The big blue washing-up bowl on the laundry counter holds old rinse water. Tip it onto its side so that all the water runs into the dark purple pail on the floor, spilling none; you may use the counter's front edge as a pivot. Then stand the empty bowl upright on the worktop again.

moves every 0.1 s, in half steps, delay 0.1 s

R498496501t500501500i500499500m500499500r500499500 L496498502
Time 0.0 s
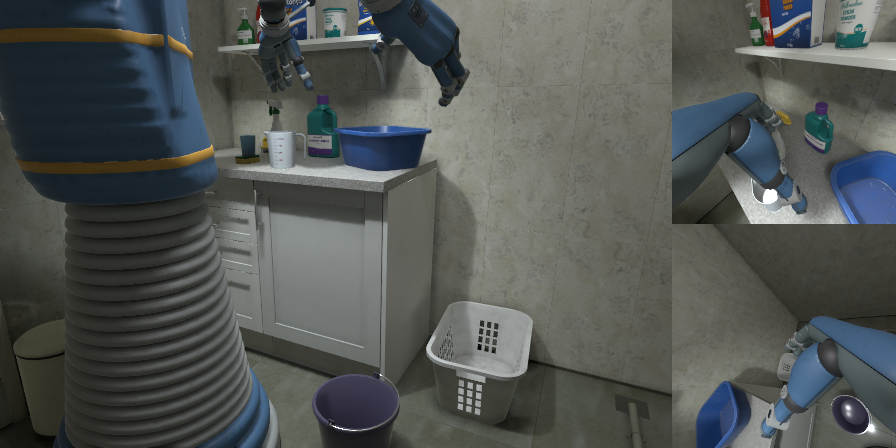C516 R546481515498546589589542480153t526483696i537667699m507668700r478668694e485379376 L466486655534589529552508415154t526517696i537333699m507332700r478331694e436329581

R497498503499500498500t500509502i500491501m500491500r500491500 L496496502
R495498509498498496500t500511502i500487501m500488500r500488500 L497492503
R491500519495498493500t500516501i500486500m500488500r500488500 L498484505
R488502532492496491500i500488500m500488500r500488500 L496474511500498500500
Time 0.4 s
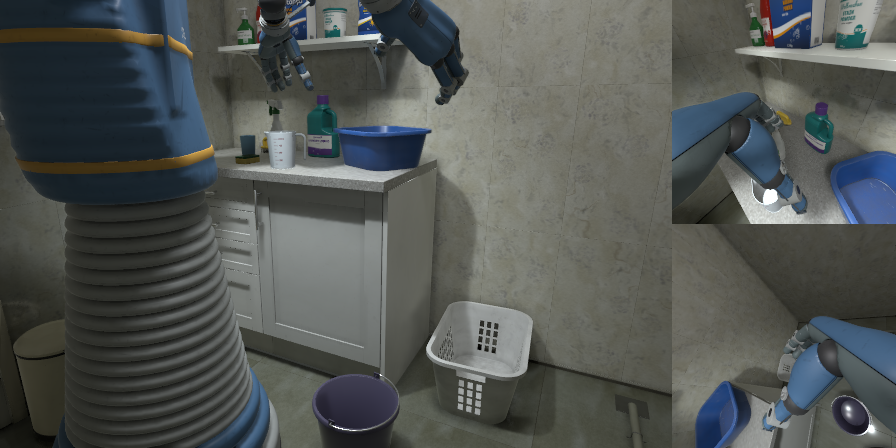C516 R546481515498546589589541481138t527493698i537655700m507658700r478658694e485379377 L466486655534589529552508415154t526517696i537333699m507332700r478331694e436329581

R483504551487494486500t500509499i500488500m500488500r500488500 L493464518500496500500
R478508569484492483500t500510500i500487500m500488500r500488500 L488454527500494500500
R471510589480488478500t500512500i500488500m500488500r500488500 L479448537500490500500
R466512607478486475500t500512500i500488500m500488500r500488500 L473446547499488498500
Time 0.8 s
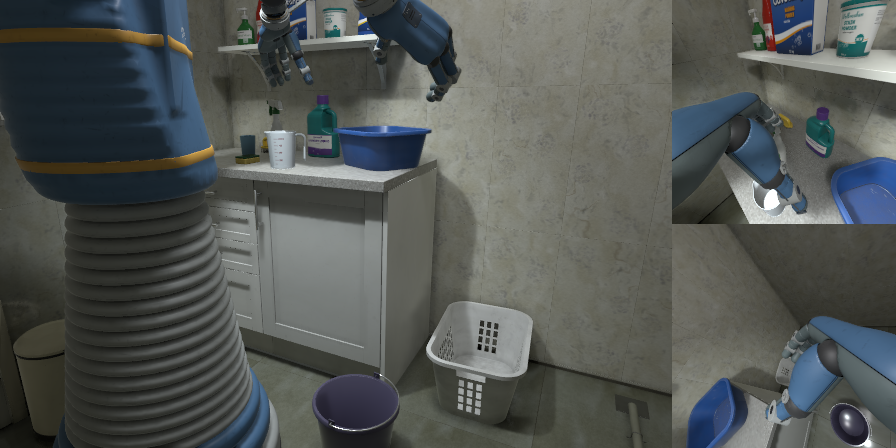C516 R544483522499552585592534481107t527507698i537638700m507643700r478643694e489377384 L465481657533590530553508416154t526517696i537333699m507332700r478331694e431326581

R463512619476486471500t500510500i500495500m500488500r500488500 L464446553499486498500
R458512630476486469500t500510500i500495500m500495500r500495500 L459450555499484498500
R457512632474486470500t500503500i500496500m500495500r500495500 L452454554502482499500
R456510635474486470500t500502500m500496500 L444460553502482499500
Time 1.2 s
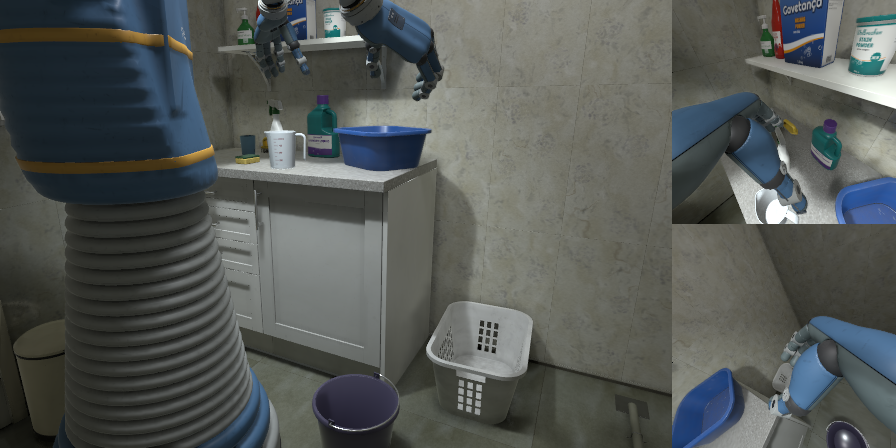C516 R539486540501563578597517485083t527521698i537630700m507631700r478631694e496372405 L460473665531590531560507420154t526517696i537333699m507332700r478331694e421321585

R456510633475486472500i500499500m500499500e509474695 L439464551503480501500
R456510633476486471500t500508500i500496500m500498500e498482691 L437468550503482501500
R455512631477486473500t500502500i500499500 L434472549503480501500
R457512630477486473500t500507500i500496500m500496500 L433474547502480499500
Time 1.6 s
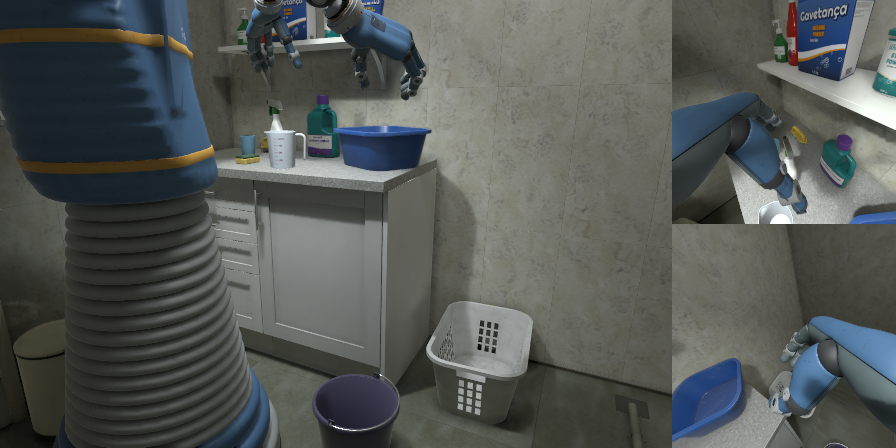C516 R533488560506572569600500491076t527524698i537625700m507628700r478628694e498367436 L451468674528590534567507426154t526517696i537333698m507332700r478331694e414319588

R455512631477484473500t500498500i500502500m500499500 L432478545502478499500e490498522
R455512631476484471500m500501500 L430482544501478502500e511502500
R454514629476486471500 L430486539501480502500e535508476
R457514630476486469500e453528656 L433488536503482501500e551514462
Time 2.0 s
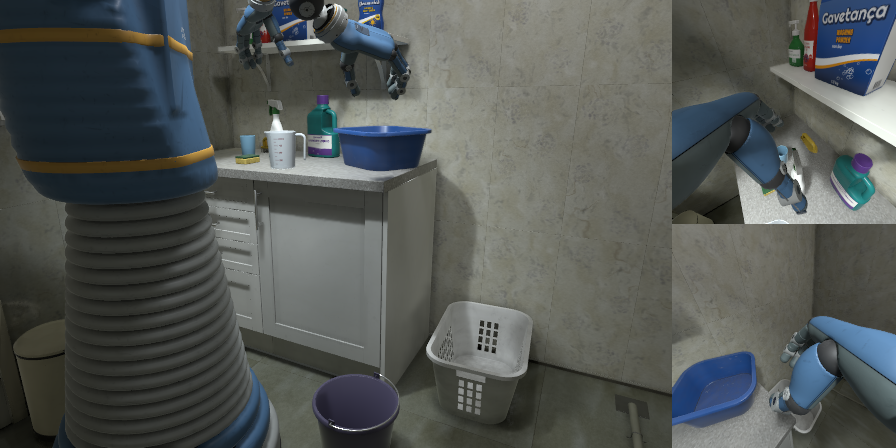C516 R526491581512580559599485500076t527524698i537626700m507626700r478628694e493365464 L441465682524590537575507434154t526517696i537333698m507332700r478331694e409317591

R457514630476486469500e477560626 L442490527503484501500e559518459
R457516630476484469500e501590598 L451492522503486501500e562522462
R457518630476484469500e516614582 L463494514503488501500e556520473
R456522628475482467500e519630579 L474494509e543516488
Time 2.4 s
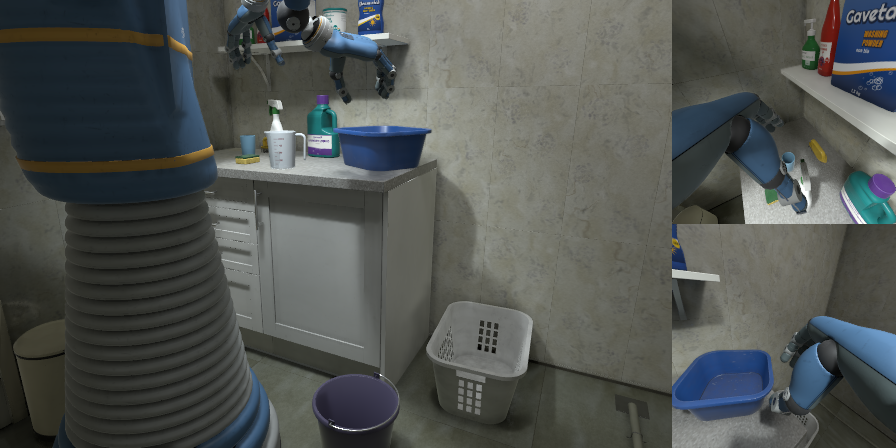C516 R520495601521585549595470511077t527523698i537627700m507627700r478628694e487370486 L432465687522590539580506440154t526517696i537333698m507332700r478331694e414318585

R459526625474482466500e511634580 L483496505e529512502
R459528621474482466500e497630584 Le519508509
R465528609476482465500e496634571 L494496501501498502500
R471528593477482468500e510654548
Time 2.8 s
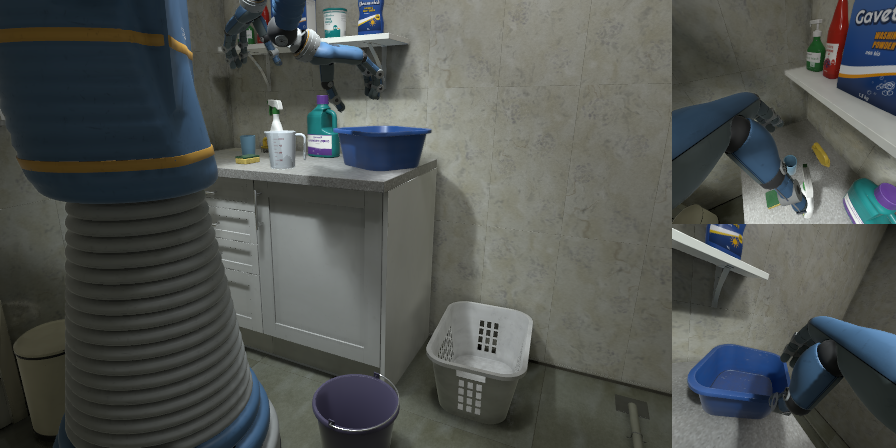C516 R515499620532587537587457525077t527523698i537627700m507627700r478628694e488388499 L429464688521589540582507443154t526517696i537333698m507332700r478331694e418320582

R476528576480484469500e520672526
R484528559482484473500e524676509
R490530546485486476500e516672502 Le508502514
R495534537490490482500e509658496
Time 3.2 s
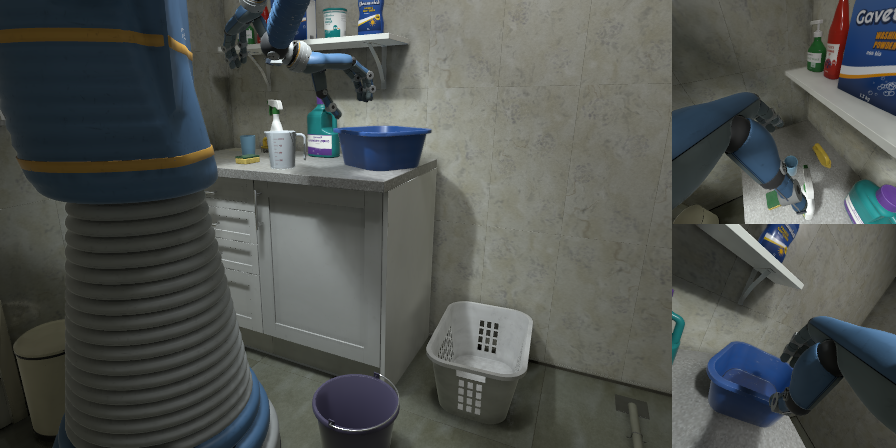C516 R511504633543586528577449539077t527523698i537627700m507627700r478628694e488410507 L429464688520589540582507443154t526517696i537333698m507332700r478331694e418320582

R499536529e502638495 Le514506511
R504532518e499604494
R505524507e500570491 L498496496
R506514499e499542494
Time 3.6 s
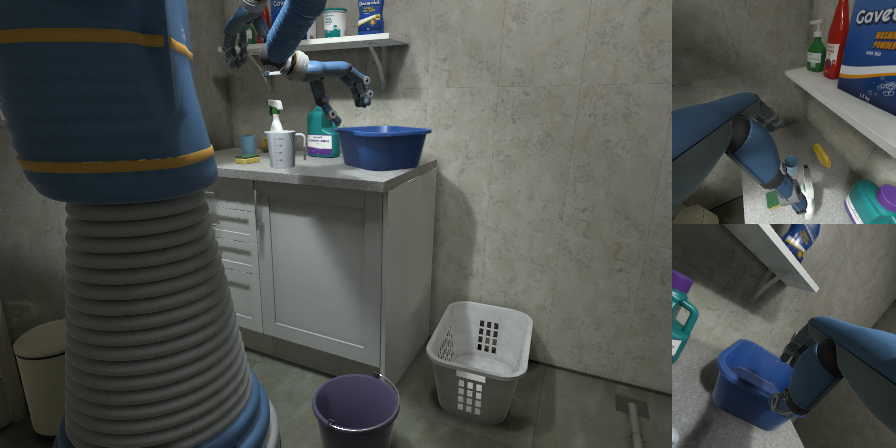C516 R510509638547584526573447543077t527523698i537627700m507627700r478628694e489431507 L429464688520589540582507443154t526517696i537333698m507332700r478331694e418320582

Re500522496
hold
hold
R498498496
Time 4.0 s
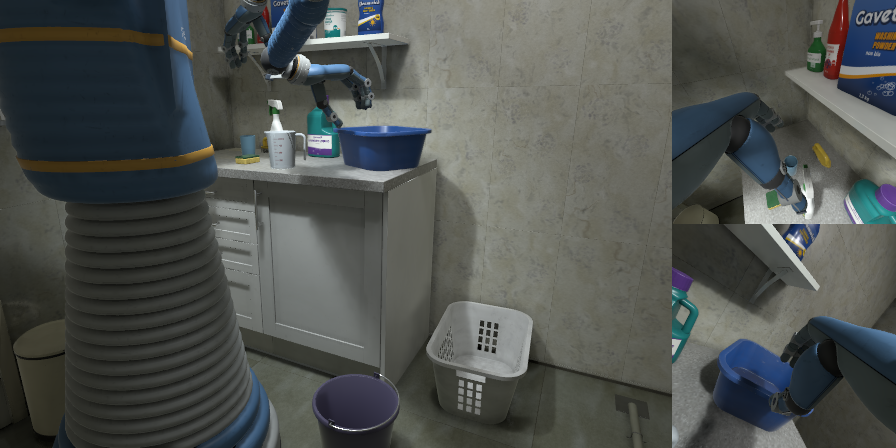C516 R511511638547584527572446543077t527523698i537627700m507627700r478628694e489435506 L429464688520589540582507443154t526517696i537333698m507332700r478331694e418320581

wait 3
R498494495 L496494495
R498492495 L496492495
hold
hold
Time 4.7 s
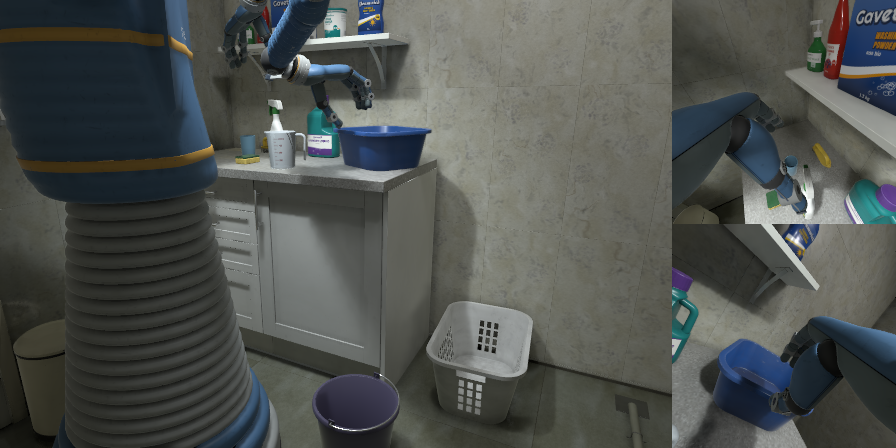C516 R511510638547584527572446543077t527523698i537627700m507627700r478628694e490435505 L429464688520589540582507443154t526517696i537333698m507332700r478331694e418320581

R498496496
L498496496
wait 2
R498500496t500505500i500495500m500495500r500495500e495516504
R499504498e498526496
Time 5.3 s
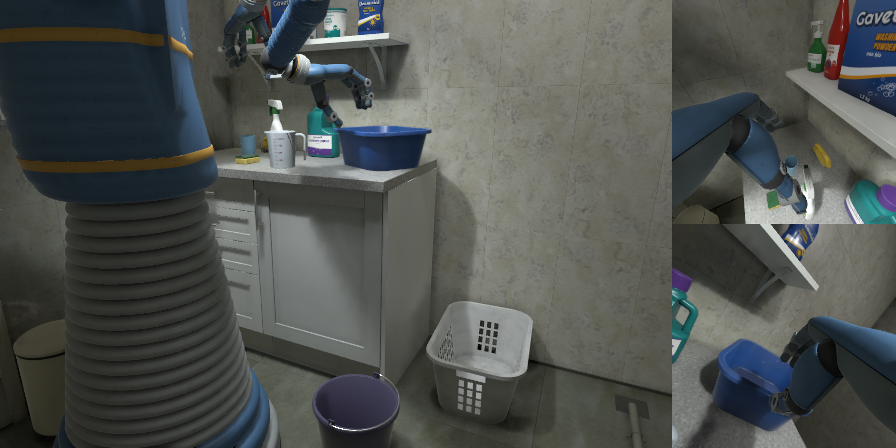C516 R511510637547584527572446543077t527523698i537627700m507627700r478628694e490435505 L429464688520589540582507443154t526517696i537333698m507332700r478331694e418319581

R500512500t500505500i500495500m500495500r500495500e495542498
R503520501t500504500i500495500m500495500r500495500e493546499
R504530505t500504500i500495500m500495500r500495500e488546503
R505538507t500504500i500495500m500495500r500495500
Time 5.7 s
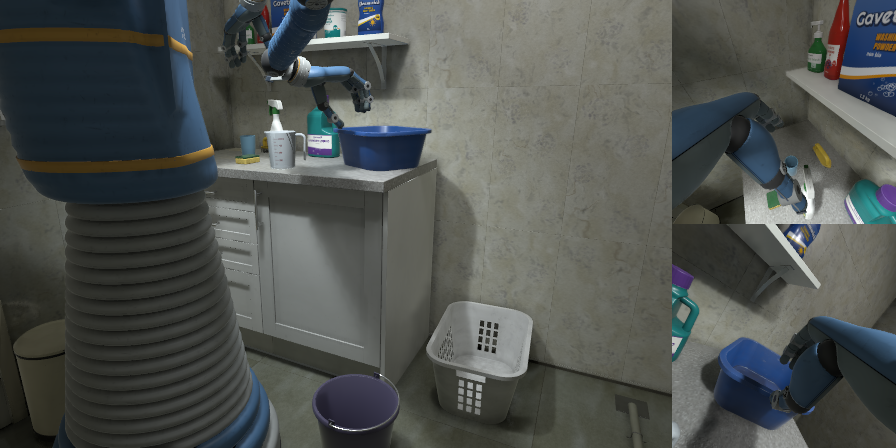C516 R511512638547584527572446543064t527530698i537620700m507620700r478621694e490439505 L429464688520589540582507443154t526517696i537333698m507332700r478331694e417319581

R505546507t500504500i500495500m500495500r500495500
R505550507t499504500i500495500m500495500r500495500e480554509
R504552505t499504500i500495500m500495500r500495500e481560502
R504554505502498499500t500505500i500495500m500495500r500495500e480566500
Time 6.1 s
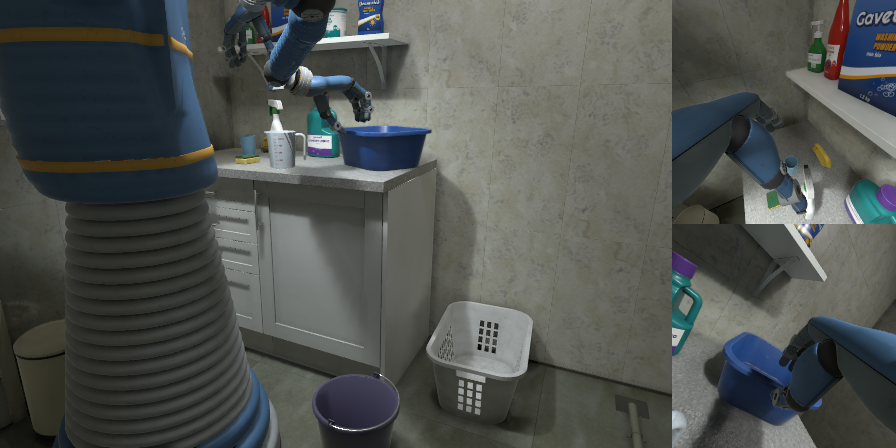C516 R513520639547584527572446543053t526534698i537613700m507613700r478614694e488445506 L429464688520589540582507443154t526517696i537333698m507332700r478331694e418319581

R505554502t500505500i500495500m500495500r500495500e480564500
R507554501t500505500i500495500m500495500r500495500e480562498
R507552501t500505500i500495500m500495500r500495500e478562499
R505550502t500505500i500495500m500495500r500495500e475562498
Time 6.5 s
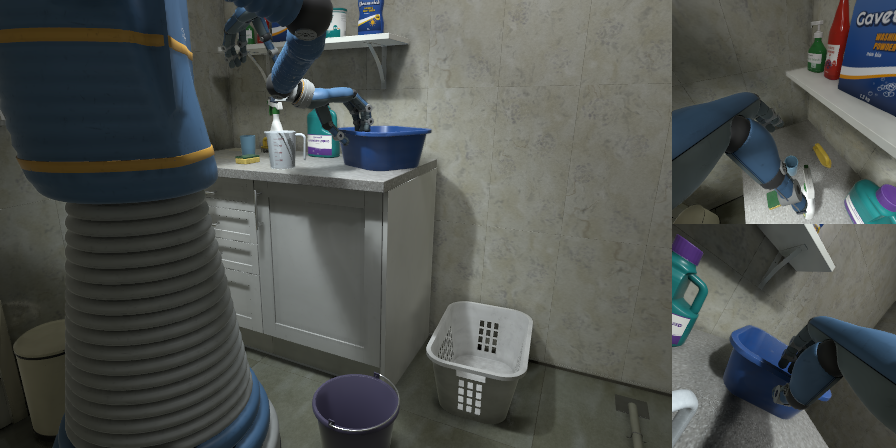C516 R514529640547584527572446543041t527540698i537607700m507607700r478608694e485454505 L429464688520589540582507443154t526517696i537333698m507332700r478331694e417319581

R505546502t500505500i500495500m500495500r500495500e474556500
R504542500t500505500i500495500m500495500r500495500e475552502
R504536500t500505500i500495500m500495500r500495500e476548500
R504532500t500506500i500495500m500495500r500495500e476544500
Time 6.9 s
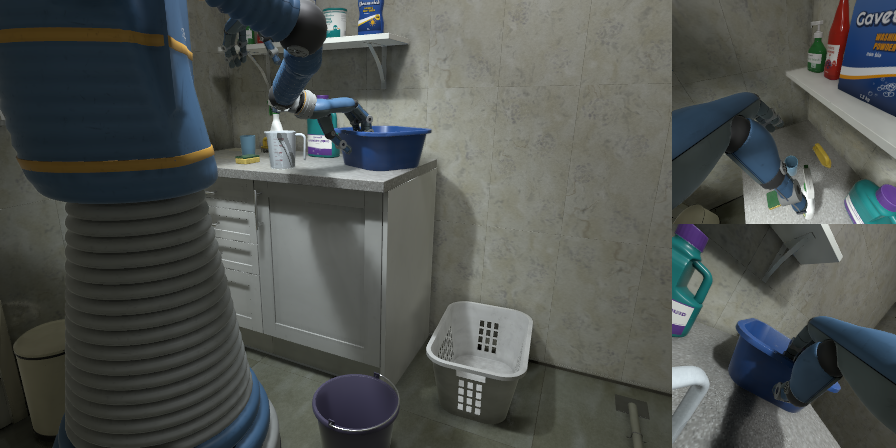C516 R515537641547584527572446543028t527546698i537600700m507600700r478601694e482462504 L429464688520589540582507443154t526517696i537333698m507332700r478331694e417319581

R502530499t500506500i500495500m500495500r500495500e477540501
R502528499t500506500i500495500m500495500r500495500e477536501
R502520499t499506500i500495500m500495500r500495500e481530502
R501514497t499506500i500495500m500495500r500495500e484524503
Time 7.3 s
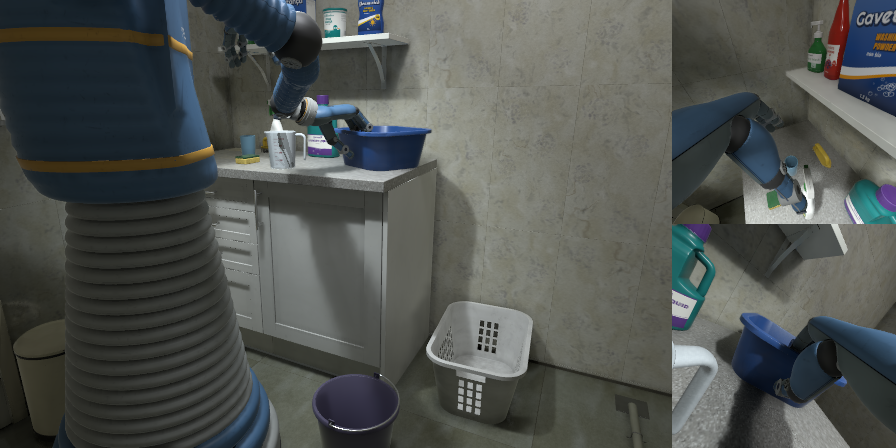C516 R516542641547584527572446543015t527553698i537594700m507594700r478595694e480468504 L429464688520589540582507443154t526517696i537333698m507332700r478331694e418319581

Rt500506500i500494500m500495500r500495500
Rt500501500i501500500m500495500r500495500
Ri500500499m500495499r500495500
Rt501508498i500494498m500499499r500494500
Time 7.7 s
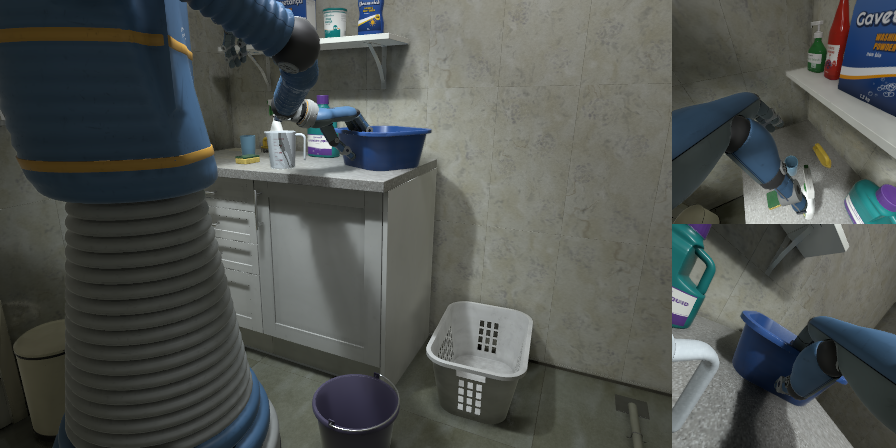C516 R516543641547584527572446543007t526557699i537592700m507588700r478589694e478471503 L429464688520589540582507443154t526517696i537333698m507332700r478331694e418319581

Rt502519494i499488496m500498498r500497499
Rt503529490i499483495m500495497r500495498
R497500497t503531488i499484494m500494497r501494497
Ri500488496
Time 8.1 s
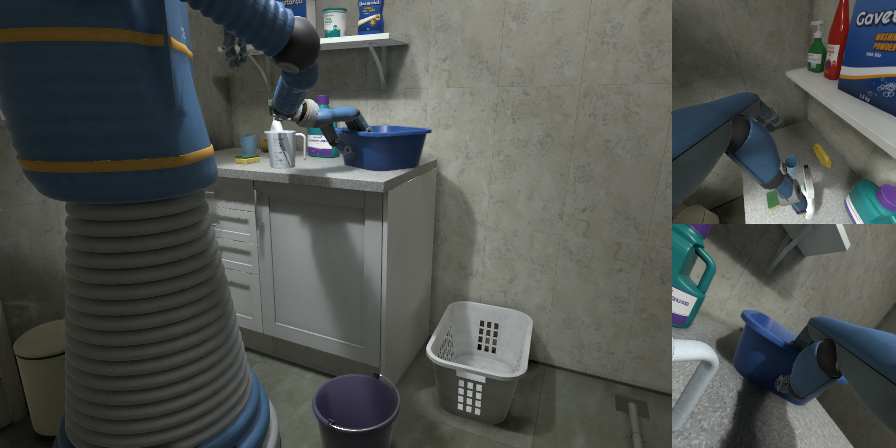C516 R516543641546585527573447543000t526560698i536585698m507585698r478587694e479471503 L429464688520589540582507443154t526517696i537333698m507332700r478331694e418319581

hold
hold
R499498498502500495500r500495498
R501494497
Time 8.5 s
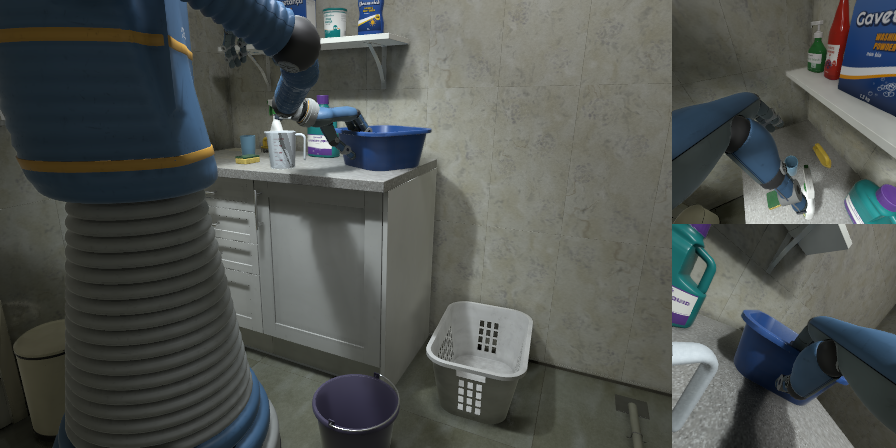C516 R516543641545585527573448544000t526560698i537585698m507585698r478586694e479470503 L429464688520589540582507443154t526517696i537333698m507332700r478331694e418319581

R503488497500498496500
R505482498496496495500
R508470499492494497500
R513456501489494496500
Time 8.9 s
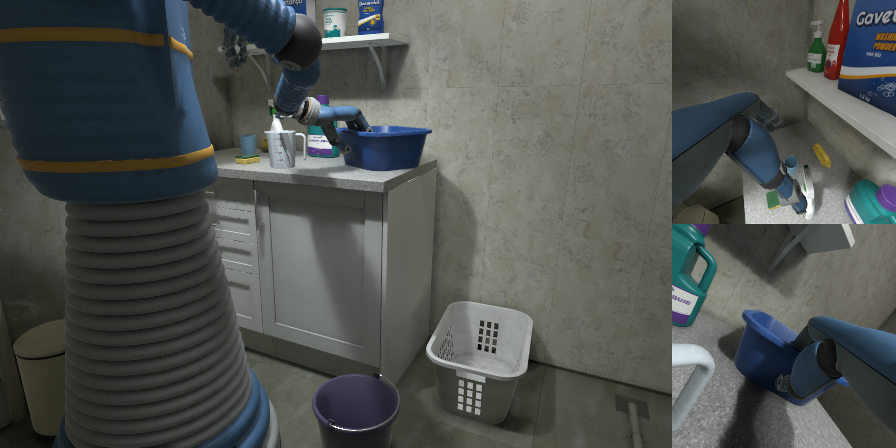C516 R516543641544586525573450546000t527560698i537585698m507585698r478585693e479470503 L429464688520589540582507443154t526517696i537333698m507332700r478331694e417319581

R514440498488492497500
R513430494484490498500e524452500
R509420485484490498500
R507416477486490497500i499491497
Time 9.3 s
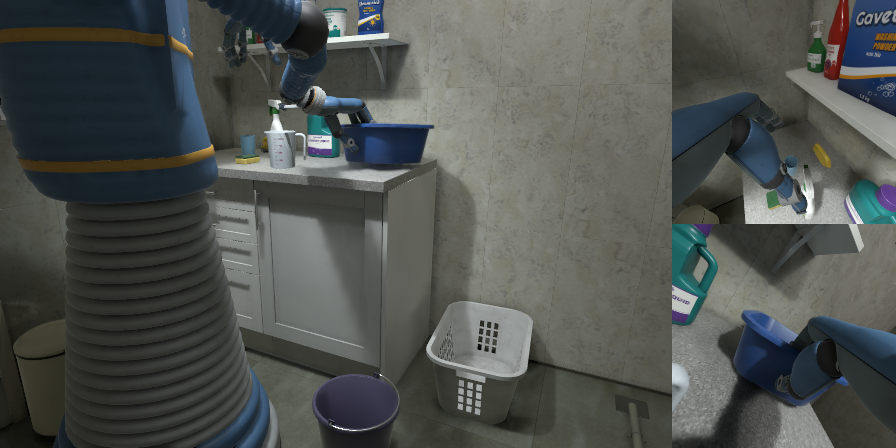C516 R519537641541589519572455553000t526559698i537584698m507584698r478585694e483463503 L429464688520589540582507443154t526517696i537333698m507332700r478331694e417319581

R502418471489492496500
R501422467493492494500
R498430466i500492497r502491496e528474475
R496436467e524484474
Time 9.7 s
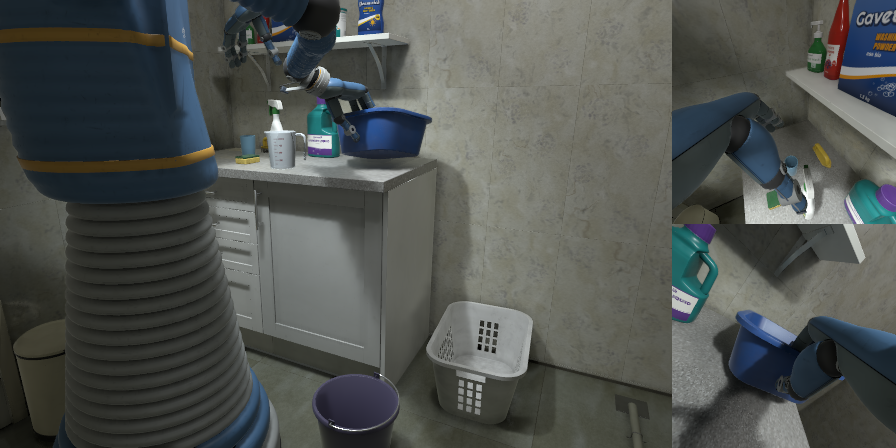C516 R519527637538592512570463561001t525558698i537583698m507585698r477589695e489454500 L429464688520589540582507443154t526517696i537333698m507332700r478331694e417319581

R495444474e516492482
R494450481
R495458489
R498466495t505532488i499494498
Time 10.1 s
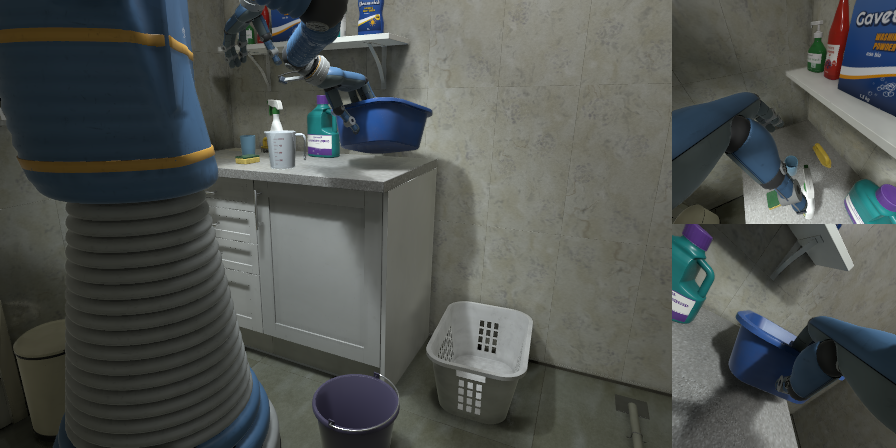C516 R519520633538592511570464562001t525558698i537583697m507585698r478589695e493450496 L429464688520589540582507443154t526517696i537333698m507332700r478331694e417319581

hold
hold
hold
R498486496513502490500
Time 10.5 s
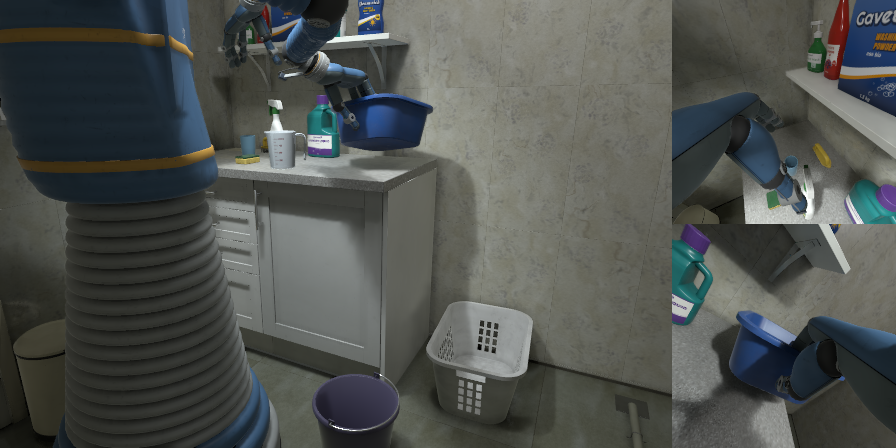C516 R519518632538592511570464562001t525558698i537584698m507585698r478589695e493449496 L429464688520589540582507443154t526517696i537333698m507332700r478331694e417319581

R498486496514500487500
R498488496516500486500
hold
hold
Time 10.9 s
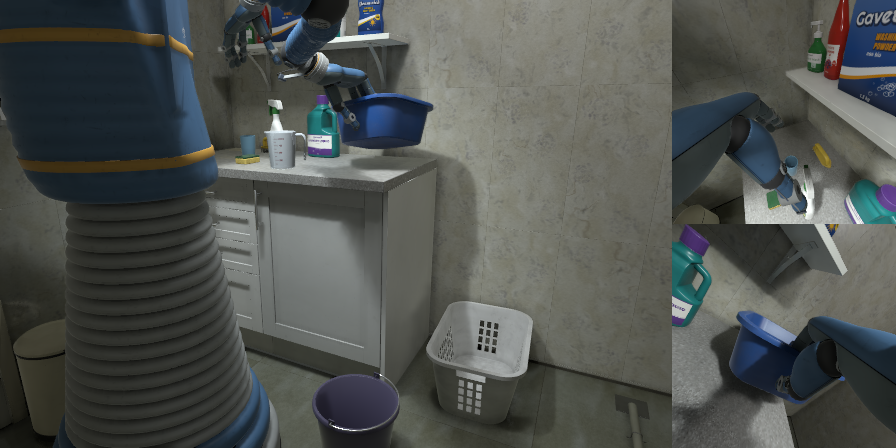C516 R519518632540591513569461561001t525558698i537584698m507585698r478589695e494449496 L429464688520589540582507443154t526517696i537333698m507332700r478331694e417319581

hold
R499488492509500492500
R503486486t506532489i500494499r501489495
R509484476510502489500
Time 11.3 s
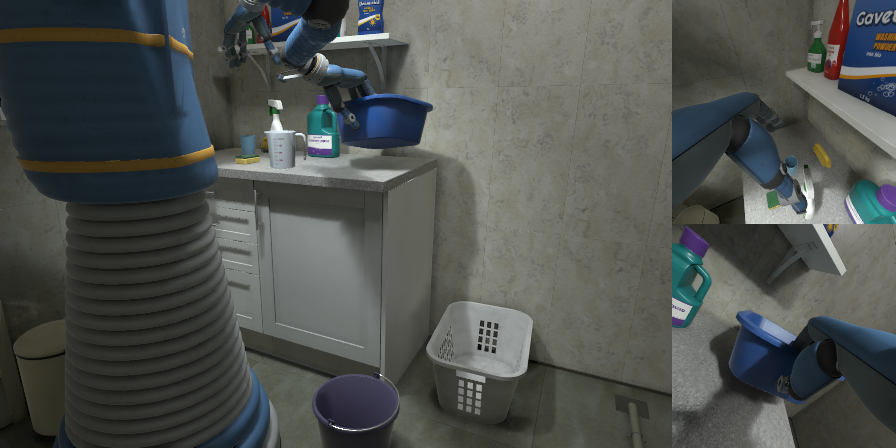C516 R519518632540591514569461561001t525558698i537584698m507585698r478589695e494450495 L429464688520589540582507443154t526517696i537333698m507332700r478331694e417319581

R514484468
R520484456e520504465
R527484442e527504451
R534482428510500493500e535502435
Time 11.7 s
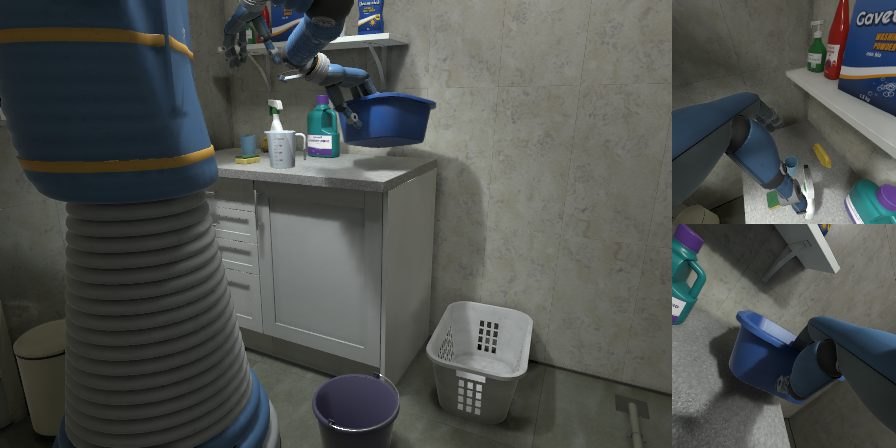C516 R521517628541590514569459560002t525558698i537586699m507585698r478589695e496449492 L429464688520589540582507443154t526517696i537333698m507332700r478331694e417319581

R539482415e538504422
R545484399e541500410
R549486387e542500396
R554488374e541498384
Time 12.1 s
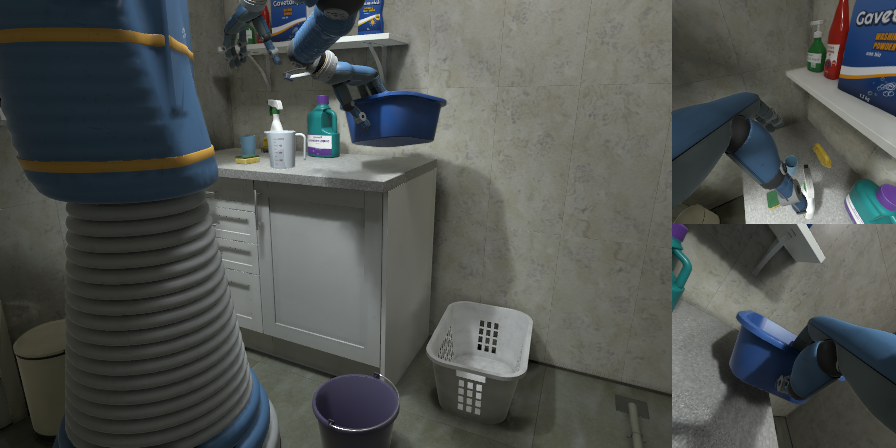C516 R528516615542590515568458560001t525558698i537585699m507585698r478588695e502448480 L429464688520589540582507443154t526517696i537333698m507332700r478331694e417319581

R557488366e538500372
R558492359e532502368
R555496356e525504362
R550502356e518504361
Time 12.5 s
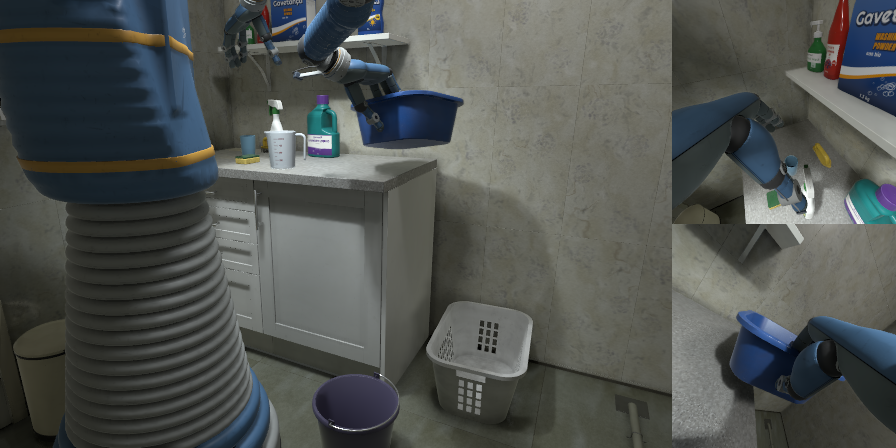C516 R537516595542590515568458560001t525558698i537585699m507585698r478588695e509445461 L429464688520590540582507443154t526517696i537333698m507332700r478331694e417319581

R546508355e510508358
R541514355e502512359
R538518352e494514363
R532526353e486520364
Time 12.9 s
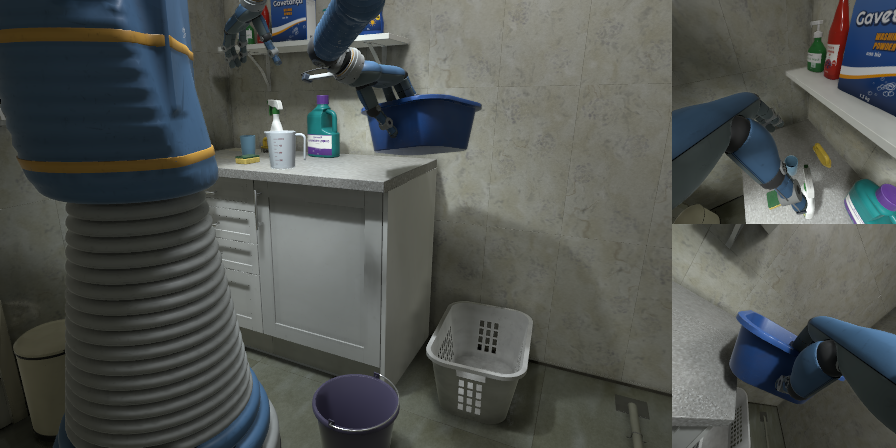C516 R544519573541590515568459560001t525558698i537585699m507585698r478588695e512444439 L429464688520590540582507443154t526517696i537333698m507332700r478331694e417319581

R525532354e478526365
R515542356e470534367
R510548358t507532488r501489495e464534367
R503556361e457542377
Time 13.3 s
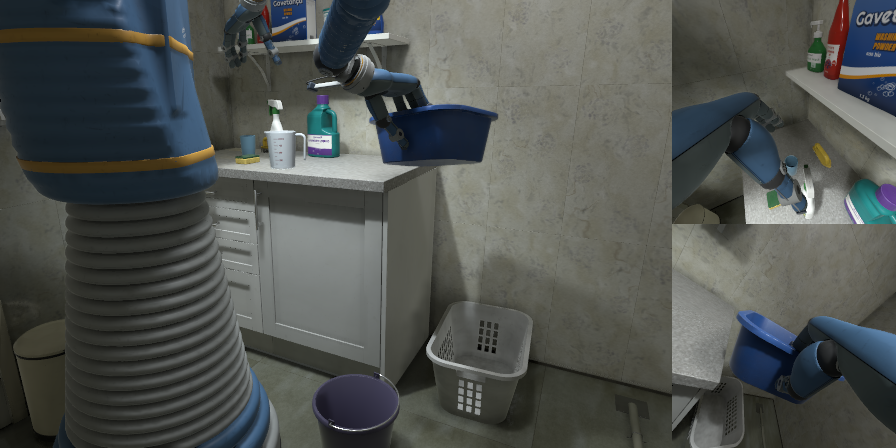C516 R548526551541590515568459560001t525558698i537585699m507585698r478588695e510445418 L429464688520589540582507443154t526517696i537333698m507332700r478331694e417319582

R495564365e451546384
R485570371e446550386
R478576374e441554395
R469580380e438556403
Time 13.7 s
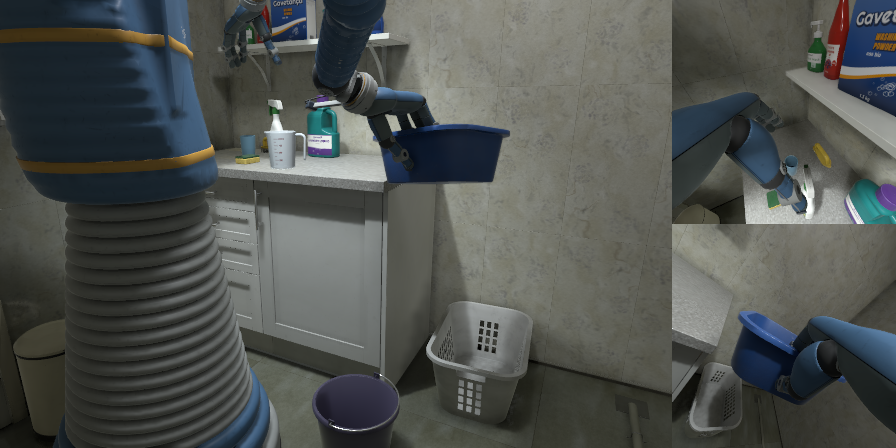C516 R548537531541590515568459560001t526558698i537585699m507585698r478587694e504449399 L429464688520589540582507443154t526517696i537333698m507332700r478331694e417319582

R465584384e436556408
R458586389504502494500e437556421
R452590396502502495500e439556431
R447592403498502496500e444552442
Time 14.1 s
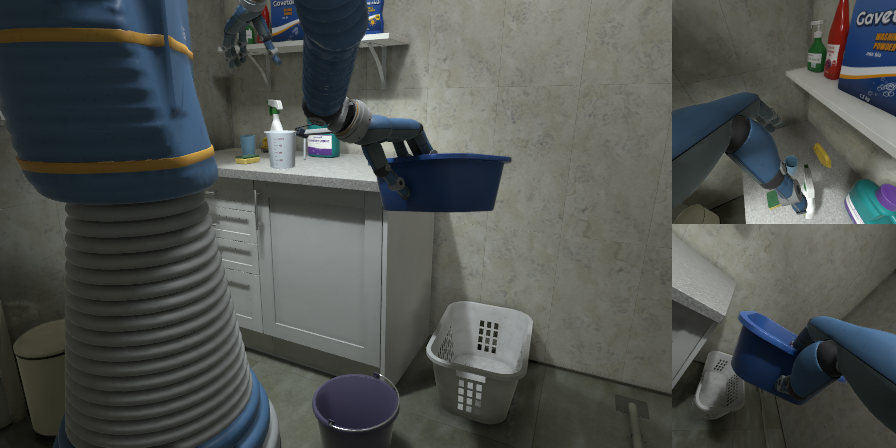C516 R543552513541590514569459560001t526558698i537585699m507585698r478586694e495455385 L429464688520589540582507443154t526517696i537333698m507332700r478331694e417320582

R444594407497500497500e446550452
R442596412497500497500e449548459 L497498499
R438596414494500496500i499494498r502489495e452548464
R433596418494502496500e455550472
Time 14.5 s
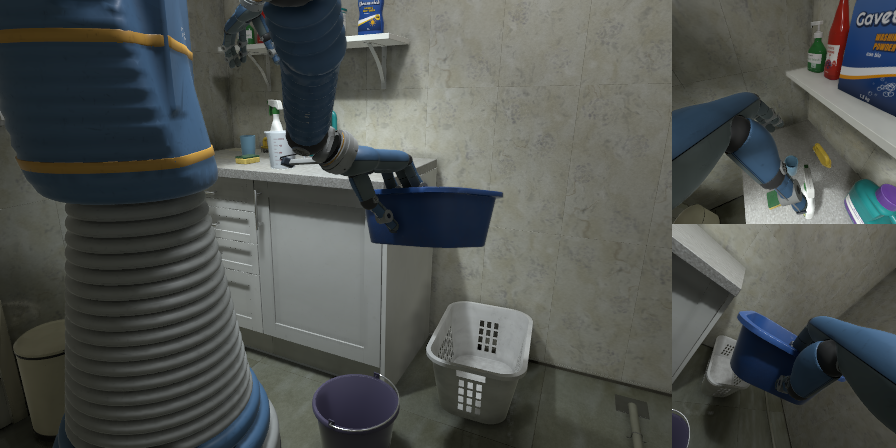C516 R534568499539592509569464563001t526558698i537585699m507585698r478587694e488461377 L429464688520589540582507443154t526517696i537333698m507332700r478331694e417320582

R431596421493502499500e456548475
R428596425493502499500e459548481
R429596426494502501500e460546483
R427596427493502499500e459550485
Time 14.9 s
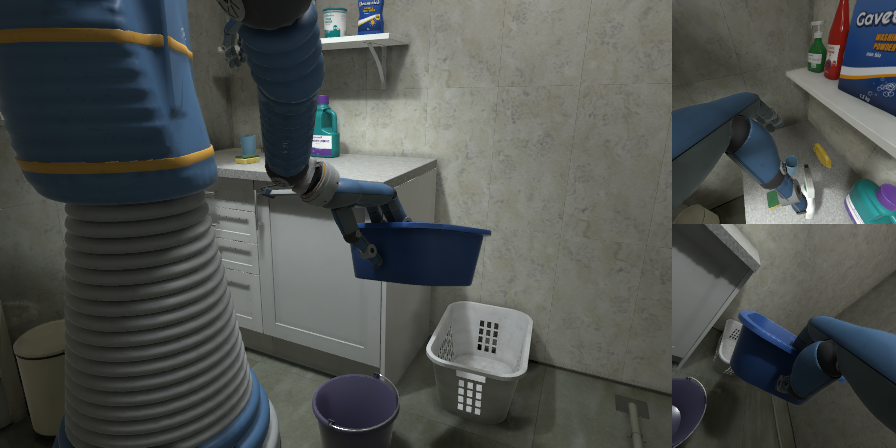C516 R524585486537593502571471565001t526558698i536586699m507585698r478587694e483466374 L429464688520589540582507443154t526517696i537333698m507332700r478331694e418320582

R427596427493502499500e457552486
R423598429495500498500e456552489
R421598430496500500500e456552489
R420596432497500499500e455552491
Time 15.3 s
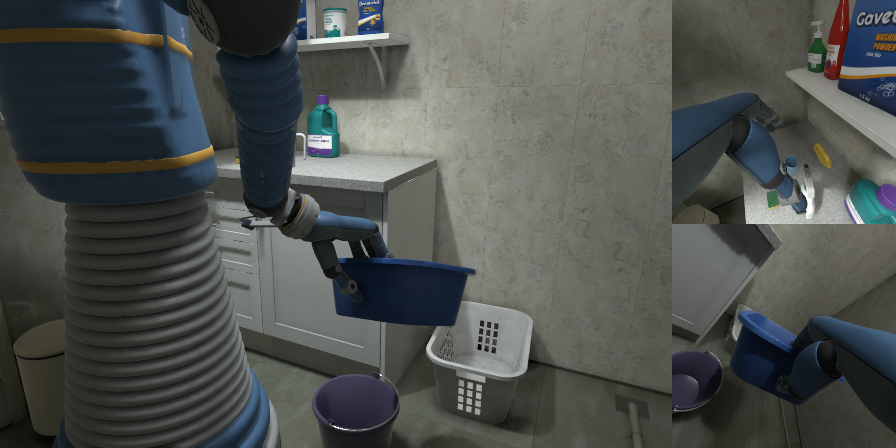C516 R513602474534594494572478566001t526558698i536586699m507585698r478587694e478473373 L429464688520589540582507443154t526517696i537333698m507332700r478331694e418320582

R418594433499502498500e453552492
R421590434501502497500e453550492
R424584437501502497500e451550493
R429578442e454546494
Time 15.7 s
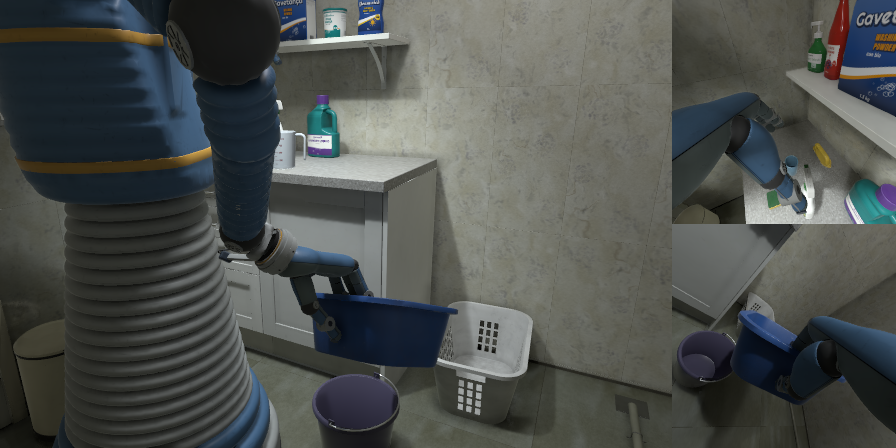C516 R501618464531594489573484567001t526558698i536586699m507585698r478587694e473480372 L429463687520589540582507443154t526517696i537333698m507332700r478331694e418320582

R436568447e456542495
R445558454506500493500e461536495
R452546460506500493500e464532494
R461536467e469526494
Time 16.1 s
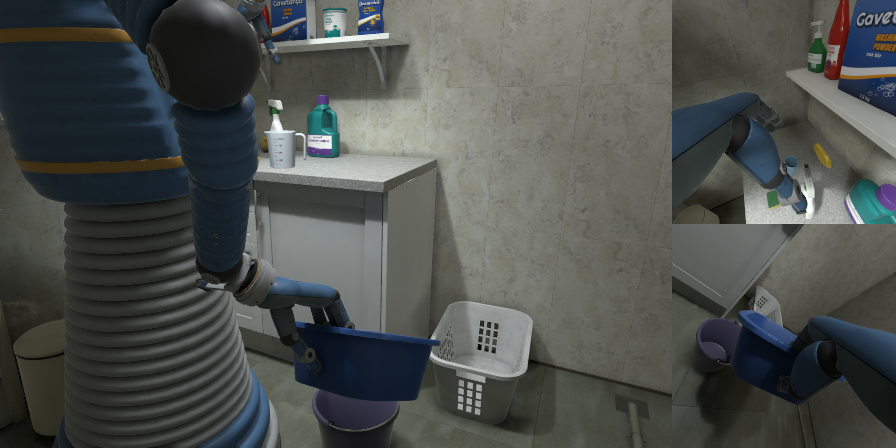C516 R491630455530595488573486567001t526558698i536586699m507585698r478587694e468487373 L429463687520589540582507443154t526517696i537333698m507332700r478331694e418320582

R469526474i500494498r501488494e473522494
R477516482e478516494
R484508488e481512495
Re485508496
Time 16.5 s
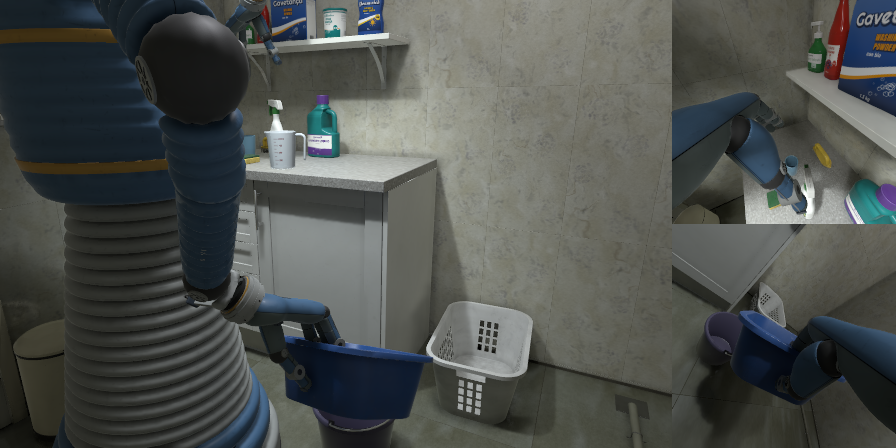C516 R486636451529595487573487567001t526558698i537586699m507585698r478587694e464490373 L429464687520589540582508443154t526517696i537333698m507332700r478331694e418320582

Re489504494
Re489504494
Re490502493
Re490502493
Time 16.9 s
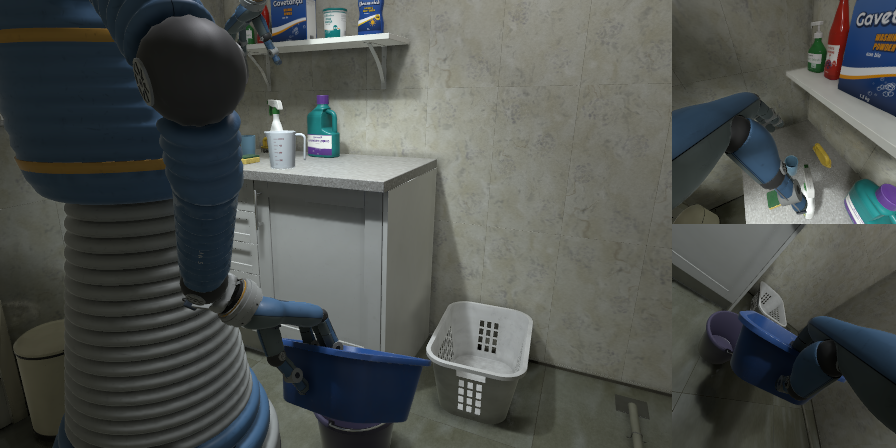C516 R485637451529595487573487567001t526558698i537586699m507585698r478587694e464491373 L429464687520589540582507443154t526517696i537333698m507332700r478331694e418320582

Re490502493
Re491502495
Re491502495
Re491502495
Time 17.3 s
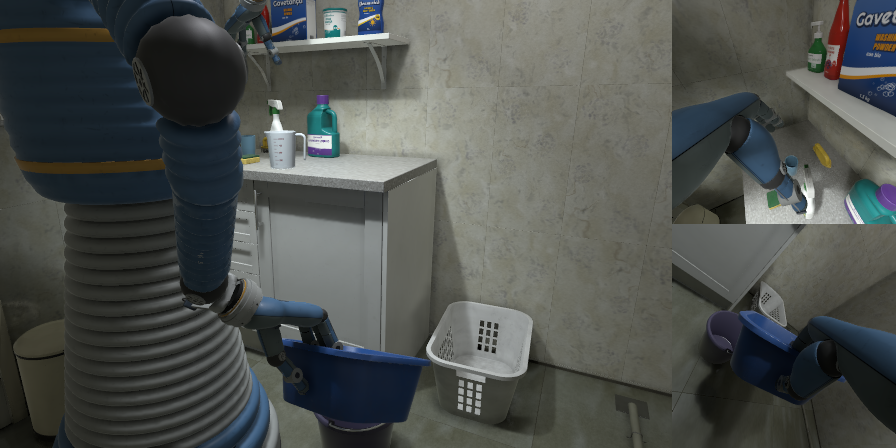C516 R485637450529595487573487567001t526558698i537586699m507585698r478587694e464491373 L429463687520589540582507443154t526517696i537333698m507332700r478331694e418320582

Re490504493
R498490501e490504493
Re490504493
Re490502493
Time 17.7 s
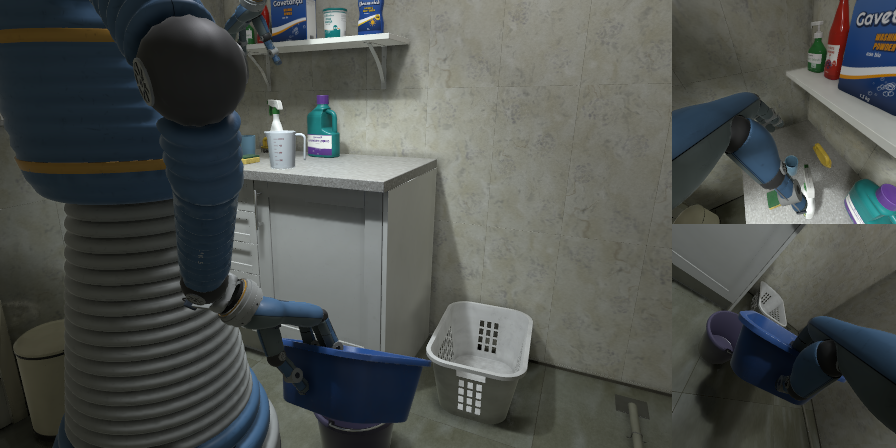C516 R485637451529595487573487567001t526558698i537586699m507585698r478587694e464491373 L429464687520589540582508443154t526517696i537333698m507332700r478331694e418320582

Re490502493
Rm501495497r502488493e490502493
Re490502493
Re490502493
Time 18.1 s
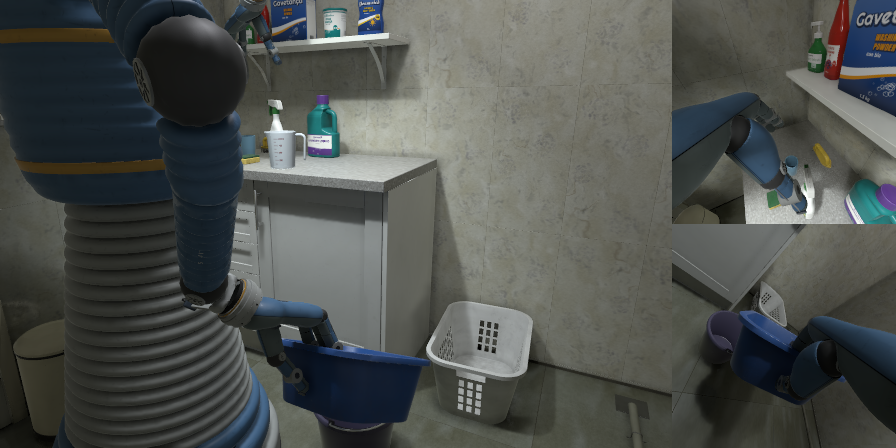C516 R485637450529595487573487567001t526558698i537586699m508585698r478587694e464491373 L429463687520589540582508443154t526517696i537333698m507332700r478331694e418320582

Re490502493
Re490502493
Rr501489494e490502493
Re490502493
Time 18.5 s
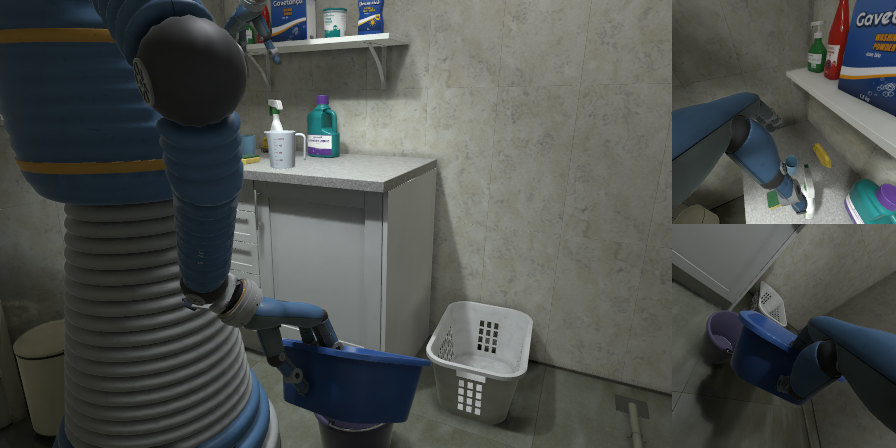C516 R485637450529595487573487567001t526558698i537586699m508585698r479587694e464491373 L429464687520589540582508443154t526517696i537333698m507332700r478331694e418320582

Re490502493
Re490502493
Re490502493
Re490502493
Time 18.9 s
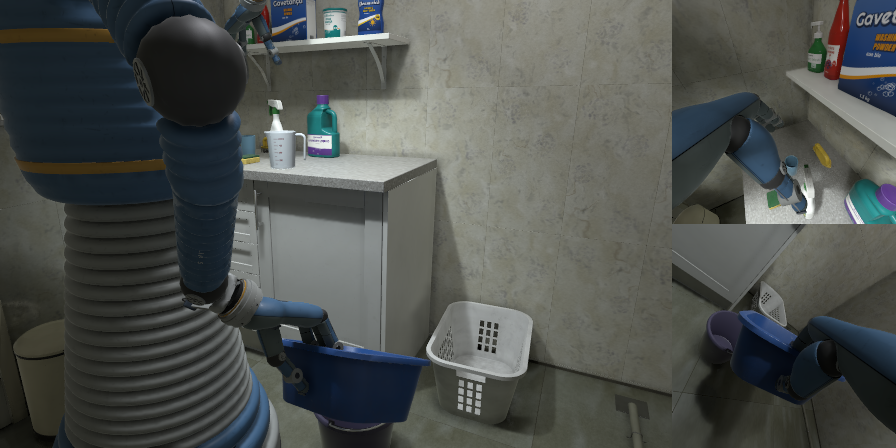C516 R485637450529595487573487567001t526558698i537586699m508585698r478588694e464491373 L429464687520589540582508443154t526517696i537333698m507332700r478331694e418320582

Re490502493
Re490502493
Re490502493
Re490502493
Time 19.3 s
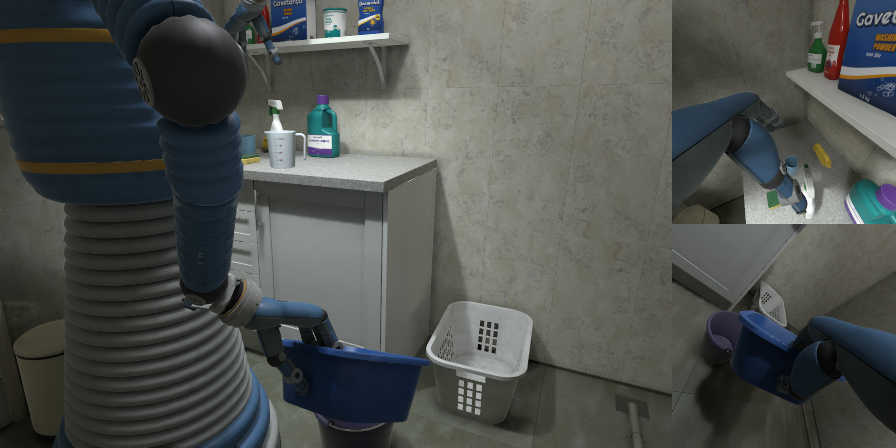C516 R485637450529595487573487567001t526558698i537586699m508585698r478588694e464491373 L429464687520589540582508443154t526517696i537333698m507332700r478331694e418320582

Re490502493
Re490502493
Re490502493
Re490502493
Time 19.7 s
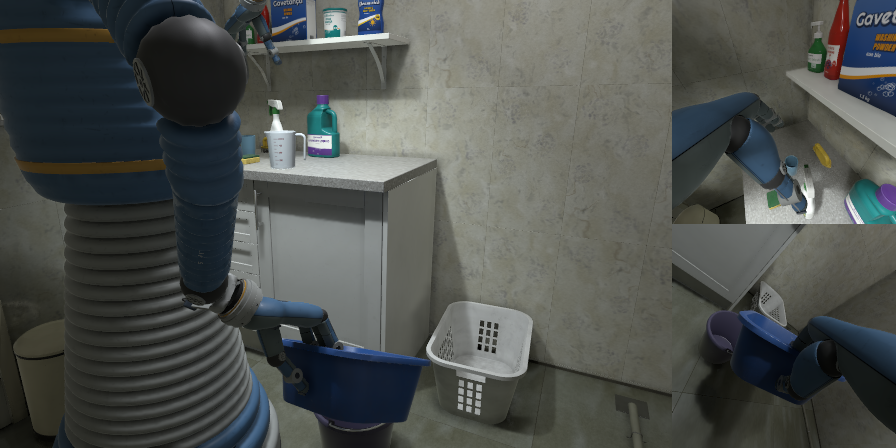C516 R485637450529595487573487567001t526558698i537586699m508585698r478588694e464491373 L429464687520589540582508443154t526517696i537333698m507332700r478331694e418320582

Re490502493
Re490502493
Re490502493
Re490502493
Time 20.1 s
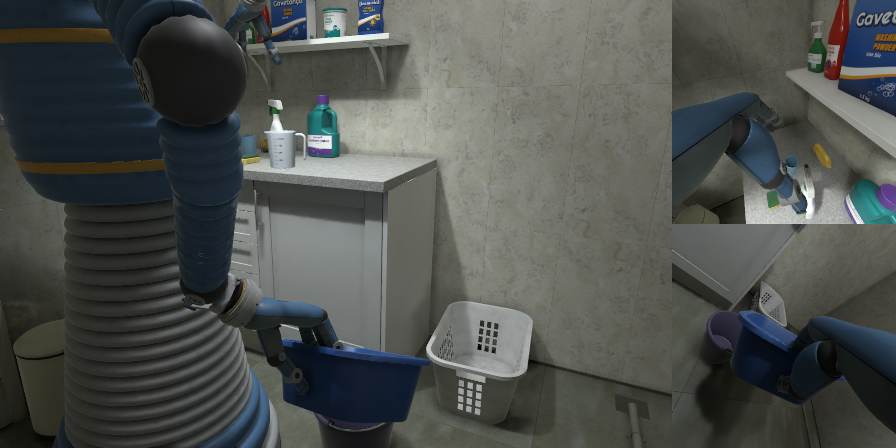C516 R485637450529595487573487567001t526558698i537586699m508585698r478588694e464491373 L429464687520589540582508443154t526517696i537333698m507332700r478331694e418320582

Re490502493
Re490502493
Re490502493
Re490502493
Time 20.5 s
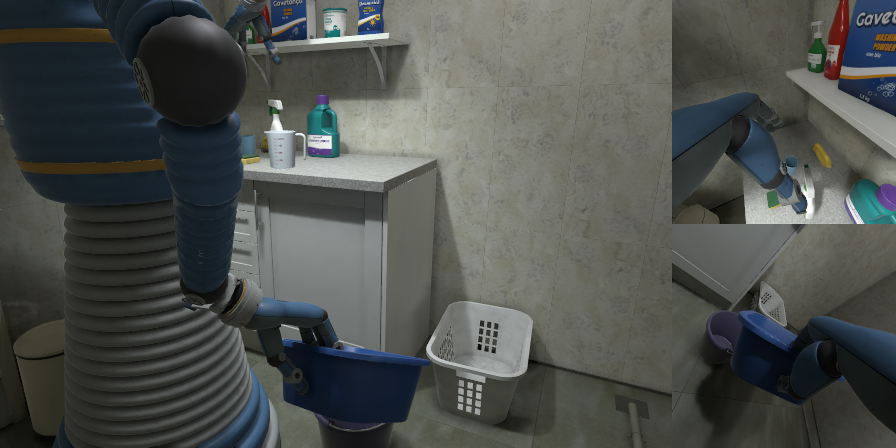C516 R485637450529595487573487567001t526558698i537586699m508585698r478588694e464491373 L429464687520589540582508443154t526517696i537333698m507332700r478331694e418320582

Re490502493
Re490502493
Re490502493
Re490502493
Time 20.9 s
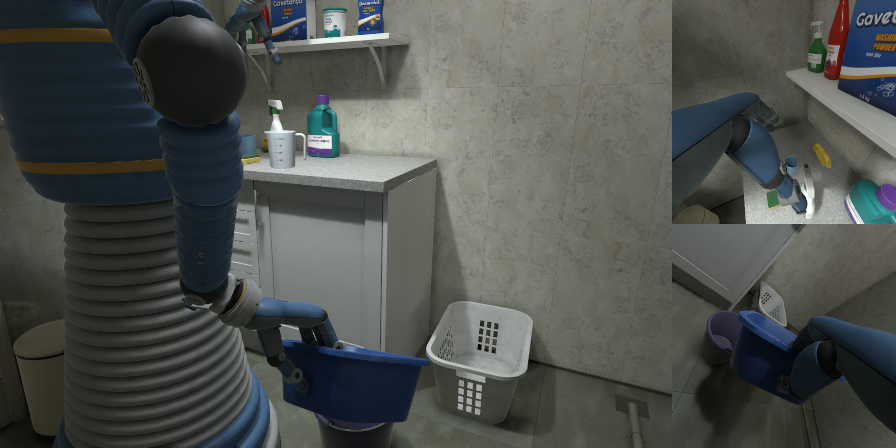C516 R485637450529595487573487567001t526558698i537586699m508585698r478588694e464491373 L429464687520589540582508443154t526517696i537333698m507332700r478331694e418320582

Re490502493
Re490502493
Re490502493
Re490502493
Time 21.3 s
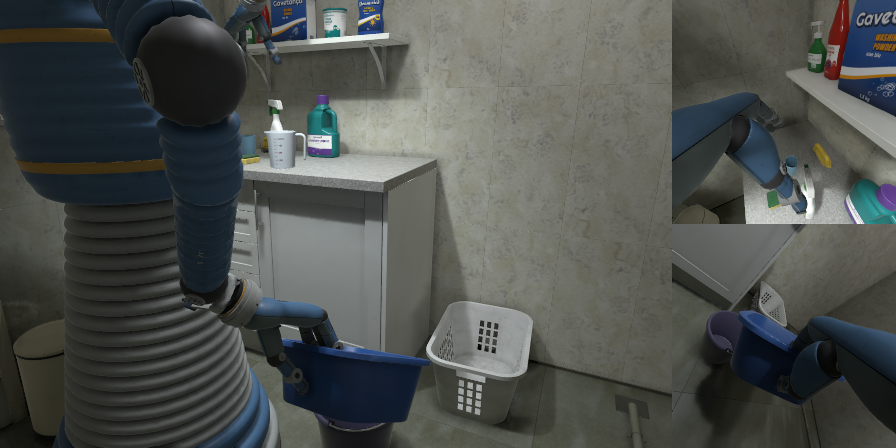C516 R485637450529595487573487567001t526558698i537586699m508585698r478588694e464491373 L429464687520589540582508443154t526517696i537333698m507332700r478331694e418320582

Re490502493
Re491502495
R501488502506498493500e494502496
R502488505503498492500e498500501
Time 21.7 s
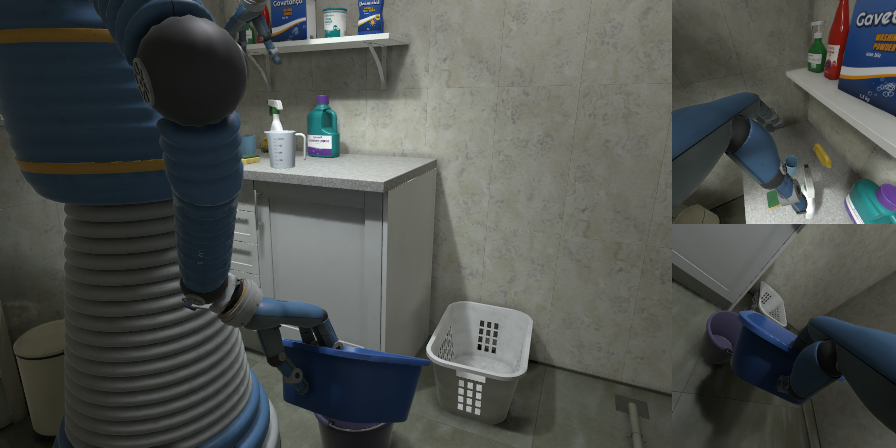C516 R485637450529595487573487567001t526558698i537586699m508585698r478588694e464491373 L429463687520589540582508443154t526517696i537333698m507332700r478331694e418320582

R501488508498496495500e504500505
R499488513494496496500t507533488e510502513
R499490518490494498500e515504520
R501490522486494497500e519504524
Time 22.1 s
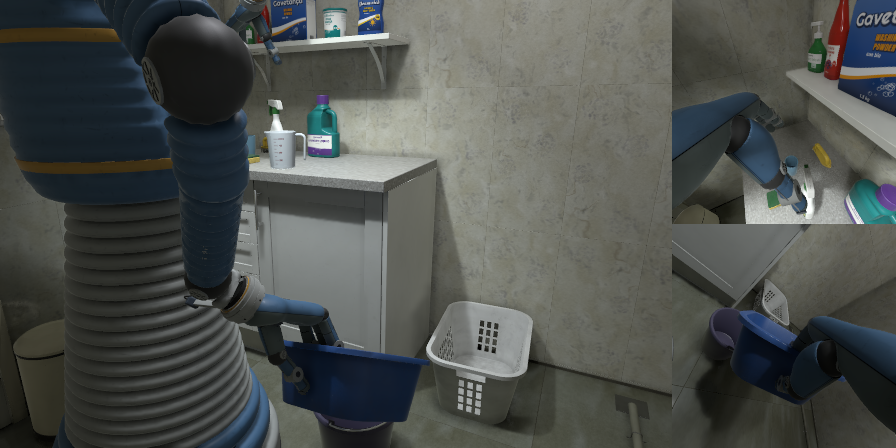C516 R485637451528594482572492569001t526559698i537586699m508585698r478588694e465490374 L429463687520589540582508443154t526517696i537333698m507332700r478331694e418320582

R506488524486494497500e523504527
R512486523486494497500e524502529
R517484523488494499500e523500527
R518484521490494498500e522498525
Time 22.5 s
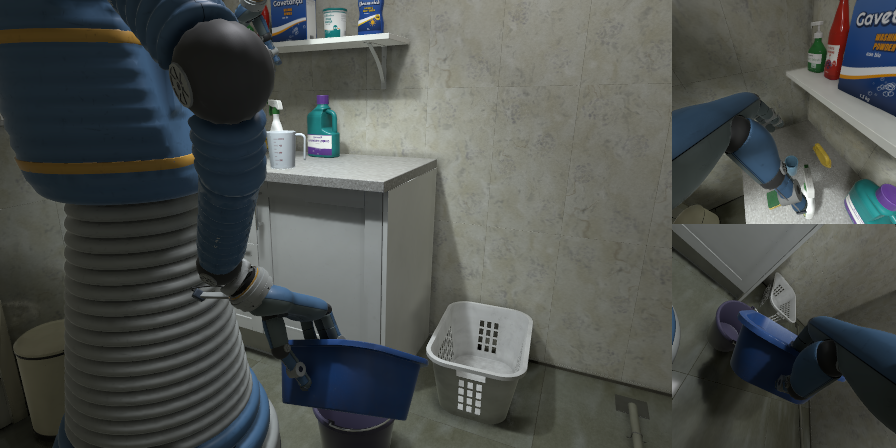C516 R486637454527592472569502572001t526559698i537586699m508585698r478588694e470491379 L429464687520589540582508443154t526517696i537333698m507332700r478331694e418320582

R515484520492494497500e519498522
R514484518494494496500e516498521
R512482519494496496500e515500520
R512480519496496495500e512500519
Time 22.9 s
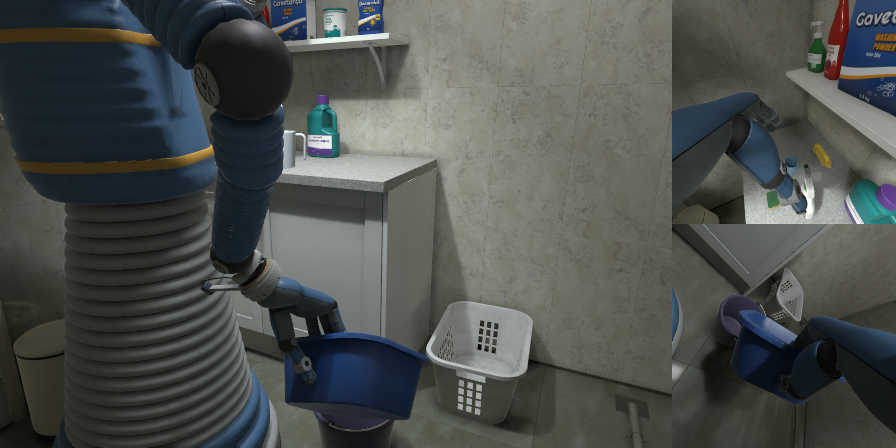C516 R489636456526590465567510574001t526559698i537586699m508586698r478588694e475490385 L429464688520589540582508443154t526517696i537333698m507332700r478331694e418320582

R511480519497496497500e512500519
R511480519497496497500e512500519
R513480520496496495500e513500520
R512482519494496496500e512502523
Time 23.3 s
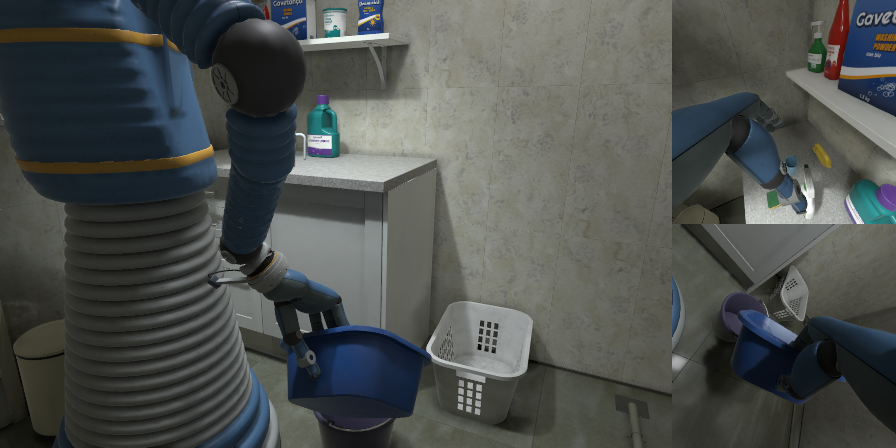C516 R491635458525588459565516574000t526559698i537586699m508586698r478588694e478489389 L429464688520589540582508443154t526517696i537333698m507332700r478331694e418320582

R511482521494496496500e511502526
R512482523494496496500e511502526
R511482521496496495500e512502527
R510484524496496495500e512504527
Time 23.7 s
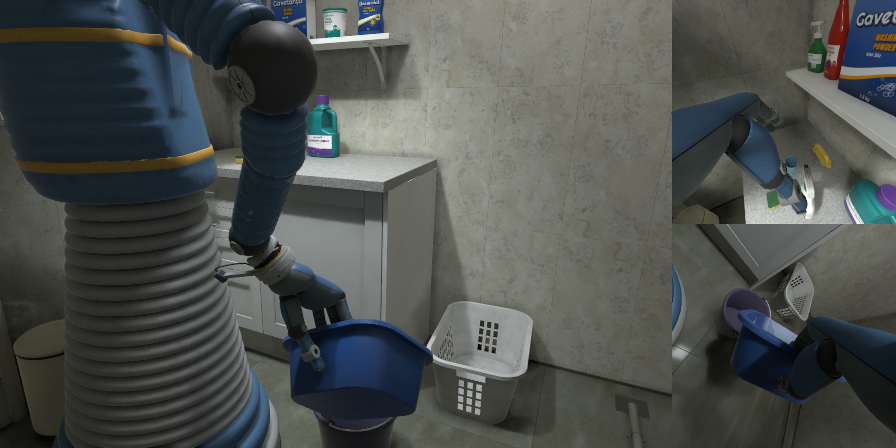C516 R493633461525585453563522574000t526560698i537586699m508586698r478589694e482489394 L429464688520589540582507443154t526517696i537333698m507332700r478331694e418320582

R510484522496496495500e512504527
R512484523494496496500t507531488m500493496e511504530
R510484524495496498500e511504530
R510484524495496498500e510504533
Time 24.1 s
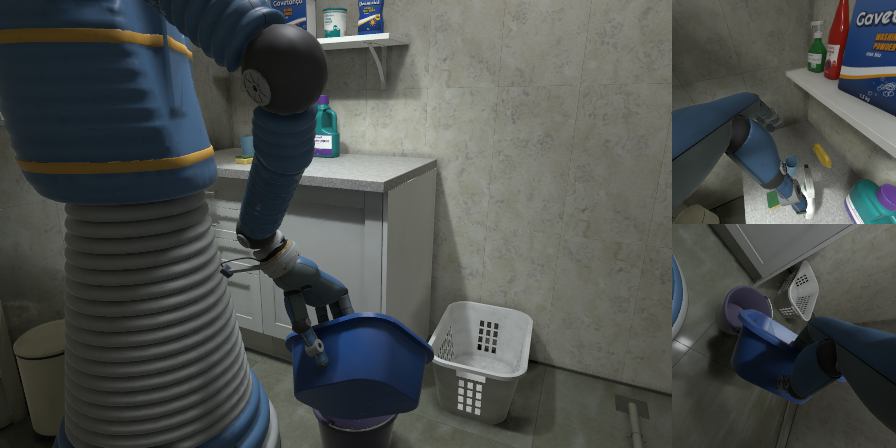C516 R495632464525582448562527574000t526560698i537585699m508586698r478589694e484489400 L429464688520589540582508443154t526517696i537333698m507332700r478331694e418320582

R510482524494496496500e510504533
R510480524494496496500e508504534
R509480526494496496500e509504535
R509482526494496496500e509504535
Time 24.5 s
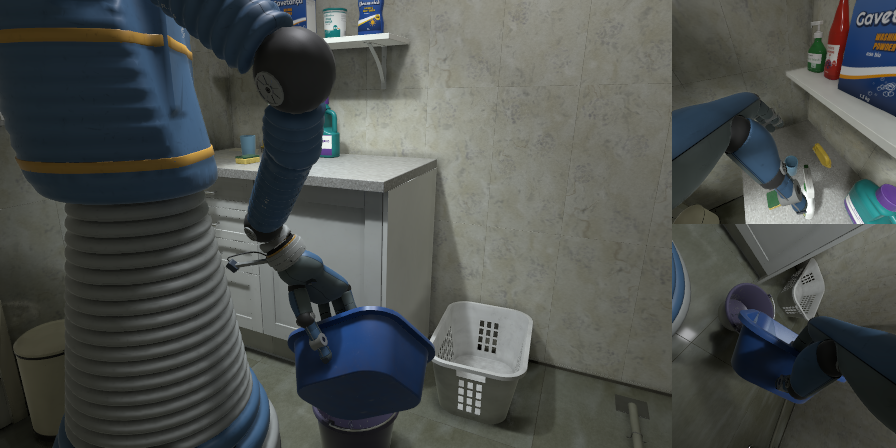C516 R497631467526578443560533573000t527560698i537585699m507586698r478588694e487489406 L429464688520589540582507443154t526517696i537333698m507332700r478331694e418320582

R509482526492496497500e508506538
R509484526492494497500e508506538
R509484526492494497500e506506539
R508484527492494497500e507506541
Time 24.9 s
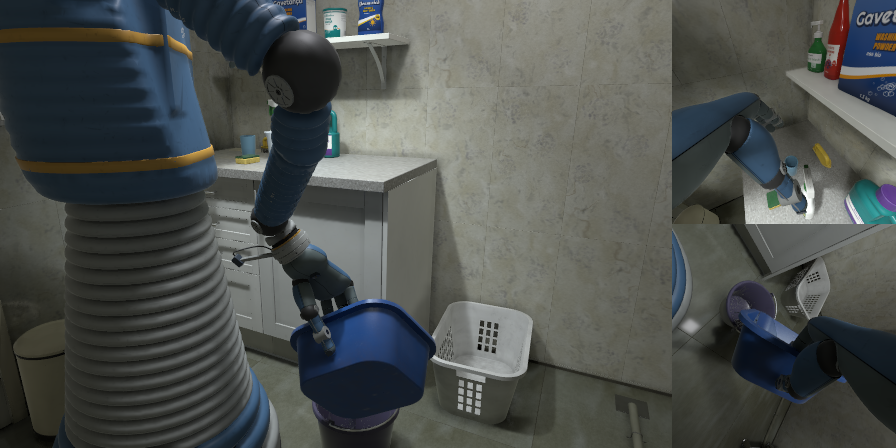C516 R498629470526574438558539572000t527560698i537585699m507586698r478588694e489489413 L429464688520589540582507443154t526517696i537333698m507332700r478331694e418320582

R508484527492496497500e505506541
R508486529492496497500e504506544
R508486527492496497500m500492496r501489494e502508545
R507488530492496497500e502508549
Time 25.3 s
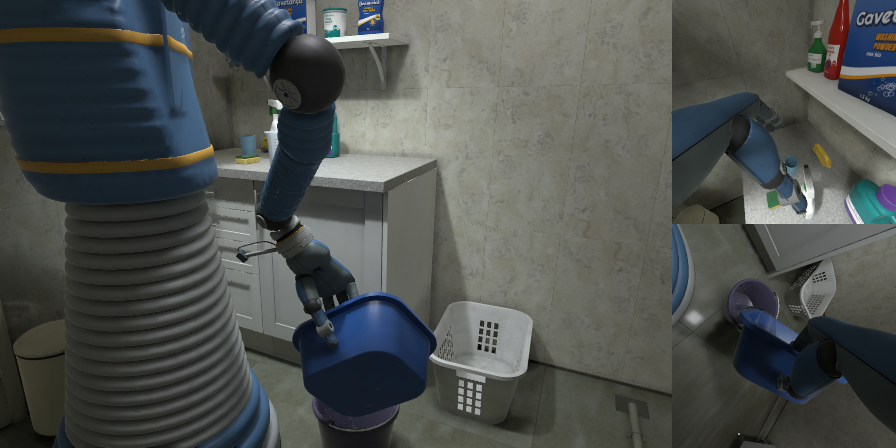C516 R500628474527570434556545570000t527561698i537585699m507586698r478588693e490489420 L429464688520589540582507443154t526517696i537333698m507332700r478331694e418320582

R508488534490494498500e502510554
R508488538488494497500e501510563
R510488544486494497500e497514573
R510488552483494496500e495514583
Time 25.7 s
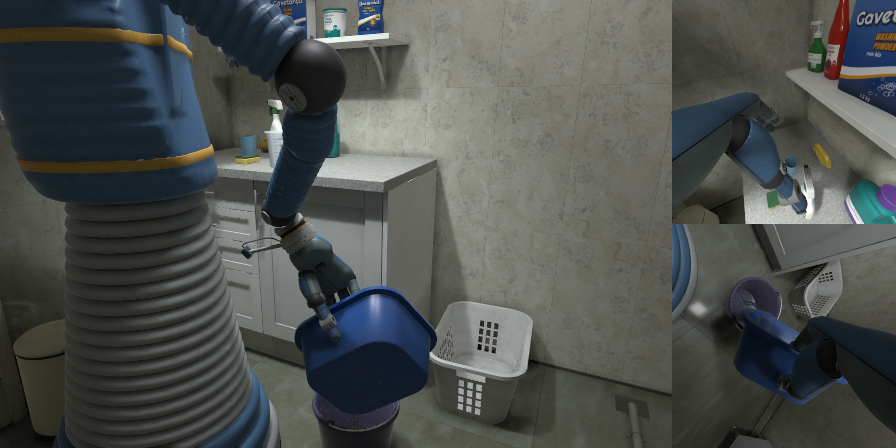C516 R501627479529564429553551567000t527561698i537586699m507586698r478587693e491490428 L429464688520589540582507443154t526517696i537333698m507332700r478331694e418320582

R510484559481492497500e491516594
R509482566479492496500e486516602
R508478568477492497500e481516607
R506480569477492497500e474518610
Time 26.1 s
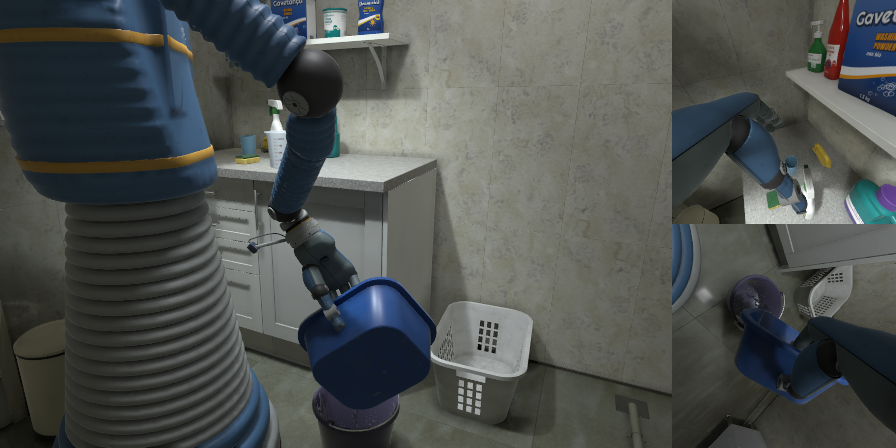C516 R503625487531555422551560562000t527562697i537586699m507586698r478587692e490492442 L429464688520589540582508443154t526517696i537333698m507332700r478331694e418320582

R504482564476492495500t505529489i500493498m501491496r501492495e466520611
R503486557476494495500e460522607
R502488549478494494500e457522597
R502488540482496495500i499491497r501494496e459520581
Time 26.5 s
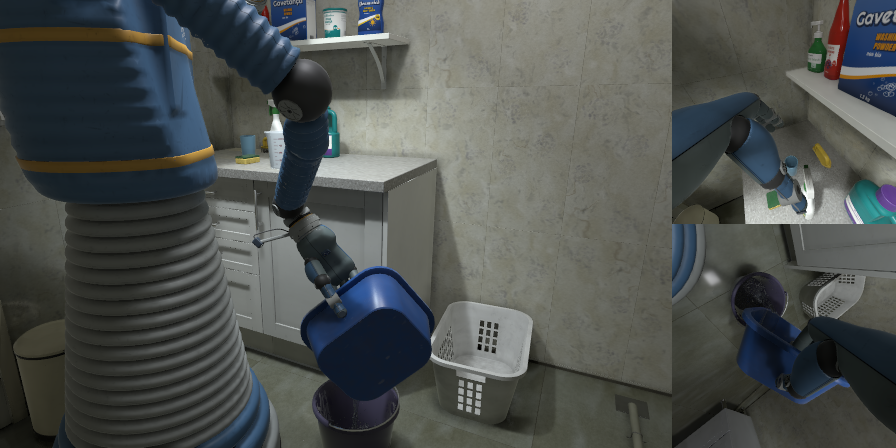C516 R504623497534542416549569554000t527563697i537587700m507586698r479586691e485495459 L429464688520589540582507443154t526517696i537333698m507332700r478331694e418320582

R500490530489496496500e467516560
R500492520e478512540
R500494509501498497500t504528489r500495497e488508523
Re493504514 Le502504510
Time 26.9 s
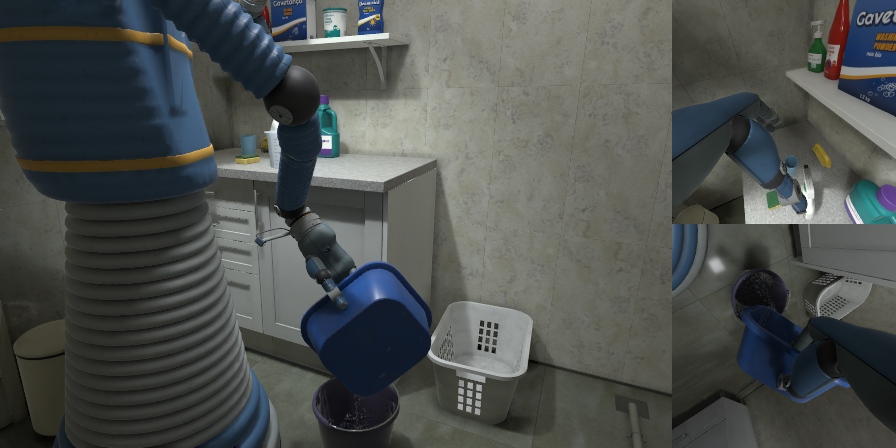C516 R505621502535534413549572548000t527563697i536586699m507586698r479587691e479497469 L429464688520589540582507443154t526517696i537333698m507332700r478331694e418319582

hold
R497494499501498497500
R500494500499498498500
hold
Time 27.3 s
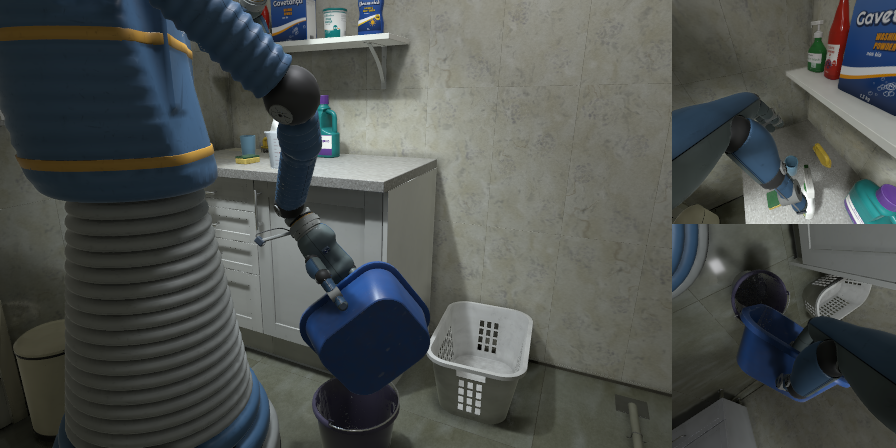C516 R505621502535535413549572549000t527563697i536586699m507586698r478587691e479497469 L429464688520589540582507443154t526517696i537333698m507332700r478331694e419319582

R498496501499500498500
hold
R497496499499500498500
R499494498
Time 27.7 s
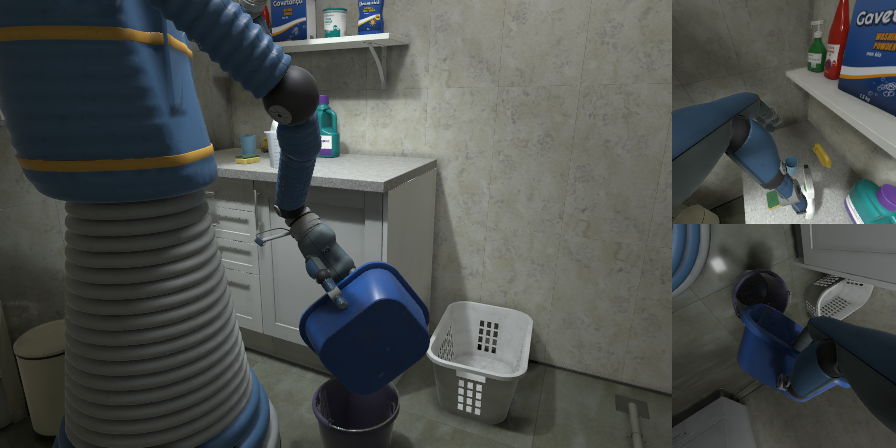C516 R505621502535534413548573548000t527563697i536586699m507586698r478587691e479497470 L429464688520589540582507443154t526517696i537333698m507332700r478331694e419319582

hold
Rt504528489m501490496r501496498
hold
hold
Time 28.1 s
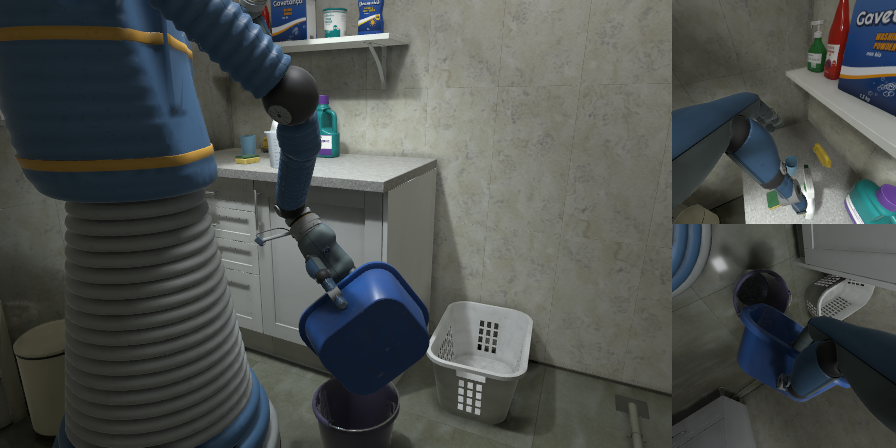C516 R505621502535533413548574547000t527563697i536586699m507586698r479587691e479497471 L429464688520589540582507443154t526517696i537333698m507332700r478331694e419319582

hold
hold
hold
hold
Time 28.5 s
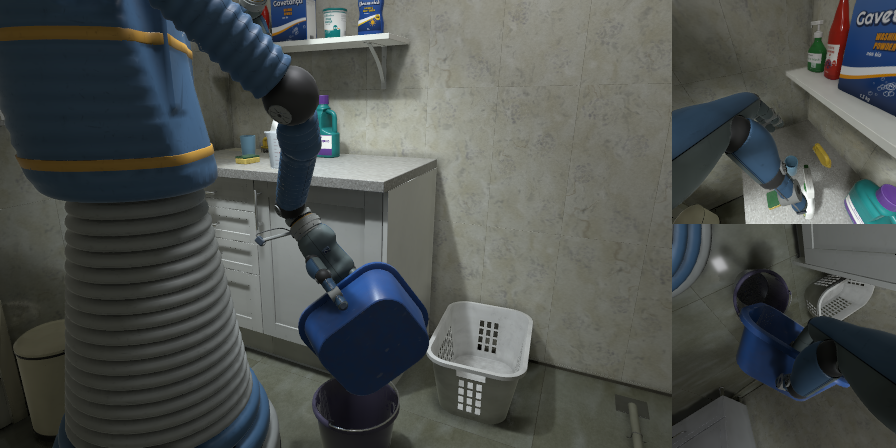C516 R505621502535533413548574547000t527563697i536586699m508586698r479588691e479497471 L429464688520589540582507443154t526517696i537333698m507332700r478331694e419319582

hold
hold
hold
hold
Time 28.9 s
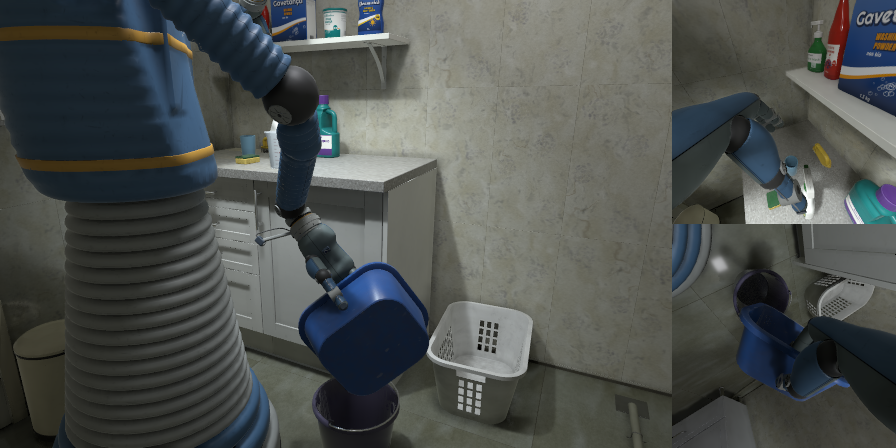C516 R505621502535533413548574547000t527563697i536586699m508586698r479588691e479497471 L429464688520589540582507443154t526517696i537333698m507332700r478331694e419319582

hold
Rt503528489i500491497m500489495r500496498
hold
hold
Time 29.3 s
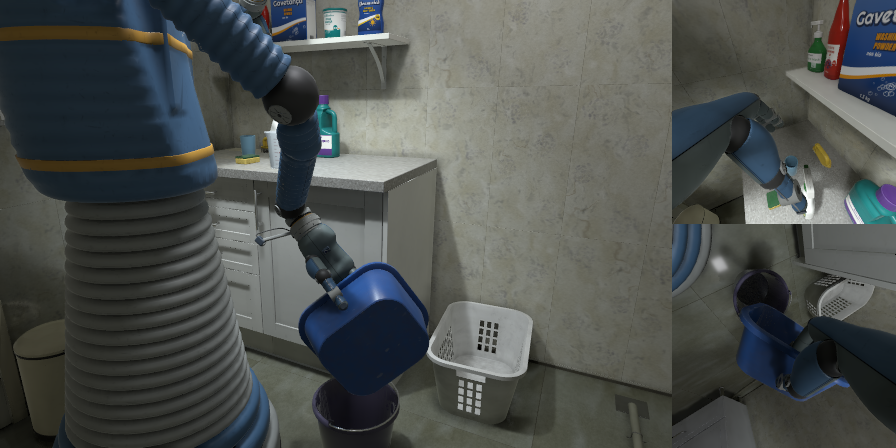C516 R505621502535533413548574547000t527563697i537586699m507586698r479588691e479497471 L429464688520589540582507443154t526517696i537333698m507332700r478331694e419319582

hold
hold
hold
hold
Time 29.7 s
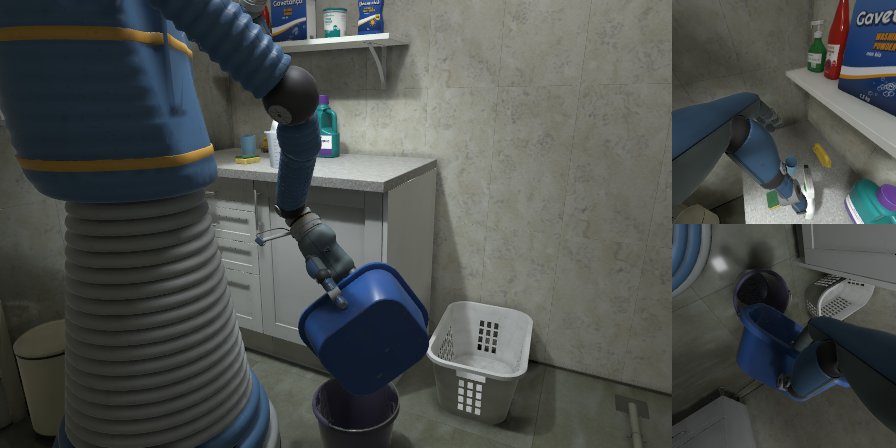C516 R505621502535533413548574547000t527563697i537586699m507586698r479588691e479497471 L429464688520589540582507443154t526517696i537333698m507332700r478331694e419319582

hold
hold
hold
hold
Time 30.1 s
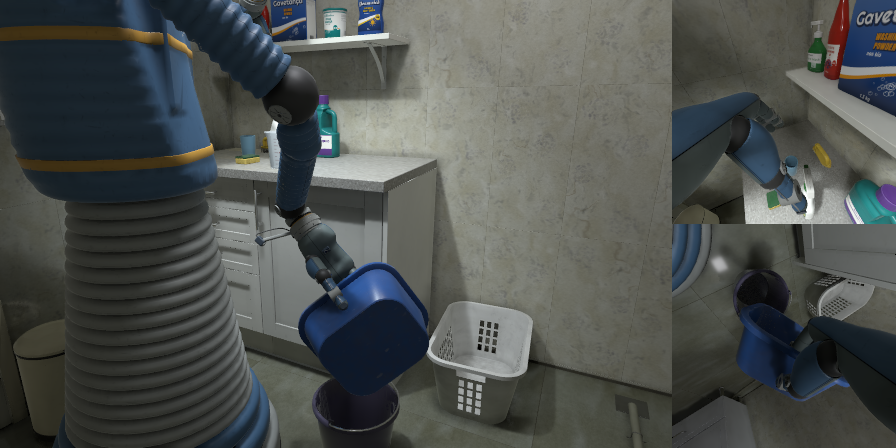C516 R505621502535533413548574547000t527563697i537586699m507586698r479588691e479497471 L429464688520589540582507443154t526517696i537333698m507332700r478331694e419319582

hold
hold
hold
Rt502528489m501488494r500497499
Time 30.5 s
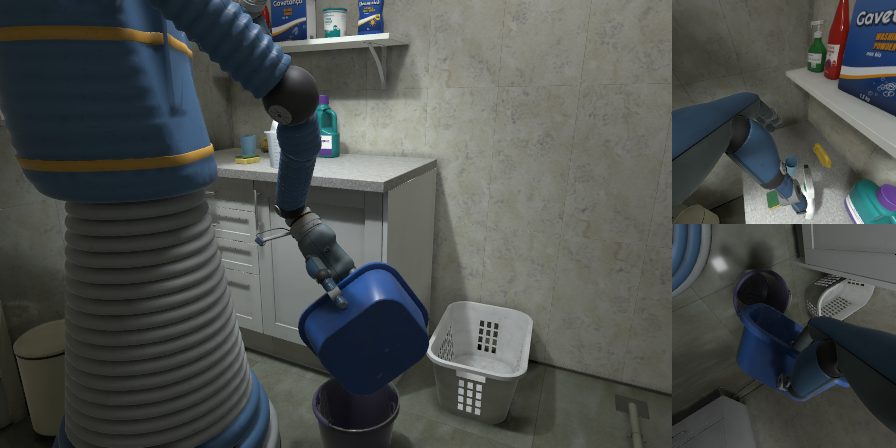C516 R505621502535533413548574547000t527563697i537586699m507586698r479588691e479497471 L429464688520589540582507443154t526517696i537333698m507332700r478331694e419319582

hold
hold
hold
hold
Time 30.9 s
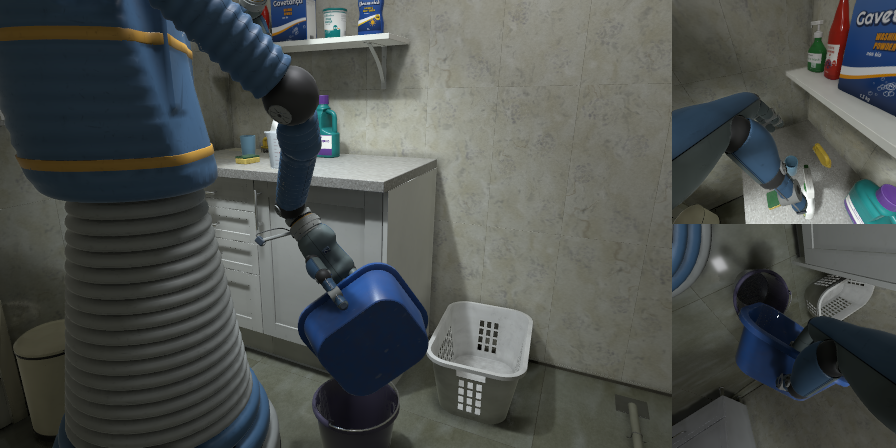C516 R505621502535533413548574547000t527563697i537586699m507586698r478589692e479497471 L429464688520589540582507443154t526517696i537333698m507332700r478331694e419319582

hold
hold
hold
hold
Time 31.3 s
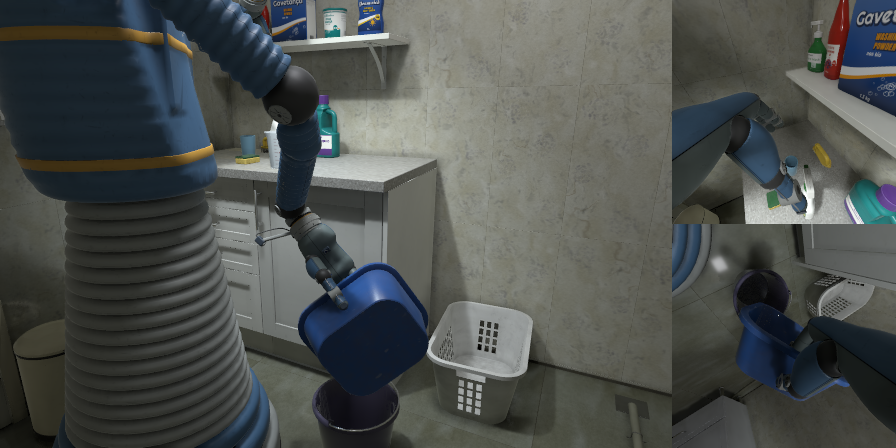C516 R505621502535533413548574547000t527563697i537586699m507586698r478589692e479497471 L429464688520589540582507443154t526517696i537333698m507332700r478331694e419319582

hold
hold
hold
hold
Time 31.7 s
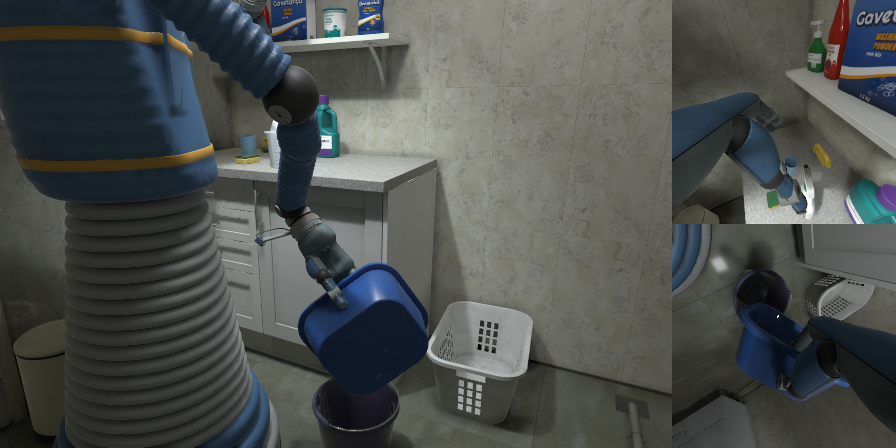C516 R505621502535533413548574547000t527563697i537586699m507586698r478589692e479497471 L429464688520589540582507443154t526517696i537333698m507332700r478331694e419319582

hold
hold
hold
hold
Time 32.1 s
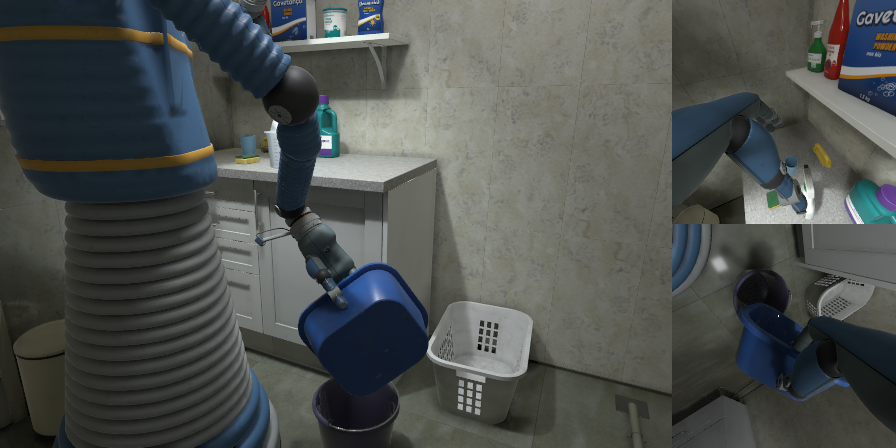C516 R505621502535533413548574547000t527563697i537586699m507586698r478589692e479497471 L429464688520589540582507443154t526517696i537333698m507332700r478331694e419319582

hold
hold
hold
hold
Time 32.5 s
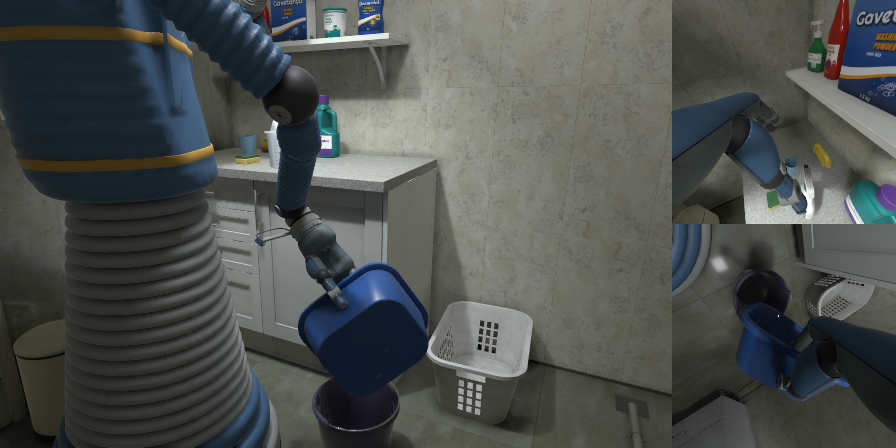C516 R505621502535533413548574547000t527563697i537586699m507586698r478589692e479497471 L429464688520589540582507443154t526517696i537333698m507332700r478331694e419319582

hold
hold
hold
Rm501487493
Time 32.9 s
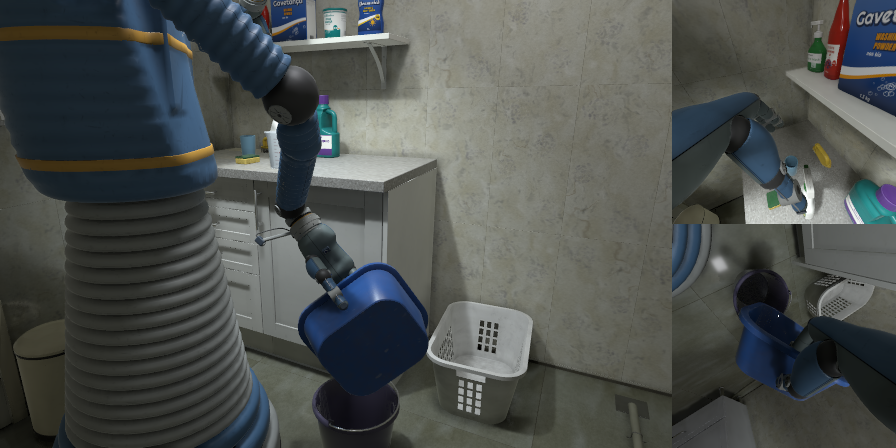C516 R505621502535533413548574547000t527563697i537586699m507586698r478589692e479497471 L429464688520589540582507443154t526517696i537333698m507332700r478331694e419319582

hold
hold
hold
hold
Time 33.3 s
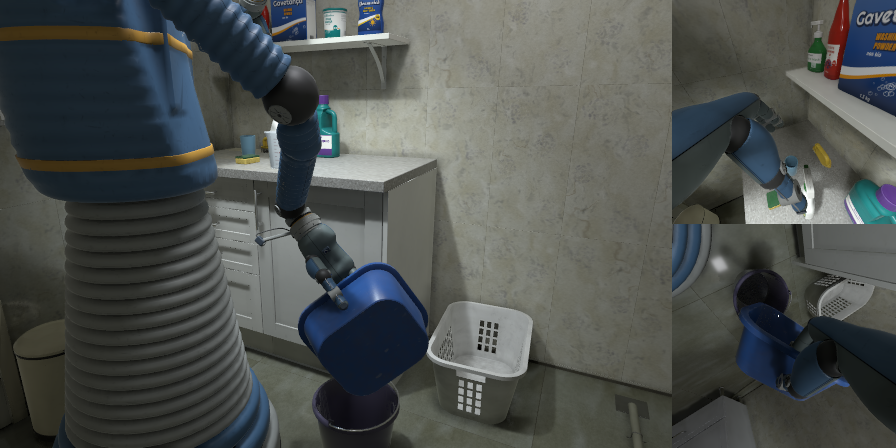C516 R505621502535533413548574547000t526563697i537586699m506586698r478589692e479497471 L429464688520589540582507443154t526517696i537333698m507332700r478331694e419319582

hold
hold
hold
hold
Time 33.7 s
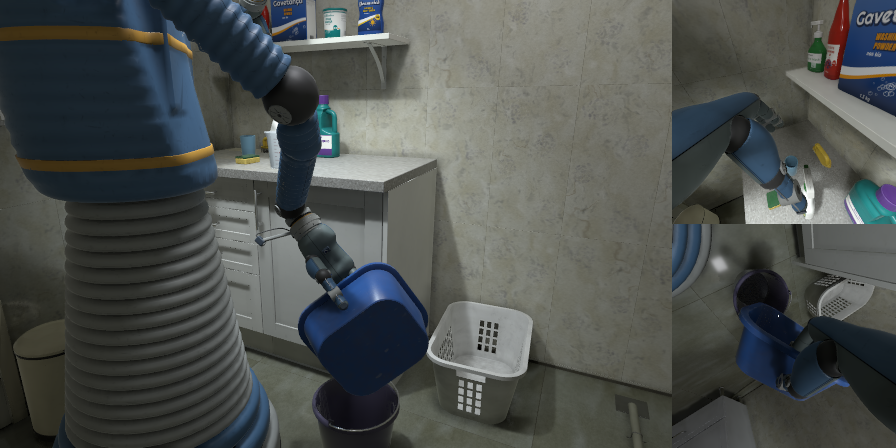C516 R505621502535533413548574547000t526563697i537586699m506586698r478589692e479497471 L429464688520589540582507443154t526517696i537333698m507332700r478331694e419319582

hold
Rt501527489m502486493
hold
hold
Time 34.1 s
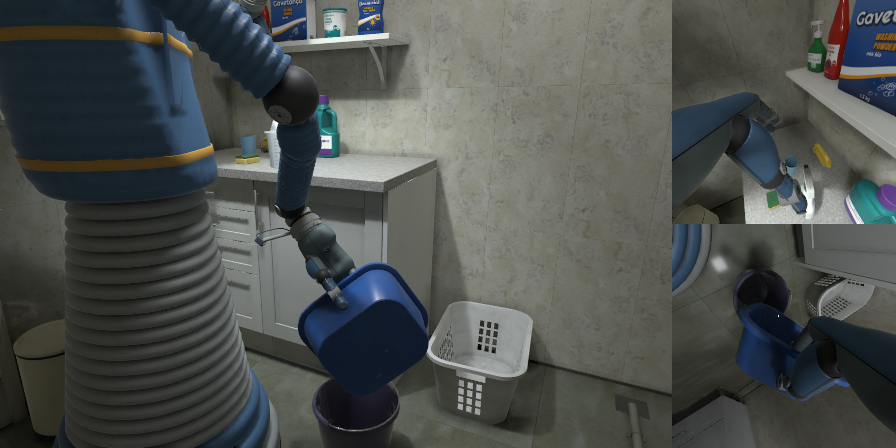C516 R505621502535533413548574547000t526563697i537586699m507586698r478589692e479497471 L429464688520589540582507443154t526517696i537333698m507332700r478331694e419319582

hold
hold
hold
hold
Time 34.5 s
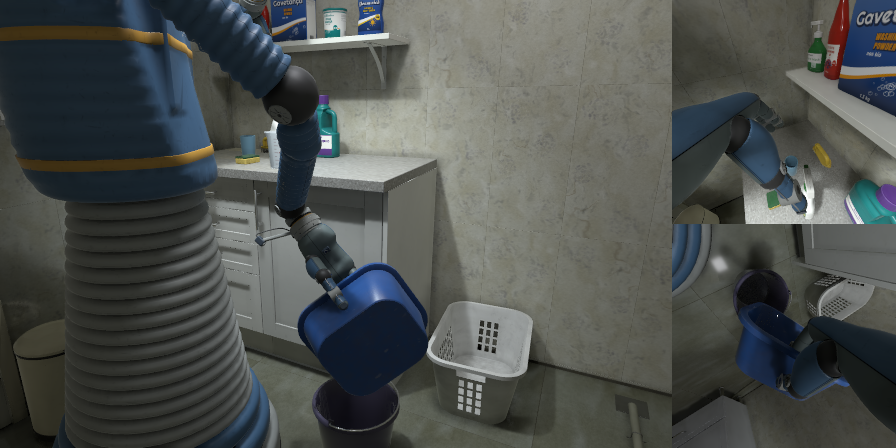C516 R505621502535533413548574547000t526563697i537585699m508586698r478589692e479497471 L429464688520589540582507443154t526517696i537333698m507332700r478331694e419319582

hold
hold
hold
hold
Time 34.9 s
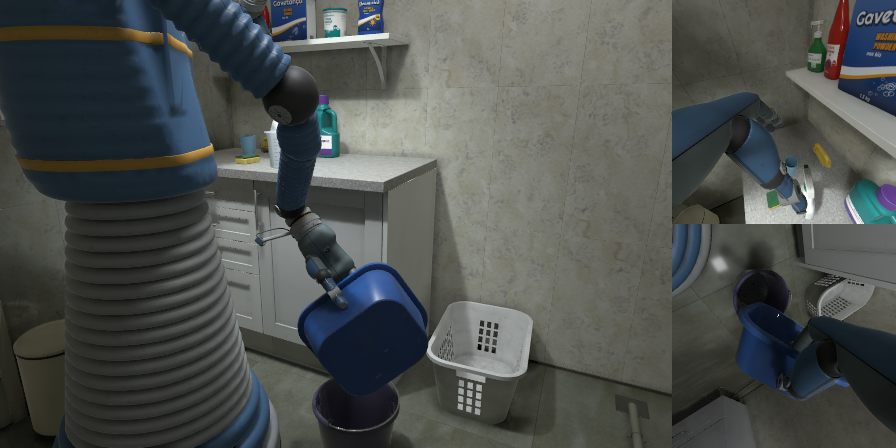C516 R505621502535533413548574547000t527563697i537585699m508586698r478589692e479497471 L429464688520589540582507443154t526517696i537333698m507332700r478331694e419319582

hold
hold
hold
hold
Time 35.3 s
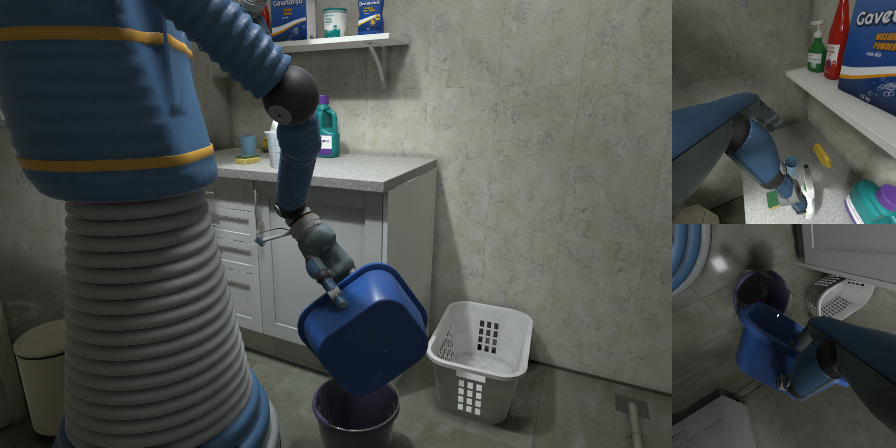C516 R505621502535533413548574547000t527563697i537585699m508586698r478589692e479497471 L429464688520589540582507443154t526517696i537333698m507332700r478331694e419319582

hold
hold
Ri500491496r500497499
hold
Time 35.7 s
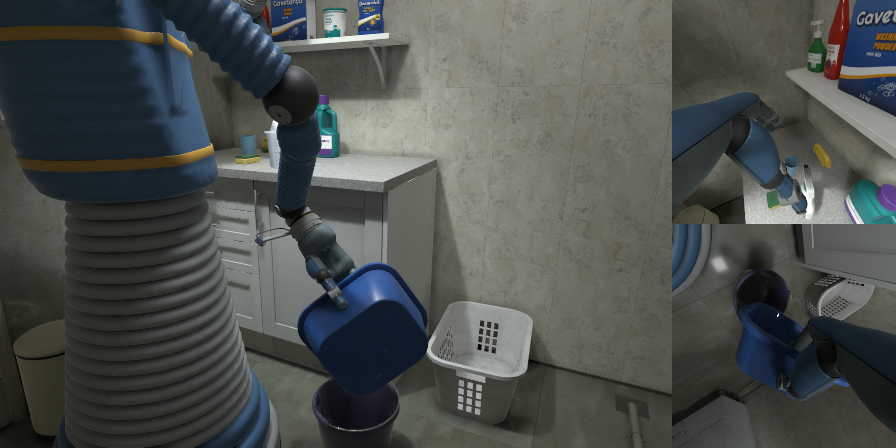C516 R505621502535533413548574547000t527563697i537585699m508586698r478589692e479497471 L429464688520589540582507443154t526517696i537333698m507332700r478331694e419319582

hold
hold
hold
hold
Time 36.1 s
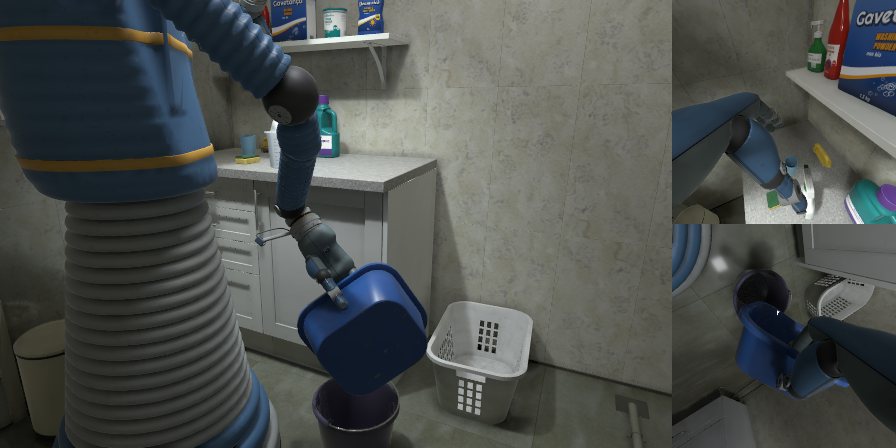C516 R505621502535533413548574547000t527563697i537585699m508586698r478589692e479497471 L429464688520589540582507443154t526517696i537333698m507332700r478331694e419319582

hold
hold
hold
hold
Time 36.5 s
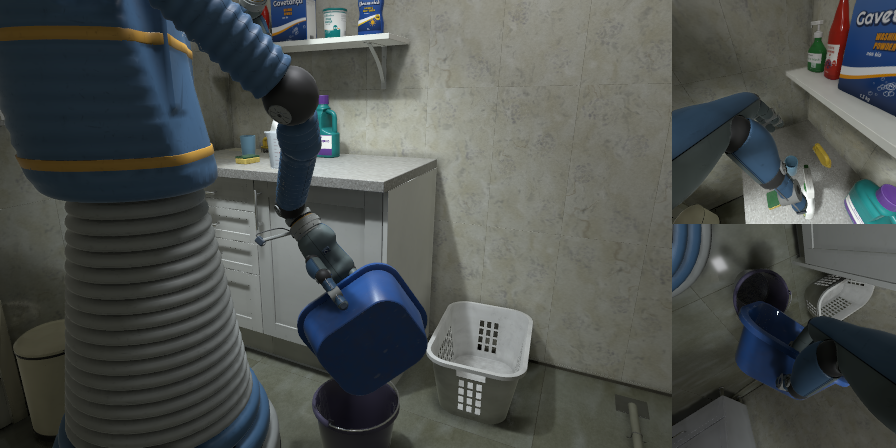C516 R505621502535533413548574547000t527563697i537585699m508586698r478589692e479497471 L429464688520589540582507443154t526517696i537333698m507332700r478331694e419319582

hold
hold
R499490498503502497500
R503482497
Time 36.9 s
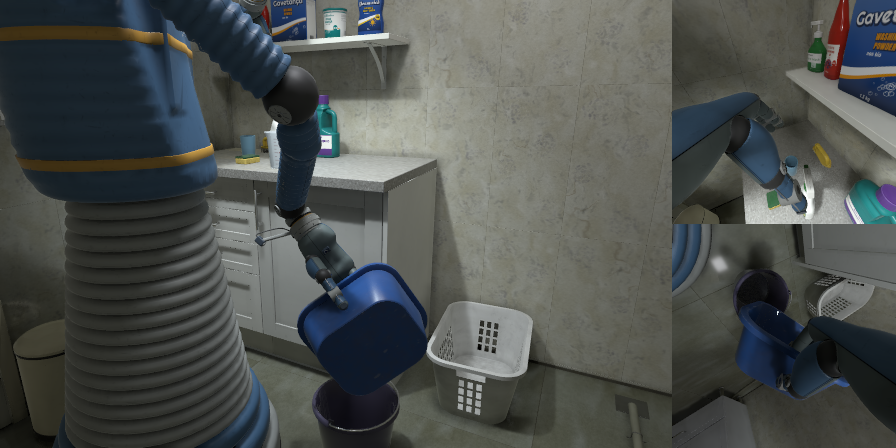C516 R505621502535533413548574547000t527563697i537585699m508586698r478589692e479497471 L429464688520589540582507443154t526517696i537333698m507332700r478331694e419319582

R506468493507504497500
R509452490512504497500
R513434485517506495500e559460441
R520416480522508495500e568448426
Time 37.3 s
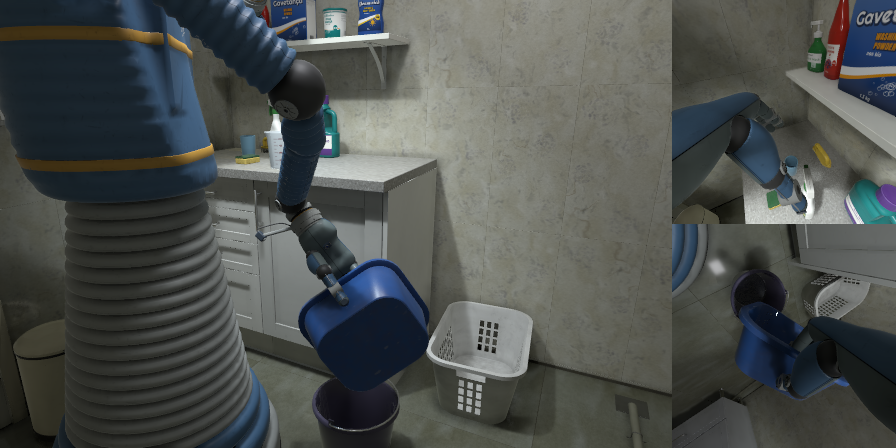C516 R506617501534537414549572550000t527563697i537585699m508586698r478589692e482494468 L429464688520589540582507443154t526517696i537333698m507332700r478331694e419319582

R525396478525510493500e574436411
R532376477530512493500e575422402
R538360477532514493500e571414393
R543350479535516491500e564408387
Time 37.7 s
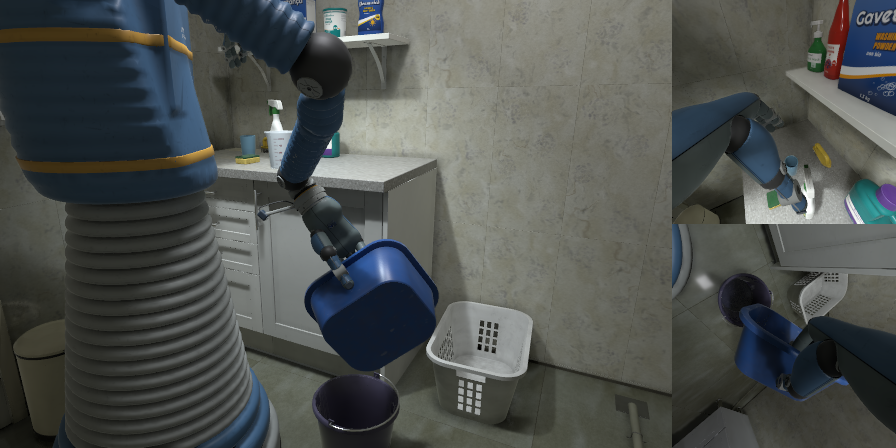C516 R509603499532549419552562558000t527563697i537586699m508586698r478589692e494485453 L429464688520589540582507443154t526517696i537333698m507332700r478331694e418320582

R548344481536516488500e554406385
R550342485536516488500e544406387
R553342492538516488500e533410392
R553344496538516488500e522418396
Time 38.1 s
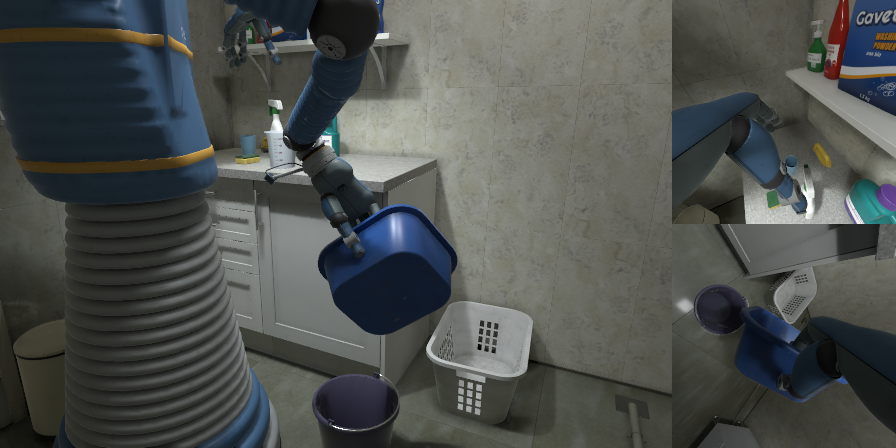C516 R516581497529564429558547566000t527563697i537586699m508587698r478590692e503470433 L429464688520589540582507443154t526517696i537333698m507332700r478331694e417320582

R554346505540516487500e514424402
R558348512540514487500e508426409
R558350523542512486500e504430420
R559354531542512486500e499440428
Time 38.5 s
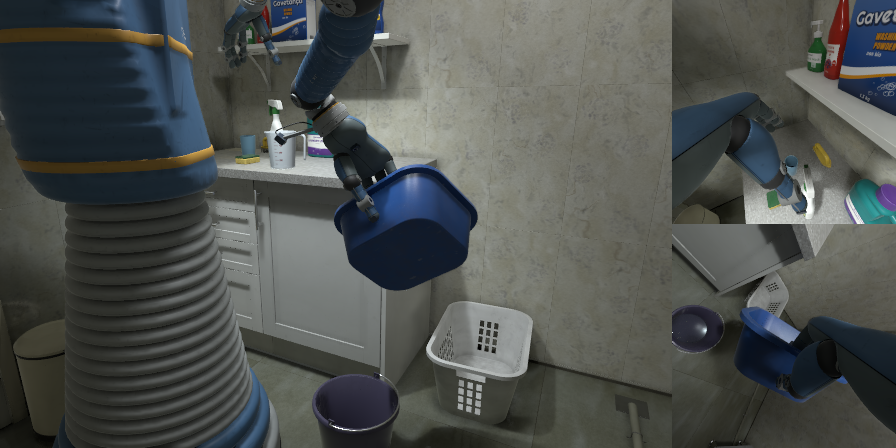C516 R524560498528577443565529570000t527563697i537586699m508587698r478590692e506457416 L429464688520589540582507443154t526517696i537333698m507332700r478331694e418320582

R556358543544512485500e497450444
R556364552544512485500e497460458
R551372567546510484500e497474473
R548380579545508483500e500482485
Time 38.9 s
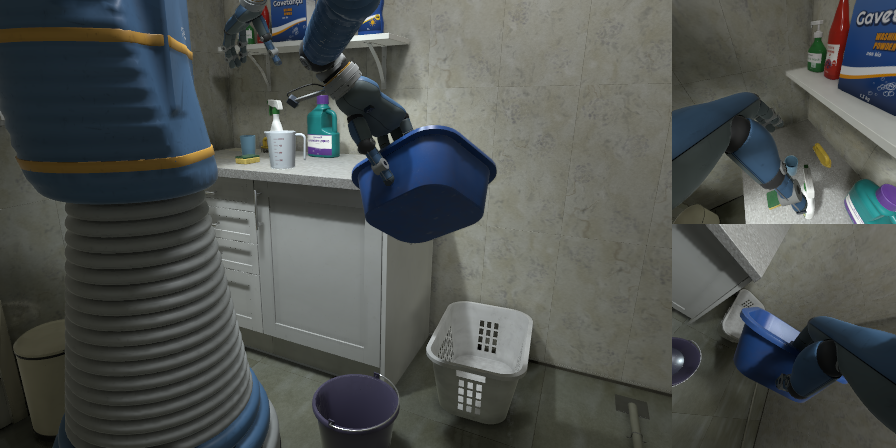C516 R533539506529587460571509570000t526563697i537586699m508586698r478590692e506448405 L429464688520589540582507443154t526517696i537333698m507332700r478331694e418320582

R541392593543508483500e504494509
R532404604543506483500e507502525
R523418617541506484500e510514542
R515430624539504485500e510524557
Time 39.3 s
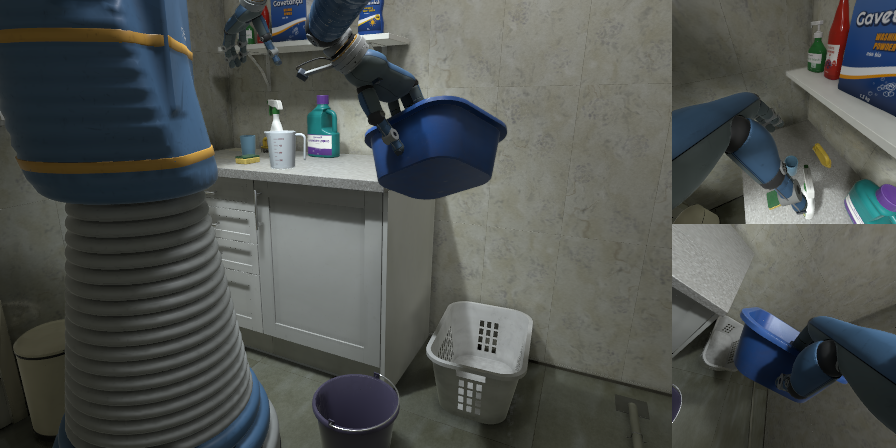C516 R540524521532592478574490567000t526563697i537586699m508586698r478590692e507445405 L429464688520589540582507443154t526517696i537333698m507332700r478331694e418320582

R508444632537502486500e509532570
R498456636535502485500i499491497m501485492e509536581
R489466640533500486500e506542589
R481476641531500486500e503544597
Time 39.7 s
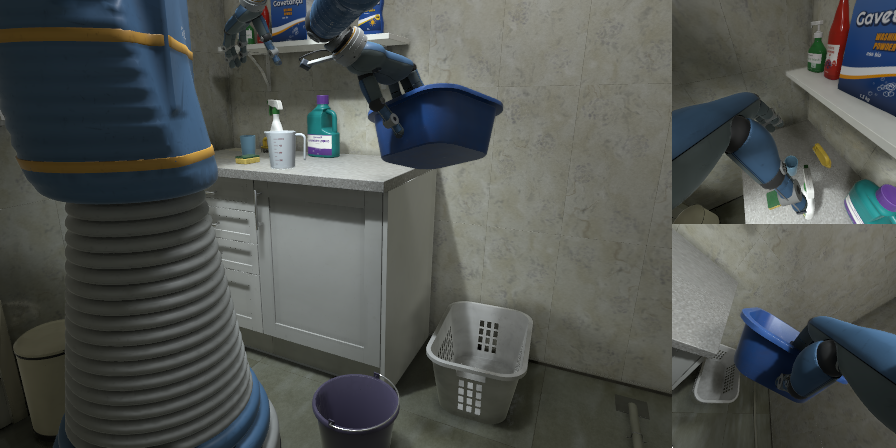C516 R542516543536593493575476562000t526562697i537586699m508586698r478589692e509448416 L429464688520589540582507443154t526517696i537333698m507332700r478331694e418320582

R476484644529498487500e497550604
R469492643527498488500e493550608
R464500642526498489500e487554610
R459504640524498490500e482554613
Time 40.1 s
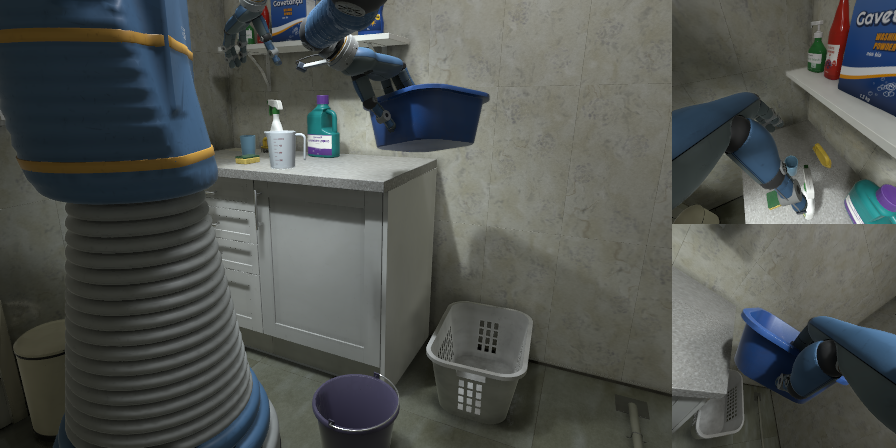C516 R539514566540592505574465558000t526562697i537586699m508586698r478589692e509454432 L429464688520589540582508443154t526517696i537333698m507332700r478331694e418320582

R454510640522496490500e475554613
R450512640520496491500e470550616
R447516639520496491500e465546616
R444520636518496492500e459546616
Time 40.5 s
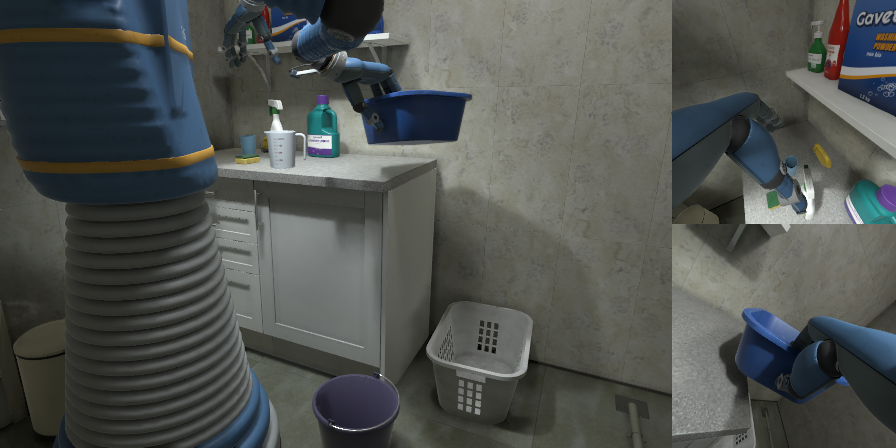C516 R533517588541590513573459555000t527562697i537586699m508585698r478588692e506461450 L429464688520589540582508443154t526517696i537333698m507332700r478331694e417320581

R441524635518496492500e454546614
R440526631516496491500e447544613
R439526625516496491500e445540609
R440524618514496492500e442536602
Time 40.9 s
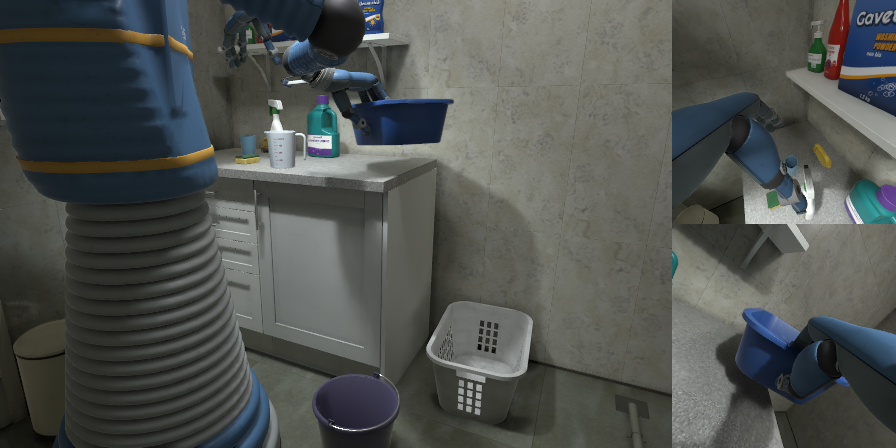C516 R525521609542589519572455553000t527562697i537586699m508585697r478588692e500466468 L429464688520589540582508443154t526517696i537333698m507332700r478331694e417320581

R445522605514496492500e445532589
R450520590512496493500e449526577
R457514571510496493500e457520560
R465512555508496494500e463516549
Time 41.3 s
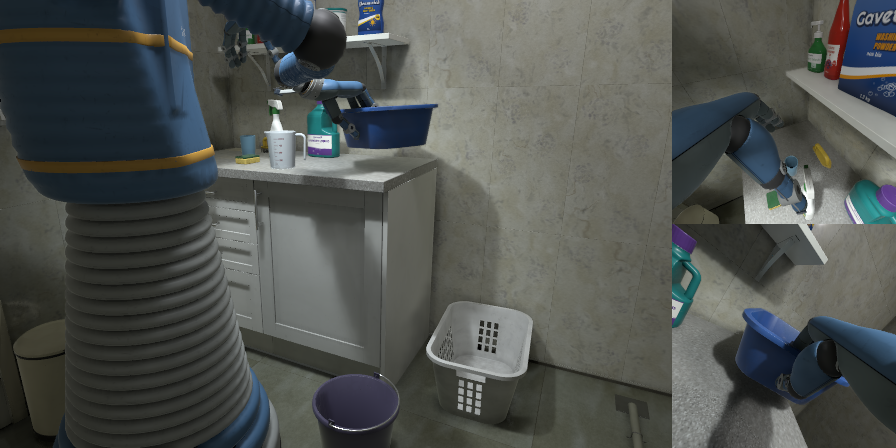C516 R517525626543587523570451552000t527562697i537586699m508585697r478587691e492471484 L429464688520589540582508443154t526517696i537333698m507332700r478331694e417320581

R474506540e472512536
R481504526507498495500
R489500514507498495500
hold
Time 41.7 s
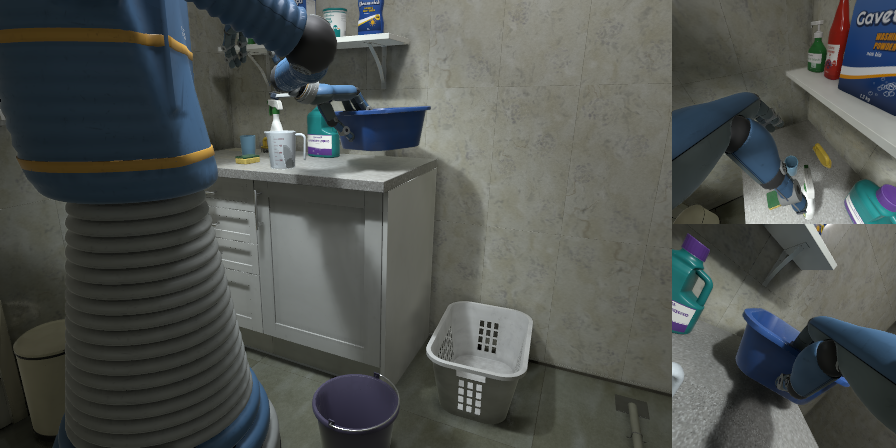C516 R514527633543587525570450552000t527562697i537586699m508585697r478587691e487472490 L429464688520589540582507443154t526517696i537333698m507332700r478331694e417320581

R496494500
hold
hold
Ri499489496r501499500
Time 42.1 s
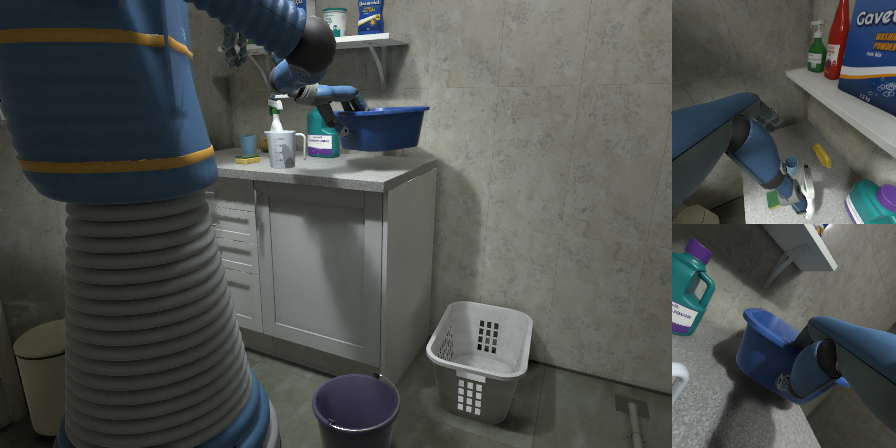C516 R513528634543586527569449552000t527562697i537586699m508585697r478587691e487473491 L429464688520589540582507443154t526517696i537333698m507332700r478331694e417320581

R497492497504500494500
hold
hold
hold
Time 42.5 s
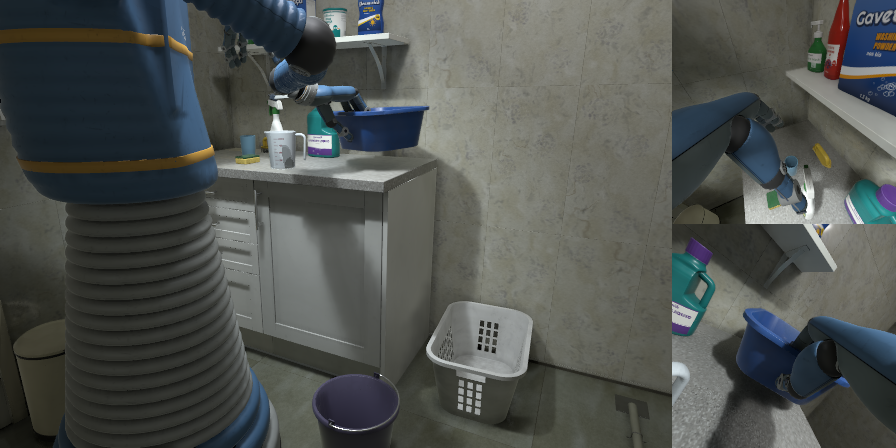C516 R513528634544586527569449552000t527562697i536586699m508585697r479587692e487473491 L429464688520589540582507443154t526517696i537333698m507332700r478331694e417320581

hold
hold
hold
hold
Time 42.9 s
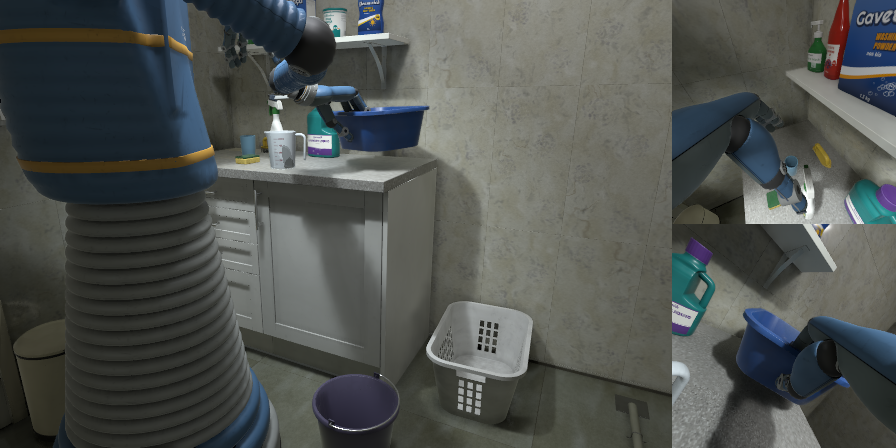C516 R513528634544586527569449552000t527562697i536586699m508585697r479587692e487473491 L429464688520589540582507443154t526517696i537333698m507332700r478331694e417320581

hold
hold
hold
hold
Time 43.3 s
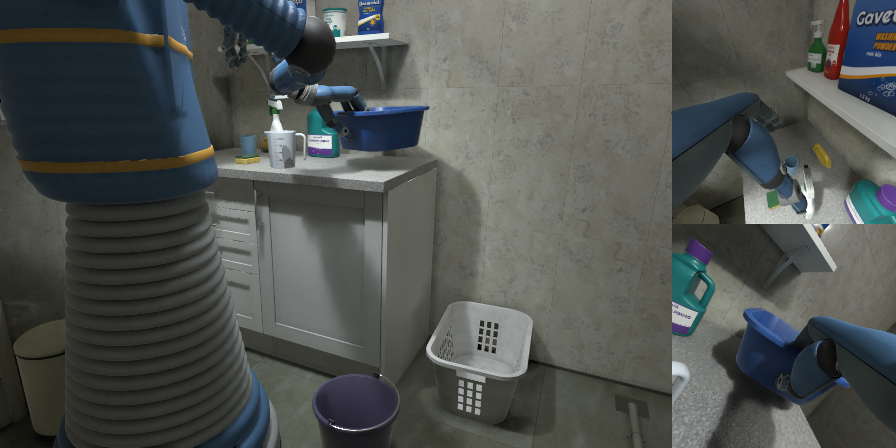C516 R513528634544586527569449552000t527562697i536586699m508585697r479587692e487473491 L429464688520589540582507443154t526517696i537333698m507332700r478331694e417320581

hold
hold
hold
hold
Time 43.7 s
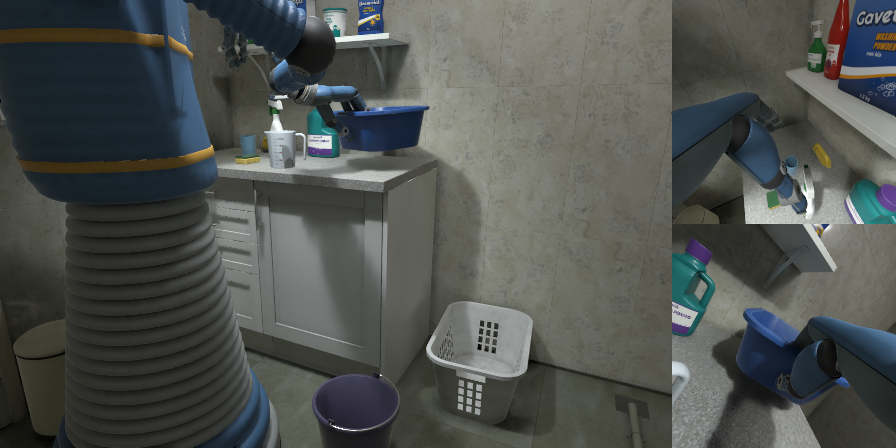C516 R513528634544586527569449552000t527562697i536586699m508585697r479587692e487473491 L429464688520589540582507443154t526517696i537333698m507332700r478331694e417320581

Rt500528489r500500501
hold
hold
hold
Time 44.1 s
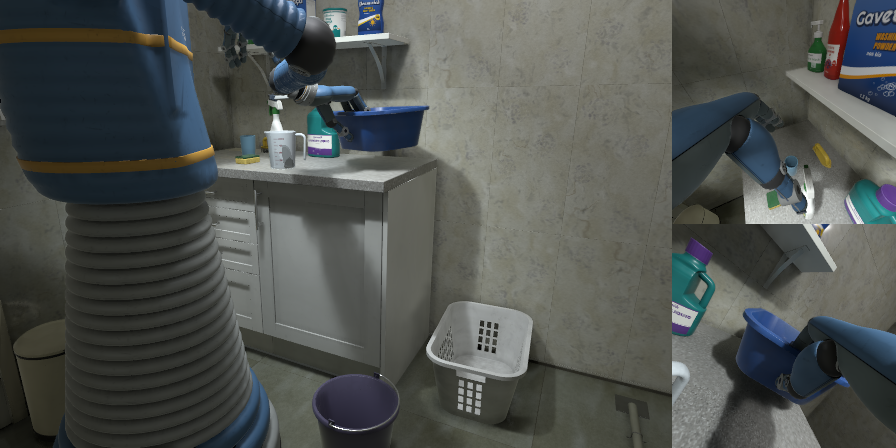C516 R513528634544586527569449552000t527562697i536586699m508585697r479587693e487473491 L429464688520589540582507443154t526517696i537333698m507332700r478331694e417320581

Rr499498499
hold
hold
hold
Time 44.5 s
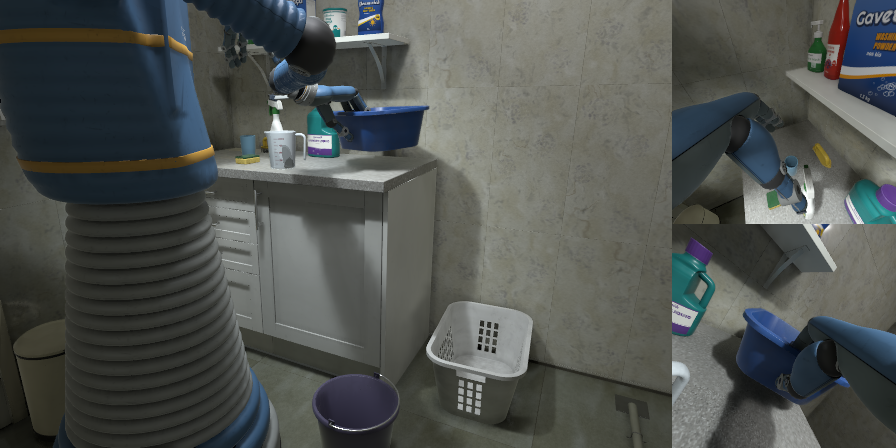C516 R513528634544586527569449552000t527562697i536586699m508585697r478587692e487473491 L429464688520589540582507443154t526517696i537333698m507332700r478331694e417320581

hold
hold
hold
hold
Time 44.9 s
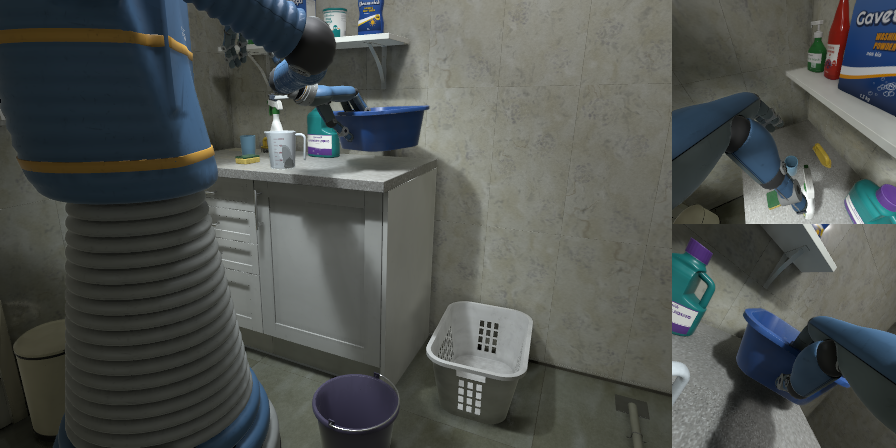C516 R513528634544586527569449552000t527562697i536586699m508585697r478586692e487473491 L429464688520589540582507443154t526517696i537333698m507332700r478331694e417320581

hold
hold
hold
R499496498
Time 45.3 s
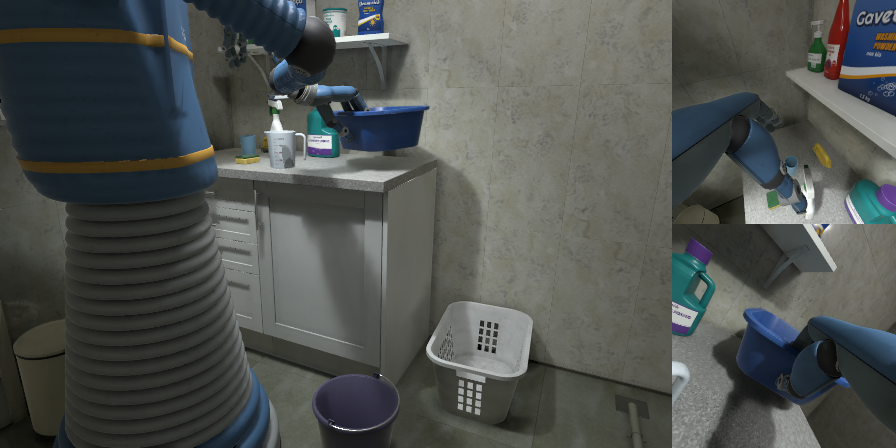C516 R513528634544586527569449552000t527562697i536586699m508585697r478586692e487473491 L429464688520589540582507443154t526517696i537333698m507332700r478331694e417320581

R498500501
R500510504504498498500
R499518507504498500500
R499530507503496503500
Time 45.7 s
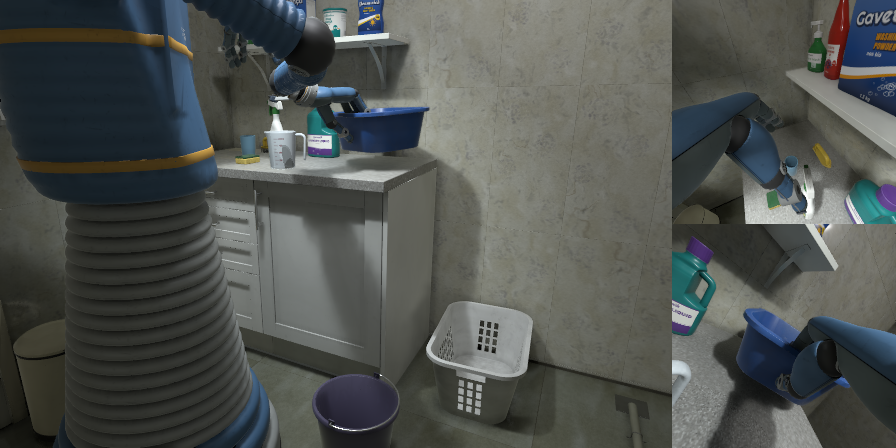C516 R513529635543586527569449552000t527562697i536586699m508585697r478586692e486473491 L429464688520589540582507443154t526517696i537333698m507332700r478331694e417320581

R499538507504496505500e486518504
R500542504503496503500e485520505
R499540503e484522503
R498534501e485520505
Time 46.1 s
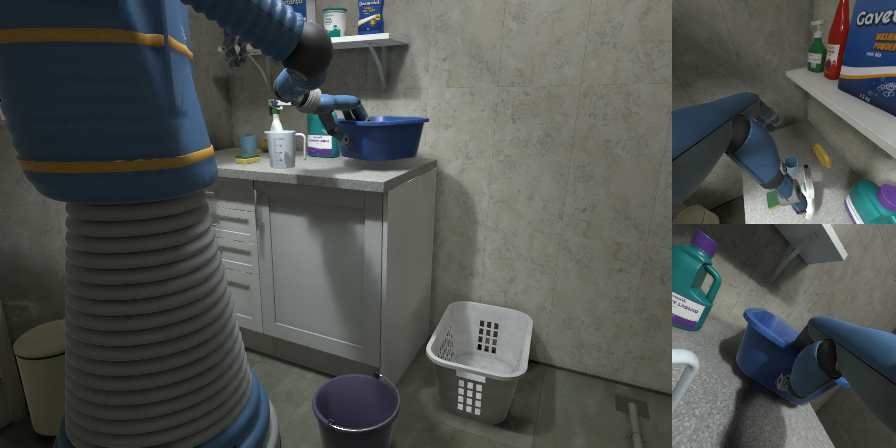C516 R513536636539588528570452553000t527562697i536586699m508585697r478586692e485475491 L429464688520589540582507443154t526517696i537333698m507332700r478331694e417320581

R497528499e485518505
R497522499e485516506
R497518499e485514506
R497514497e487512506
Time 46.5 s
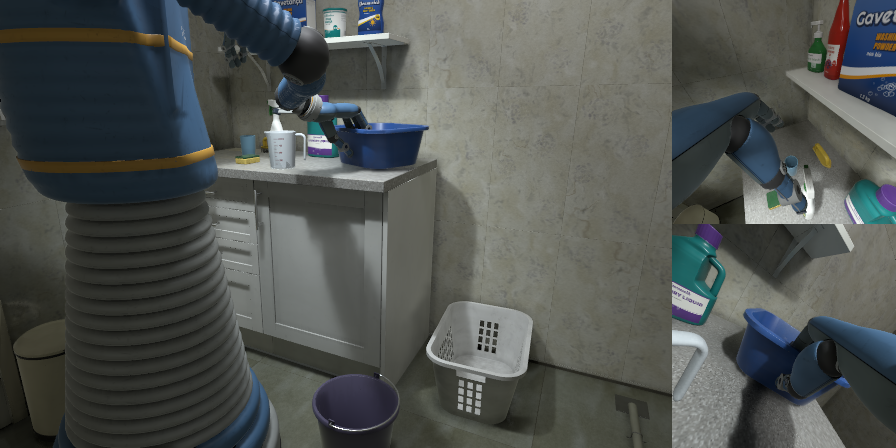C516 R513542637539588528570452553000t527562697i536586699m508585697r478586692e483477491 L429464688520589540582507443154t526517696i537333698m507332700r478331694e417320581

R497510497e489510505
Re491508504
R498498496t499528489r501498499
hold
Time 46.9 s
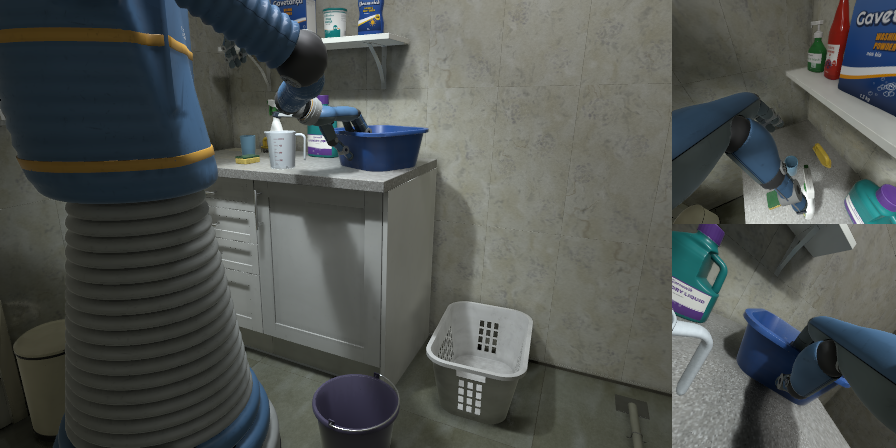C516 R513544637539588528570452553000t526562697i536586699m508585697r478586692e482478492 L429464688520589540582507443154t526517696i537333698m507332700r478331694e417319581

hold
hold
R499500498501500502500t499519493i500492497m500490495r500499500
Rt500506498i500498499m500497498r500499500
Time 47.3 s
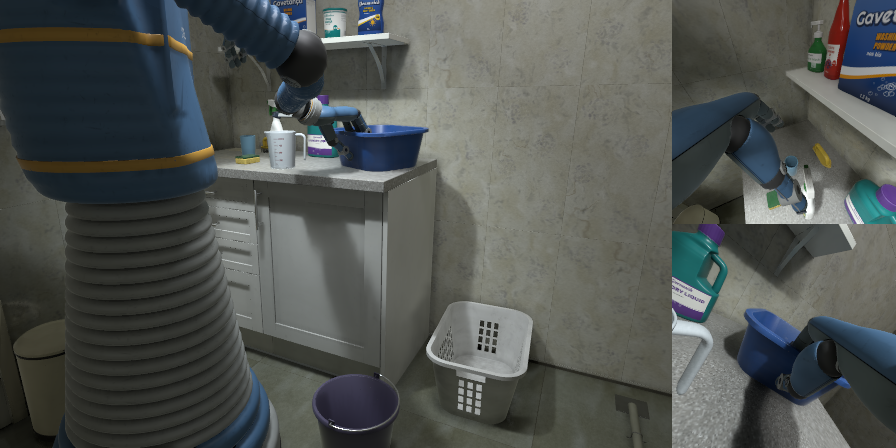C516 R513544637539588528569452553000t526563697i536586699m508585697r479586692e482479492 L429464688520589540582507443154t526517696i537333698m507332700r478331694e417319581

Rt500499500i500501500m500501500r500501500
Rt500498500i500502500m501502500r500503500
Rt500497500i500503500m500503500r500504500
Rt500496500i500505500m500504500r500505500
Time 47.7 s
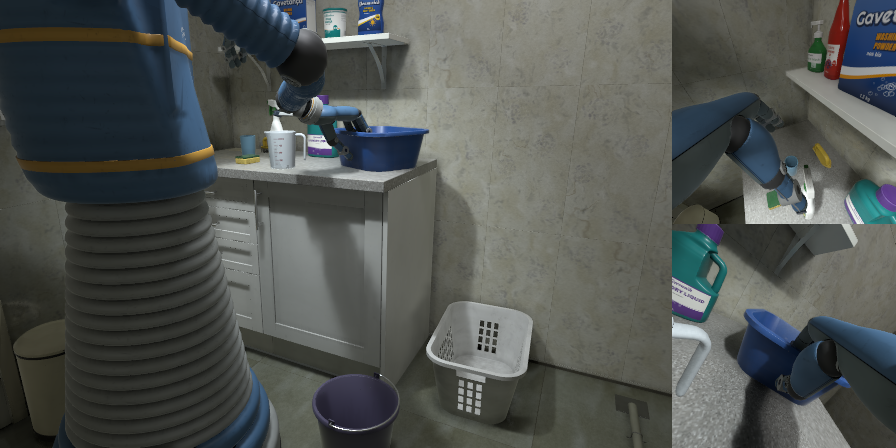C516 R513544637538588528570453553002t527561697i536589700m508587698r479588692e483478492 L429464688520589540582507443154t526517696i537333698m507332700r478331694e418320581

Rt500486500i500512499m500510500r500513501
R498498496t500479501i500519500m500522502r500518501
Rt500475501i500527500m499528502r500523501
Rt500474500i500525500m499529501r500525501
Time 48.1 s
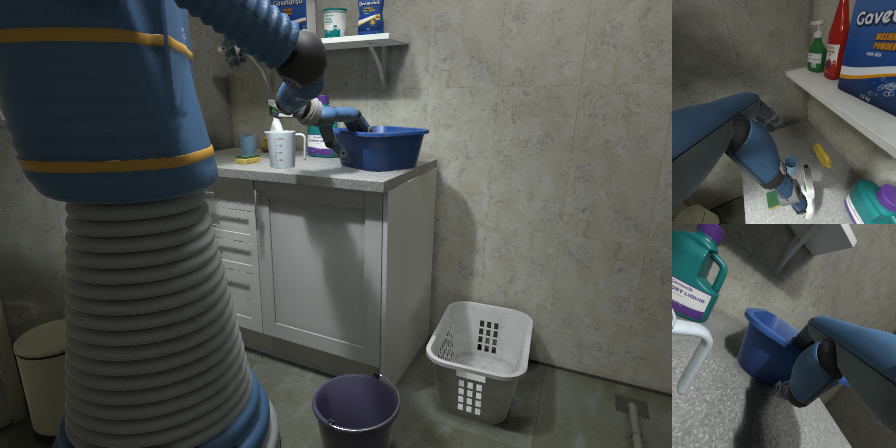C516 R513544637538588529570452553036t526543698i536606699m508605699r479604693e482479491 L429464688520589540582507443154t526517696i537333698m507332700r478331694e417320581

Rt500478500i500522500m499519500r500519501
Rm500513500r499517500
Rt500493500m500507500
hold
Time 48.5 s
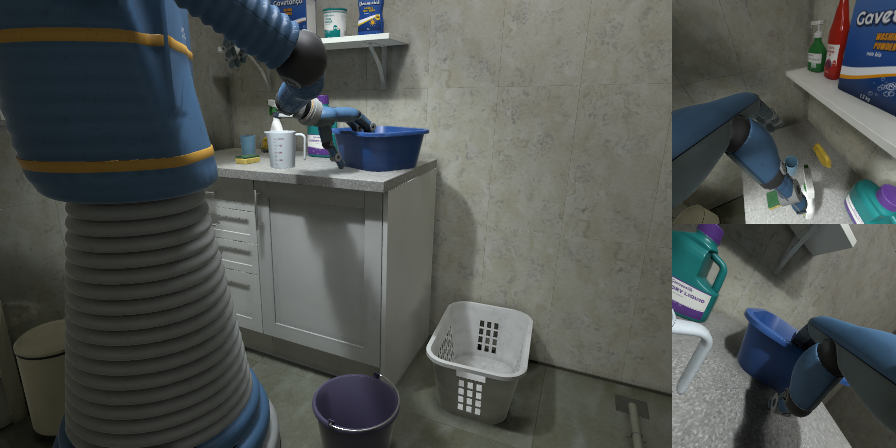C516 R513544637538588529570452553087t526518698i537632699m507630699r478630694e482479491 L429464688520589540582507443154t526517696i537333698m507332700r478331694e417320581

Rr500502500
hold
hold
hold
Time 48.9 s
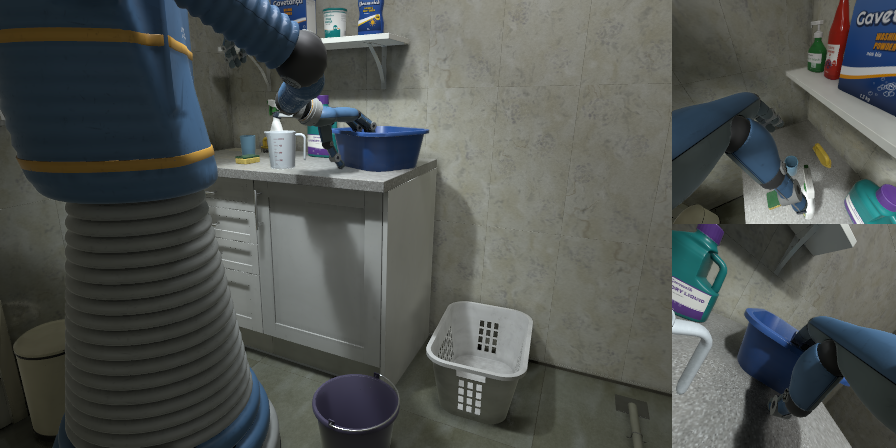C516 R513544637538588529570452553090t526517698i537632699m507633699r478634694e482479491 L429464688520589540582507443154t526517696i537333698m507332700r478331694e417320581

hold
hold
hold
hold
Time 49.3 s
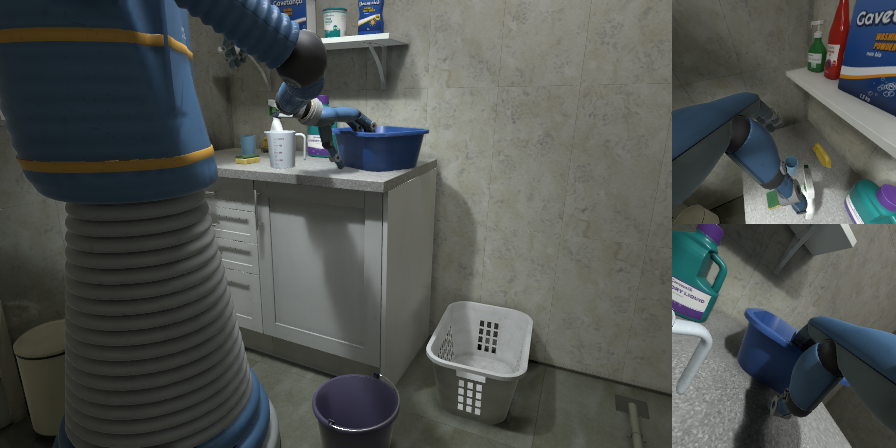C516 R513544637538588529570452553090t526517698i537632699m507633699r478634694e482479491 L429464688520589540582507443154t526517696i537333698m507332700r478331694e417320581

hold
hold
hold
R497490497
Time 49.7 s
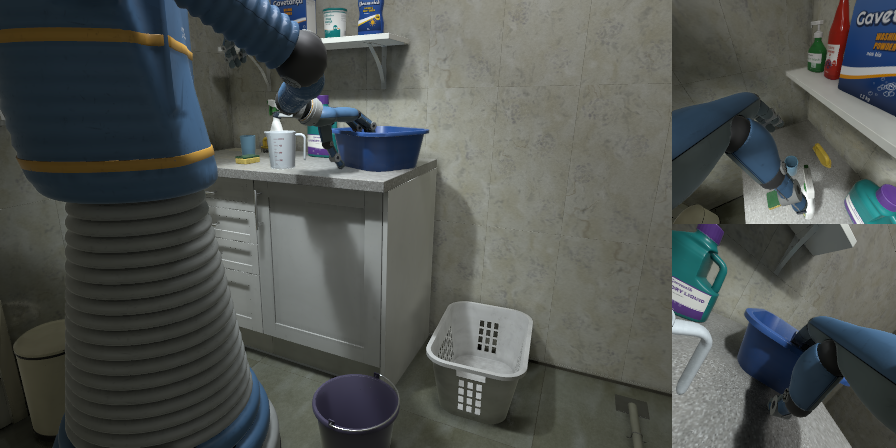C516 R513544637538588529570452553090t526517698i537632699m507633699r478634694e482479491 L429464688520589540582507443154t526517696i537333698m507332700r478331694e417320581

R497484497
R496472495
R495464493
R492458492e507490501
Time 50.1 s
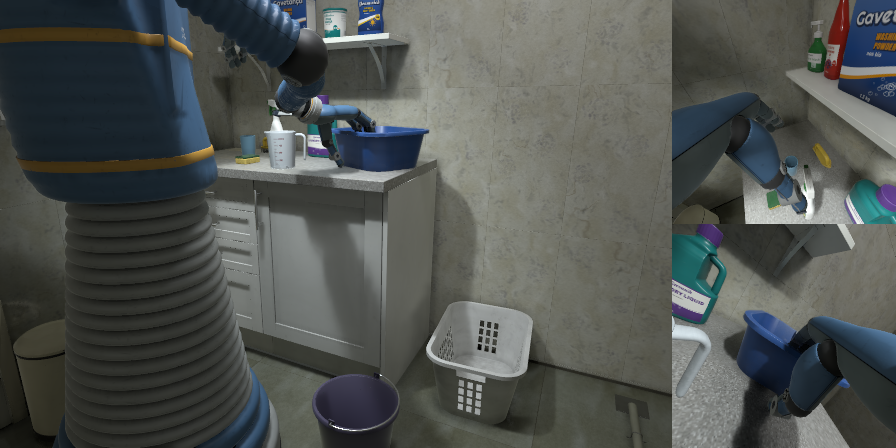C516 R513542637538588529570452553090t526517698i537632699m507633699r478634694e483478491 L429464688520589540582507443154t526517696i537333698m507332700r478331694e417320581

R492456492e507488501
R493454494e507488501
R493452494e508484503
R493452494e510482502
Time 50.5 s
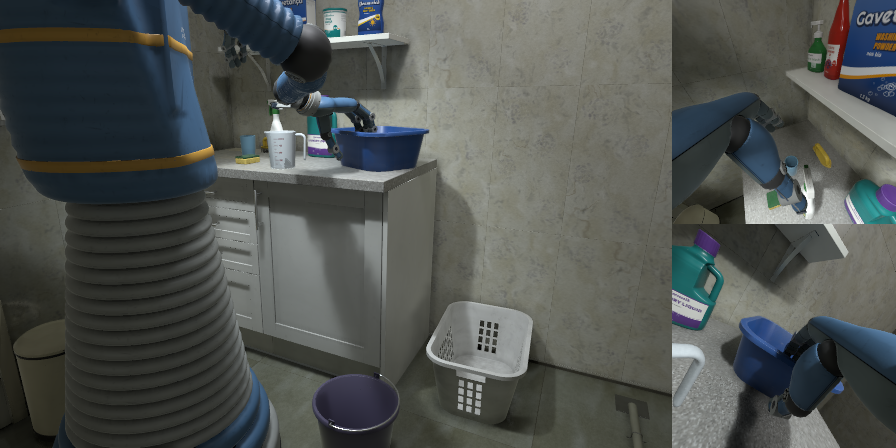C516 R512536636538588529570452553090t526517698i537632699m507633699r478634694e485476490 L429464688520589540582507443154t526517696i537333698m507332700r478331694e417319581

R490452493e510482502
R490452493e510482502
R492452491e510482502
R492450491e509482500
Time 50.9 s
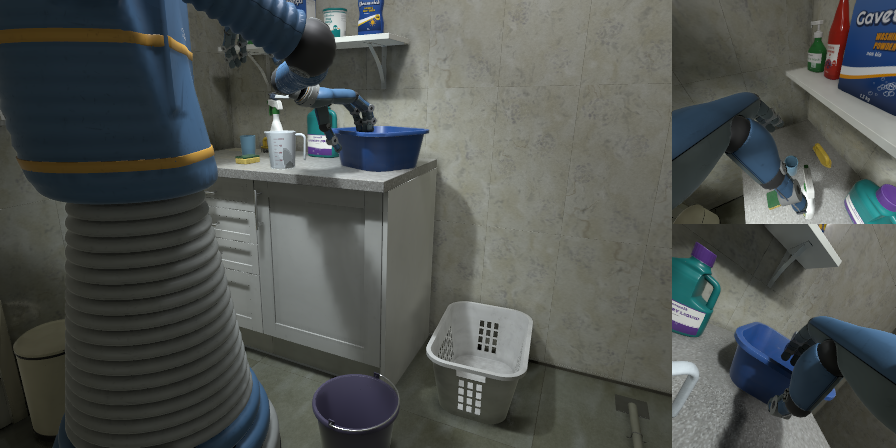C516 R511529635538588529570452553090t526517698i537632699m507633699r478634694e487474490 L429464688520589540582507443154t526517696i537333698m507332700r478331694e417320581

R492448491e509480500
R491444489e511478500
R490438487e513476499
R489428481e517472495
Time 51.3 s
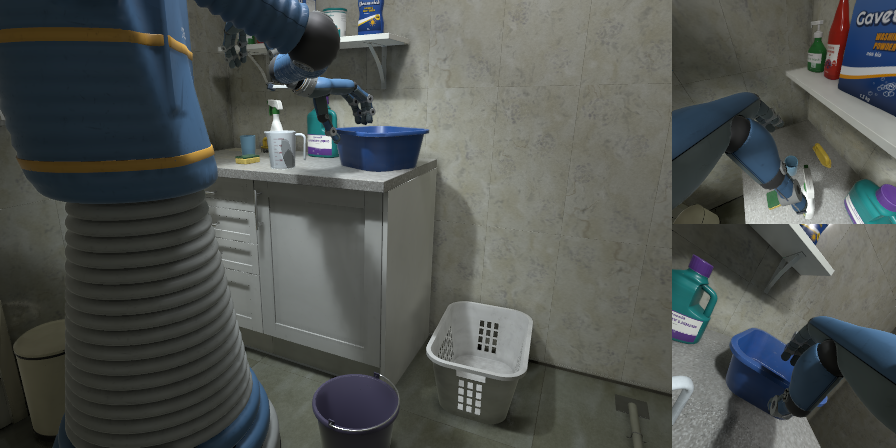C516 R510521634538588529570452553090t526517698i537632699m507633699r478634694e489471489 L429464688520589540582507443154t526517696i537333698m507332700r478331694e417319581

R488420473e520470491
R486416463e525468482
R485416452e528470475
R486424438e530474465
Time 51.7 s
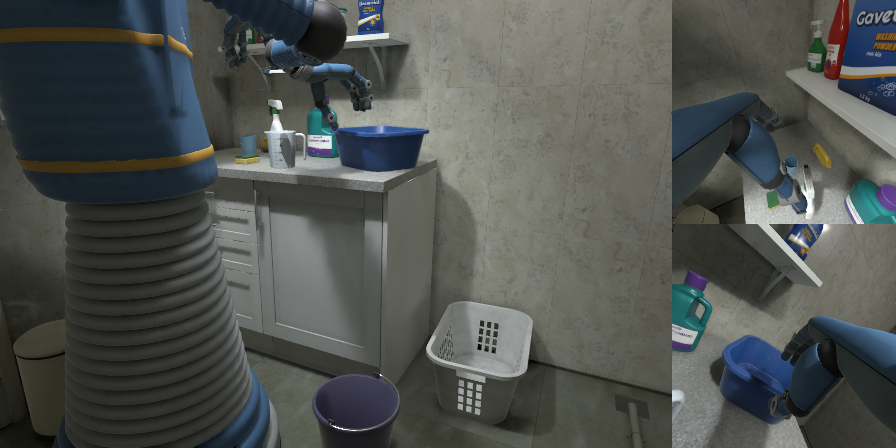C516 R508510630538588529570452553090t526517698i537632699m507633699r478634694e492467486 L429464688520589540582507443154t526517696i537333698m507332700r478331694e417319581

R488434427e531478456
R490450422e530486448
R492466421e525492448
R495480428e520496452
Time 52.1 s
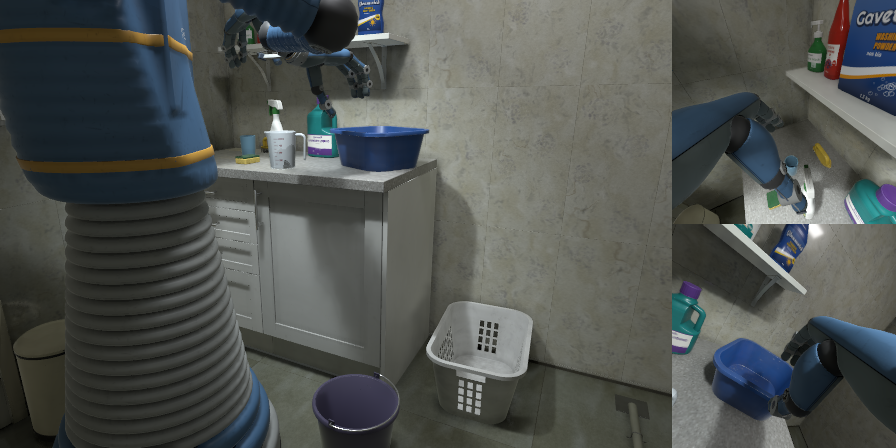C516 R506500619538587530570451553090t526517698i537632699m507633699r478634694e497463479 L429464688520589540582507443154t526517696i537333698m507332700r478331694e417319581

R496488441e515498460
R496494456e510498474
R498496470e506500484
R497498484
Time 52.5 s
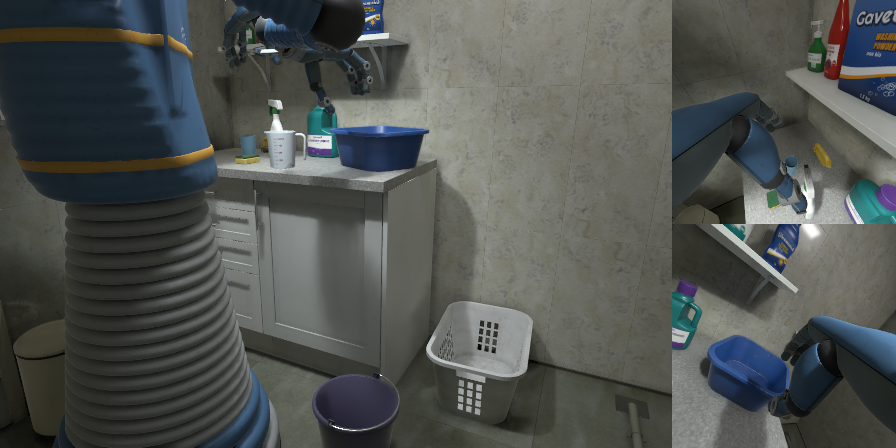C516 R506498611538587530570451553090t526517698i537632699m507633699r478634694e501463471 L429464688520589540582507443154t526517696i537333698m507332700r478331694e417319582

hold
hold
hold
R498496496
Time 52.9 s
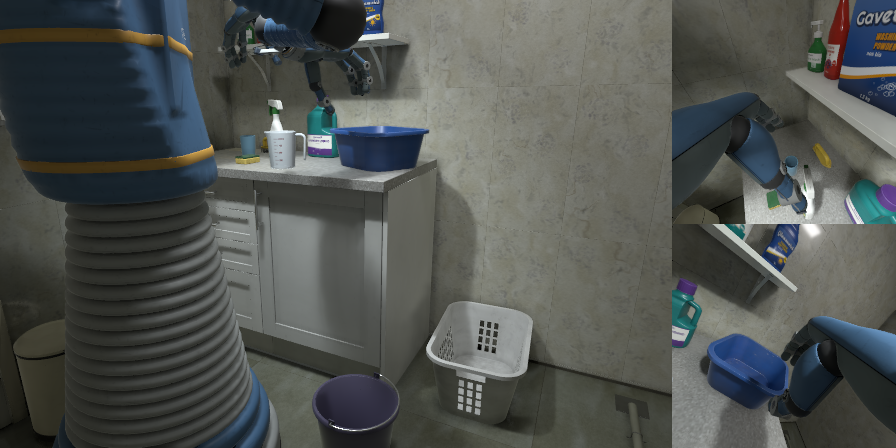C516 R506499609538588529570452553090t526517698i537632699m507633699r478634694e501463470 L429464688520589540582507443154t526517696i537333698m507332700r478331694e417320582

hold
hold
hold
hold
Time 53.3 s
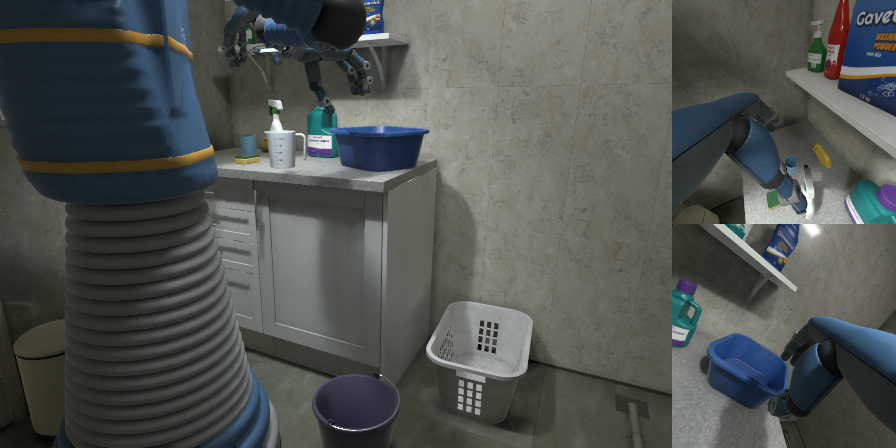C516 R506499609538588529570452553090t526517698i537632699m507633699r478634694e501463470 L429464688520589540582507443154t526517696i537333698m507332700r478331694e417320581

hold
hold
hold
hold
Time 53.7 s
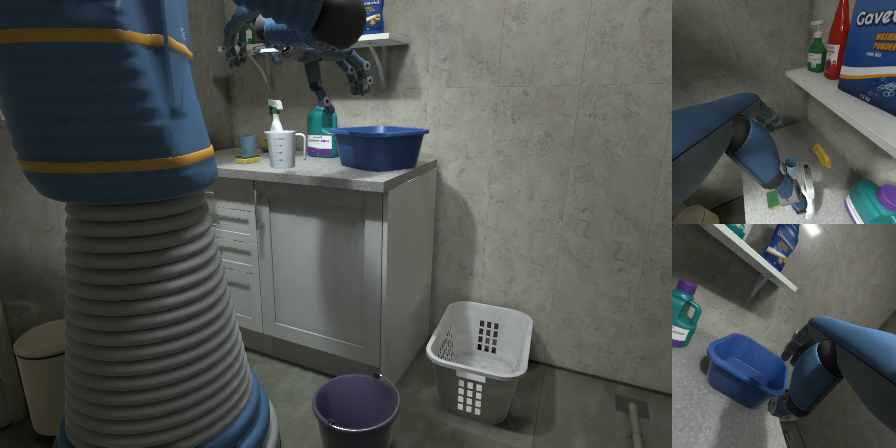C516 R506499609538588529570452553090t526517698i537632699m507633699r478634694e501463470 L429464688520589540582507443154t526517696i537333698m507332700r478331694e417320581

hold
hold
hold
hold
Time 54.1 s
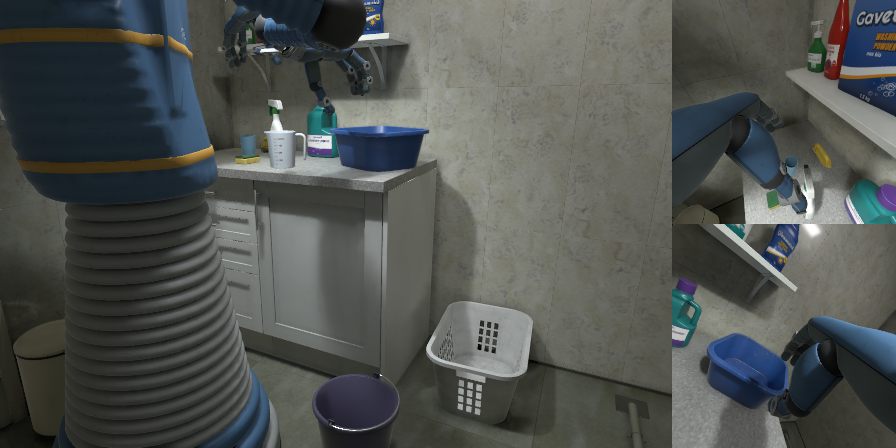C516 R506499609538588529570452553090t526517698i537632699m507633699r478634694e501463470 L429464688520589540582507443154t526517696i537333698m507332700r478331694e417320581

hold
hold
hold
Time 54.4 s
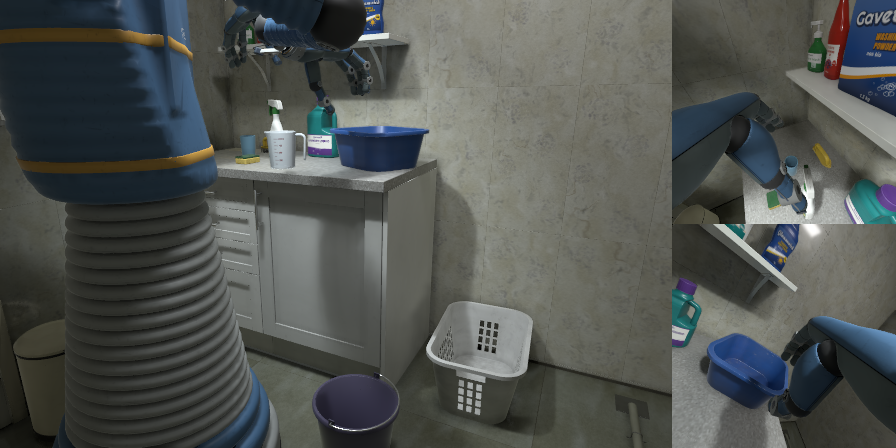C516 R506499609538588529570452553090t526517698i537632699m507633699r478634694e501463470 L429464688520589540582507443154t526517696i537333698m507332700r478331694e417320581

hold
hold
hold
hold
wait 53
done
